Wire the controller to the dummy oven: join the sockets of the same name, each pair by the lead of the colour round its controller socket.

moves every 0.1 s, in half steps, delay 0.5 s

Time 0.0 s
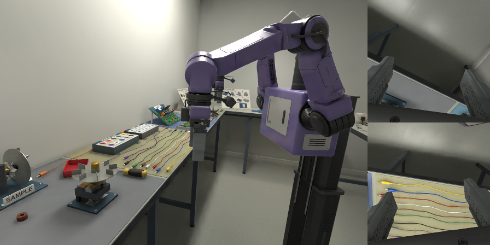C513 R558544597500600500505500400094e598466527 L512555388500600500505500400094e587471413

hold
B500500496
B500500486
B500500471
R502500504 B500500456
L498498505 B500500444
B500500435
R504500503 L498500505 B500500428
B500500423
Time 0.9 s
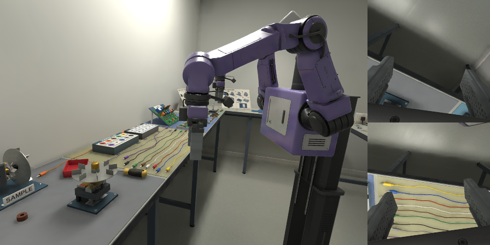C513 R560544598500600500502500400094e598466527 L510555391500600500502500400094e586471413

B500500422
B500500424
B500500429
B500500436
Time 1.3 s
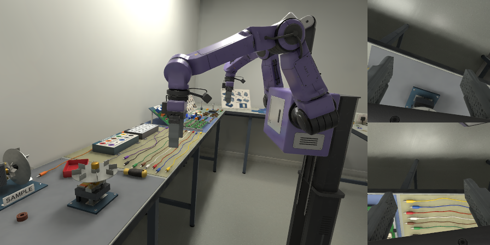C513 R580544610500600500486500401094e605466533 L496555414500600500486500401094e576471422

B500500446
R499500498 L501500497 B500500458
L500500496 B500500472
R496500497 B500500487
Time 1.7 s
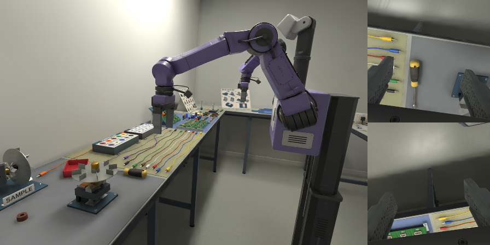C513 R610544620500600500464500407094e617466539 L484555448500600500464500407094e563471438

R495500498 L499500494 B504500497
B512500501
B523500501
B534500501
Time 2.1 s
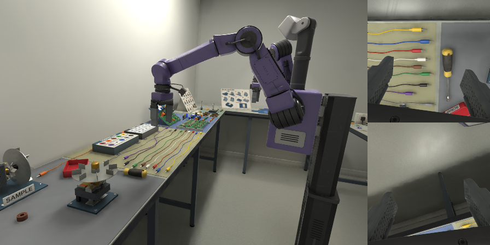C513 R630544623500600500451500413094e626465542 L480555472500600500451500413094e557471451

B544500500
R494502505 B552500500
B559500500
B564500501
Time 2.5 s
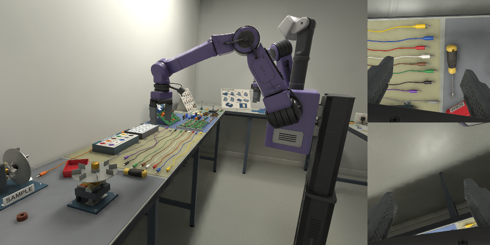C513 R630544624500600500450500414094e626466544 L478554474500600500450500414094e555471454

B568500501
B570500501
B571500500
B570500500
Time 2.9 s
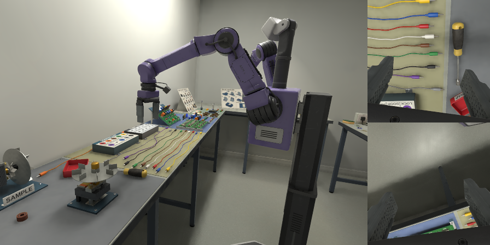C513 R612544634500600500450500414094e611466552 L461555484500600500450500414094e540471462

B567500500
B562500501
B556500500
B548500500
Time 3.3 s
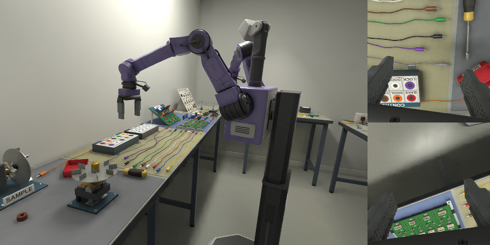C513 R587544648500600500450500413094e587466566 L436555498500600500450500413094e516471476

B539500500
B530500501
B520500500
B509500501
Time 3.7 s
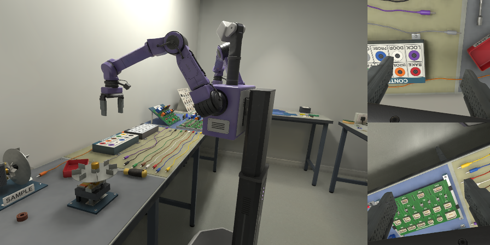C513 R563544662500600500450500413094e562466580 L412555512500600500450500413094e492471490

B501500509
B499500526
R503498496 L504496496 B499500545
L497502495 B500500557
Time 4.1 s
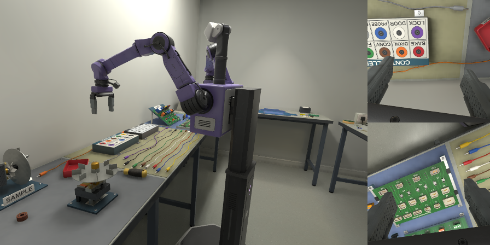C513 R551545670500600500450500413094e547466589 L400555519500600500450500413094e477471498

R492500497 L495504494 B500500559
R495500498 B501500551
B500500534
R505500502 L504496504 B502500514
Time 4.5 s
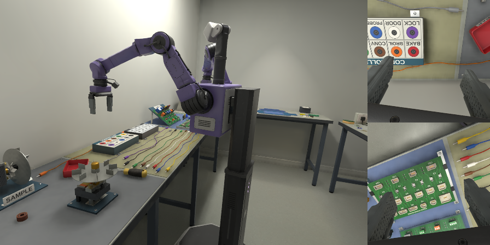C513 R544544670500600500454500411094e544466589 L400554512500600500454500411094e476471497

R507500505 B511500501
L500498509 B526500498
B541500499
B549500500
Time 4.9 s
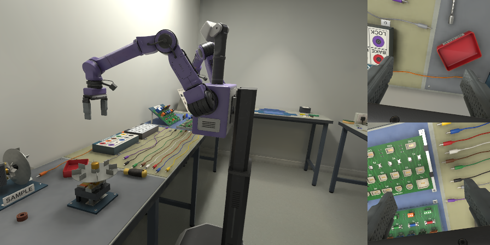C513 R521544665500600500469500405094e535466586 L404555487500600500469500405094e483471484

B548500500
L497502499 B538500500
R510498497 B522500500
hold
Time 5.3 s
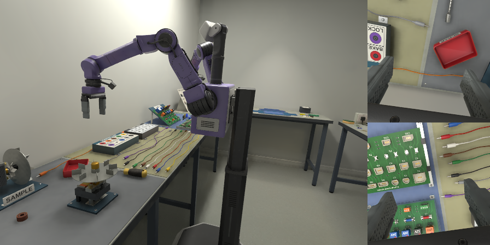C513 R516544667499600500470500405094e529466587 L400553488499600500470500405094e480471484

hold
hold
hold
hold
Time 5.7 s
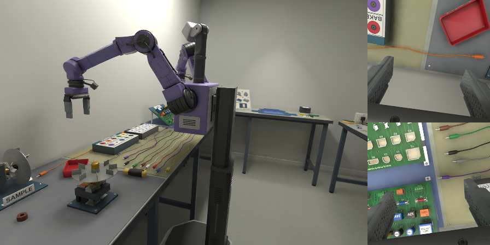C513 R495545673501600500470500405094e511466593 L380556494501600500470500405094e462471490

hold
hold
hold
hold
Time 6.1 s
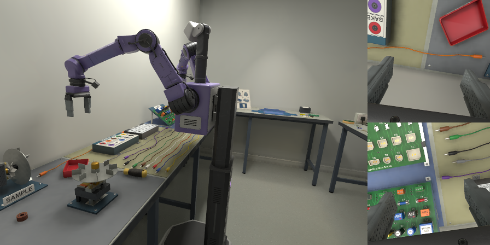C513 R497544672500600500470500405094e510466593 L382554493500600500470500405094e460471490

hold
hold
hold
hold
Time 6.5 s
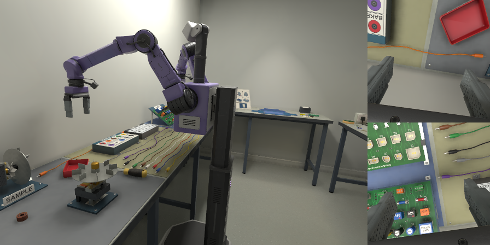C513 R496544673500600500470500405094e510466593 L381555494500600500470500405094e460471490

R499500498500500500460 L502498499500500500460
R486500498501494497460e504498500 L500500496497504499460
R467500496504488494460e503500496 L496500493494510496460
R439502490508478489486e508498498 L492502484490518494469
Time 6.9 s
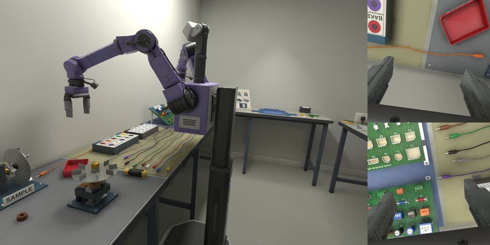C513 R496544673500600500470500405094e510466593 L381555493500600500470500405094e460471490

R411506484511468486500e500500496 L488504477484524490500
R394510477512460483500e494502496 L488508468481530489500
R386514469513456482500e486506498 L487510464479532488500
R385520466515454481500e486506503 L486514462478534487500
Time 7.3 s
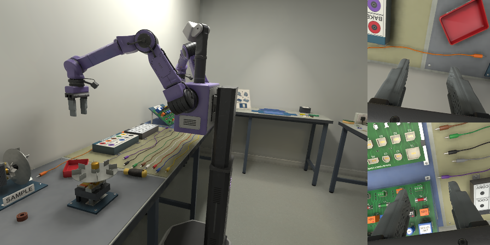C513 R495544673501600500471500404043e510466593 L381554493500600500469500405040e460471490

R386526461515454481500e484506508 L485516461478534487500
R388530455515454481500e486504516 L484520459478534487500
R391534452513456482500e484504526 L485524456479534488500
R392538449513456482500e482504536 L484526454479536488500
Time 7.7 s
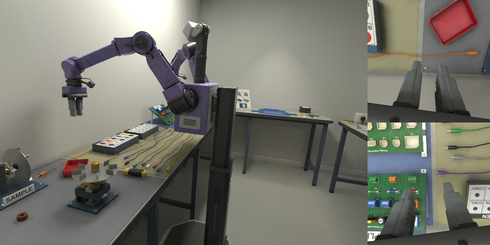C513 R483545670508600506487507401040e510466593 L380555490504600492457494410023e457473491

R395542447513454482500e476508541 L483528453479536488500
R398544444513454482500e464514536 L483532453478536487500
R400546443513454482500e456522529 L483536453478534487500
R403550439515454481500e447528524 L482538451478534487500
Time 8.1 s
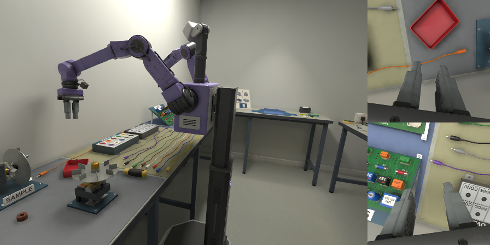C513 R466549664516597517512515402040e507467594 L377558484509597479441488420023e452477492

R406554437515454481500e443534520 L482540451479534488500
R411556437515454481500e440540519 L482542451479534488500
R413558438513454482500e438546515 L483544453477534489500
R418560438513454482500e436552516 L484546454477534489500
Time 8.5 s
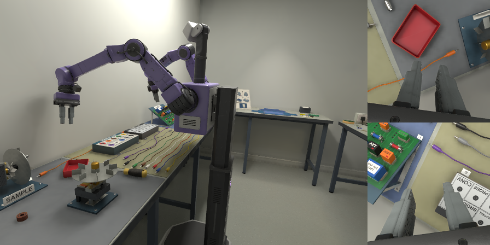C513 R452555657520594527534519408040e503468599 L375561477510594468428485432023e448480493

R420562439513456482500e436556514 L483548457476536487500
R423564440513456482500e436562507 L484550459478536487500
R428566440513454482500e438566506 L484552459478536487500
R431566443515454481500e441572507 L483552462479534488500
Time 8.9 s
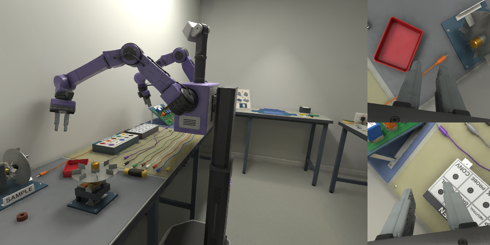C513 R435563647522589541560521422040e495473602 L372568469509589454415483451023e444485494

R435566445515454481500e444574504 L484554463479534488500
R438566448515454481500e447576502 L486554467479534488500
R443566453513454482500e451578504 L488556470478536487500
R446566455513454482500e455580504 L488556472478536487500
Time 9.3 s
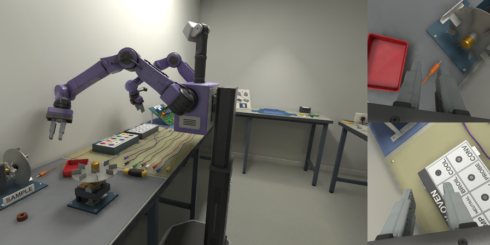C513 R423573638520583552578519440040e485481605 L369576462505582443406484469023e441490495

R451566460513454482500e461580502 L488558475479536488500
R455564464515454481500e466578499 L489556479479534488500
R461560470515456481500e472572494 L490556485479534488500
R469550478513464485500e479560493 L492546488482528491500
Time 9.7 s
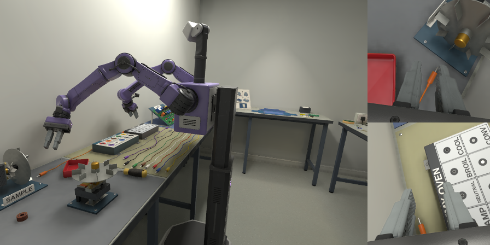C513 R413583629514577562592514462040e476492605 L367584457499575433401488488023e437495497

R477538485510472488500e487544496 L495536494487522493500
R487522491505482493500e493526499 L498522496493514495500
hold
hold
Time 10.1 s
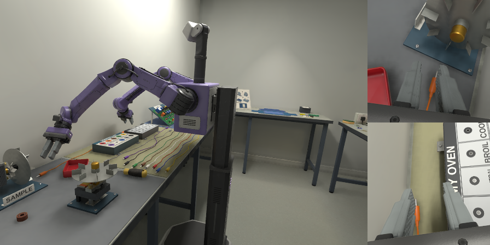C513 R406593623506571570599506486040e469505605 L365593453491567426400495508023e434501500

hold
hold
R496504502 L496502500
R491508504 L490506503
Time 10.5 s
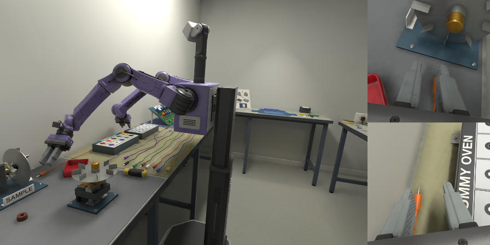C513 R402599621500567574600500501040e466513605 L364599452485562423402500519023e433506503

R484514508501502502500 L480512505499500503500
R479518508 L475518508
R479518508 L473518509
R483516506500502500500 L477514507
R488510504 L487510504
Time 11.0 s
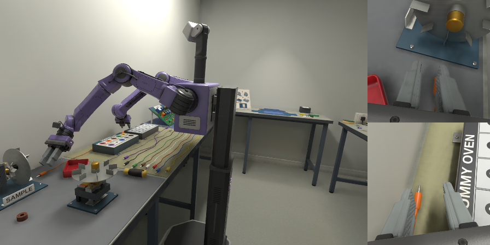C513 R402599620499567574600500502040e466513605 L364599452485562423402501520023e433507503

hold
hold
hold
hold
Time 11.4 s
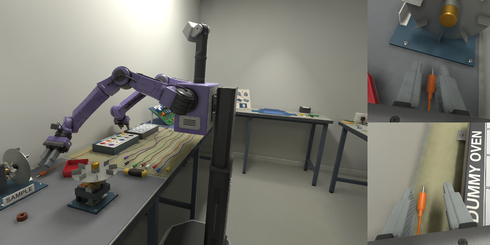C513 R399601622499567574600500501040e465518604 L361601452484561423402500520023e431511503

R499510503 L498510501
R497522504500502500500 L499520503
R496532504 L499532503
R496534502 L499534503
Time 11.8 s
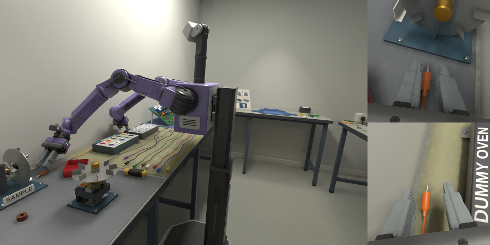C513 R398603622500567574600500500040e465520604 L359602453484561423402500520023e431513502

R498530501 L498530501
R500522500e496524506 L500520500
L502512499
R500506500 L500504500500502500500
hold
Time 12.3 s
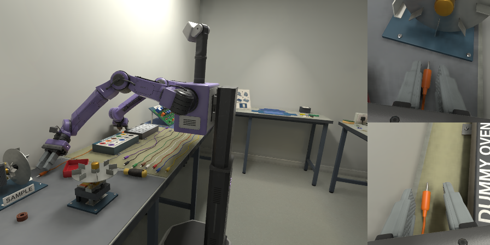C513 R397606622500567574600500499040e464523603 L359605453484561423402500520023e430515503

hold
hold
R500500500500500500460 L500500500500500500477
hold
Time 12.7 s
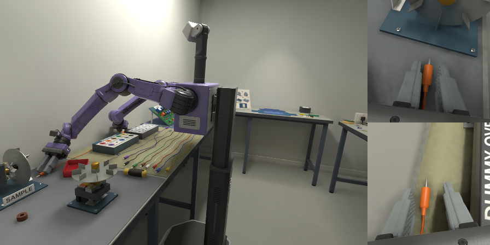C513 R397609622501567574600500499040e464527604 L359609453484561423402500520023e429518503

hold
hold
hold
hold
R502488499494500501500 L501488502505500497500
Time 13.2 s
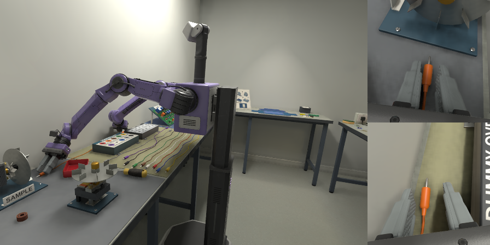C513 R397609622500567574600500499029e464527604 L359609453483561423402500521019e429518503

R503474501486502503500 L503474505513500496500
R504450504473504504500 L506450513525500492500
R510434506464506504500 L515432526536502491500
R515424508455508504500 L522422545544502489500
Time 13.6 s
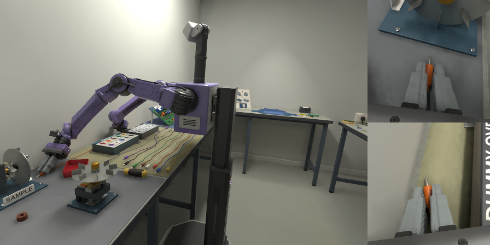C513 R397609623501567575600500499012e464527604 L359609453483561423402500521012e429518503

R522422509452508506500e540410594 L529422564547502488500
R530426510449508505500 L537428582549502487500
R535432512449508505500 L543436599549502487500
R538442514449508505500 L550442614549502487500
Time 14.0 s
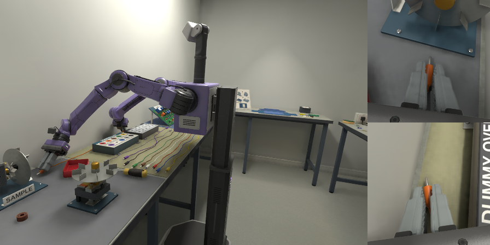C513 R397605623500572569600501498012e464522607 L359605454485567427402501521012e430514501

R544448516449508505500 L554450625549502487500
R547456519450508507500 L559456632548504485500
R550464520450508507500 L560464638548504485500
R551472522449508505500 L562472641548504485500
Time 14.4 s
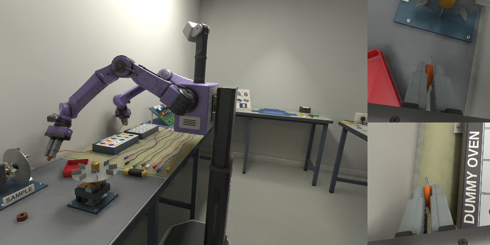C513 R400594624500587549600503494012e469508620 L363593463489583446403501522012e435498492

R553478521449508505500 L562480643549502487500
R553484521449508505500 L565488644549502487500
R553492521450508507500e585532594 L564492642551502486500
R551498522450508507500 L562498639551502486500
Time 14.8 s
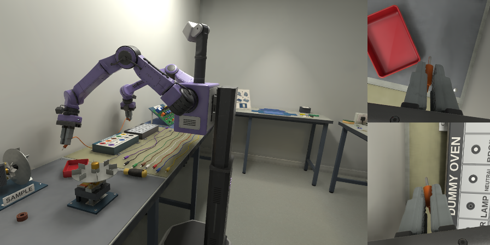C513 R407586627499597525599504489012e479500635 L371586482494595469403502524012e442487485

R549504522449506505500 L560504633550502484500
R545510522449506505500 L556512626550502484500
R543516523449508505500 L551520615550502484500
R538524522449508505500 L546526600551502486500
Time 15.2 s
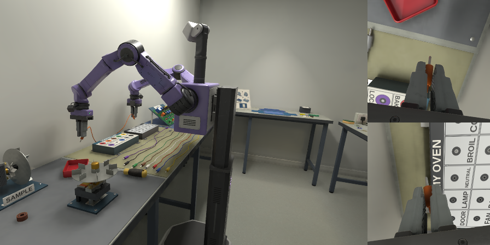C513 R415583630496600498599504483012e492499650 L381583504500600494404501526012e446483480

R534528519450508507500 L538530586551502486500
R527534518450508507500 L531536567549502487500
R521536516452508506500 L524538548549500487500
R514534515460506504500 L514536529541500488500
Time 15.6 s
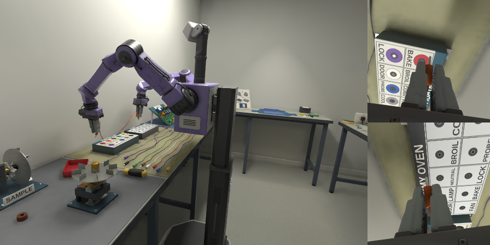C513 R422583634492596472598502479012e504506663 L390583524507598519404502528012e446484475

R508528512469506504500 L506530513531500491500
R504518507 L502520504520500495500
R502508504490502503500
hold
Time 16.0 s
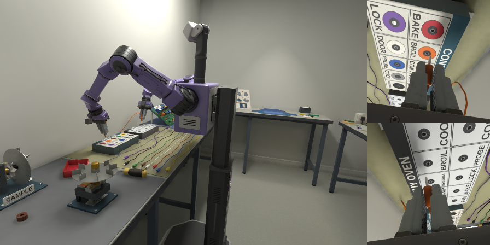C513 R427587636488585448597499475012e513515671 L395587537515589543405501530012e442492468

hold
hold
hold
R501500497 L502500499502500499500
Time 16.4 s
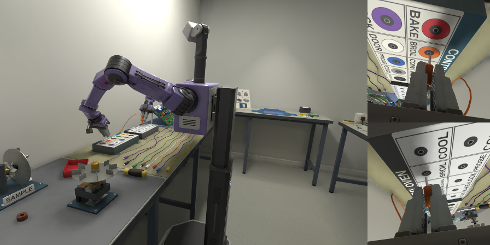C513 R428592638484575436596497473012e516522673 L396592539519580557405500530012e438502461

L504500498
R503502496 L504502498
R502504499 L504506498502500499500
R502510499 L502510499
R500516500 L500516500
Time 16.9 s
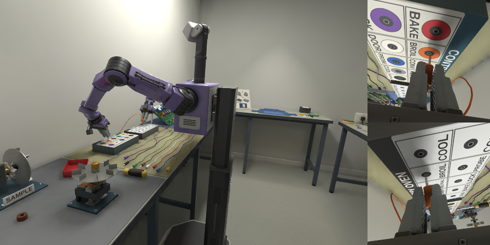C513 R429592638484574435596497473012e516523673 L397592540519579558405500530012e438503460

R500518500 L500518500
R500520500 L500520500
R500520500 L500518500
R500520500 L500520500
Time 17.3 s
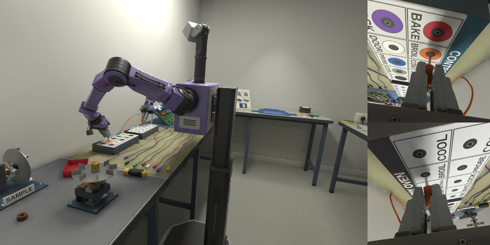C513 R429592638484574435596497473012e517523673 L397592539519578559405500530012e438503459

hold
L500514500
hold
hold
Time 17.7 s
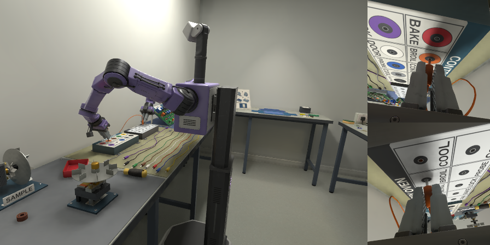C513 R429594638484574435596497473012e516523673 L397595539519578560405500530012e437505459

L500506500498500501510
L499502498500500500500
L500500500
L498494501500500500500
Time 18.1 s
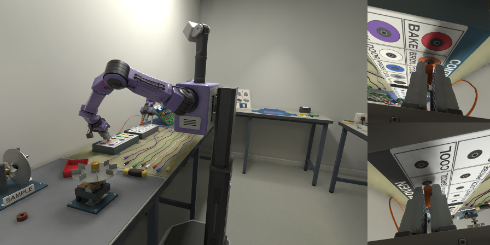C513 R429596638483574435596497472012e516524673 L397596539519578560405500530012e437506459

L501496502494500501500
L501498502487500504500
L498500501479500506500
L497500499473500509500
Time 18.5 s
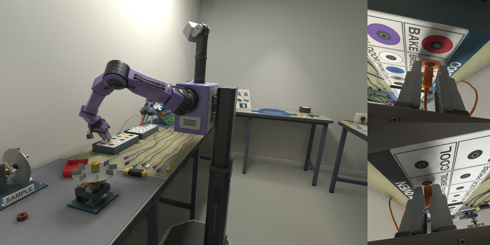C513 R429596638484574434596497473012e516524673 L397596539519578560405500530022e437506459

L497500499471500510500
L498498501475500508500
L500498500482500504500
hold
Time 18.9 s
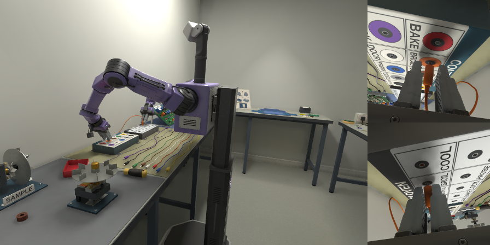C513 R429596638483574435596497472012e516524673 L397596539518580557405500530022e437505460

hold
L498500501498500501500
hold
L498500501500500500478
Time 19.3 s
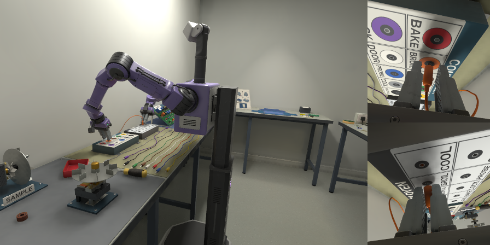C513 R429596638483574434596497472012e516524673 L397596539514588546405500530022e438498467

hold
L498502501500500500500
hold
hold
hold
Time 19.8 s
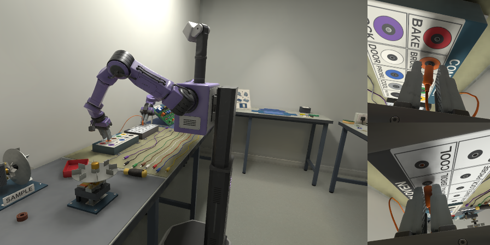C513 R429596638484574435596497473012e516524673 L397595539514589543405500530022e438496469

hold
hold
R502516499 L498514501
R501526497 L498526501
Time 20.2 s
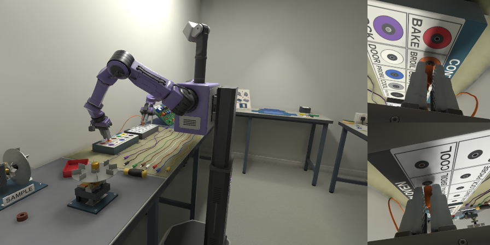C513 R429596638483574435596497472012e515524673 L397595539514589543405500530012e438496469

R501536497 L501538502
R500544496 L502546504
R500544496 L502546504
R500534496 L501534502
R501520497 L500518500
R502506499 L500504500
R502500499 L499498498
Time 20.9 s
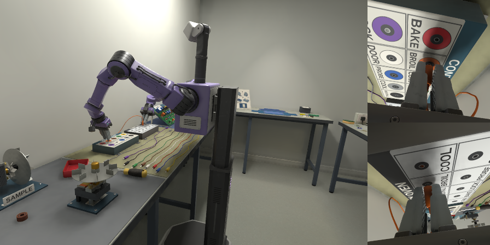C513 R429596638482573434596498472012e515524673 L397596539513589544405499530012e438497469

R500498500504498494500 L499496498
hold
R503496501
hold
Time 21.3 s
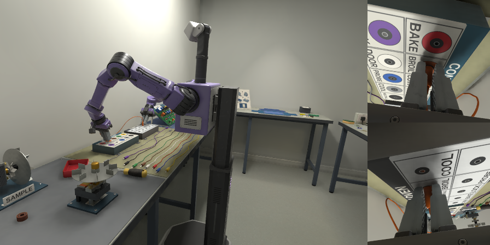C513 R429597638481573434596499472012e515525673 L397598539512588545404498529012e437498469

hold
hold
Le498508487
Le496524469
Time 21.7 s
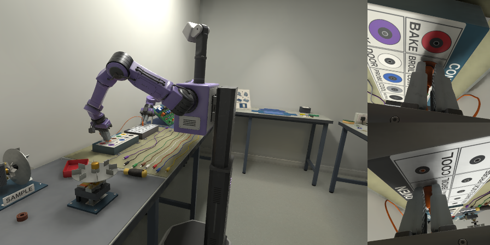C513 R429597638484574434596497473012e515524673 L397598539514589544405500530012e438497469

L501496497e494540452
Le493554441
Le494562438
Le496566442
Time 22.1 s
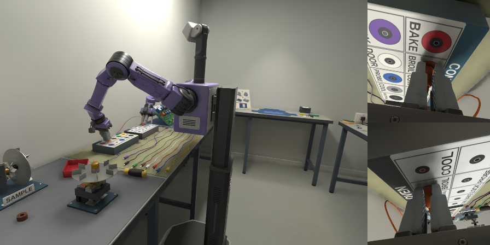C513 R429597638484574435596496473012e515524673 L397598539514589543405500530012e438497469

R502496499500500500511 L501496497502500499521e497570445
R502498499 L501498497e498562456
R502502499e500506500 L499500498e499544471
Re498508501 L499506498500498500500
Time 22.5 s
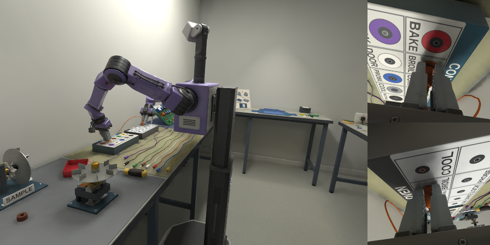C513 R429597638484574435596496473012e515524673 L397598539514589543405500530012e437502464

hold
R500492504 L500494500
R503476510502500499500 L500476496
R504460513512500496500 L498458492494504505500
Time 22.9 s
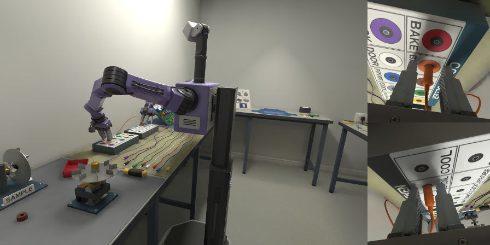C513 R429597638484574435596497473023e515524673 L397597539514589543405500530033e436512456

R506448517525500492500 L498446487483506511500
R509446518537500488500 L496442484473510518500
R512446519544500485500 L496444482466510521500
R516452519547502483500 L498448479462512523500
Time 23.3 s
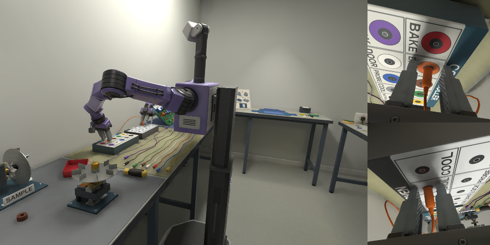C513 R429597638484574435596496473023e515525673 L397597539514589543404500529033e436514454

R521456519547502483500 L499454476461512524500e517440530
R524464517550502484500 L500460473461512524500
R529468517550500484500 L503466470462512526500
R532474515550500484500 L505470466463510525500
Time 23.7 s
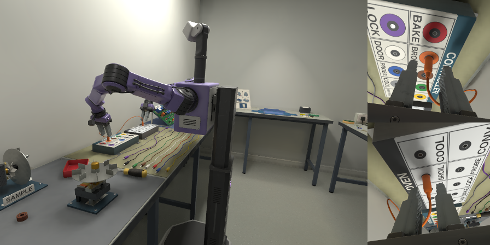C513 R430590640487582444596496472023e517520673 L397590537510593535406497533033e438509455

R538478514550500484500e496450478 L508478462463510525500
R545484513549502482500 L511482459462512523500
R551488513549502482500 L513488454461512524500
R555494513550502484500 L514494448461512524500
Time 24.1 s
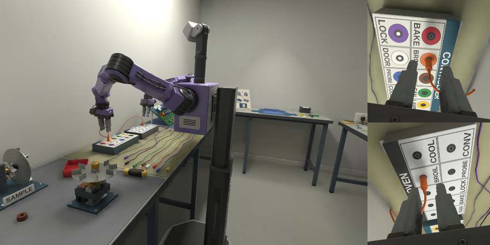C513 R432584643494593464595495471023e516511670 L397583534501598518408494539033e440500459

R563500513550500484500 L515500445461512524500e521464521
R566504512550500484500 L518506442462512523500
R571508512549500482500 L521510438462512523500
R572512511549502482500e482458464 L522514436462512523500
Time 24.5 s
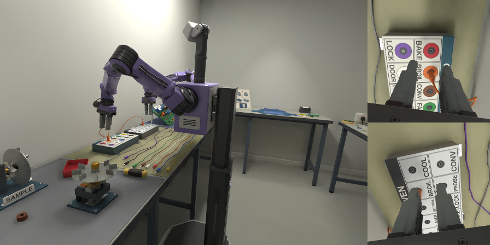C513 R439580645503600492595495469023e516503667 L398579528487599497412490546033e443492463

R574518510547502483500 L522518433462512526500
R577522511548502485500 L524526432461512524500
R579528510548500485500 L526530431461510524500
R578534508549500482500 L524536432462510523500
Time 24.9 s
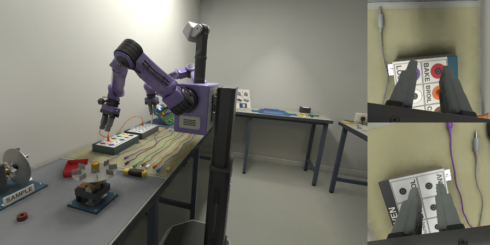C513 R448580647511598518594495467023e516495663 L400579520474594478417489554033e447486467

R575538507549500482500e426480436 L525540434462512523500e490498570
R570544505549502482500e409494429 L523546439462512523500e479510584
R567550505550502484500e397510424 L523552444462512523500e471524599
R560556504548502485500 L521556452463512525500e468540619
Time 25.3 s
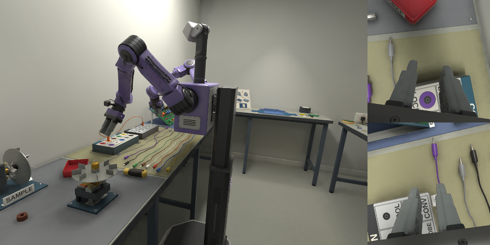C513 R458582649519590539594496465023e513489657 L403582511462585464421490561033e450481471

R552560501547500483500 L520562459463512525500e463562632
R538558501542500486500 L516558470468512521500
R526548498534500488500 L512550479475510517500
R514534497523500493500 L507534487483506511500
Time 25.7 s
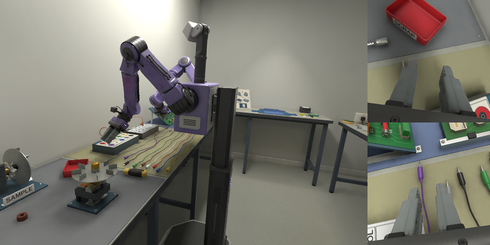C513 R471589650527572563593497464023e503485648 L407589500448569449426494567033e449480481

hold
L504508498
L502502499498500501500
hold
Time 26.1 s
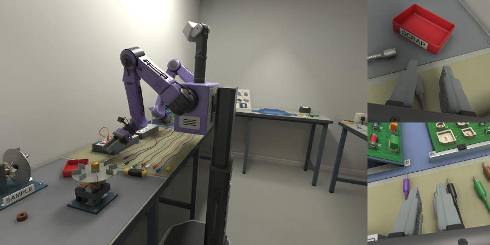C513 R478598650533552579593499463023e485491635 L410598493437551441431498572033e443488500

hold
R500514500 L500512500
R500526500500502500500 L501524502
R500538500 L501536502
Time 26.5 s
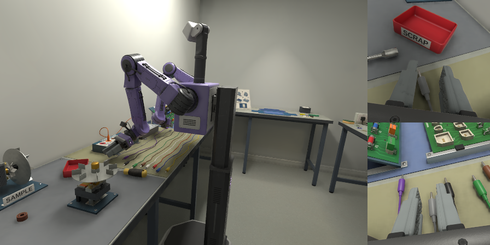C513 R480601650534545583593500463023e478497628 L411601492434546440432500574033e441494509

R500540500 L501540502
R500536500 L501534502
R500526500 L502524499
R502514499498500501500 L500514500
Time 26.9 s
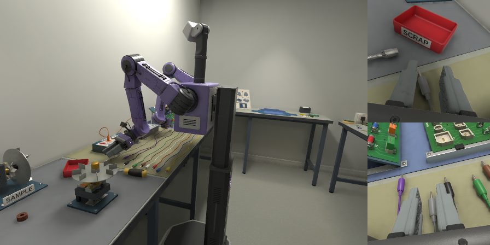C513 R480602650534545583593500462023e477497628 L411602492434545440432500574033e441494509

hold
L500502500
hold
hold
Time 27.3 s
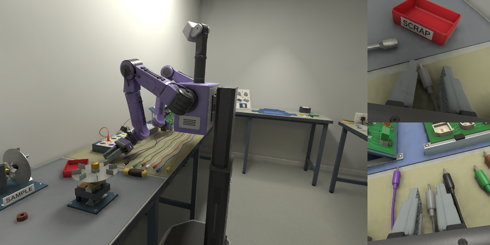C513 R480607650534545582592500462023e474502627 L411607492434545440432500574033e439499512

R500500500500500500477 L500500500500500500467
hold
hold
hold
hold
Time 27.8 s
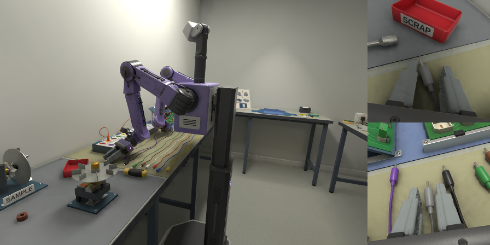C513 R480609650534546582592500462023e474503627 L411608492434545440432500574033e439501513

hold
R498484501495500503500e517482521 L501484502505498497500e502478477
R496466500487500504500 L501464506512496492500e508452449
R487436500476500510500 L501434520521494485500e524412410
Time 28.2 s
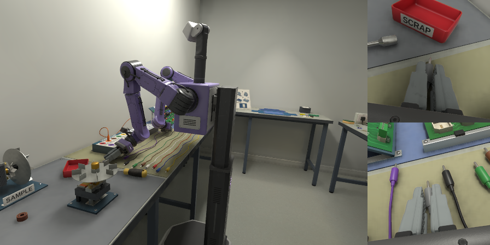C513 R480609650534546582592500462012e474503627 L411608492434545440432500574012e439501513

R478412500464498513500 L505412538530490479500e541394377
R461400497457498517500 L510400560538488474500e555394363
R448400495453498517500 L512400581542486472500e557414369
R433408495453498517500 L514406600544488471500e552438389
R421418495451498518500 L515416615544488471500e538462414
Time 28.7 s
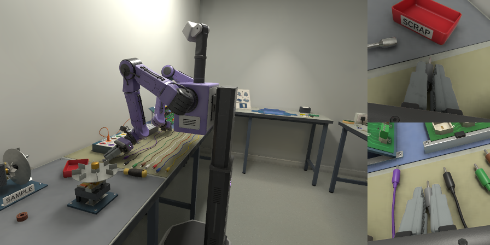C513 R479606650534549580592499462012e476501629 L411606493436549440432499573012e439498510

R413428496451498518500 L515426624546488471500e524482437
R411436495452498520500 L516436631546486471500e509496460
R411446495452498520500 L517446632545486469500e496506475
R411454495452498520500 L519456631545486469500e487514487
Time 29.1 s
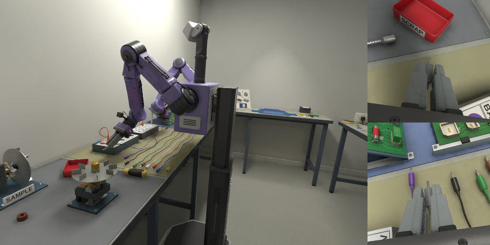C513 R474592650529568567593498462012e494487642 L412591502447567448426495568012e446483492

R413464496452498520500 L516466626545486469500e479522493
R417474499449498519500 L515474620545486469500e472528494
R422482501449498519500 L512482610545486469500
R429490502450498521500 L512490599545486469500
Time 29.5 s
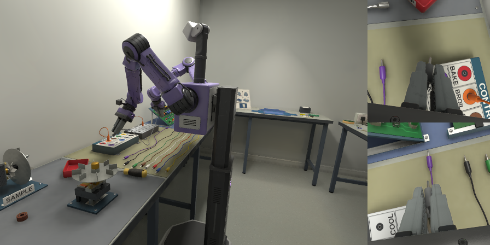C513 R461580649521586547593498464012e510485653 L415580520462584462421491561012e451478480

R439498504452498520500 L510500587545484469500
R446506504452498520500 L507508577545484469500
R455516504452498520500 L504518563545484469500
R463524507450498521500 L502526548546484471500
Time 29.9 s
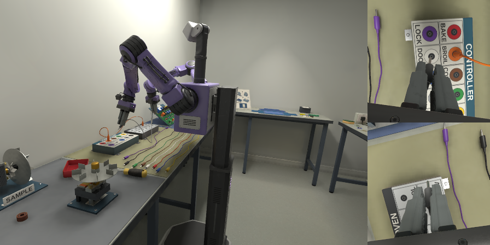C513 R448575648512596524594497465012e515491659 L417574539478596481416491553012e449480479

R470534508450498521500 L500536536546486471500
R479542508450498521500 L498544523546486471500e466580441
R487554511452498520500 L496556513544486471500e469590437
R492564511455500518500 L496566504540486473500
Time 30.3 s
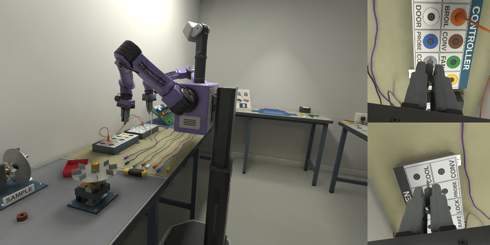C513 R438575648502600498594497467012e517498665 L419574553495600503411494545012e444486477

R496568509468500512500 L496568502528490479500
R498562505 L497564499
R501544502 L500546500
hold
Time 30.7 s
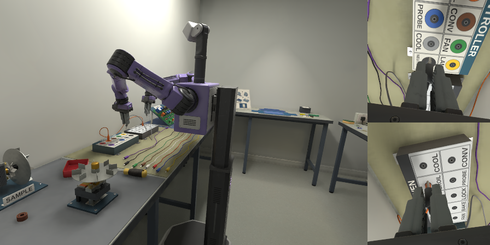C513 R434580649492596472595498469012e519508670 L419579558509596527407498537012e439495470

R502510499
hold
hold
hold
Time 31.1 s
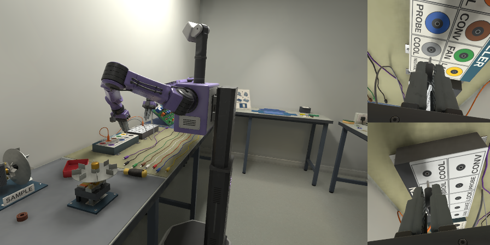C513 R433590651487589456595499470012e521516673 L418589559517589541406503533012e435507463

R497500499498500501500 L499500498504500500500
R497500499496500502500 L499500498506500499500
L499502498
R499504498 L499504498504500498500
R500508500 L500510500
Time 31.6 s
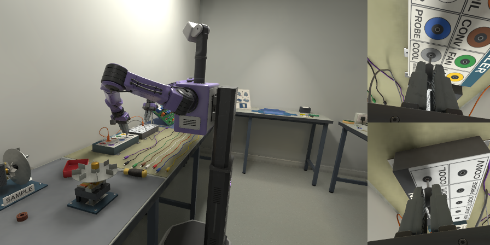C513 R433592651487589456595499469012e520517673 L418591559517589542405503532012e434509463

R500514500 L500514500
R500518500 L500518500
R500520500 L500518500
R500516500 L500516500
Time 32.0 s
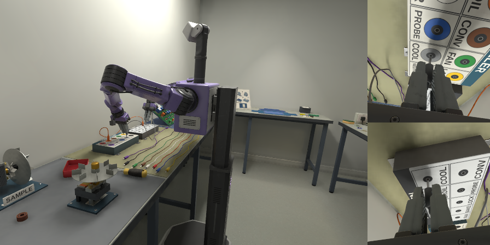C513 R433592650486588454595499470012e520518673 L418591559518588544405503533012e434510462

R500514500 L500514500
L500514500
hold
hold
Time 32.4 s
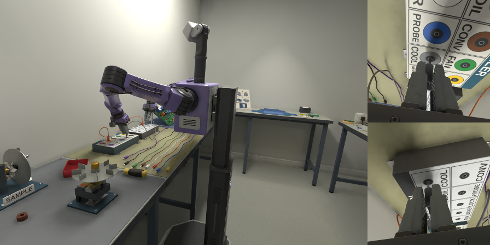C513 R433594650486588454595499470012e520518673 L418593559518588544405503532012e434511462

hold
R500516500 L500516500
R499526498 L501528502
R499536498 L502538504
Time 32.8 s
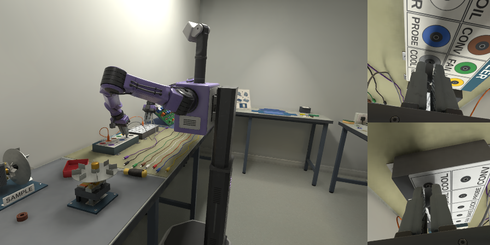C513 R433595650486588454595500469012e519519673 L418595559518588544405503533012e434512462

R498544496 L502544504
R498542496 L501542502
R499532498 L501532502
R500518500 L500516500
R499504503 L499502498
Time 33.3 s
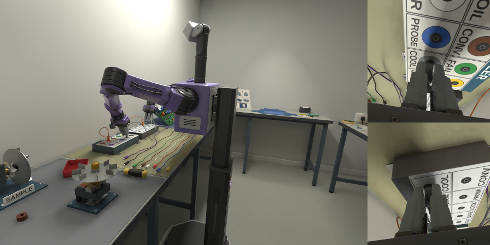C513 R433596650485587454595500469012e519519673 L418595559518587545405502532012e433512462

R499498503 L499496498
R499496503 L499492498
hold
hold
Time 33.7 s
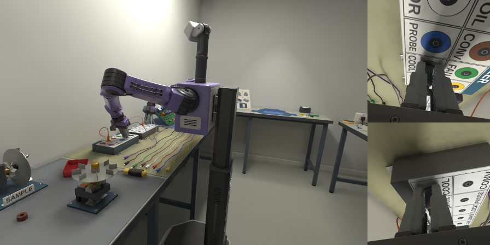C513 R433598650484587453595501469012e518520673 L418597559517587546405501532012e433513463

hold
R501498502503500501522 L499496498500500500511
R501500502 L501500497e499508494
Le499508494
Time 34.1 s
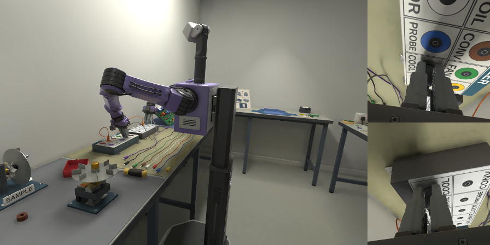C513 R433598650486587453595499470012e519520673 L418597559518588545405503533012e433513463

R500500500 L501502497
R502486504e505500502 L498486496
R502468508504500498500e510496502 L496468493496500502500
R506450513516498496500 L496450488485500505500
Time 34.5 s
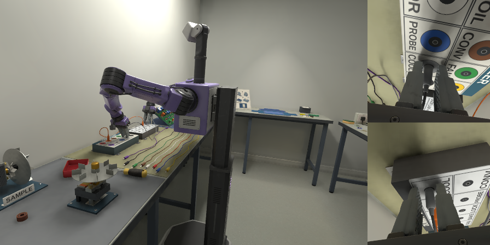C513 R432597650486588454595499470034e519519673 L418597559518588544405503532023e433512463

R507438514531496496500 L496438484472502512500
R509436518544494494500 L497438477461502515500
R512440519550492493500 L498440474453502519500
R516448519552492492500 L500448469450502521500
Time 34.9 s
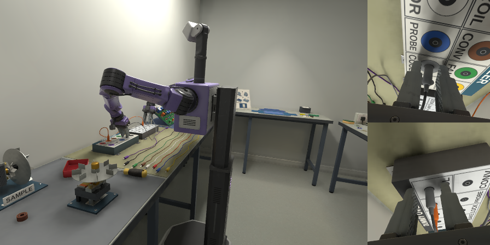C513 R433597651486588454595499470034e519519673 L418596558518588544405503532023e433513462

R521454519552492492500 L503454465450502521500
R526462521552492492500 L505464457450502521500
R533470521554492491500 L507470452450502521500e532440555
R538478522554490491500 L511480445450502521500
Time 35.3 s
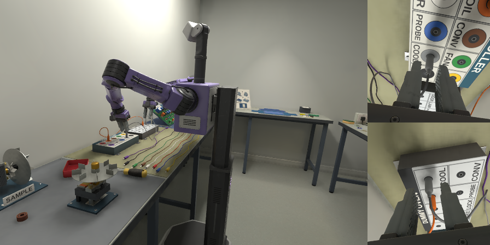C513 R434588653489594468596502472034e521515673 L417588556514594532406503533023e435505465

R542486522554490491500e507468487 L513486440450504521500
R547494523552490492500e510472488 L518496433452504520500
R555502524552492492500e510474488 L520502428452504520500
R559508524552492492500e508474489 L523508421450502521500
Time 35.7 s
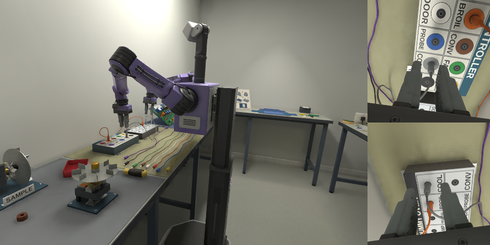C513 R437581656494600494597505477034e521507670 L418581551503600506406501533023e440492474

R563514524552492492500 L525516416450502521500
R566522525554492491500 L527522411450502521500
R569528526554492491500 L527530411450502521500
R568536524554492491500 L527536411450502521500
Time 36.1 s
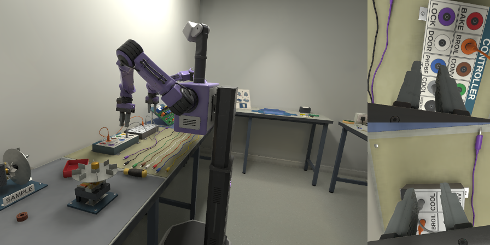C513 R443579659497598522598506484034e522501668 L420579541493598480406500535023e445484482

R567542522552490492500e460484478 L528542412452502520500e514508587
R564550522552490492500e438490475 L526550418452504520500
R561558519552490492500e414500467 L526558422451504518500
R555566515552492492500e384512455 L524566432451504518500e494564622
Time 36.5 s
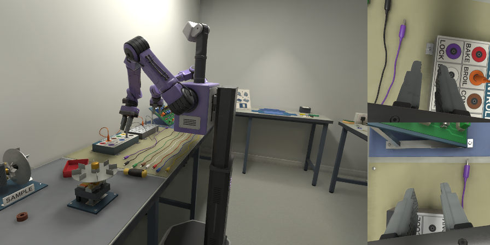C513 R453581663500588548599506489034e523497666 L424581529482588456407499536023e450479490

R546570511550492493500e365528444 L522570445453502519500e480586613
R532562506542492495500e373540447 L514562462462502517500e471592586
R519550502531494496500 L511550477470502512500e468584556
R511532499519496497500 L507532487481502507500e475558530
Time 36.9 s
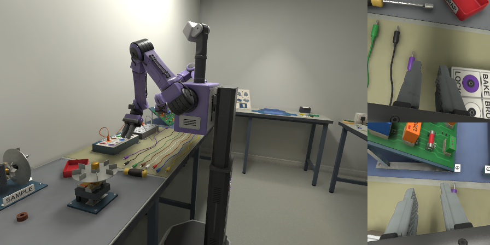C513 R463588667500571570600504496034e518494663 L428588516473572436407499537023e453479503

hold
hold
hold
hold
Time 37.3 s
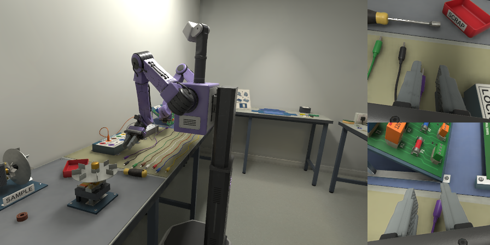C513 R470598669499551586600501500034e500497656 L431598507467551421408500538023e450490520

hold
R500512500 L498512501500498500500e486516494
R500524500501500502500 L498524501e476532492
R500536500 L498536501500496500500e470544495
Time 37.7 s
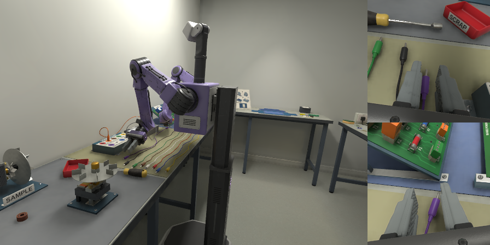C513 R471601669499546589600500501034e492501652 L432601506465546418408500539023e447497524

R500540500 L498540501e476544501
R500534500 L500534500
R500524500 L502524499
R502514499 L503514501
hold
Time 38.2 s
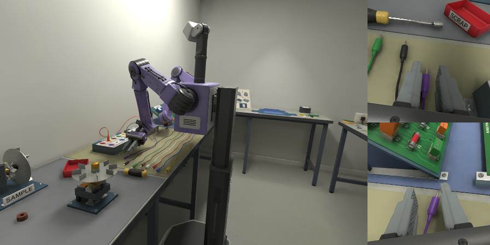C513 R471602669499546589600500501034e491502652 L432602506466546418408500539023e446498523

L500502500
hold
R500500500502500499466 L500500500500500500477
L500500500
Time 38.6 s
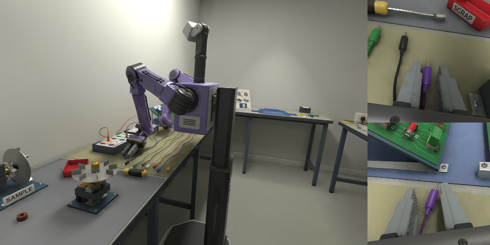C513 R471608669498545589600500501034e488507651 L432608506467546417407500537023e443504523

hold
R498500501500500500500
hold
hold
R500500500
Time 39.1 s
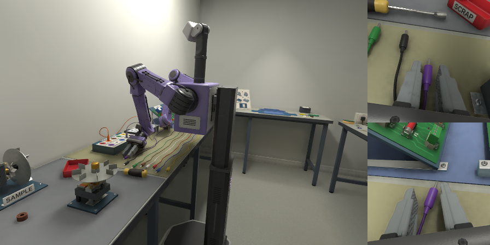C513 R471609669499545589600500501026e487507651 L432609506467546417407500537015e443505524

hold
hold
R499484498494500501500 L500484500505500497500
R497464495486502503500 L498466501513500496500
R491434487473504504500e591434539 L493436504525498492500e500420415
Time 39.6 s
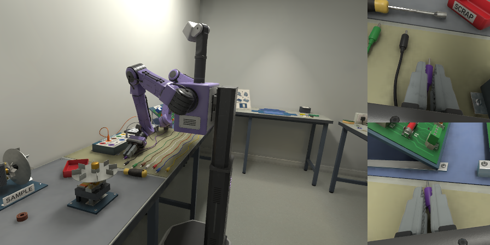C513 R471609669499545589600500501012e487507651 L432609506467546417407500537012e443505524

R484412472462506505500e624424548 L489414510534498488500e505400377
R471402456453508505500e636430544 L481400516542498486500e511396347
R462400441450508507500e626446533 L473400522547498483500
R450408427450508507500e598462522 L467408528549498482500
R445416416447508506500e572476513 L461418533549498482500
R439428410447508506500e544486507 L458428537549500482500
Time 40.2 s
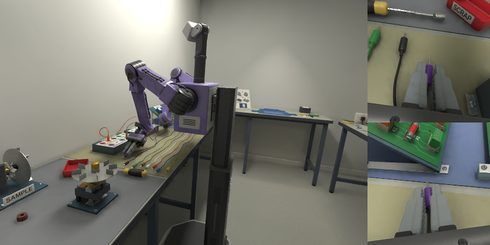C513 R471605668499550587600501501012e492503654 L431605507468551420407500537012e443499519

R438436408447508506500e524492504 L454436538547500483500
R436446407447508506500e510498502 L454446538549498482500
R437456409447510506500e496504502 L455456536549498482500
R437466410445510507500 L457464535549498482500
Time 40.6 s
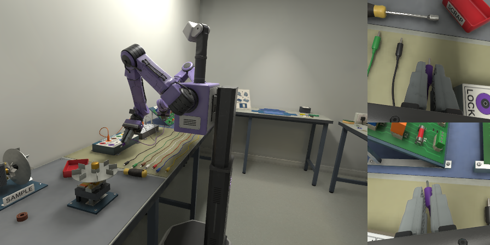C513 R466590661501570572600504496012e512493660 L428590510474570434407499536012e444485495

R442474415445510507500 L456472533549498482500
R446482422446510509500 L459482529549498482500
R452490430448508508500 L462490526549498482500
R456500439448508508500 L466498521550498484500
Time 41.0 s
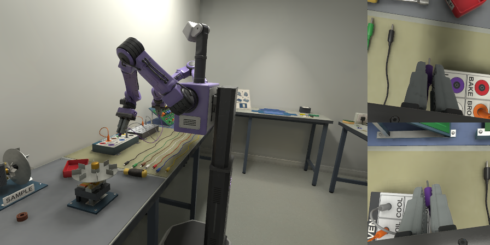C513 R457579647501587550599505490012e517491660 L421579515482587454406499535012e447483474

R461508448447510506500 L470506517550498484500
R467518461447510506500 L474516511550498484500
R473524469445510507500e512566538 L477524507549498482500
R480534479445510507500 L481534503549498482500
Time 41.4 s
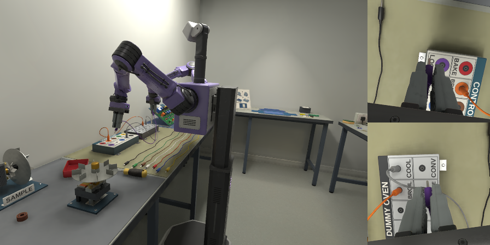C513 R448574634499597524599505484012e516492661 L415575521491597478406499534012e447489460

R485542487446510509500 L484542499549498482500
R491556496448510508500 L487554496547498483500
R494564501454508507500 L490564494546498484500
R496568502467506505500 L493566495532498488500e506566468
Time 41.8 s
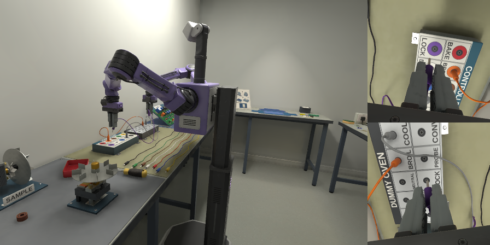C513 R442575625496600497598503478012e515498664 L410575524500600504405499532012e447498449

R498562501 L496562496e499548485
R501546502 L499544498508498498500e497526495
R501526502
L502510499
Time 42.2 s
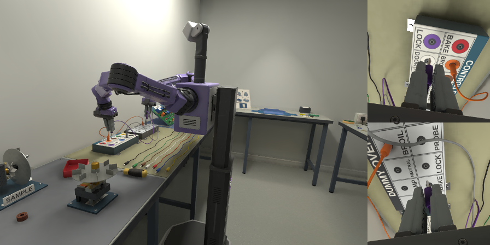C513 R439581622492595469596499473012e518509670 L407581524510595530405500532012e448510440

L502504499
hold
hold
R502502499497500499500 L500502500502500499500
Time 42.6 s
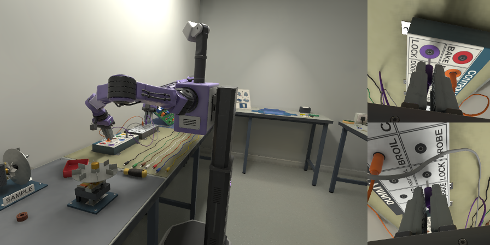C513 R438590622489589456596497471012e520516673 L406590523514589543405500531012e448518436

R502504499 L500504500
R502508499496500500500 L500510500
R499514498497500499500 L500516500501500497500
R500520500 L500522500
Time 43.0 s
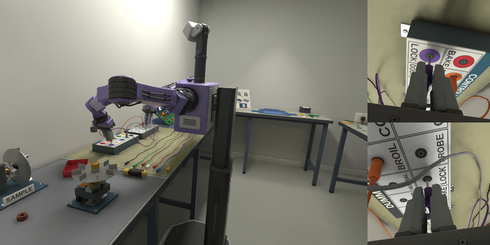C513 R438592622489589456596498471012e520516673 L407592523514589543405500530012e448519436

R500524500 L500526500
R500528500 L501528502
R501534497 L501534502
R501540497 L501536502
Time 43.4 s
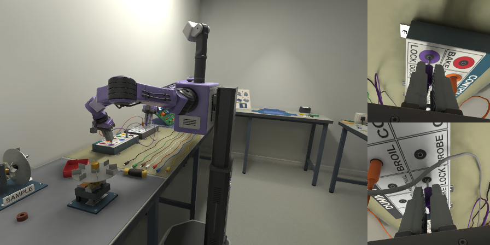C513 R439593622489589455596497471012e520517673 L406593523514589544405500530012e448519436

R501544497 L502542504
R501544497 L502536504
R501538497 L502534504
R500516500 L501518502
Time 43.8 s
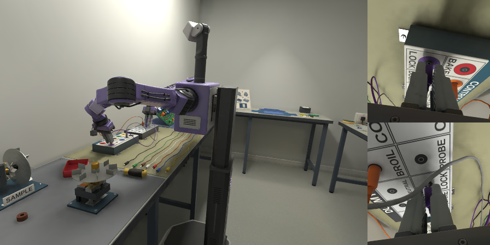C513 R438595622489588454596497471012e519518673 L407596523515588545405501530012e447520437

R501500502 L500502500
R501496502 L499496498
R501494502 L499494498
L499492498
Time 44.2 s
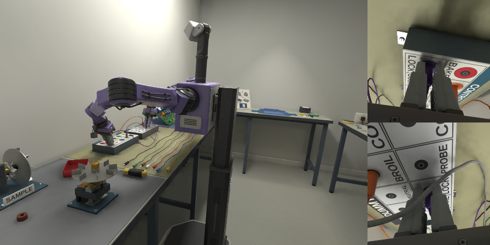C513 R438598622487588453595499470013e518519673 L407598523514588546405499530013e447520437

hold
hold
hold
R504496503500500500511 L499496498501500502511
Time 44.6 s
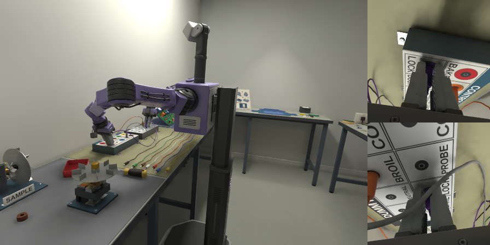C513 R438598622489588454596497471012e518519673 L407598523515588545405501530012e447520437

R504500503 L499500498
R503502501
R501502502 L499502498
R500488504502500499500 L498488496498500501500
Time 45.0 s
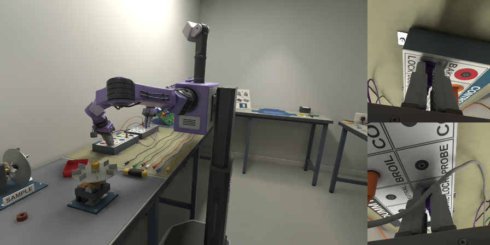C513 R438598622489588454596496471012e518518673 L407598523515588544405501530012e447520437

R502468508504500498500e512494501 L496468493496500500500
R505450511515500495500e507478496 L499448489485500505500
R507438514530500492500 L501438484471500510500
R511436517541500488500 L503436483460502513500
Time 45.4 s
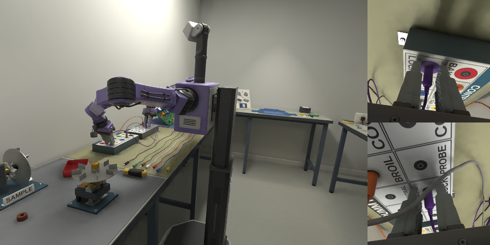C513 R439597622489588454596497471023e518518673 L407598523515588545405500530023e447520437

R515440521548500485500 L503440479452500515500e494438532
R521448523550500484500 L506448477450500516500
R527454527550498484500 L509454473450500516500
R534462528551498486500 L516462470450500516500
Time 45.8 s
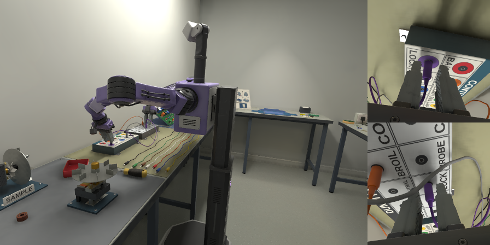C513 R439594623490589456596496471023e519517673 L406594522514589543405501530023e448519436

R542470530551498486500 L521470467450500516500
R550480533551500486500 L529478463448500517500
R559486538550500484500e495450467 L534486461448500517500
R565494541550500484500e498454470 L539494456448500517500
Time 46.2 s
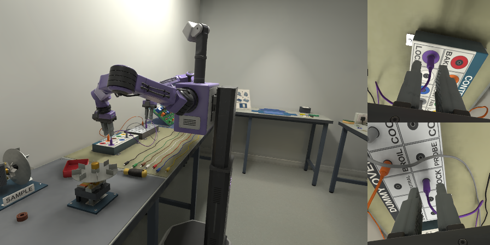C513 R441584626497598480595497470023e517508670 L407584519506598518405501531023e448510440

R573500544550500484500e498458470 L543500452450500516500
R581508547553500485500e496460470 L548508449450500516500e503452555
R586514547553500485500 L552514447450500516500e499456561
R589522549552498483500 L555522444450500516500
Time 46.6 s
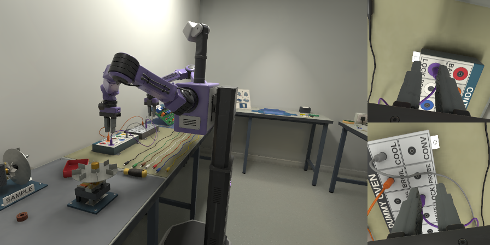C513 R448579631505600506595498470023e515498664 L410579514498600492405500530023e448500446

R591528548550498484500 L556528443450500516500
R592536550550498484500 L556536443450500516500
R591542548550500484500 L557542445450500516500
R588550546550500484500e420496448 L557548449450500516500e471498635
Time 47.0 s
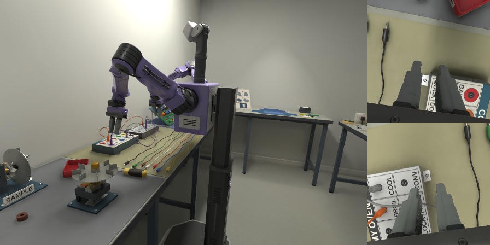C513 R459580638513594533595498469023e515491660 L417580507489593466405500530023e449491454

R580556540550500484500e399514441 L555556453450500516500e465520649
R572564533548498485500e375536433 L547564461450500516500e462546662
R561568528547498486500e364558425 L539568467452500515500
R545562518541498488500e376568430 L529562477461500511500
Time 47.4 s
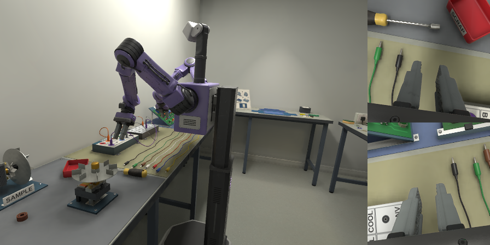C513 R472584645519580556595499470023e513486655 L425584498482580443405500530023e448485466

R528550511531498491500e403564441 L521552487470500508500
R515532504 L513534494483500506500
R507516501510500497500
hold
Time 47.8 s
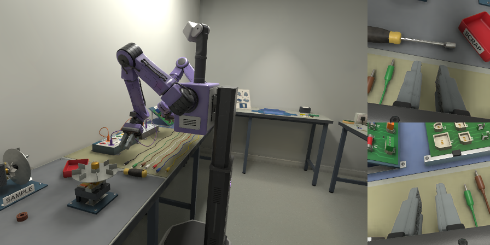C513 R485593651525561575595499469023e499487646 L434593491476560424405500530023e443486488

hold
hold
hold
R500512500 L499512498499500498500
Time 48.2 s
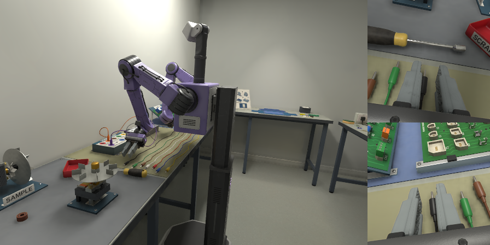C513 R489600653527546584595499470023e482496636 L437600489474546415405500530023e439497507

R501526502 L501526497
R501536502 L501538497499502498500
R501540502 L500544500
R500534500 L500538500
R502526499 L500528500
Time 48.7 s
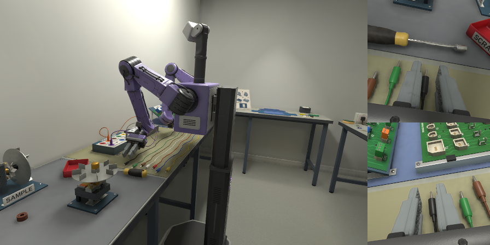C513 R489601653527545585595499470023e481497635 L437601489473545415405500530023e439498508

hold
hold
hold
hold
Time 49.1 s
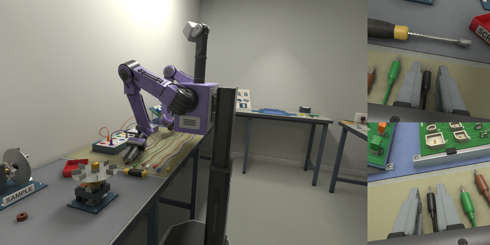C513 R490606654527545585595499470023e478501635 L437606489473545415405501531023e437502510

R499500498500500500477 L500504500500500500477
hold
hold
R500500500
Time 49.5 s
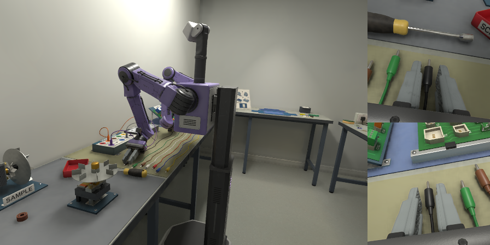C513 R490608654527545585595500470023e477504634 L437609489473545415405501531023e436505512

hold
hold
R497484499493502504500e523478520 L503488501507500496500
R495466498488504508500e545452536 L503468505515500495500
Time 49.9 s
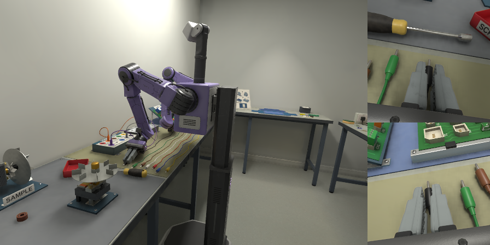C513 R490609654527545585595499470012e476504634 L436609489472544415405500531012e437505512

R480436492476506514500e588416556 L497434521527500491500e516414407
R466412486468508521500e622400566 L495408543538498488500e531394377
R445400474461510524500e644402569 L489396572544498485500e541396368
R427400465457510526500 L486398597548500485500e545416379
R407408457454510525500 L482408616547500486500e539444404
R391418452454510525500 L478418630547500486500e528466430
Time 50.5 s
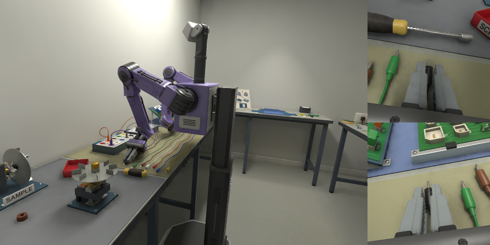C513 R489607654527548583595500469012e479502636 L437607489473547416405501531012e437503510

R380428448453510526500 L476430640547500486500e515486454
R377436445453510528500 L475438647548500485500e503498474
R377446445453510528500 L475446651548500485500e492510488
R378454444453512528500 L474454654550500484500
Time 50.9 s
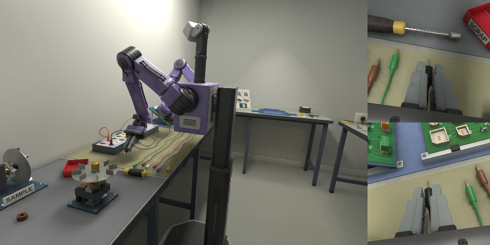C513 R483593650525565572593504464012e498487646 L436593498477565428405501530012e442488492

R382464447453512528500 L476462653550500484500
R386474450453512528500 L475470651552500483500
R395482454453510528500 L475480642554500482500e467542505
R403490459453510528500 L477488632554500482500e463550498
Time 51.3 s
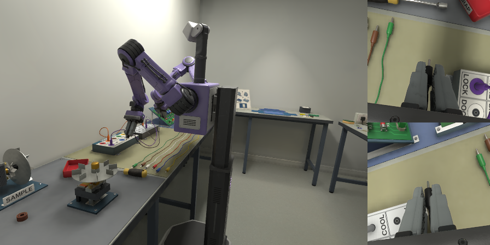C513 R468583644519581555591507458011e510485652 L433583515482580443405500530012e445483483

R415500464453512528500 L478498616554500482500e461556488
R425508470453512528500 L481508601555500484500e463558480
R437518478453512528500 L483518582555500484500e464562469
R449526483453512528500 L485526568555500484500e466568459
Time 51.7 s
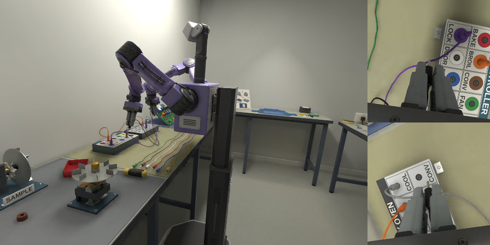C513 R448575634508595529586508450011e510488655 L428575541490594469405500530012e443486484

R463536489453512528500 L487536551554500482500e469576446
R472546494453512528500 L489546537552498483500e473582437
R484558499455512527500 L491558522552498483500
R490566503458510523500 L492568511548498485500
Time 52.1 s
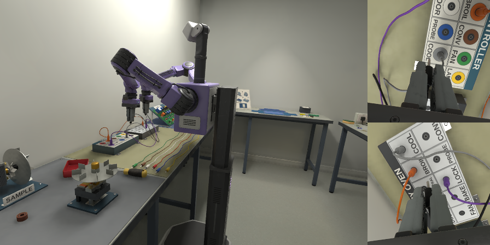C513 R434574628496600505582507443011e509494659 L425574560499600495405501531012e437494483

R496568502469508518500 L496570504535500489500
R498564501 L498566501
R500546500 L500546500
hold
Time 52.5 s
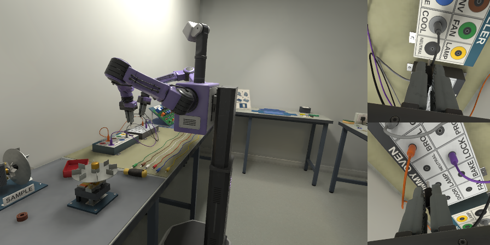C513 R427579626481597482578504437011e512503666 L423579569508597523405500531012e433504476

hold
L502504499
hold
hold
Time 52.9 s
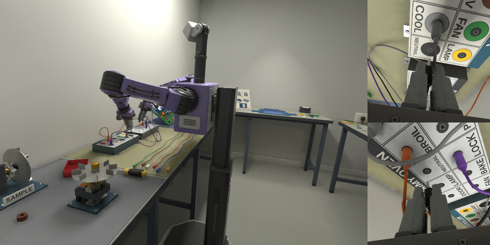C513 R426589626470589466575499434012e517513671 L422589570514589542405500531012e431516468

hold
L501500502504500498500
R499500498 L501500502508500498500
R499502498 L500502500
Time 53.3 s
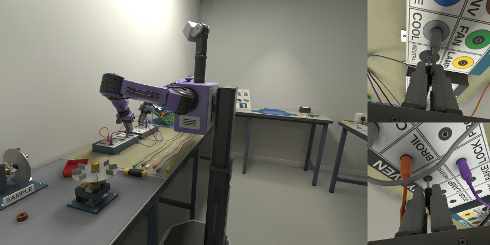C513 R426592626469588465574499433012e517514672 L422592570514589544405500531012e430517468

R500506500 L500506500
R500510500 L500510500
R501516502 L500516500
R500522500e496512502 L500520500
R500526500 L500526500
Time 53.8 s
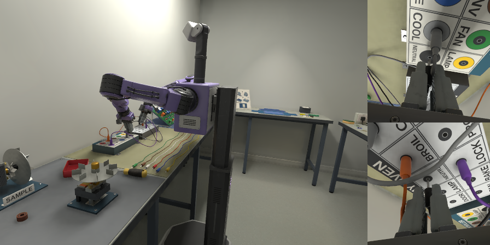C513 R426592626469588465574499433012e517514672 L422592570514588545405500531012e430518467

R499530498 L500530500
R499532498 L500534500
R499538498 L501540502
R498542496 L501544502e494524510
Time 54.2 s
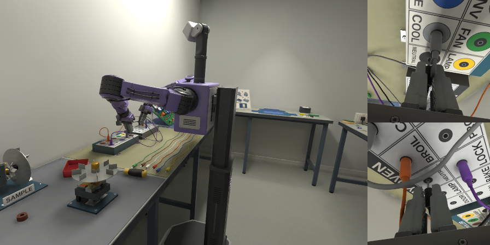C513 R426593626469588465574499433012e517515672 L422593570515587547405500531012e430519467

R496540497 L501544502e494524510
R497534499 L500536500e496516509
R498520501 L499520498
R501506502 L498506496
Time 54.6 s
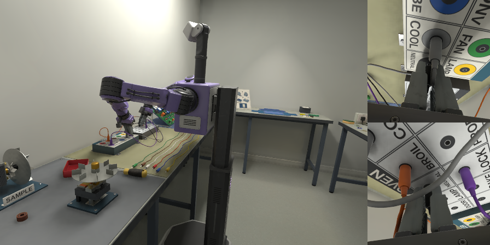C513 R426596626469588465574500433012e516516672 L422596570514587548405499531012e430521467

R501500502 L498500496
R501498502 L498496496
hold
hold
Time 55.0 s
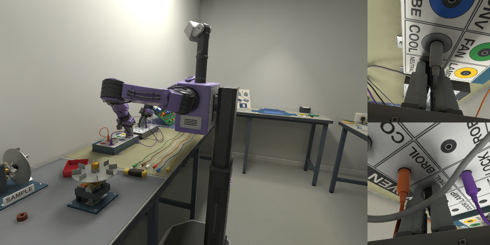C513 R426598626467587464574501433012e515517672 L422598571513586549405498530012e429523467

hold
R501500502502500499510 L498498496497500499510
R501500502502500499508 L498500496498500501508
hold
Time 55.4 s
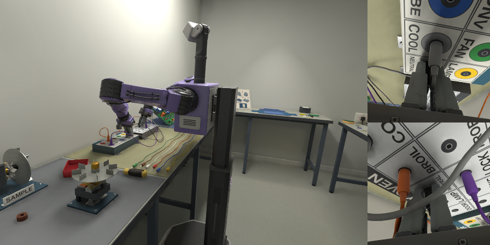C513 R426598626468588464574499433012e516517672 L422598571515587548405499531012e430522467

R499498503 L500502500
R500486504 L498490496
R504470509 L497472490
R513442516 L497446477
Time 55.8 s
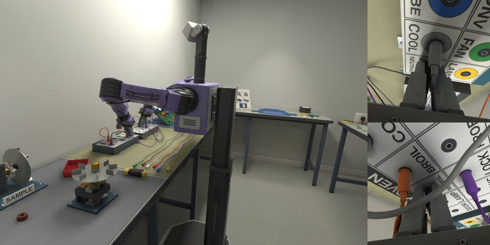C513 R426598626469588464574499433016e516517672 L422598571515587547405500531022e430522467

R522422527e550496511 L498422465
R530408538 L500410451
R538406548 L501406439e534472434
R541412560 L502414428499500498500e539484422
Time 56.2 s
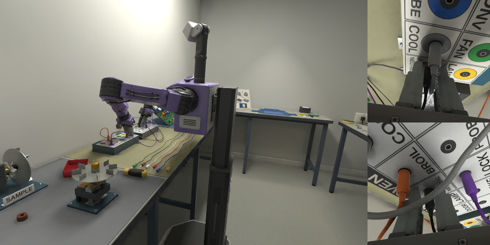C513 R426598626469588465574499433021e516516672 L422598570514587546405499531020e430521467

R543424568 L500426420
R537444564 L496444426
R527462554 L494462438
R516480537 L494480461
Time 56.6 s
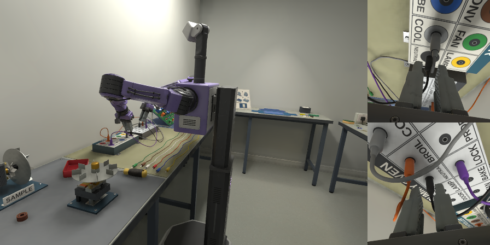C513 R428588630469588465574499433020e522515673 L421588566514587547405499530020e432517462

hold
L498498492
hold
hold
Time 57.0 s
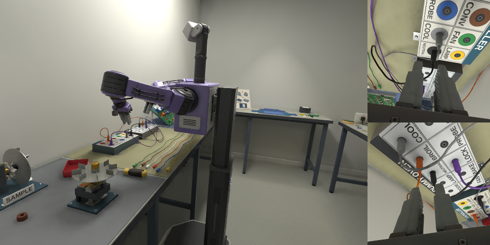C513 R434575639469588465574500433020e533517675 L421575555514587547405499530020e438515450

hold
B496500500
B485500500
B469500500
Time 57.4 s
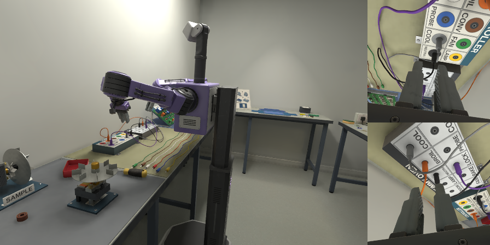C513 R436573644469588465574499433020e536518675 L420573550515587546405500530020e441515446

B455500499
R513492496 B445500499
B442500499
B445500500
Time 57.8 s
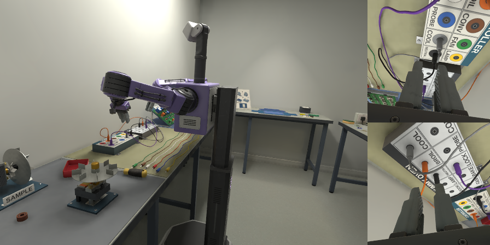C513 R437573644470588465574499433020e536518675 L421573550515587546405500531020e441515446

B454500500
B466500500
B482500500
hold
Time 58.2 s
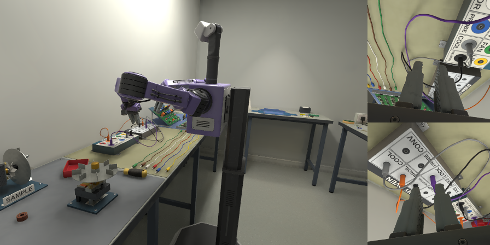C513 R456573638469588465574499433020e552518670 L440573544515587546405500531020e457515441

hold
L492504502
hold
hold
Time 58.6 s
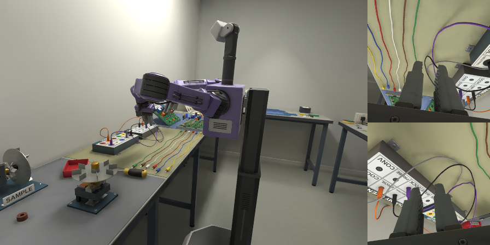C513 R473572632469588465574500433020e571518664 L457572538515587546405500531020e476515435

hold
hold
hold
R501500502505498497503 L497500495494500501503
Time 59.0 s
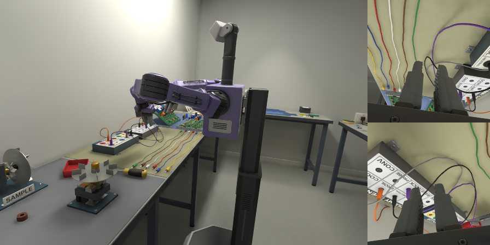C513 R472573633469588465574499433020e573518664 L456573539515587546405500531020e477515435

R508498503513498494500 L498498487487500504500
R513498504522494487500 L498498474475500508500
R520500508531492482500 L495498462466500512500
R524502513538490477500 L493502450458500514500
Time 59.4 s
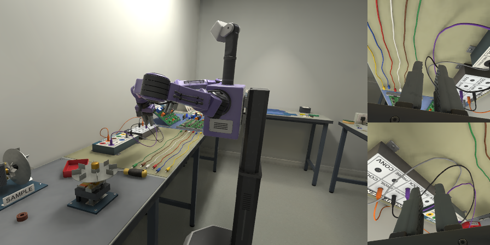C513 R473573632469588465574499433020e573518664 L457573538515587546405500531020e477515435

R529504517544490476500 L491504442452500515500
R534506519545490473500 L489506434450500516500
R535508521546490475500 L488508430450500516500e502462526
R538512522545490473500 L488510426450500516500
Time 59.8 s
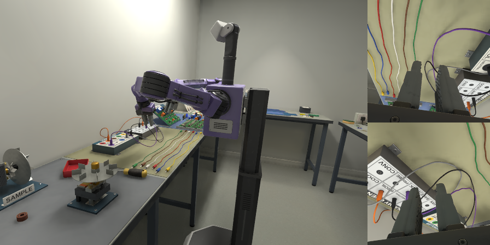C513 R474572633473592470575501434023e572517663 L456573536513591539405500531023e477513436

R538514523546488475500 L487514424450500516500
R539518525545488473500e469466482 L486516422450500516500
R541520524545488473500 L485520420450500516500
R539522525546490475500 L485522420450500516500
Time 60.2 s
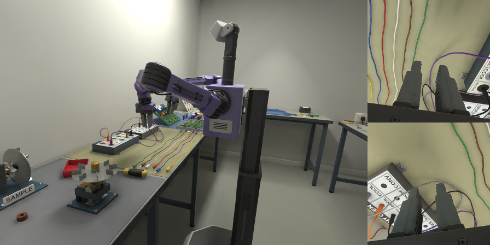C513 R478573635486599490579505439023e567510661 L455573527506598516405500531023e477506439

R541526524546490475500 L487526419450500516500e496478533
R539530525544490476500 L488530421450500516500e494482537
R538534523543490474500 L488534421450500516500e489486541
R538538522543488474500 L488538426450502516500
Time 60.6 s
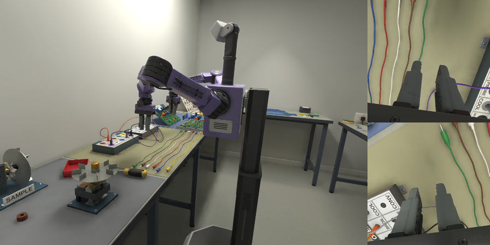C513 R483575638498599511583508445023e562504659 L453575517498600494405500530023e478501443

R535542521545488473500 L488540430450500516500
R534544519545488473500e421488459 L488544435450500516500
R530548516546488475500e412498454 L489546438450500516500
R528550515544490476500 L490550445451502518500
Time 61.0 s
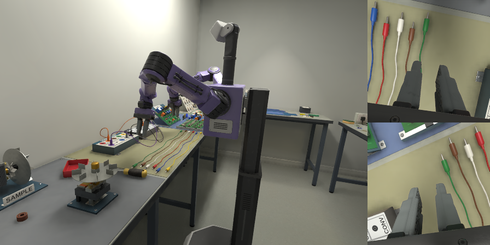C513 R490580642511592537587509452023e556499655 L451580504489593465405500530023e478497447

R524554513544490476500 L493554450452502515500
R521558510543490474500 L495558458452502515500e470536606
R516560505543490474500 L495558467454500516500e472548610
R513552503537490479500 L496552478460500513500e478550598
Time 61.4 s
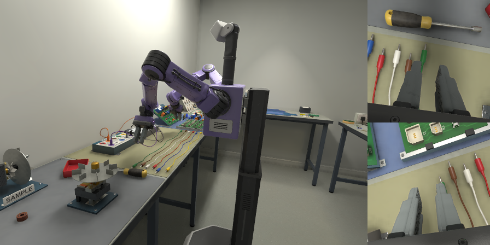C513 R496586646520579558591506459023e546496649 L449586493482580442405501530023e475496456

R506542499528492484500 L498540487470500511500
L501524493
L504512498
R502504499 L502504499
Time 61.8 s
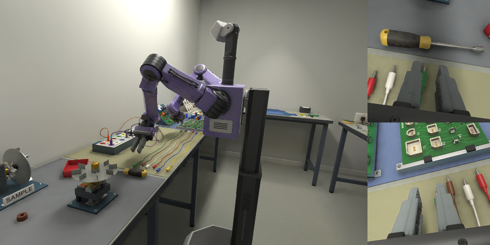C513 R499595648526560576594503465023e531497641 L448595485476560424405501530023e471498470

hold
hold
hold
R502512499 L500512500
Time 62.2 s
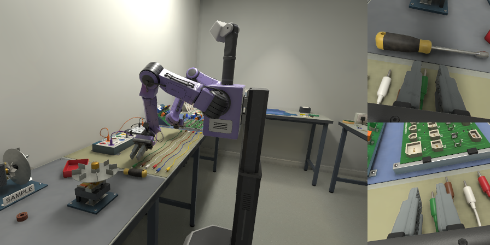C513 R500601648527546584595499469023e518504632 L448601483474546415405501530023e468505483

R504524498501500502500 L503524501499502503500
R504536498 L503536501
R502540499e484534499 L503540501
R500534500e487532502 L500534500500500500500
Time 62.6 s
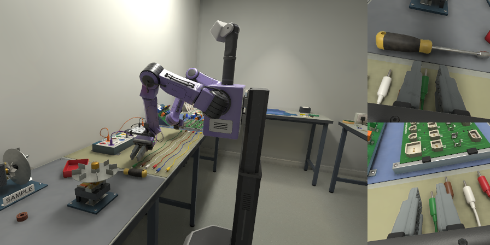C513 R500601648527546585595499469023e518504631 L448601483473546415405501530023e468506484

R500524500 L500524500
R502514499500500500500
L502506499
hold
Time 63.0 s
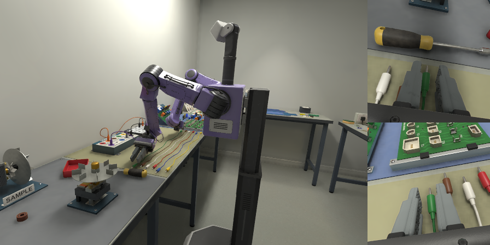C513 R501605648527545585595500469023e516506630 L448604483472545415405500531023e467508486

hold
R501500502500500500477 L500500500500500500477
hold
L500500500
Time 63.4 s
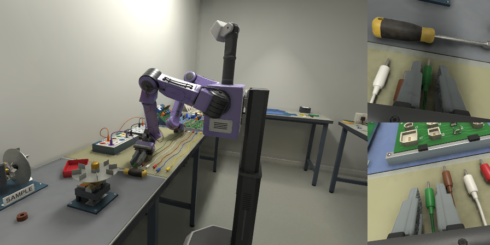C513 R501608648527545585595500469023e515510631 L448608483472545415405500531023e466511487

R500500500
hold
hold
R497484499495500503500 L498484501506498499500
R494464496487500504500 L496466506513498498500e505468460
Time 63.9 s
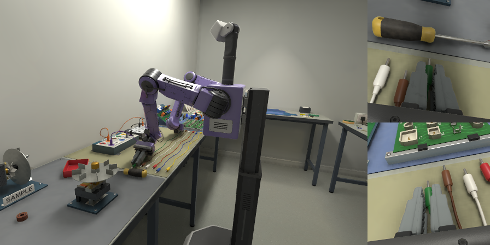C513 R501609648527545585595500469012e515511631 L448608483472545415405500531012e466511487

R482434487475500508500 L488438521526494498500e513444433
R467410474465500511500 L480416541537492497500e522432418
R446398460460500513500 L470406564543490496500e526432422
R429396448458500514500 L459406583547490495500e525446438
R415404437458500514500 L450414601545492496500e519464462
R404412429458500514500 L442424612545492496500e511480481
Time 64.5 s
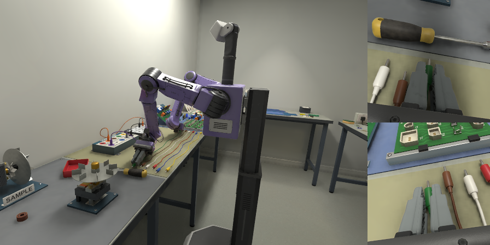C513 R501607648527547584595500469011e516509632 L448607483473547416405500530012e467510485

R397422424457500512500 L439434620545492496500e503494501
R394428421458498514500 L437442625545492496500e496504515
R390434419458498514500 L436450628545492496500e491514527
R386440416456498515500 L435456631545492496500e489522537
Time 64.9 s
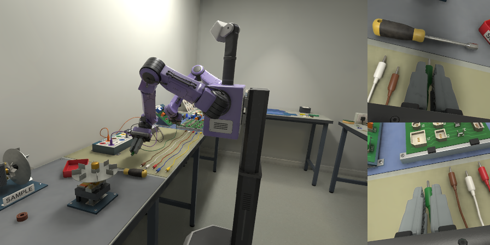C513 R494593643524564573595500469012e528498638 L444594491478564426403496525012e470500474

R383446413456500515500 L435462633545492496500e487530545
R383452413453500514500 L433470634547490496500e486536552
R384460415452500515500 L433476634549490496500e486542552
R387470418450500516500 L434482631550490497500e487546554
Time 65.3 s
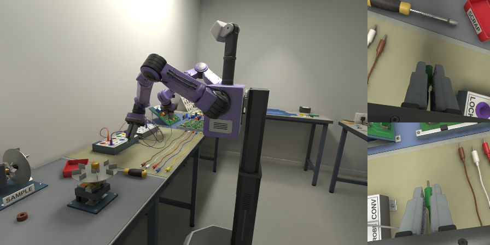C513 R479580632519580557595500469012e531495638 L435583509483580442402493519012e471498473

R393480424451500518500 L438488622552490496500
R403490432449500519500 L442496612552490496500
R414502440449500519500 L448504597552490496500
R426514450449500519500 L455512585552490496500
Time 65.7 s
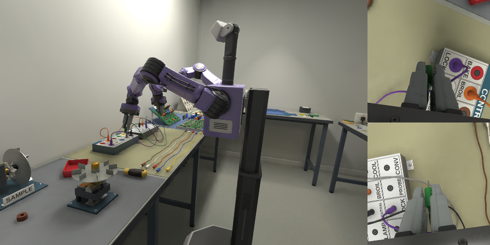C513 R462571619512592537595500469012e526496635 L425577529487591461401492513012e469502479

R438528461451500518500 L461520569552490496500
R450540471450500516500e495566530 L467528555552490496500
R462554481450502516500e504574540 L473538540552488496500
R473568491450502516500 L479546529551488495500
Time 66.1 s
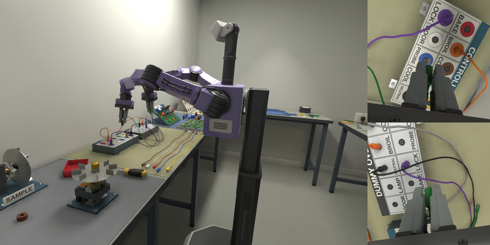C513 R447567608506599515595499470012e520501631 L416574546491598482401492506012e467508487

R483588497454502516500 L487558518551490495500
R490600503462500512500 L490566507547490495500
R496596502473500509500 L495568503534494496500
R498580501 L497562499e494546470
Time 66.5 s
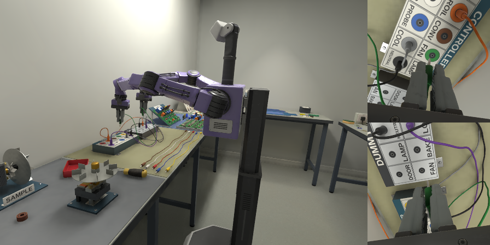C513 R436569600497599489595500470012e517509633 L410576559493599509400493499012e466515488

R500552500 L499544498509498500500
L502526499
hold
hold
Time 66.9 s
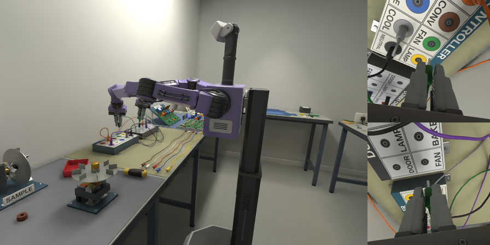C513 R431581598488592462595500470012e519521640 L406584563495593537400498491012e463522480

hold
hold
hold
R500502500498500501500 L499500498501500497500
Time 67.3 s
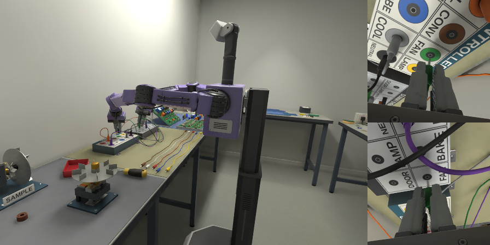C513 R431591598486589456595500470012e519527641 L405592563495589545401499489012e462527476

R497504499496500502500 L497502499503500496500
R497510499 L497508499
R497514499 L497514499
R500520500 L499520498
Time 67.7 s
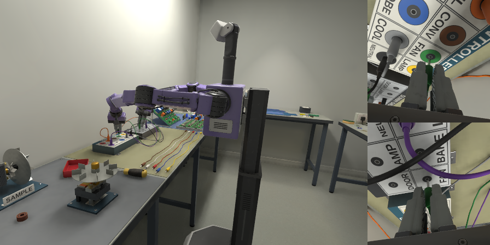C513 R431592598486589456595500470012e519527641 L406592563494589545401499489012e462527476

R502526499 L499524498
R502532499 L500530500
R499536498e497524499 L500536500
R499538498 L501542502
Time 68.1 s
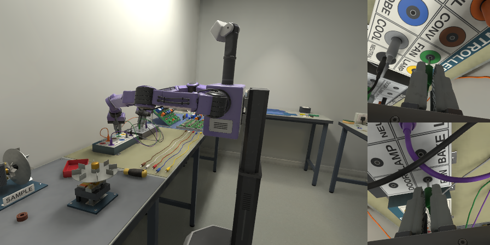C513 R431593598486588455595500470012e519528641 L405593563496589546401501489012e462528476

R498542496 L499544503
R498542496 L500544504
R499532498 L499536503
R499520498 L498520501
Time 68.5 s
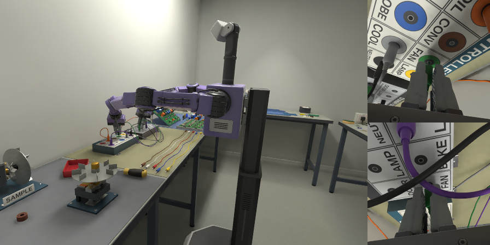C513 R431596598485588454595501469011e519529641 L405595563495588547401500489012e462530476

R500506500 L500508500
R500502500 L500502500
R500500500 L500498500
hold
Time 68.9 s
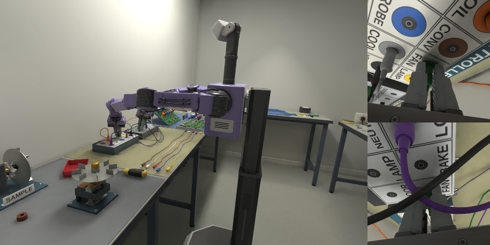C513 R431597598483587454595502469012e519532641 L405597563494588548401499489012e462531476

hold
hold
R501500502
hold
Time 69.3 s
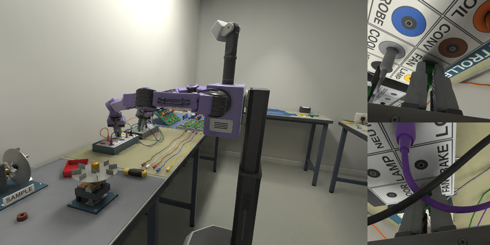C513 R431597598485587454595500470012e519531641 L405597563495588547401500489012e462531476

hold
L500496500
hold
hold
R501500502500500500511 L500498500500500500511
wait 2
R500496500 L501498497
R500482500 L502486495498500501500
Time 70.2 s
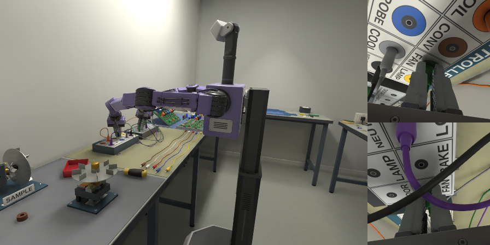C513 R431597598485588454595500470012e519531641 L405597563496589546401501489012e462530477

R502460504502500499500 L502468490496500502500e501484488
R507434510513500496500 L504448485483504502500e503468505
R513412516527500491500 L507436479469506504500e504454522
R519404520540500487500 L513434471455510504500
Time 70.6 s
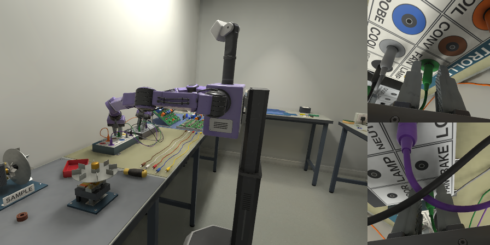C513 R431597599485588454595500470023e519531641 L405597563496589546401501489023e462530477

R527408522548500485500 L518438464449510505500
R538418526550500484500 L526446454446510504500
R550430529552500483500 L535454445446510504500
R567444536552500483500 L548464431445510505500
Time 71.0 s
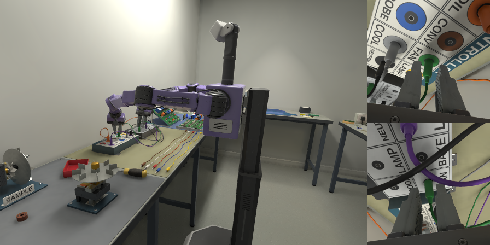C513 R431591599486589457595500470023e519528642 L405592562495590543400500490023e462528476

R582456539554500482500 L560472419445512505500
R600468544554500482500e537434502 L573480405445512505500e515440472
R615478548554502482500e545438509 L583486394446512504500e518440460
R631490551552500483500e555442515 L593494382446510504500e521442452
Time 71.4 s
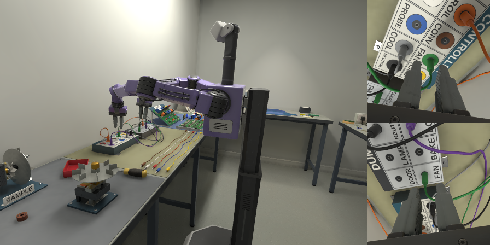C513 R435578603493598479595500470023e519516638 L408583556495598519400495496023e464519481

R641500555552500483500e560446517 L599502377448510504500e524442450
R649510557549500482500e563452518 L604508372451510504500e527446451
R654518557547500483500e560458517 L604514372453508504500e527450455
R653524556545500482500e557464516 L604518372454508503500e527454460
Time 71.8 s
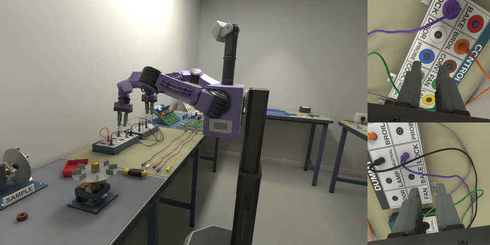C513 R447571608502600506595500470023e522504637 L417579544492599491400492504023e466509481

R650530555543500483500e551468513 L605522374456508502500e526460467
R649538553541502484500e545474509 L603526375459508503500e525464474
R647542552540502487500e534480505 L604530377459508503500e522470482
R645550548540500487500e520484499 L605534378459508503500e517476494
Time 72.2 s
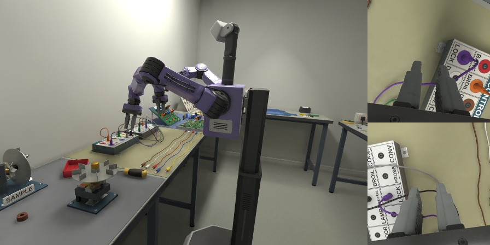C513 R468570617509594532595501470023e531496640 L432579526488593466401491511023e469501473

R642556548539500485500e503490492 L603538379457508504500e512482510
R639564545541500484500e476498483 L602544382456508502500e504492530
R631572544541500484500 L599552386454508503500e493504553
R620584539544500485500 L592560394453508504500e480524581
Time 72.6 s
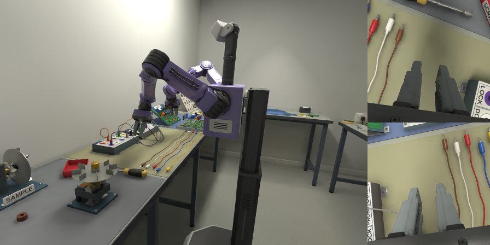C513 R491575625516584552595501470023e540491642 L447582507484583447402492518023e474494467

R606592532542500486500 L584566404453508504500e472546606
R579586523537500488500 L565562429459508503500e471558608
R555570515529500490500 L544550454468506503500e477558592
R530546507 L526532476480504501500e486542561
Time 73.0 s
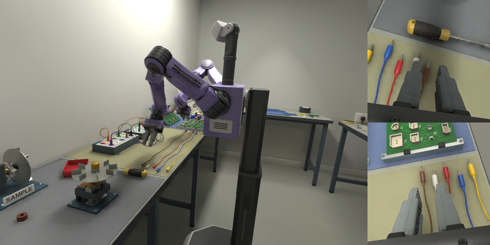C513 R512584632521569569595501470023e542489642 L463588490479569431403494524023e476491467

R516524501509500496500
R506510499504500498500 L506506495
hold
hold
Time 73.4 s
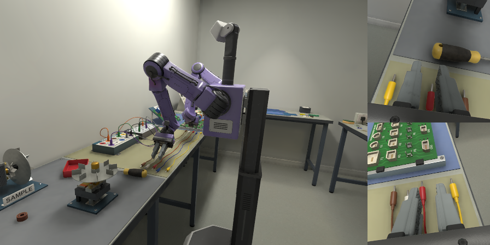C513 R527597638526551582595501470023e527495634 L475597476475551418404499529023e472496480

R500500500
hold
hold
R501512502 L501514502
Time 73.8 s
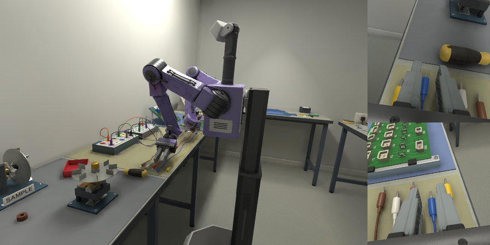C513 R530601638527545585595500470023e518501630 L477600474474545415405500530023e471501488

R501524502 L501528502498502501500
R499536503 L501540502
R499538503 L499542503
R500532500 L500536500
R500524500 L500528500
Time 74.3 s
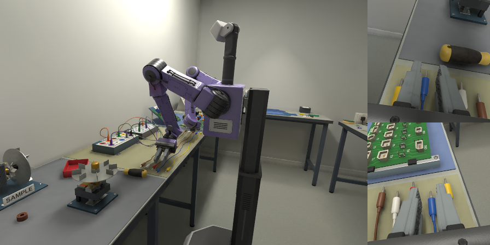C513 R530601638527545585595500470023e518502630 L477600474474545415404500530023e471501488

hold
hold
hold
hold
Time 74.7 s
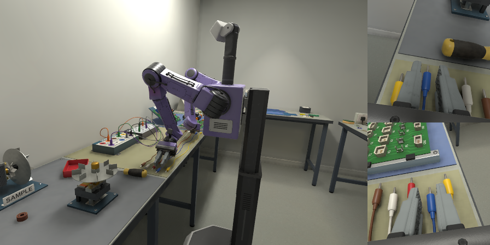C513 R530605638527545585595500470023e516505629 L477605474473545415405500530023e469505491

R500500500500502500477 L500500500500500500477
hold
hold
hold
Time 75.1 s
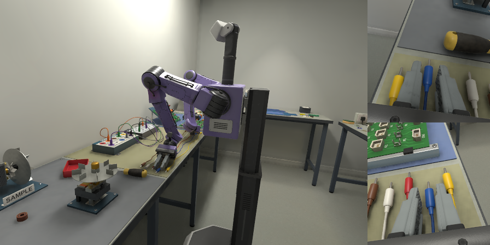C513 R530608638527545585595500470023e514508629 L477608474473545415405500530023e468508492

hold
hold
R500484500492500502500 L499486503506500499500e501484475
R494464501487500504500 L497472504512500496500e504464453
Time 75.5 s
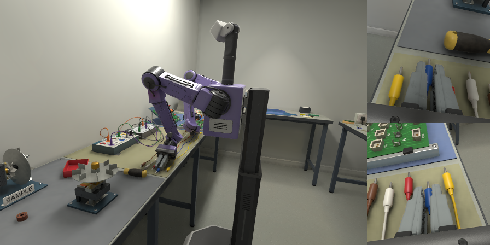C513 R530608638527545585595500469012e514508629 L477608474473545415405500530012e468509492

R478432500473500509500e600420566 L489446514521500494500e513434420
R458408501465500511500e644408582 L481428525529500490500e525418394
R431396501458500514500e669416588 L468418543533500490500e536416379
R411394500456498515500e664442577 L456418555535500489500
R393400500456498515500e637472559 L446424567535500489500
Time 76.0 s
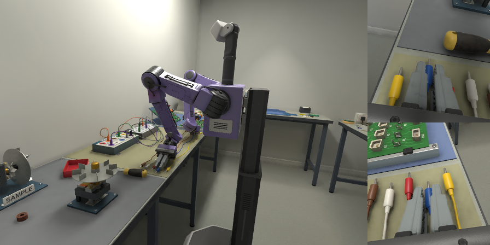C513 R530608639528547584595500469012e515508629 L477608474473546415405500530012e468508492

R379408500456498515500e601494546 L439432575535500489500
R369418503456500515500e563508533 L433442580535502489500
R363424503456500515500e534514523 L431448586532500488500
R360432503456500515500e508518516 L429452587533500490500
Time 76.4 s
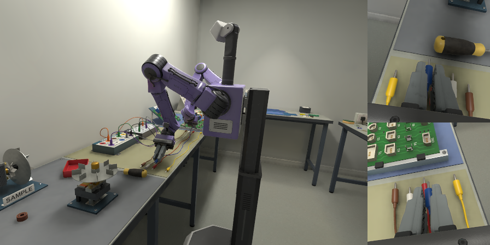C513 R523595639525563574595500468012e533495640 L474598478476559423405500530012e471497478

R356438503456500515500e487522509 L428458589531500491500
R354444503454498516500 L427462590531500491500
R352450504453500517500 L426466593531500491500
R355458505451500518500 L426468593533500490500
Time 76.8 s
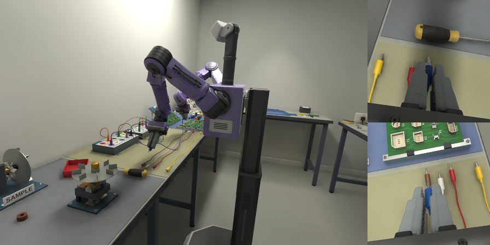C513 R505581638519580557595499469012e551492649 L465587490479573435405500530012e476491463

R360466505449500519500 L424472594533502490500
R371478506450500521500e449542501 L424476594535502489500e477532516
R383488507448500521500 L422480595535500489500e472540521
R399500508447500520500 L422482595537500488500
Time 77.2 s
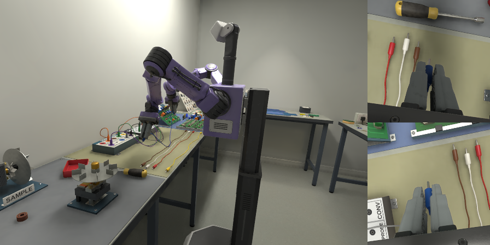C513 R483571639513592537595499469012e550495650 L454581503484584448405500530012e476492460

R415510509447500520500 L422486595539500489500
R431522510449500519500 L425492591541500488500
R447532511449502519500 L428496585541500488500
R463546512449502519500 L435502575541500488500
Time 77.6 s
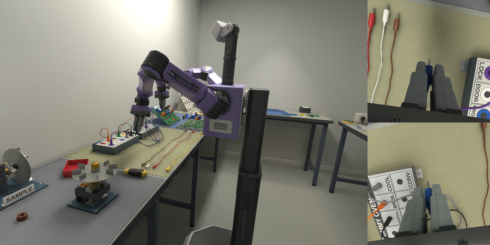C513 R462566640505599511595499469012e542499649 L442576517489592463405500531012e474495463

R475556512451502518500 L440508568541500488500
R485570510460500513500 L448514557541500488500e481556503
R492578506471500510500 L453520548543500488500
R496574500 L461526538543498488500
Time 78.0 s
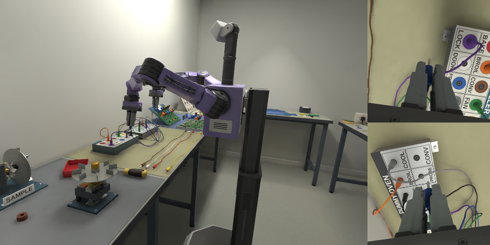C513 R449567641495599484595500470012e536507650 L430574532495598483405501530012e470502467

R497564495 L466532526543498488500
R496554484 L474538520541498488500
R494548474 L479542513541500488500
R491544464 L486552507538500488500
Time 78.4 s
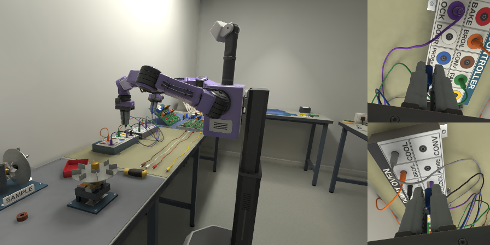C513 R446574642488592462595500469012e535516653 L422575541501600501405501531012e466509470

R487540460 L487560502535500489500
R488528463 L493562499
R491516473 L496554500514500497500
R496506484 L500536500506500499500
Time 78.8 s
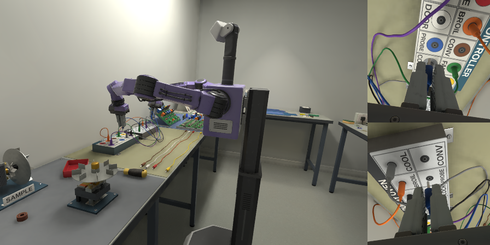C513 R445586642486589456595500469012e535522653 L416580546508596526405500530012e464517468

hold
hold
hold
L500502500
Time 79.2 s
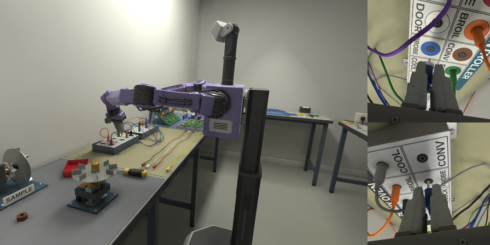C513 R443591636486589456595500469012e532524652 L414588547513590541405500530012e463526464

hold
hold
R499500498 L502500499502500499500
R498500496 L502500499505500497500
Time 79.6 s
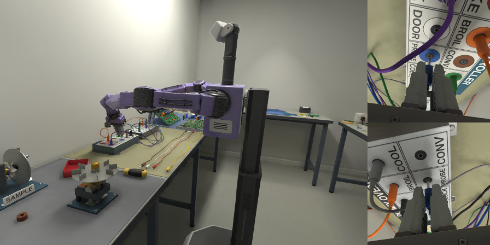C513 R443592635486589456595500469012e532524652 L414592547513589543405500530012e463528463

R498502496 L501502497
R498504496 L499504498
R499510498 L499508498
R500516500 L500514500
R500522500e498516501 L500520500
R500524500 L500526500e500518500
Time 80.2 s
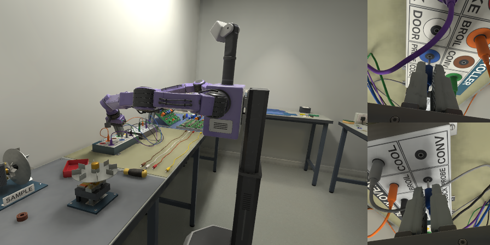C513 R442592635486589456595500469012e532524652 L414592547514589544405500530012e463529463

R499528498 L500530500
R499536498 L501536502
R498542496 L501542502
R498544496 L502546504
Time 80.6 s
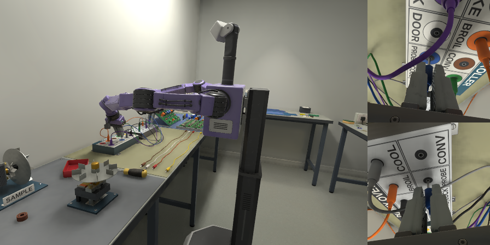C513 R442593634486589456595500469012e531524652 L414593547515588545405500531012e463530462

R498544496 L502546504
R497540499 L500536504
R498522501 L501522502
R498506501 L500508500
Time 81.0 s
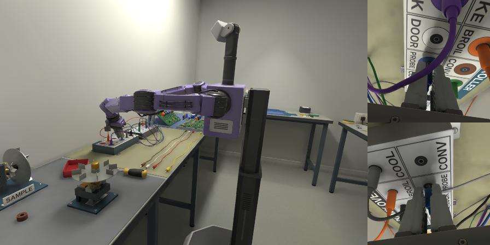C513 R442596634485589456595501469012e531526652 L414596547514588546405499530012e463532463

R499500503 L500504500
R499498503 L499500498
hold
hold
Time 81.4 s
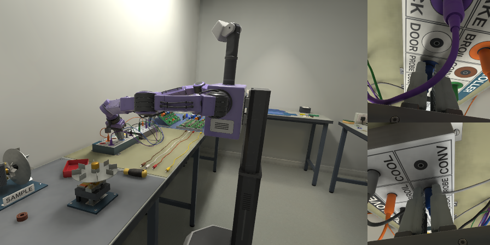C513 R442597634483588455595502468012e531528652 L414597547513587548405498530012e463533463

hold
R501498502500500500511 L499500498497500499511
hold
R500500500 L500500500
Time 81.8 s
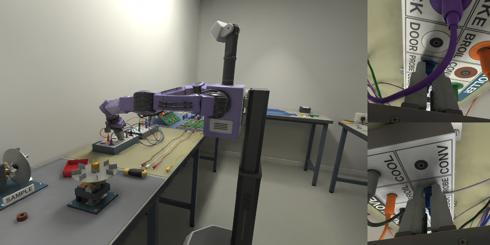C513 R442597634485588455595500469012e531527652 L414597547515588546405500530012e463532462

R500498500 L500498500
R502486504502500499500 L501484497
R504468507504500498500 L499468494496500502500
R505450511515500495500 L498448487485500505500
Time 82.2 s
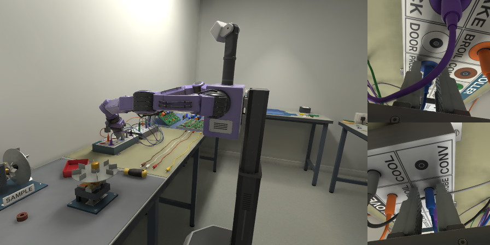C513 R442597634486588456595500469023e531527652 L414597547515588545405500530023e463532463

R509438513529500490500 L498438483471500510500e502450513
R514436515540500487500 L502436477460502513500
R520438517547500486500e499436485 L506440472453502517500
R529446517550500484500e503436483 L513448467451502518500
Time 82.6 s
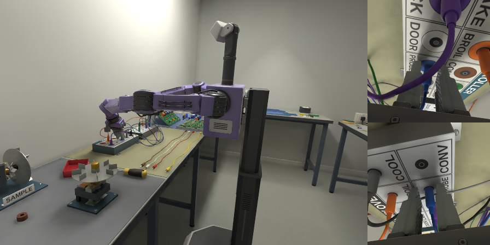C513 R442596634486589456595500469023e531527652 L414596547515588545405501530023e463532463

R537454520550500484500e505440484 L516454461449500519500
R547462519552500483500e511442486 L524462454448500517500
R556470519550500484500 L531470446448500517500
R566480521550500484500 L540480437448502517500
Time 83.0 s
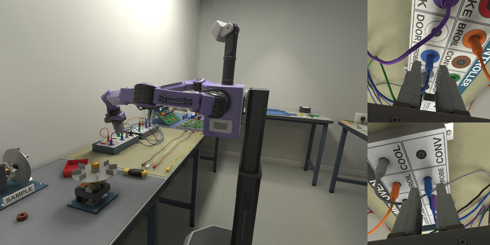C513 R443589636489593466595500469023e531520651 L414589545512593535405501531023e463525464

R576488522549500482500 L548486431450502516500
R588496523549500482500 L556494423450502516500
R597500523549500482500 L563500415450500516500e520454490
R606508523552500483500 L569510410450500516500e520458490
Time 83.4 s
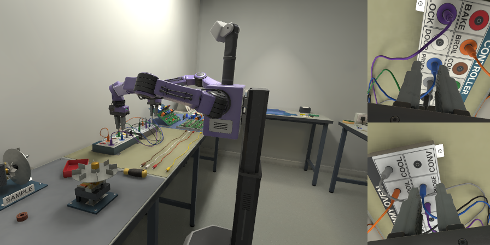C513 R449581639498600495595500469023e532510649 L417581538502600506405500531023e465515467

R613516524552500483500e530464496 L575516404448500517500e520460490
R620524525549500482500e524468495 L580524400448502517500
R624530525549500482500e516474492 L582530396448502517500
R624538525549502482500e504476485 L582538396450502516500
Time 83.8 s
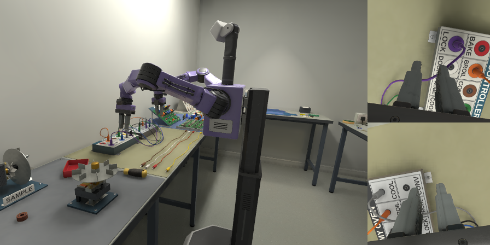C513 R459579642505598517595500469023e536503647 L423579529494598483405500532023e467506468

R623546523549500482500e488480477 L583544398450500516500
R617552520549500482500e466488468 L579552403450500516500
R609558517549500482500e444498459 L576560411450500516500
R597566514549500482500e416514448 L568566421450500516500
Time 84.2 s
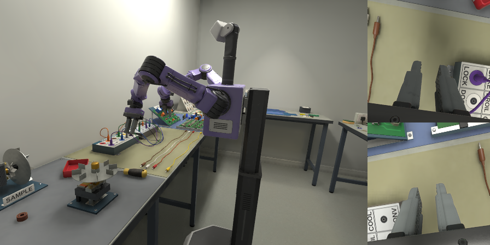C513 R475580646513589543595501469023e540497647 L434580515485589458405499532023e470500466

R582570513547500483500e401530440 L559570435452500515500
R560564508540500487500e403542441 L544562454459500512500
R538552504530500489500e420544451 L528552471469500509500
R520532499519500493500 L515532486480500505500
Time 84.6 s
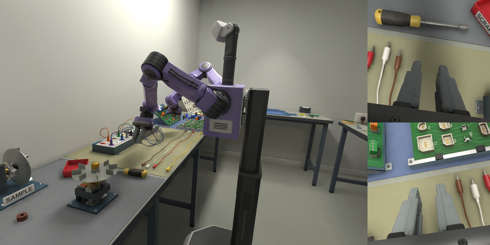C513 R496588650521571567595500469023e540493644 L447588498476571434406499533023e472496469

hold
hold
L502502499
hold
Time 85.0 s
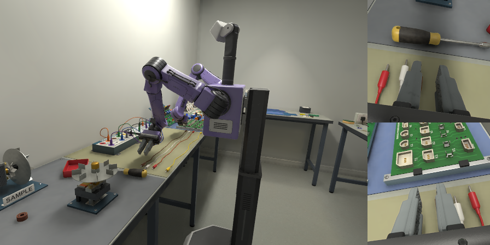C513 R508598652526551582595500469023e527496636 L456598489472551419406500533023e471500484

hold
hold
hold
hold
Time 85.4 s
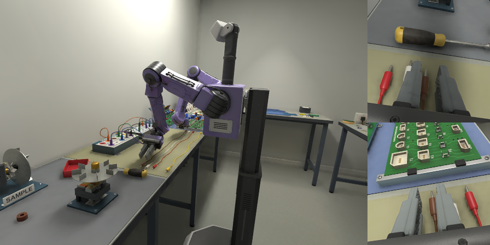C513 R510601652528546585595500469023e520500632 L457601487471545416406501533023e470504491

L500502500
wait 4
R503512501501500502500 L502512499500498500500
R504526503 L502524499499496503500
R504538503 L502536499
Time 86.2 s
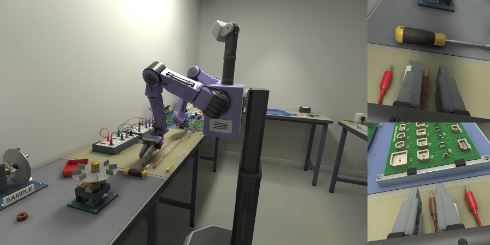C513 R510601652528546585595499469023e520500632 L457601487471545416406501533023e470504491

R503542501 L501538502501496502500
R501534502 L501532502
R500524500 L502524499
L502514499
L500508500500500500500
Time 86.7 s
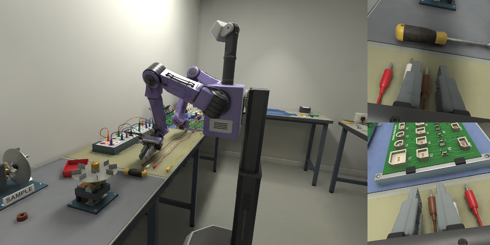C513 R510603652527546585595500469023e520501632 L457603487471545415405500532023e470505491

L500502500
hold
hold
R502500499500500500477 L500500500500500500477
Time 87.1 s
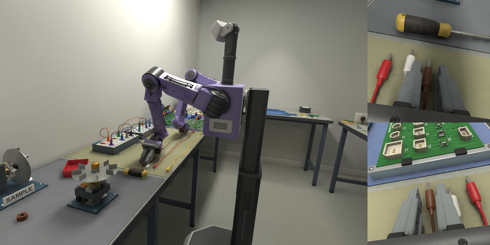C513 R510608652528545585595500469023e517506631 L458608487472545415405500531023e469509494

Re503504505
hold
hold
hold
hold
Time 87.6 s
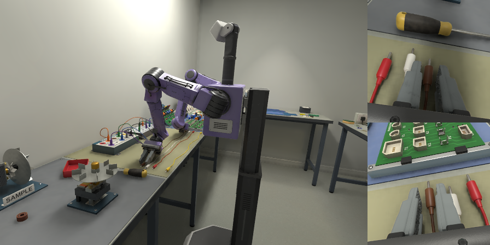C513 R510609652527546585595500469023e517506631 L458608487472545415405500531023e468510494

R498486501495500503500 L498486501506498499500
R496468500488500504500 L496468504513494500500
R484440499477500507500 L486440516526490503500e511438437
R473418496467500510500 L475418530536486505500e517426418
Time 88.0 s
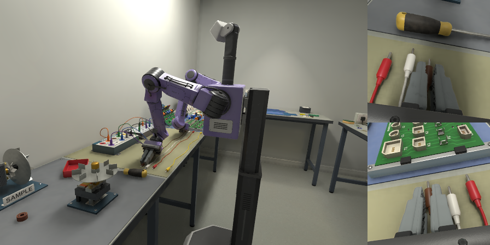C513 R510609652527546585595500469012e517507632 L458608487472545415405500531012e468510494

R453406492460500513500e621432563 L458406550543482505500e522426411
R437406491456500515500e619450559 L444404568546480506500e524440419
R420412488454500516500e601472550 L432412583547480505500e520460437
R407420488454500516500e578488539 L420420596547480505500e513476458
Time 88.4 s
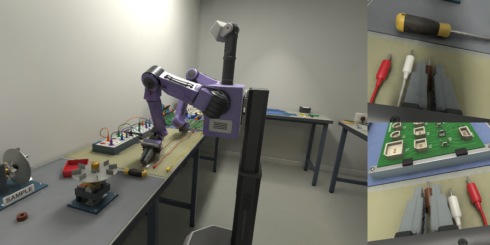C513 R510606652527549583595500469012e519505633 L457606488474548416404499529012e469508492

R396428485454500516500e551502530 L413430604547482505500e504492478
R390436486454498516500e527512522 L409438608547482505500e496504493
R387444485454498516500e509518518 L409448613547482505500e491514504
R387452485454498516500e495522512 L407454614550480506500e487522515
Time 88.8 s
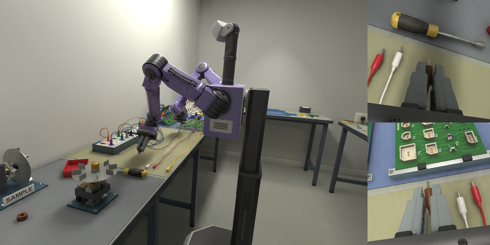C513 R503593651523566571595500469012e535494641 L451593495479565427402491519012e471497480

R388460486454500516500e484526508 L407462614550480506500e485530523
R391468487453500517500e477530507 L408468611550480506500e484534526
R395476487453500517500e471534505 L412476606550482506500e482538527
R403484488453500517500e470538506 L416484600550482506500e481540525
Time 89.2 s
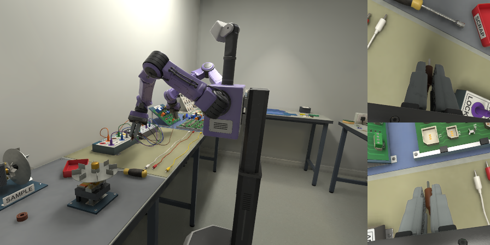C513 R488582649517583553595500469012e545493647 L438582511484581443401485506012e473495475

R411492491454500516500 L423492592550480506500
R420498493454500516500 L429498582550480506500
R430506495454500516500 L439506571551480508500
R438512497453500517500 L447514560551480508500
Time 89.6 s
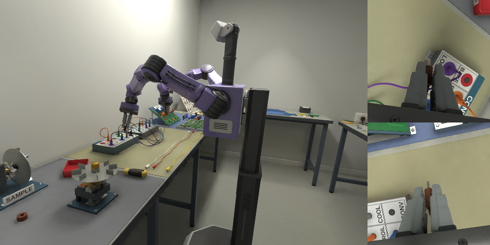C513 R471576647510595531595500469012e543497648 L424576528487592464402483491012e471498478

R449520501453500517500 L455522549550480506500
R459528503454500516500 L463528538552480505500
R469536504454500516500 L471536528552480505500
R476544505454500516500 L479544520550480506500e489536434
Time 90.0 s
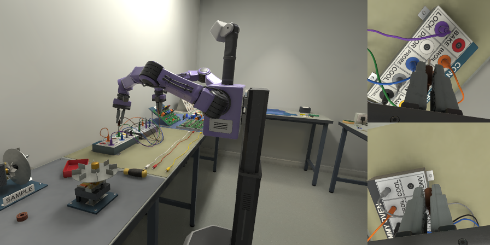C513 R457574645503600507595500469012e538502649 L412574542487598487404484477012e468504482

R484554508456500515500 L486556512549480505500
R491564509460500513500 L491564504545482505500
R496564506471500510500 L496566500533488504500
R497560504 L499562498
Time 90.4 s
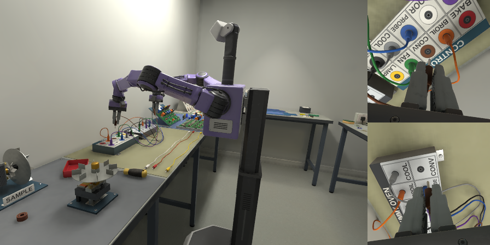C513 R449577645495598482595500469012e535510650 L405577549483598512408489463012e466509479

R498542501 L502546499
R500524500
hold
hold
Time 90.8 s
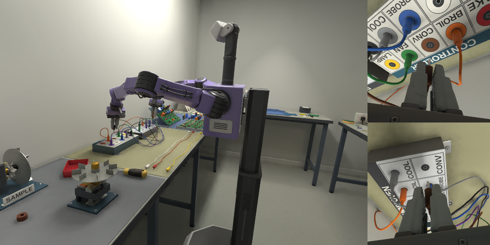C513 R447584646489592463595500470012e534519653 L403584551479593531412496453012e465514470

hold
hold
R500500500496500500500 L498500501504498500500
R499500498494500501500 L496500502506498499500
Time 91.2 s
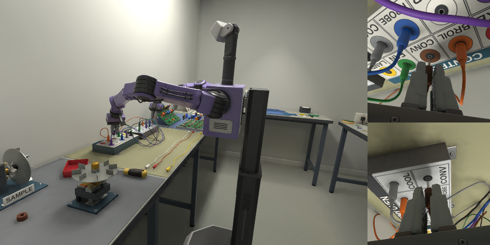C513 R446591646486589456595500470012e534524653 L402591551477589538413499450012e464518466

R499502498 L497502499
R499506498 L499504498504500500500
R500510500 L499510498
R500516500 L500516500
R502520499 L500522500
R502526499 L500526500
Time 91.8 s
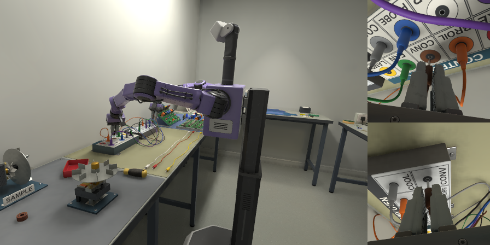C513 R446592646486588455595500470012e534524653 L402592551477589540414500450012e464518466

R502530499 L501530502
R499534498 L501534502
R499538498499500498500 L499538503e496522506
R500542496 L499542503e494526510
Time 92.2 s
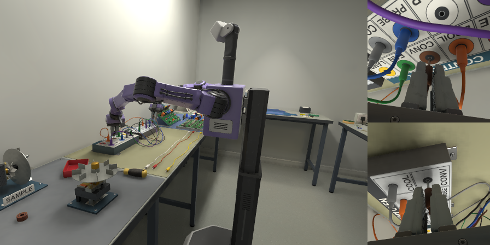C513 R446593646486587454595500470012e533525653 L402593551477588541414501450012e464519465

R498540496 L499540503
R499532498 L499534503
R499520498 L499520503
R500506500 L500508500
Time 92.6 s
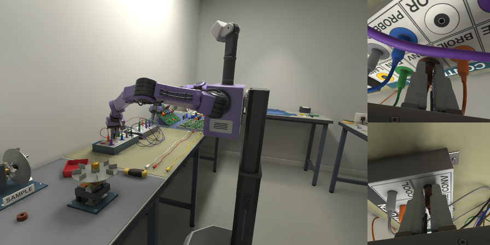C513 R446596646485587454595500469012e533527653 L402596551476588542414501450012e464521466

R501500502e504498503 L500502500
R501498502e504500503 L500498500
hold
hold
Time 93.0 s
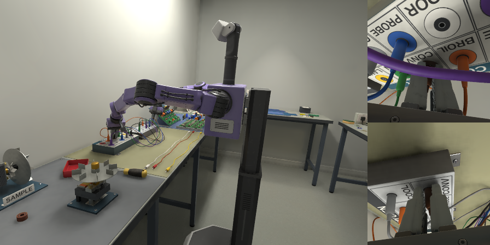C513 R446597646483586453595501469012e532528653 L402597551474587543414500449012e463522466

hold
hold
hold
R501498502502500499511 L502498499500500500511
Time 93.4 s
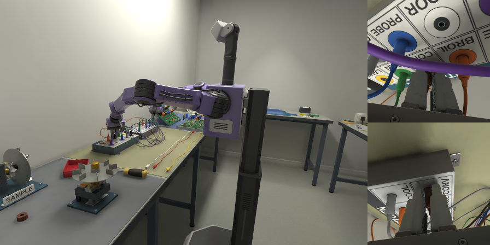C513 R446597646485587453595500470012e533528653 L402597551476588542414501450012e464522465

R501500502 L502500499
hold
R500498500 L502498499
R501486502 L503484496498500501500
R504468507502500499500 L503468492496502500500
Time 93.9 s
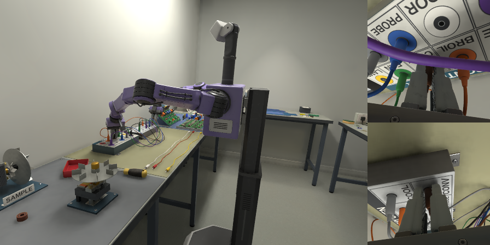C513 R446597646486587453595499470012e533528653 L402597551477588541414501450012e464521466

R507452510513500496500 L507450487484506499500
R511442513527500491500 L509440482471512496500
R513440513538500488500 L512438479460516495500e506462535
R518442513544500485500 L516442474453518495500
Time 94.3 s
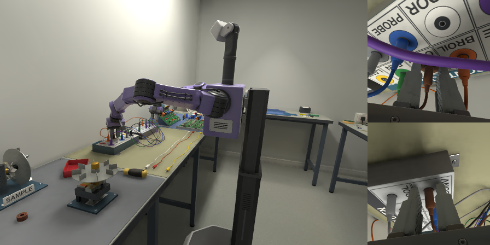C513 R446597646486587454595499470023e533528653 L402597551477588541414501450023e464521466

R524448513546500484500 L521450470451520495500
R530454510546500484500 L527456464450520494500
R539462507547500486500 L533462454451520495500
R547468505547500486500 L542470445450520494500
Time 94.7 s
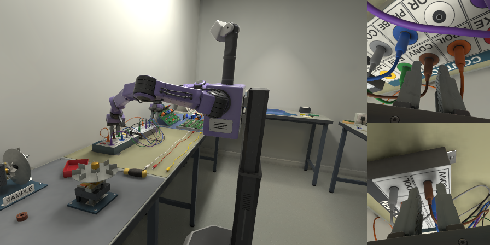C513 R447592647487590458595499470023e534524653 L403591550478590536412498452023e464517466

R558476505547500486500 L549476437448520495500
R566482503546500484500e527454496 L557484431448520495500e513464504
R576490500547500483500e530456496 L566490422448520495500
R584496498547500483500 L573496414450520494500
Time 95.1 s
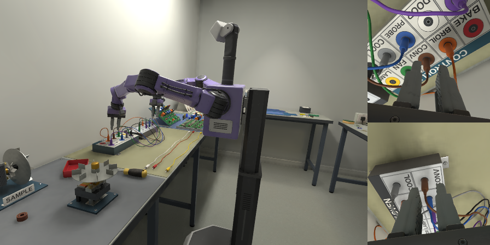C513 R449584649494597477595499469023e535514652 L405584546483597518408491461023e465511472

R592502497547500483500 L581504406450520494500
R600508495546500484500 L587508401450520494500
R608514493546500484500e527462491 L593516395450520494500e521462479
R613520493546500484500e521464489 L598520391448520495500e521466480
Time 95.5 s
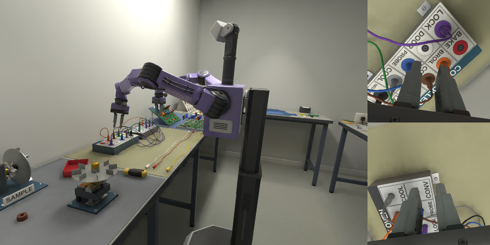C513 R458579650502600504595500469023e539506651 L413579537486599491404484476023e468505475

R617526493546500484500e512466483 L600528387448520495500e519470484
R617532493547500483500e499466476 L602532387450520494500e518474491
R616538491547500483500e482470469 L602540387450518494500e513480503
R615544489547500483500e462474459 L601546389450518494500e508488516
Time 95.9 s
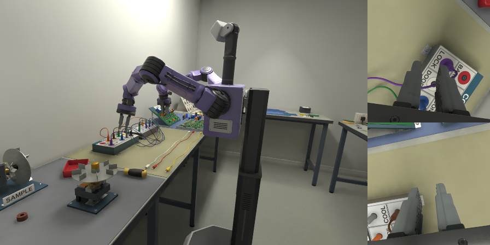C513 R471579650510595529595499469023e543499650 L424579524487594467402483491023e470499473

R609550490546500484500e439482450 L596552396450518494500e499498534
R602556489546500484500e416496439 L590558403450520494500e491512554
R589562491546500484500e394516430 L580564418450520494500e483528573
R575564489544500485500e381538423 L568566430453520495500e479544589
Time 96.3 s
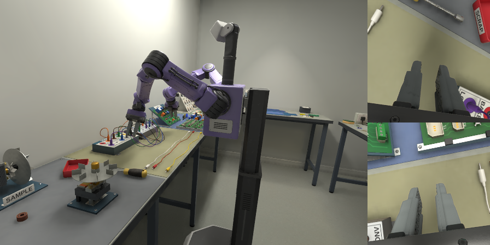C513 R488583649517584551595500469023e546494648 L439582507484582446401484506023e473494470

R554558491538500488500e391548429 L549558451460516495500e480550586
R537548493529500490500 L531546469470512497500e486546570
R520530495 L519530484481508498500
hold
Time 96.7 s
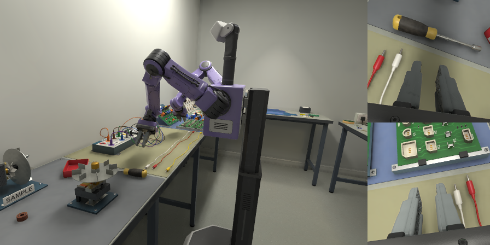C513 R505590647523568570595500469023e539491641 L453590491480566428402490519023e474493473

R504506498
hold
hold
hold
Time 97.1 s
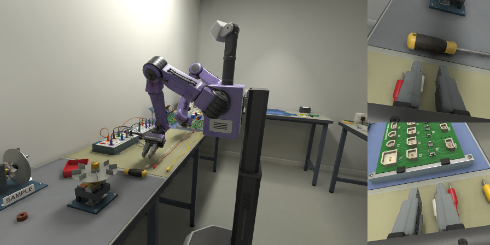C513 R515599646527549583595500469023e522497631 L462599483474549417404498529023e471500486

R500512500502500499500 L498512501
R500524500 L497526499
R498536501 L497538499
R498540501 L497542499499498498500
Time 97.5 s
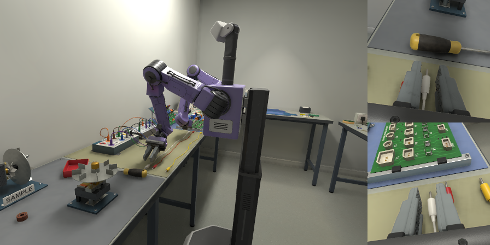C513 R516601646528546584595500469023e519499628 L463601482472545415405500531023e470502489

R498534501 L498534501
R500524500 L500524500
R500514500 L502514499500500500500
hold
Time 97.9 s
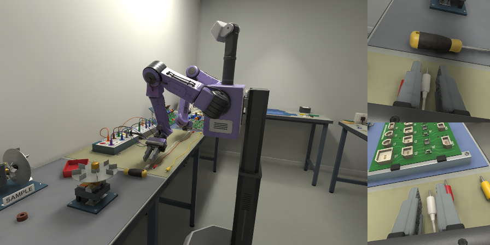C513 R516603646528545585595500469023e518500628 L463603482472546415405500531023e470503490

hold
hold
R500500500500500500477 L500500500500500500477
hold
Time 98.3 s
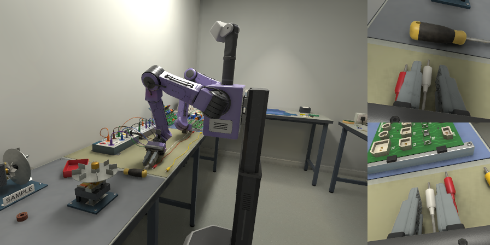C513 R516608646528545585595499469023e515505627 L463608482474545415405501530023e469508492

hold
hold
hold
hold
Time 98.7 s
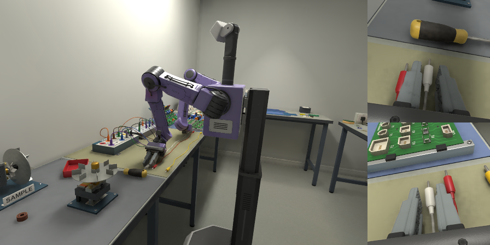C513 R516609646528545585595500469022e515506627 L463609481473545415405501530022e468509492

R499484498495500503500 L498484501506500499500e499482471
R495466498489502505500 L494464505513500496500
R483438493482502509500e564436539 L483432515525500492500
R469414487475504512500e590420547 L472408529535500489500
R450402476470504515500e600418544 L456396546543500488500
R433400469468506516500e596430535 L442396563545500487500
R417406463468506516500e576448522 L428402576547500486500
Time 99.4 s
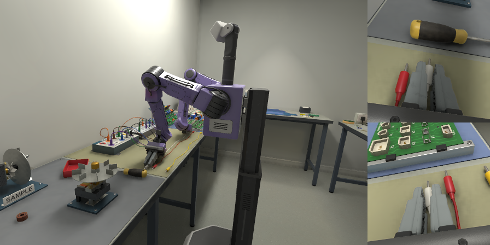C513 R516608646528545585595500469012e515505627 L463608482473546415405501530012e468508492

R405412458470504515500e556464514 L419410583544500485500
R399420454470504515500e534476505 L411418591544500485500
R395424452470504515500e517484498 L409426595545500487500
R393430451471504514500e501492493 L405434597545500487500
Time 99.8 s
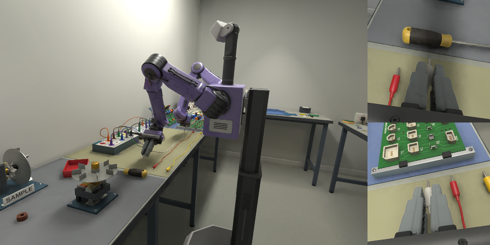C513 R511596644526559577594502467012e526494634 L458595486477562425405500530012e471497476

R389434448472504516500e490498489 L402440600547500486500
R385440448472504516500 L401446601548500485500
R384444446470504515500 L400454599551500486500
R381450445470504515500 L402464596551500486500
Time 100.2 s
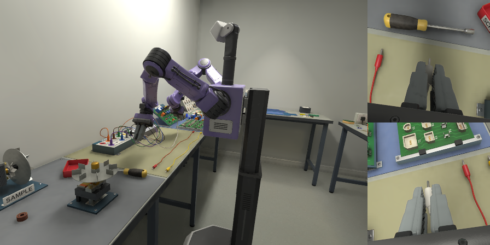C513 R497582637523572565593503464012e536487636 L446581499483580442405501530012e475493463

R380452444470504515500 L409472590551500486500e472548525
R378456443469504518500 L418482581551500486500
R376460444469506518500e446530473 L424492571553500485500
R373466443466506517500 L433504558553500485500
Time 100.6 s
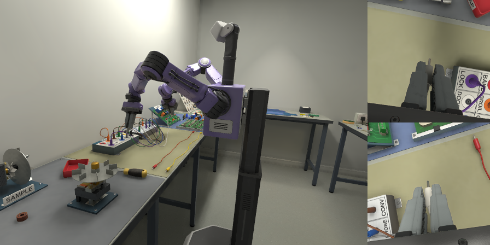C513 R480572629518583553592505461012e536487635 L432572514490592463405501530012e473496462

R373472443464506518500 L442514549553500485500
R373478443461506520500 L453524537551500486500
R377486445460506522500 L462534528550498484500
R384496451458506523500 L472546516550498484500
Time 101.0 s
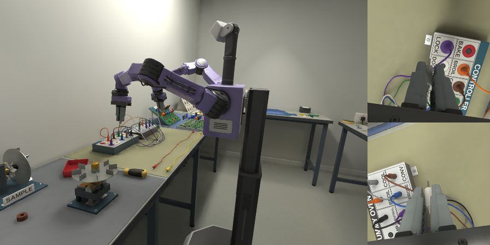C513 R462565621513591539591505458012e529488631 L418567528498599488405501530012e469502467

R395508456458506523500 L479556508550498484500
R408522463456506524500 L486568503541500488500
R423536471456508524500 L491576500528500493500
R438550479456508524500 L497574499515500495500e497550486
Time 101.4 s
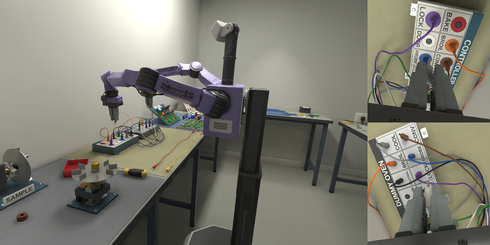C513 R442560612505598520589505454012e520494626 L409569535506599516405501531012e466510468

R452564488458508523500e498562541 L503564501e497540490
R466580495457508521500 L510552497
R477594498459508521500 L515544495
R487610500464506518500 L521538492
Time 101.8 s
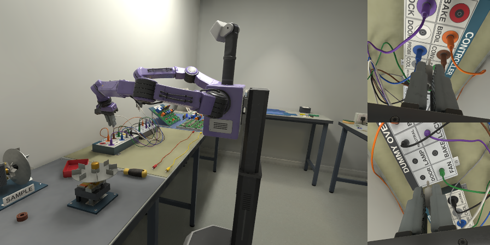C513 R427561605494600498587504450012e513503621 L406577536513591539405501531012e464520464

R494618501473504513500 L525532492
R499608503 L523522493
R499586503492502506500 L517512494
R500554500
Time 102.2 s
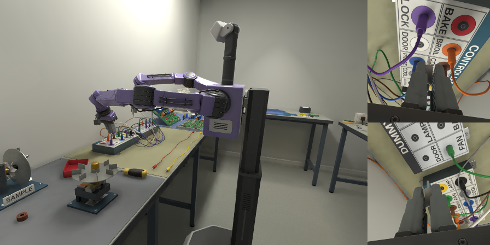C513 R419570603483595476584502446012e512511626 L406587536515589543405501531012e464527462

L505500497
R502510499500500500500
hold
hold
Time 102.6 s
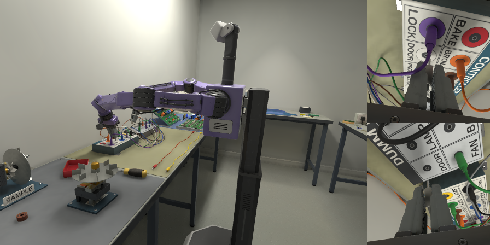C513 R418587603476590463583500444012e513521632 L409592535515589543405501531012e464528458

hold
L501498502
R502498499498500501500
R504500498 L504500503
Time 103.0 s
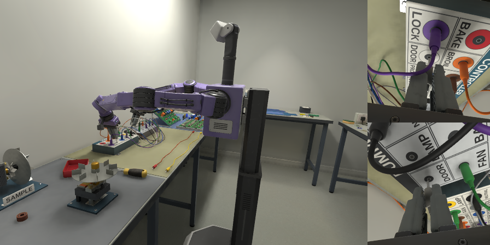C513 R418592603474589462583500444012e513524633 L410592535515589543405501531012e465528457

R502502499 L503504501
R502508499 L502508499
R500516500 L500514500
R500522500 L500520500
R500526500 L500526500
R500530500 L500530500
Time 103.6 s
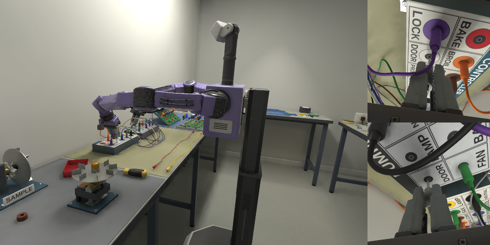C513 R418592603475589462583500444012e513525633 L410592535515589543405501531012e465528457

R500534500 L501534502
R499538498 L501540502498500501500
R499542498501500497500 L502544504
R499542498 L502544504
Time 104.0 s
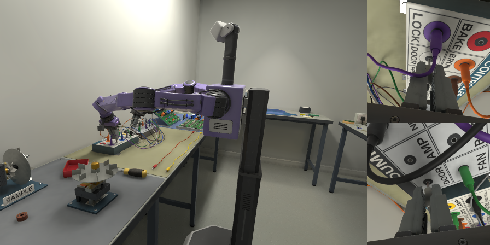C513 R418594603474589462583500444012e513525634 L410594535515589543405501531012e464528457

R499534498 L499532503
R500520500 L501520502
R501506502 L500506500
R501500502 L500502500
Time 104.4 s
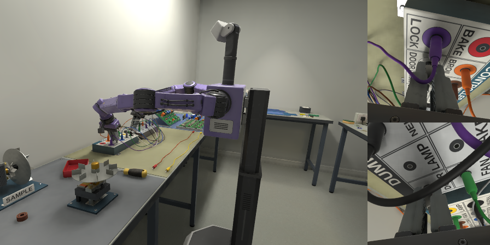C513 R418596603473588461583501444012e513527633 L410596535514589544405500530012e464530458

R501498502 L500498500
hold
hold
hold
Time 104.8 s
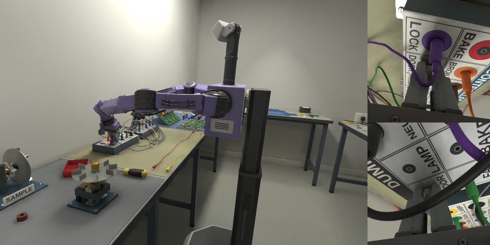C513 R418597602472588461582501443012e513528633 L411597535513588545405499530012e464530458

hold
hold
R501498502500500500511 L499498498500500500511
R501500502 L499500498
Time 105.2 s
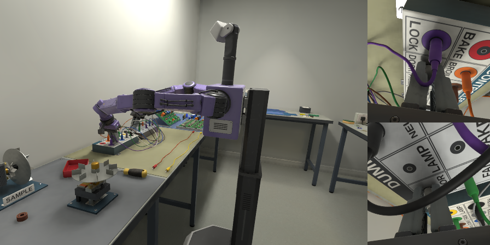C513 R418597602474588461583500444012e513527633 L410597535514589544405500530012e464530458

hold
R502498499 L500500500
R503484501e504498507 L499488498
R504462503502500499500 L499472494498500501500e503490492
R506426508511498495500 L499454489488500504500e503478496
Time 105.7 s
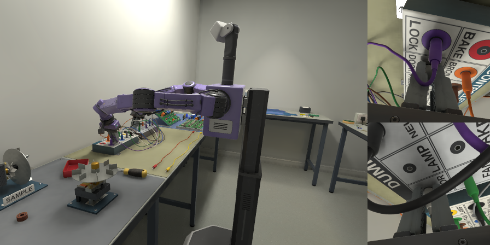C513 R418597603474589461583499444023e513527633 L410597535514589543405501530019e464529458

R511396513520496490500 L502444486475500508500
R517380516532496484500 L503440483466500512500
R526382521539494480500 L506442481460500513500
R537394524546492479500 L511450477458500514500
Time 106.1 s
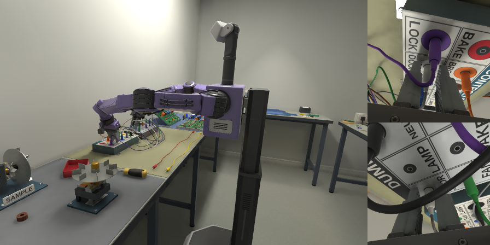C513 R418597603475589461583499444023e513527633 L410597535514589543405501531023e464529458

R550408529547492479500 L518456473458502514500
R563428533548492476500 L524462468458502514500
R579444537548492476500 L532468466458502514500
R596462544548492476500e536436505 L540474460456500515500
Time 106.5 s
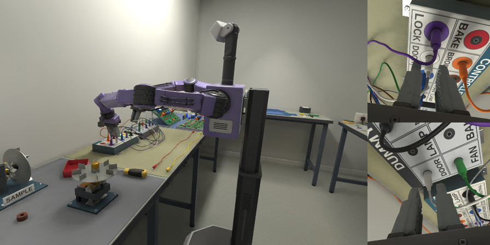C513 R419584604478592468584501445023e513519632 L410589533512593535405500530023e465524458

R612476549548492476500e546436517 L547480456456500515500
R628492555548492476500e557438525 L556486450456500515500e518454496
R639504558548492476500e563442529 L563492446458500514500e519458493
R646516559545492478500 L571498440458500514500e520458490
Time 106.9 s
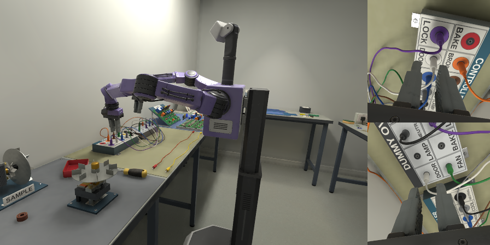C513 R426569608489599490586504449023e514507627 L412582529504599514405500531023e466515460

R648524558543494479500 L577502435458502514500e521456494
R648532558539494480500 L584508431457502512500e522456496
R647538556537494479500 L590514429455500513500e522458500
R644542556535494480500 L595520426455500513500e521460505
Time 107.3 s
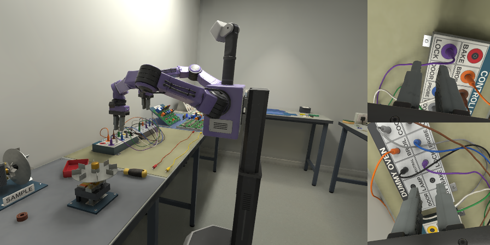C513 R441564615501599515589506454023e520497629 L419579523496600491405499531023e468507461

R643546554535494480500 L597524425457500512500
R640552553534496483500 L598528424457500512500
R639556551534496483500 L598534424457500512500
R637560550534496483500e520494508 L598538424458500514500e506474553
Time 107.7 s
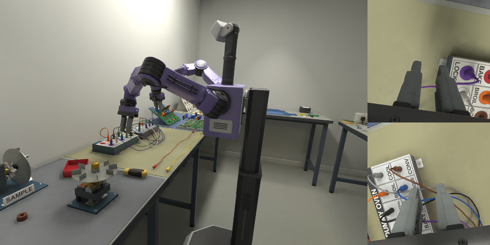C513 R462567624510592538591507459023e530490634 L430579514489595470405499532023e472501459

R636564548533494481500e504502504 L596544428458500514500e500486567
R631570548533494481500e484510499 L591550432458500514500e494498586
R627574544535494480500e461518488 L585554437457500512500e488512606
R618582539538494481500e427534474 L573560446457500512500e484530624
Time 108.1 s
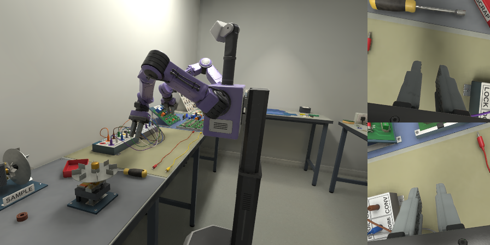C513 R484574632517582554593506463023e539486637 L444582503482584449405499532023e475495460

R606586534538494481500e401554462 L563562455459500512500e485548631
R580578527534494483500e396564458 L547556468465500511500e488554615
R555564517527494487500 L530544480475502508500
R529540508 L518528491485502505500
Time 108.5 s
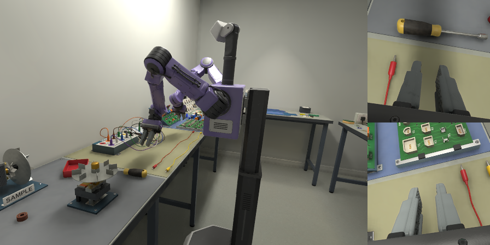C513 R504583640521570568594504466023e540486638 L459588492476570432405499533023e475491469

R514522502509498496500
R506508499
hold
hold
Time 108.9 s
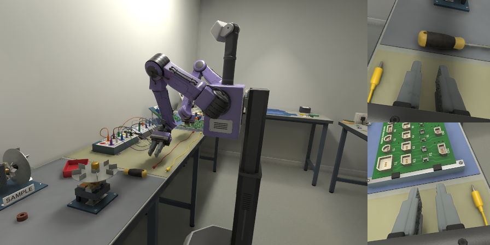C513 R521596646525552581595501470023e528492633 L469598484472551419406500533023e473497488

hold
R501512502500502500500 L502512499500496500500
R501526502498504501500 L501524497500494500500
R502538504 L501536497
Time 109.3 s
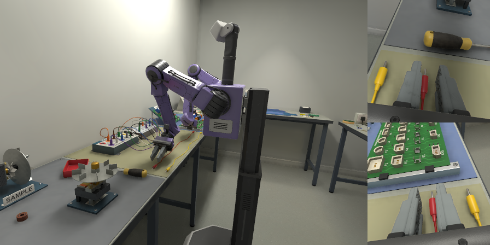C513 R524601647525545585596500471023e520498629 L472601483470545416406500534023e473501496

R501542502 L499540498501494497500
R501536502500502500500e485534505 L500534500
R500526500 L500524500502498499500
hold
hold
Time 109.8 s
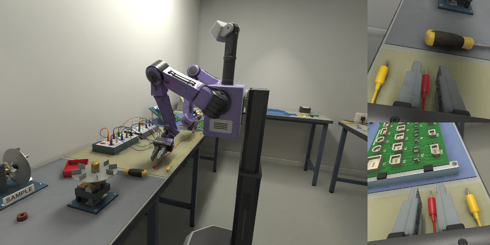C513 R525602647526545585596500471023e520499629 L472602483471545416405500532023e472502496

hold
L500502500
R500500500500500500477 L500502500500500500477
hold
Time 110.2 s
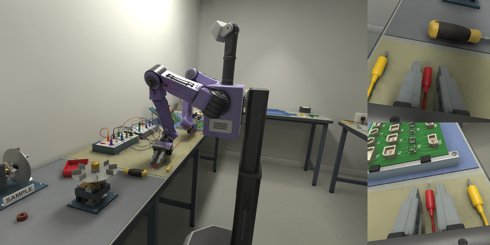C513 R525608648527545585595500469023e517504630 L472608483474545415405501530023e471507497

hold
hold
hold
hold
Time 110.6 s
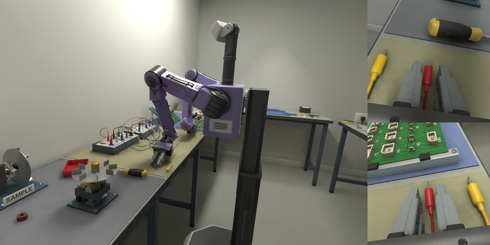C513 R525609648527545585595500469023e517505630 L472608483473546415405500530023e470507497

R497484499494500501500 L500488500504500500500e497490481
R492464497487500504500 L496474502511498499500
R477432489475500508500 L487450506519496497500
R458408478465500511500e622406553 L478434513528494497500
R435396468460500513500e633412552 L462424523534492496500
R417396459458500514500e623434541 L449422532536492496500
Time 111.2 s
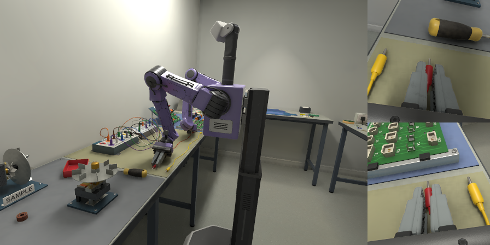C513 R525609648527545585595500469012e517505630 L472609483473545415405500530012e470508498

R400402452460500513500e594456527 L436426538536492496500
R388408446462500512500e562474516 L426434544534492496500
R380416444462500512500 L421440548534494496500
R377422441462500512500 L418446550534494496500
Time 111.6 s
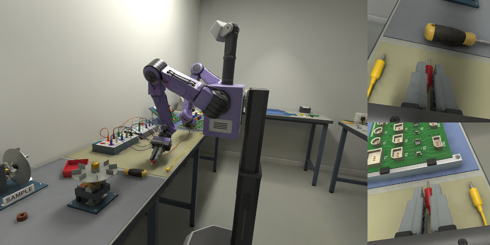C513 R522601646526555579595500469012e527495635 L470603484475552419404499529012e471501490

R374430440462500512500 L414452552535494498500e505504444
R371434439462500512500 L411456554535494498500e499514453
R368440436460500513500 L410460556532494497500e492520466
R363444436460500513500 L407464555532494497500
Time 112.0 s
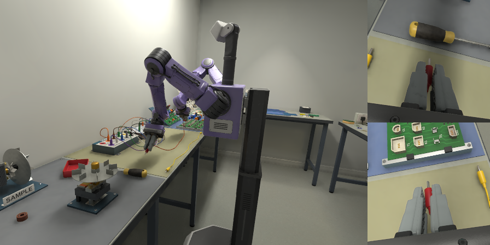C513 R508586640522572566595500469012e543487640 L462592489480567429403496524012e475492472

R361450437458500514500 L406468558532492497500
R361456435456500515500e443532484 L406470558535492498500
R361462437453500517500 L406474558537492497500
R364470438451500518500 L405476556537494497500
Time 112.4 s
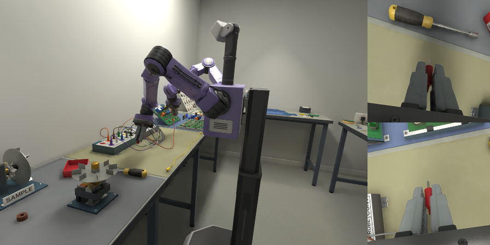C513 R489574631517585550595499469012e543486640 L449584497483580442402494519012e476491463

R374482444449500519500 L403480557538494496500e477540507
R386496452447500520500 L405484556538492496500e476542510
R403510461447500520500 L411490554538492496500e475546512
R419524471447502520500 L415494549539492498500
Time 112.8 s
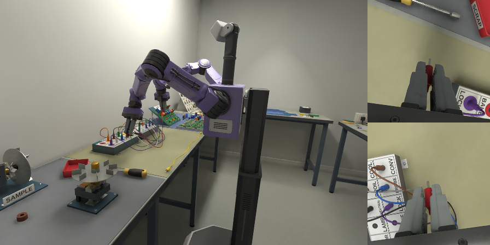C513 R466565620510596527595499469012e535488637 L433578507487590457401493513012e474495461

R437540480449502519500 L420498546539492498500
R452556488448502517500 L427502541539492498500
R466574495448502517500 L435506535539492498500
R478588500450502516500 L442512531541492497500
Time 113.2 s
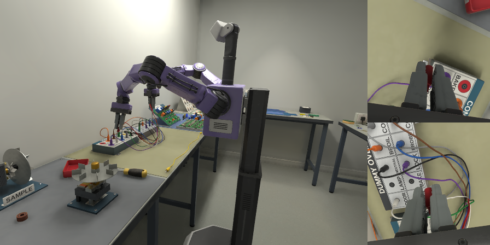C513 R449562612503600504595499469012e527495635 L420575514490596473401493509012e471500462

R487600502463502512500 L448516526540492496500
R495604503478500509500e502570526 L455520522540492496500
R498592501e498556514 L462524517538490496500
R501574502496500502500 L469530509538490496500
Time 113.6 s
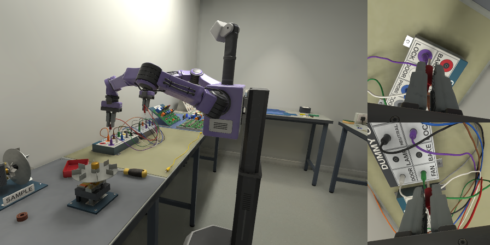C513 R437567607493596474595499470012e523505638 L406574522493600495400493502012e468506465

R502554504 L476536505538490496500
R500538509 L483540502538492496500
R500526513 L487550500537492497500
R499518516 L490556498532494497500
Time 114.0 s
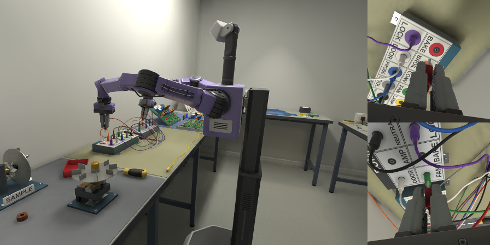C513 R435582608487589456595499469012e524516644 L398577526495599516400496497012e466513465

R501510515 L494558496523496497500
R501504511 L497550499
L500534500
R500500504
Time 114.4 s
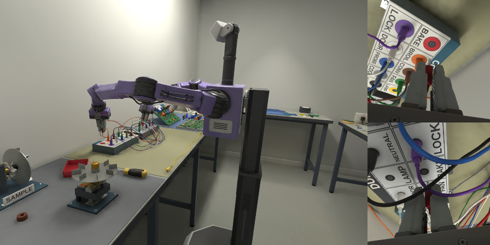C513 R435590608486588455595499469012e523522645 L395582527496594535400499492012e465519461

L500508500
hold
hold
hold
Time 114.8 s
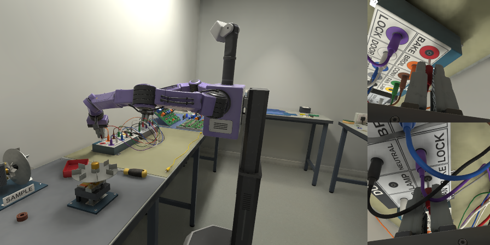C513 R435592610486588455595499469012e523523645 L393590527496589546401501490012e465526457

R501500497 L503500501
L504498503
R500502496 L504500503
R499504498 L501502502
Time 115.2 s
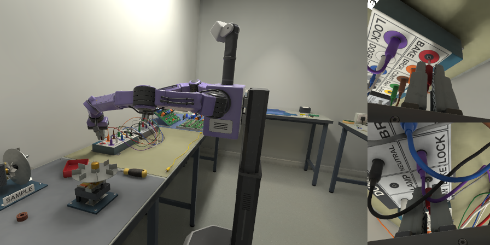C513 R435592611486588455595499469012e523523645 L394592527496589546401501489012e465527457

R499510498 L501508502e501512497
R500514500 L501514502
R500520500 L500522500
R500526500 L500526500
R500530500 L500530500
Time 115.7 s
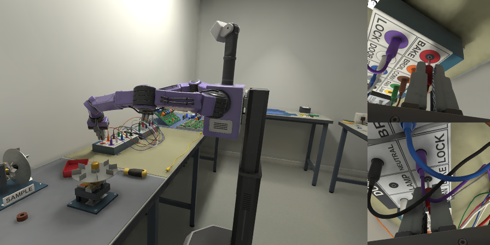C513 R435592610486588455595499469012e523523645 L394592527496589546401501490012e465527457

R500536500 L501536502
R499542498 L499542503
R499544498 L500544504
R498544496 L500544504497500499500
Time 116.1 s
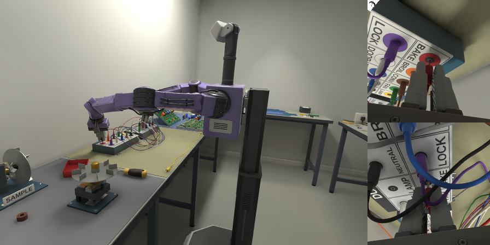C513 R435594610486588455595499469012e523524645 L394594527496589546401501490012e465528457

R499538498 L500534504
R500520500 L499520503
R500506500 L500508500
R499500503 L500502500
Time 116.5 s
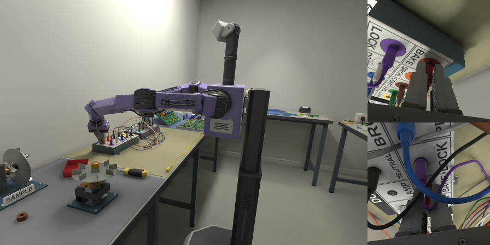C513 R435596610485588455595501469012e522526644 L394596527495588548401500489012e465530457

R499498503 L500498500
hold
hold
R501498502
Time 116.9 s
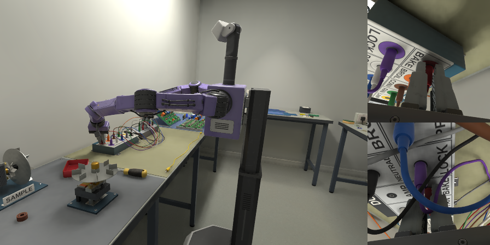C513 R435597610484588455595501469012e522526644 L394597527494587548401499488012e465531457

hold
hold
hold
hold
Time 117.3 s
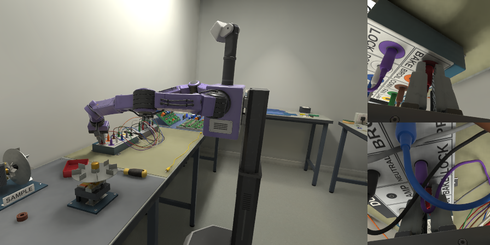C513 R435597610486588455595499469012e522526644 L394597527495588547401501489012e465530457

R501498502500500500516 L500500500500500500514
R501500502
hold
R500500500 L502498499
R501484502 L500486496
R502462504502500499500 L503468492496500500500
R504428509509502496500e507464501 L505452488485502501500
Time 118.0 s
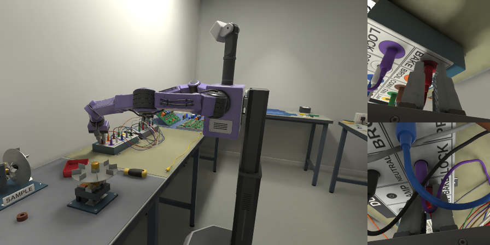C513 R435597610486588455595499469027e522525644 L394597527495588547401501489026e465529457

R508398512521502492500 L508440485471506501500
R515384517531502487500 L513438480461508502500
R522384518540504482500 L518440478454508503500
R533396521546504479500 L528448471451508504500e504446522
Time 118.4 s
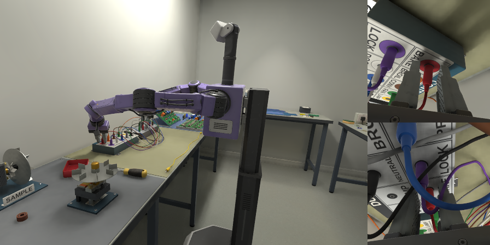C513 R435597610486588455595499469028e522525644 L394597527496588547401501489026e465529457

R544410521547506479500 L538456468451508504500
R559428524547506479500 L550462462450508503500
R573442526549506478500 L562470458450508503500
R589460531549504478500 L577476453450508503500
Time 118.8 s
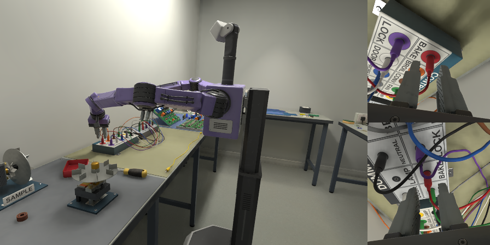C513 R435584612489592462595499468028e523518644 L395589525496593537400499491026e465523458

R605474535549504478500e542438495 L590484448450508503500
R622490538549504478500e551444504 L606490443450508503500e527446478
R634502540547506479500e558448509 L616498438450508503500e529448477
R643516540546506479500e560452508 L624504436453508504500e529450477
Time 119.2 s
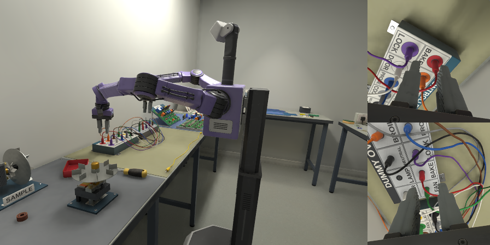C513 R441570615498599485594497465028e524505639 L400582521495599513400496496026e466515461

R648524540544506480500e560458508 L628508434454508503500e530450483
R649532539541504479500e555464508 L630514433456506502500e530454488
R647538539539504480500e553470507 L630516433458506501500e527456496
R645542539538504481500e545476505 L628522434460506500500e524460504
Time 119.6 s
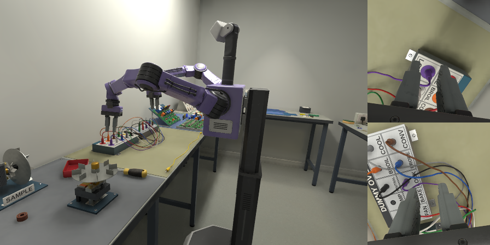C513 R455564620509599510592496462028e530495638 L412579514493599487400494502026e469506459

R643548536536504482500e537480502 L629524436460506500500e521462514
R643552536534504483500e529484499 L629528436461506502500e515466526
R640556535534504483500e516488496 L628530438461506502500e511470539
R638560534534504483500e501492493 L628534438462506501500e503476555
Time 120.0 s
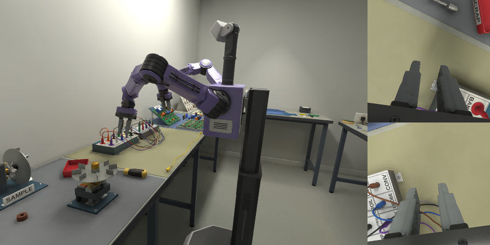C513 R477567626518593532591497458028e539488639 L431579504490593464401492508026e474498455

R635564533534504483500e480498487 L626540439460504500500e496484573
R631570531536504482500e457506481 L623546441460504500500e487496596
R626574529536504482500e429520475 L619552443458506501500e481514619
R616582527539504480500e397542464 L610558447456506502500e475538642
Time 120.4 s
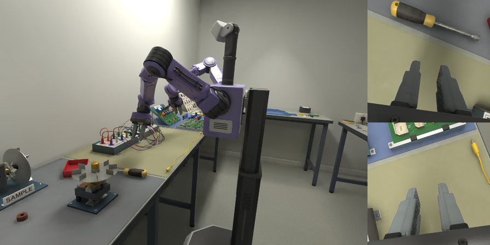C513 R496573631526584547590497456028e546485640 L448582495488584448401493512026e477492456

R605586522540504482500e375566455 L598562455456508502500e472564655
R580578516535504485500 L575558467462506501500
R554564509528502488500 L550548479471504501500
R529540504516502492500 L528532488482502500500
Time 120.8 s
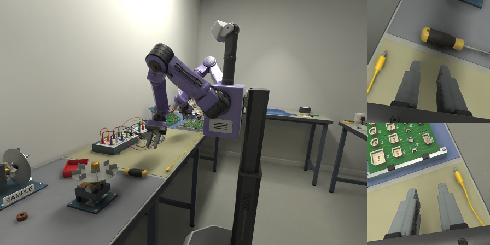C513 R519583637534570562589498454028e545484639 L469588485485570430402495517026e477489466

hold
R506508499
hold
hold
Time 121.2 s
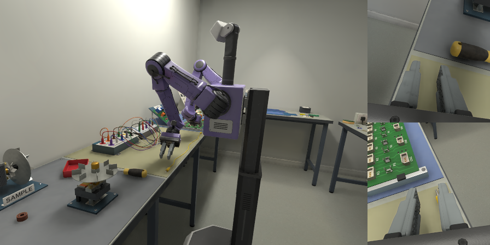C513 R535596641542552574587499451028e528492633 L485597478481552417402498521026e473496488

hold
R500512500 L500512500500498500500
R500524500 L499522498500496500500
R500536500 L499534498
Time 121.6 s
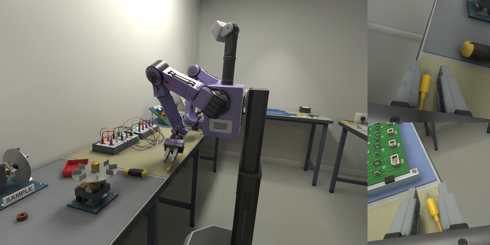C513 R539601641544545578587500451028e520498629 L488601477480545413402500522026e472502496

R500540500 L497538499500496500500
R500534500e485534505 L498532501
R500524500 L500524500
hold
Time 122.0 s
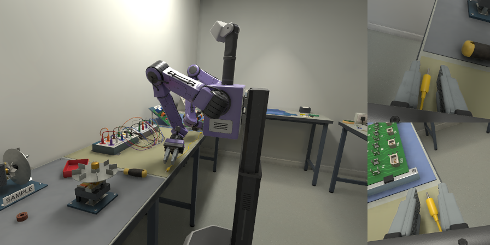C513 R539602641544545578587500451028e520498629 L488602477481545413402500522026e472502497

hold
hold
hold
R500500500500498500472 L500500500502500499474
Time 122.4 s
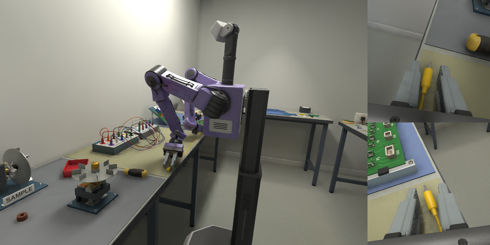C513 R539607642544545578587500451028e517504629 L488607477482545412402500520026e471507498

hold
hold
hold
hold
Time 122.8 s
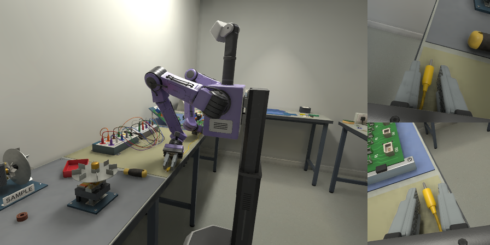C513 R539608642544545578587500451028e516505630 L488608477482545412402500520026e471508499

hold
R497484499495500503500 L499484503504498500500e498482479
R493466499490502507500 L495466507513498498500e504458453
R477436494480502514500 L480438523524496499500e513422418
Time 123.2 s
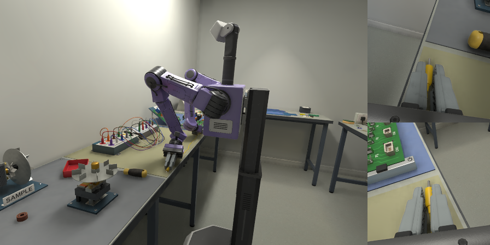C513 R539609642543545578587500451012e516506629 L488608477482546413402500520012e470508498

R456414488473502518500 L466420544533496499500e525404394
R431402483470502520500 L450412565539494498500
R411404478468500521500 L438416582539494498500
R393414473468500521500e597446523 L426426597538494499500
R380424470470500520500e570468519 L419434605536494500500e519470444
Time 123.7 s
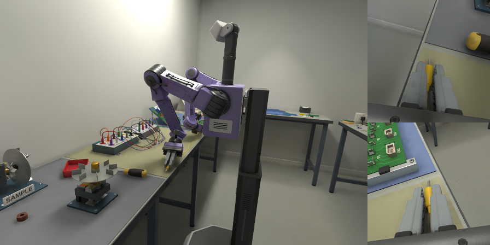C513 R538607642543547577587500451012e518503631 L488607477483548414402500519012e470506496

R370432469471500519500e540486513 L414442610535496498500
R366440469471500519500e517496507 L413448613535496498500
R364446465472502521500e499504503 L411454614533496499500
R362452466472502521500e484508499 L412460615533496499500
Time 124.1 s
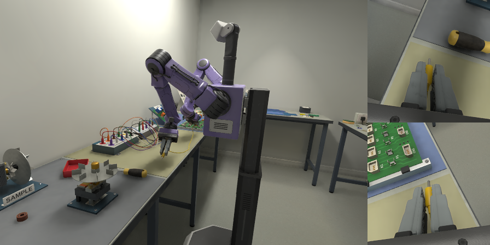C513 R528592639538564567587501450012e536488637 L480593487486565425401497516012e475492480

R360458465474502520500e470514495 L410464616533496499500
R358462466473500518500e461518493 L411468618533496499500
R357466464471500519500e454524489 L410472619533496499500
R355470465471500519500e450528489 L410476619533494499500
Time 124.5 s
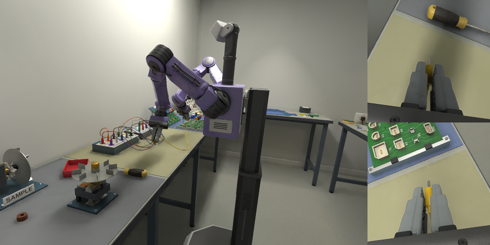C513 R509582634531577556586502450012e544484639 L467584504489578438401495512012e477489473

R354474463470500521500e445534487 L409478622535494498500
R352478464470500521500 L407482622536494500500
R352484464467502523500 L407486622538496499500
R351488465465502524500 L405488623540496500500
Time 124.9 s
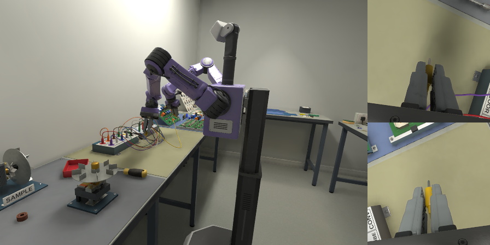C513 R488575629524587544586503448012e541486638 L454579521491587452401494509012e475491474

R351494465463502525500 L405492623545494500500
R352500467461502529500e439564481 L406498621547494499500e484568557
R362508470459502529500e445570489 L410506612549492500500
R376518475457502530500 L417512602551492499500
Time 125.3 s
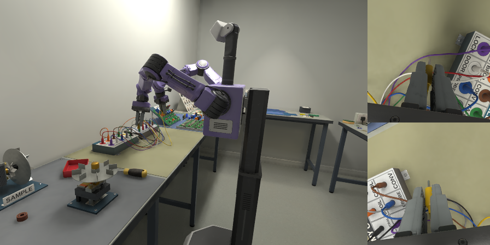C513 R466571623515594530585503448012e533490636 L440575539493594467400494505012e472497481

R396528480457502530500 L427522588553492498500
R414538485457502530500 L440528572553492498500
R436548492457502530500 L452538555553492498500
R452558497457502530500 L462546539553492498500
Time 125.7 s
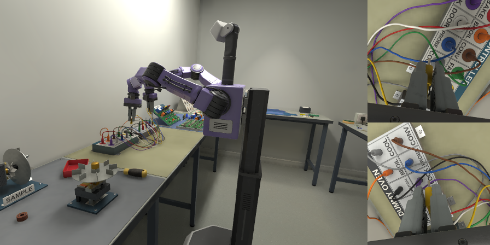C513 R443569618503599511584503446012e523498632 L425573558495599489400495501012e469505491

R470572502461502529500 L471558523551492499500
R481584503463502525500 L482566513547492499500
R490584503475502517500 L492568506534494501500
R496574502485502510500 L496564502e489546465
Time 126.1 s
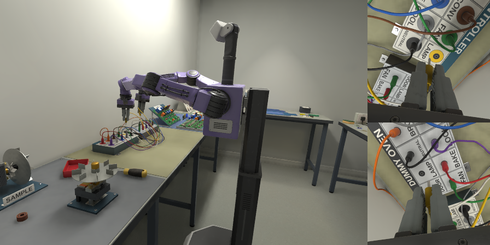C513 R427573615488599488583504445012e517508632 L414576571496599515400497495012e468515496

R498550501 L501546502e495532485
L501526502504500500500
R500512500
hold
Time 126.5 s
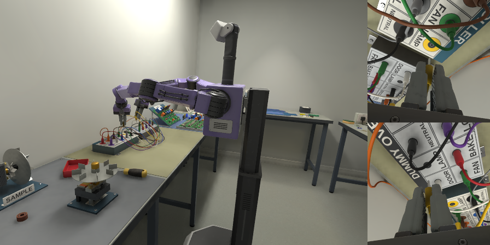C513 R422583615474591468582504443012e518517638 L410584575496592540400499491012e464522489

R502502499
hold
hold
R501500497498500501500 L501500497
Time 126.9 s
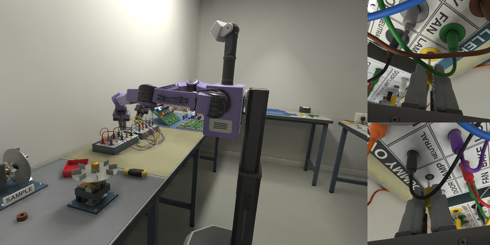C513 R421591615471589464582503443012e519523641 L409591575495589545401500490012e463527485

R503500496 L500500496
R503502496 L500502496
R501506497498500501500 L498506496
R502512499 L499512498
R500516500 L500516500
R500520500 L500520500
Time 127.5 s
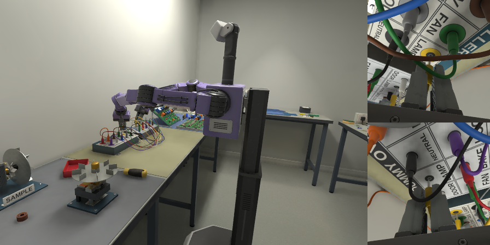C513 R422591615471589464582503443012e519523641 L409592575495589546401500490012e463528485

R500524500 L500524500
R502530499e498520501 L500530500
R501534497 L500534500
R499540498 L501540502
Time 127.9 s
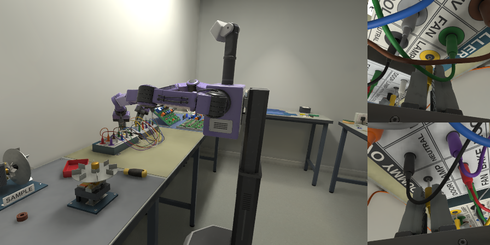C513 R422592614471589464582503443012e519524641 L409592575495589546401500490012e463528485

R498542496 L501544502
R498544496 L499542503
R499536498 L499534503
R500520500 L500520500
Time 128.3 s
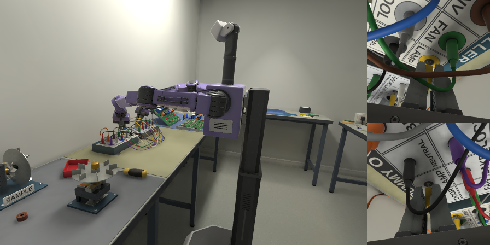C513 R422595614470588463582504442012e519525641 L409595575495589546401500490012e463529485

R501508502 L500508500
R501502502 L499502498
R501498502 L499498498
hold
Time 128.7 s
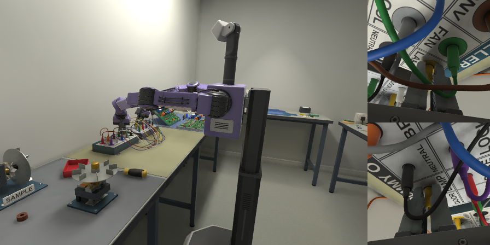C513 R422597614469587463581505442012e519527641 L409597575493588547401498489012e463531485

L501498497
hold
hold
hold
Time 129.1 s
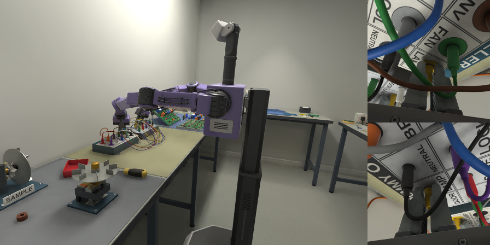C513 R422597614470588463582504442012e519527641 L409597575495588547401499490012e463530485

R501500502500500500510 L501500497500500500510
R501500502500500500508 L501500497500500500508
hold
R500498500 L500498500
R503486501 L501484497
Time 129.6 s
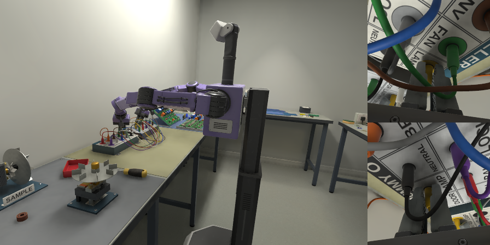C513 R422597614471588463582503443012e519527641 L409597575495589546401500490012e463530485

R504466504 L501462493
R510436511 L503426483
R517408516 L503398470e500450460
R527394527 L506384450e502442441
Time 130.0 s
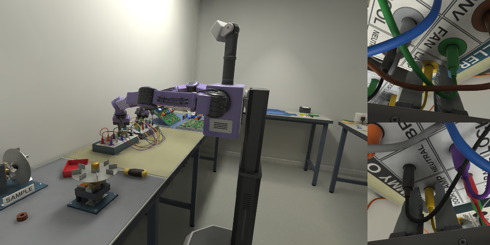C513 R422597614471588463582503443020e519527641 L409597575495589546401500490020e463530485

R538390537 L506384428e505444421
R552400550 L509402402e511448401
R565416564 L511420383499500498500e517458386
R577432573 L513440369e524470378
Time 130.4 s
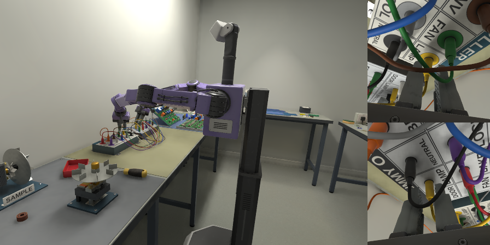C513 R422592615471588463582503443020e520524642 L409591573495589546401500490020e463527484

R584446579 L513452360e530482376
R590458582 L514464357e537492377
R592466586 L514470354e543498380
R595474587 L514476352e548504386
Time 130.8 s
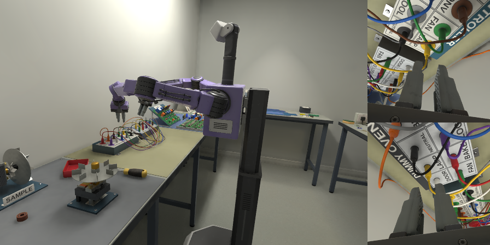C513 R428575621470588463582503442020e526517646 L410574562495589546401499490020e464518473

R596478589501500497540 L514480352499500498540e555510390
R596482589501500497540 L514482352499500498540e556516398
R592484586499500498528 L514486357499500498540
R577490573 L513490377499502498513
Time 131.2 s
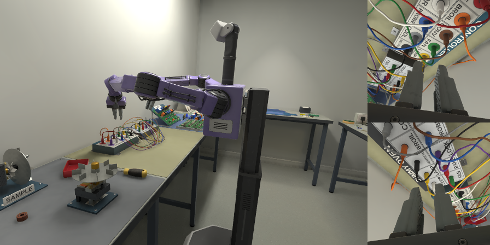C513 R439568632470588463582503442020e539513654 L412567544495589546401500489020e468515454

R559494556 L509496406
R538498535 L505498442
hold
L501502488498500501500
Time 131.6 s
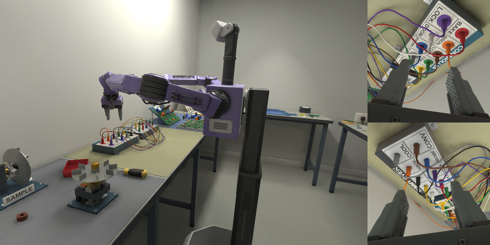C513 R455563647471588463582503442060e553514660 L414563519495589546401500489061e475515437

hold
hold
R500500500
hold
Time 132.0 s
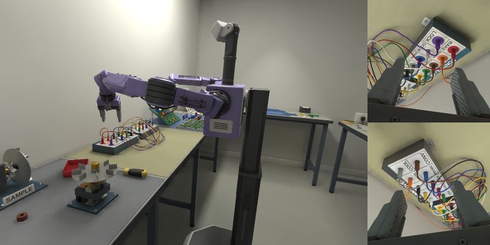C513 R464562655471588463582503442065e562517663 L415562505495589546401500490065e482518427

hold
hold
hold
hold
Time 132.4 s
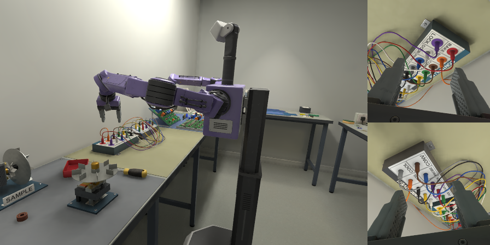C513 R464562656471588463582502442065e563517663 L416562505495589545401500490065e483518426

hold
hold
hold
hold
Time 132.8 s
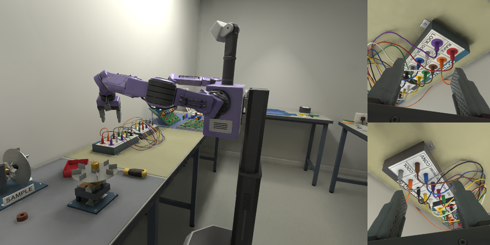C513 R464562656471588463582502442065e563517663 L415562505495589545401500490065e483518426

hold
hold
hold
hold
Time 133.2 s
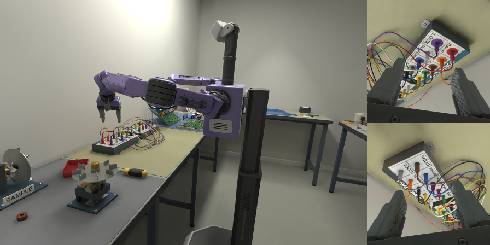C513 R464562656471588463582502442065e563517663 L415562504495589545401500490065e483518426

done
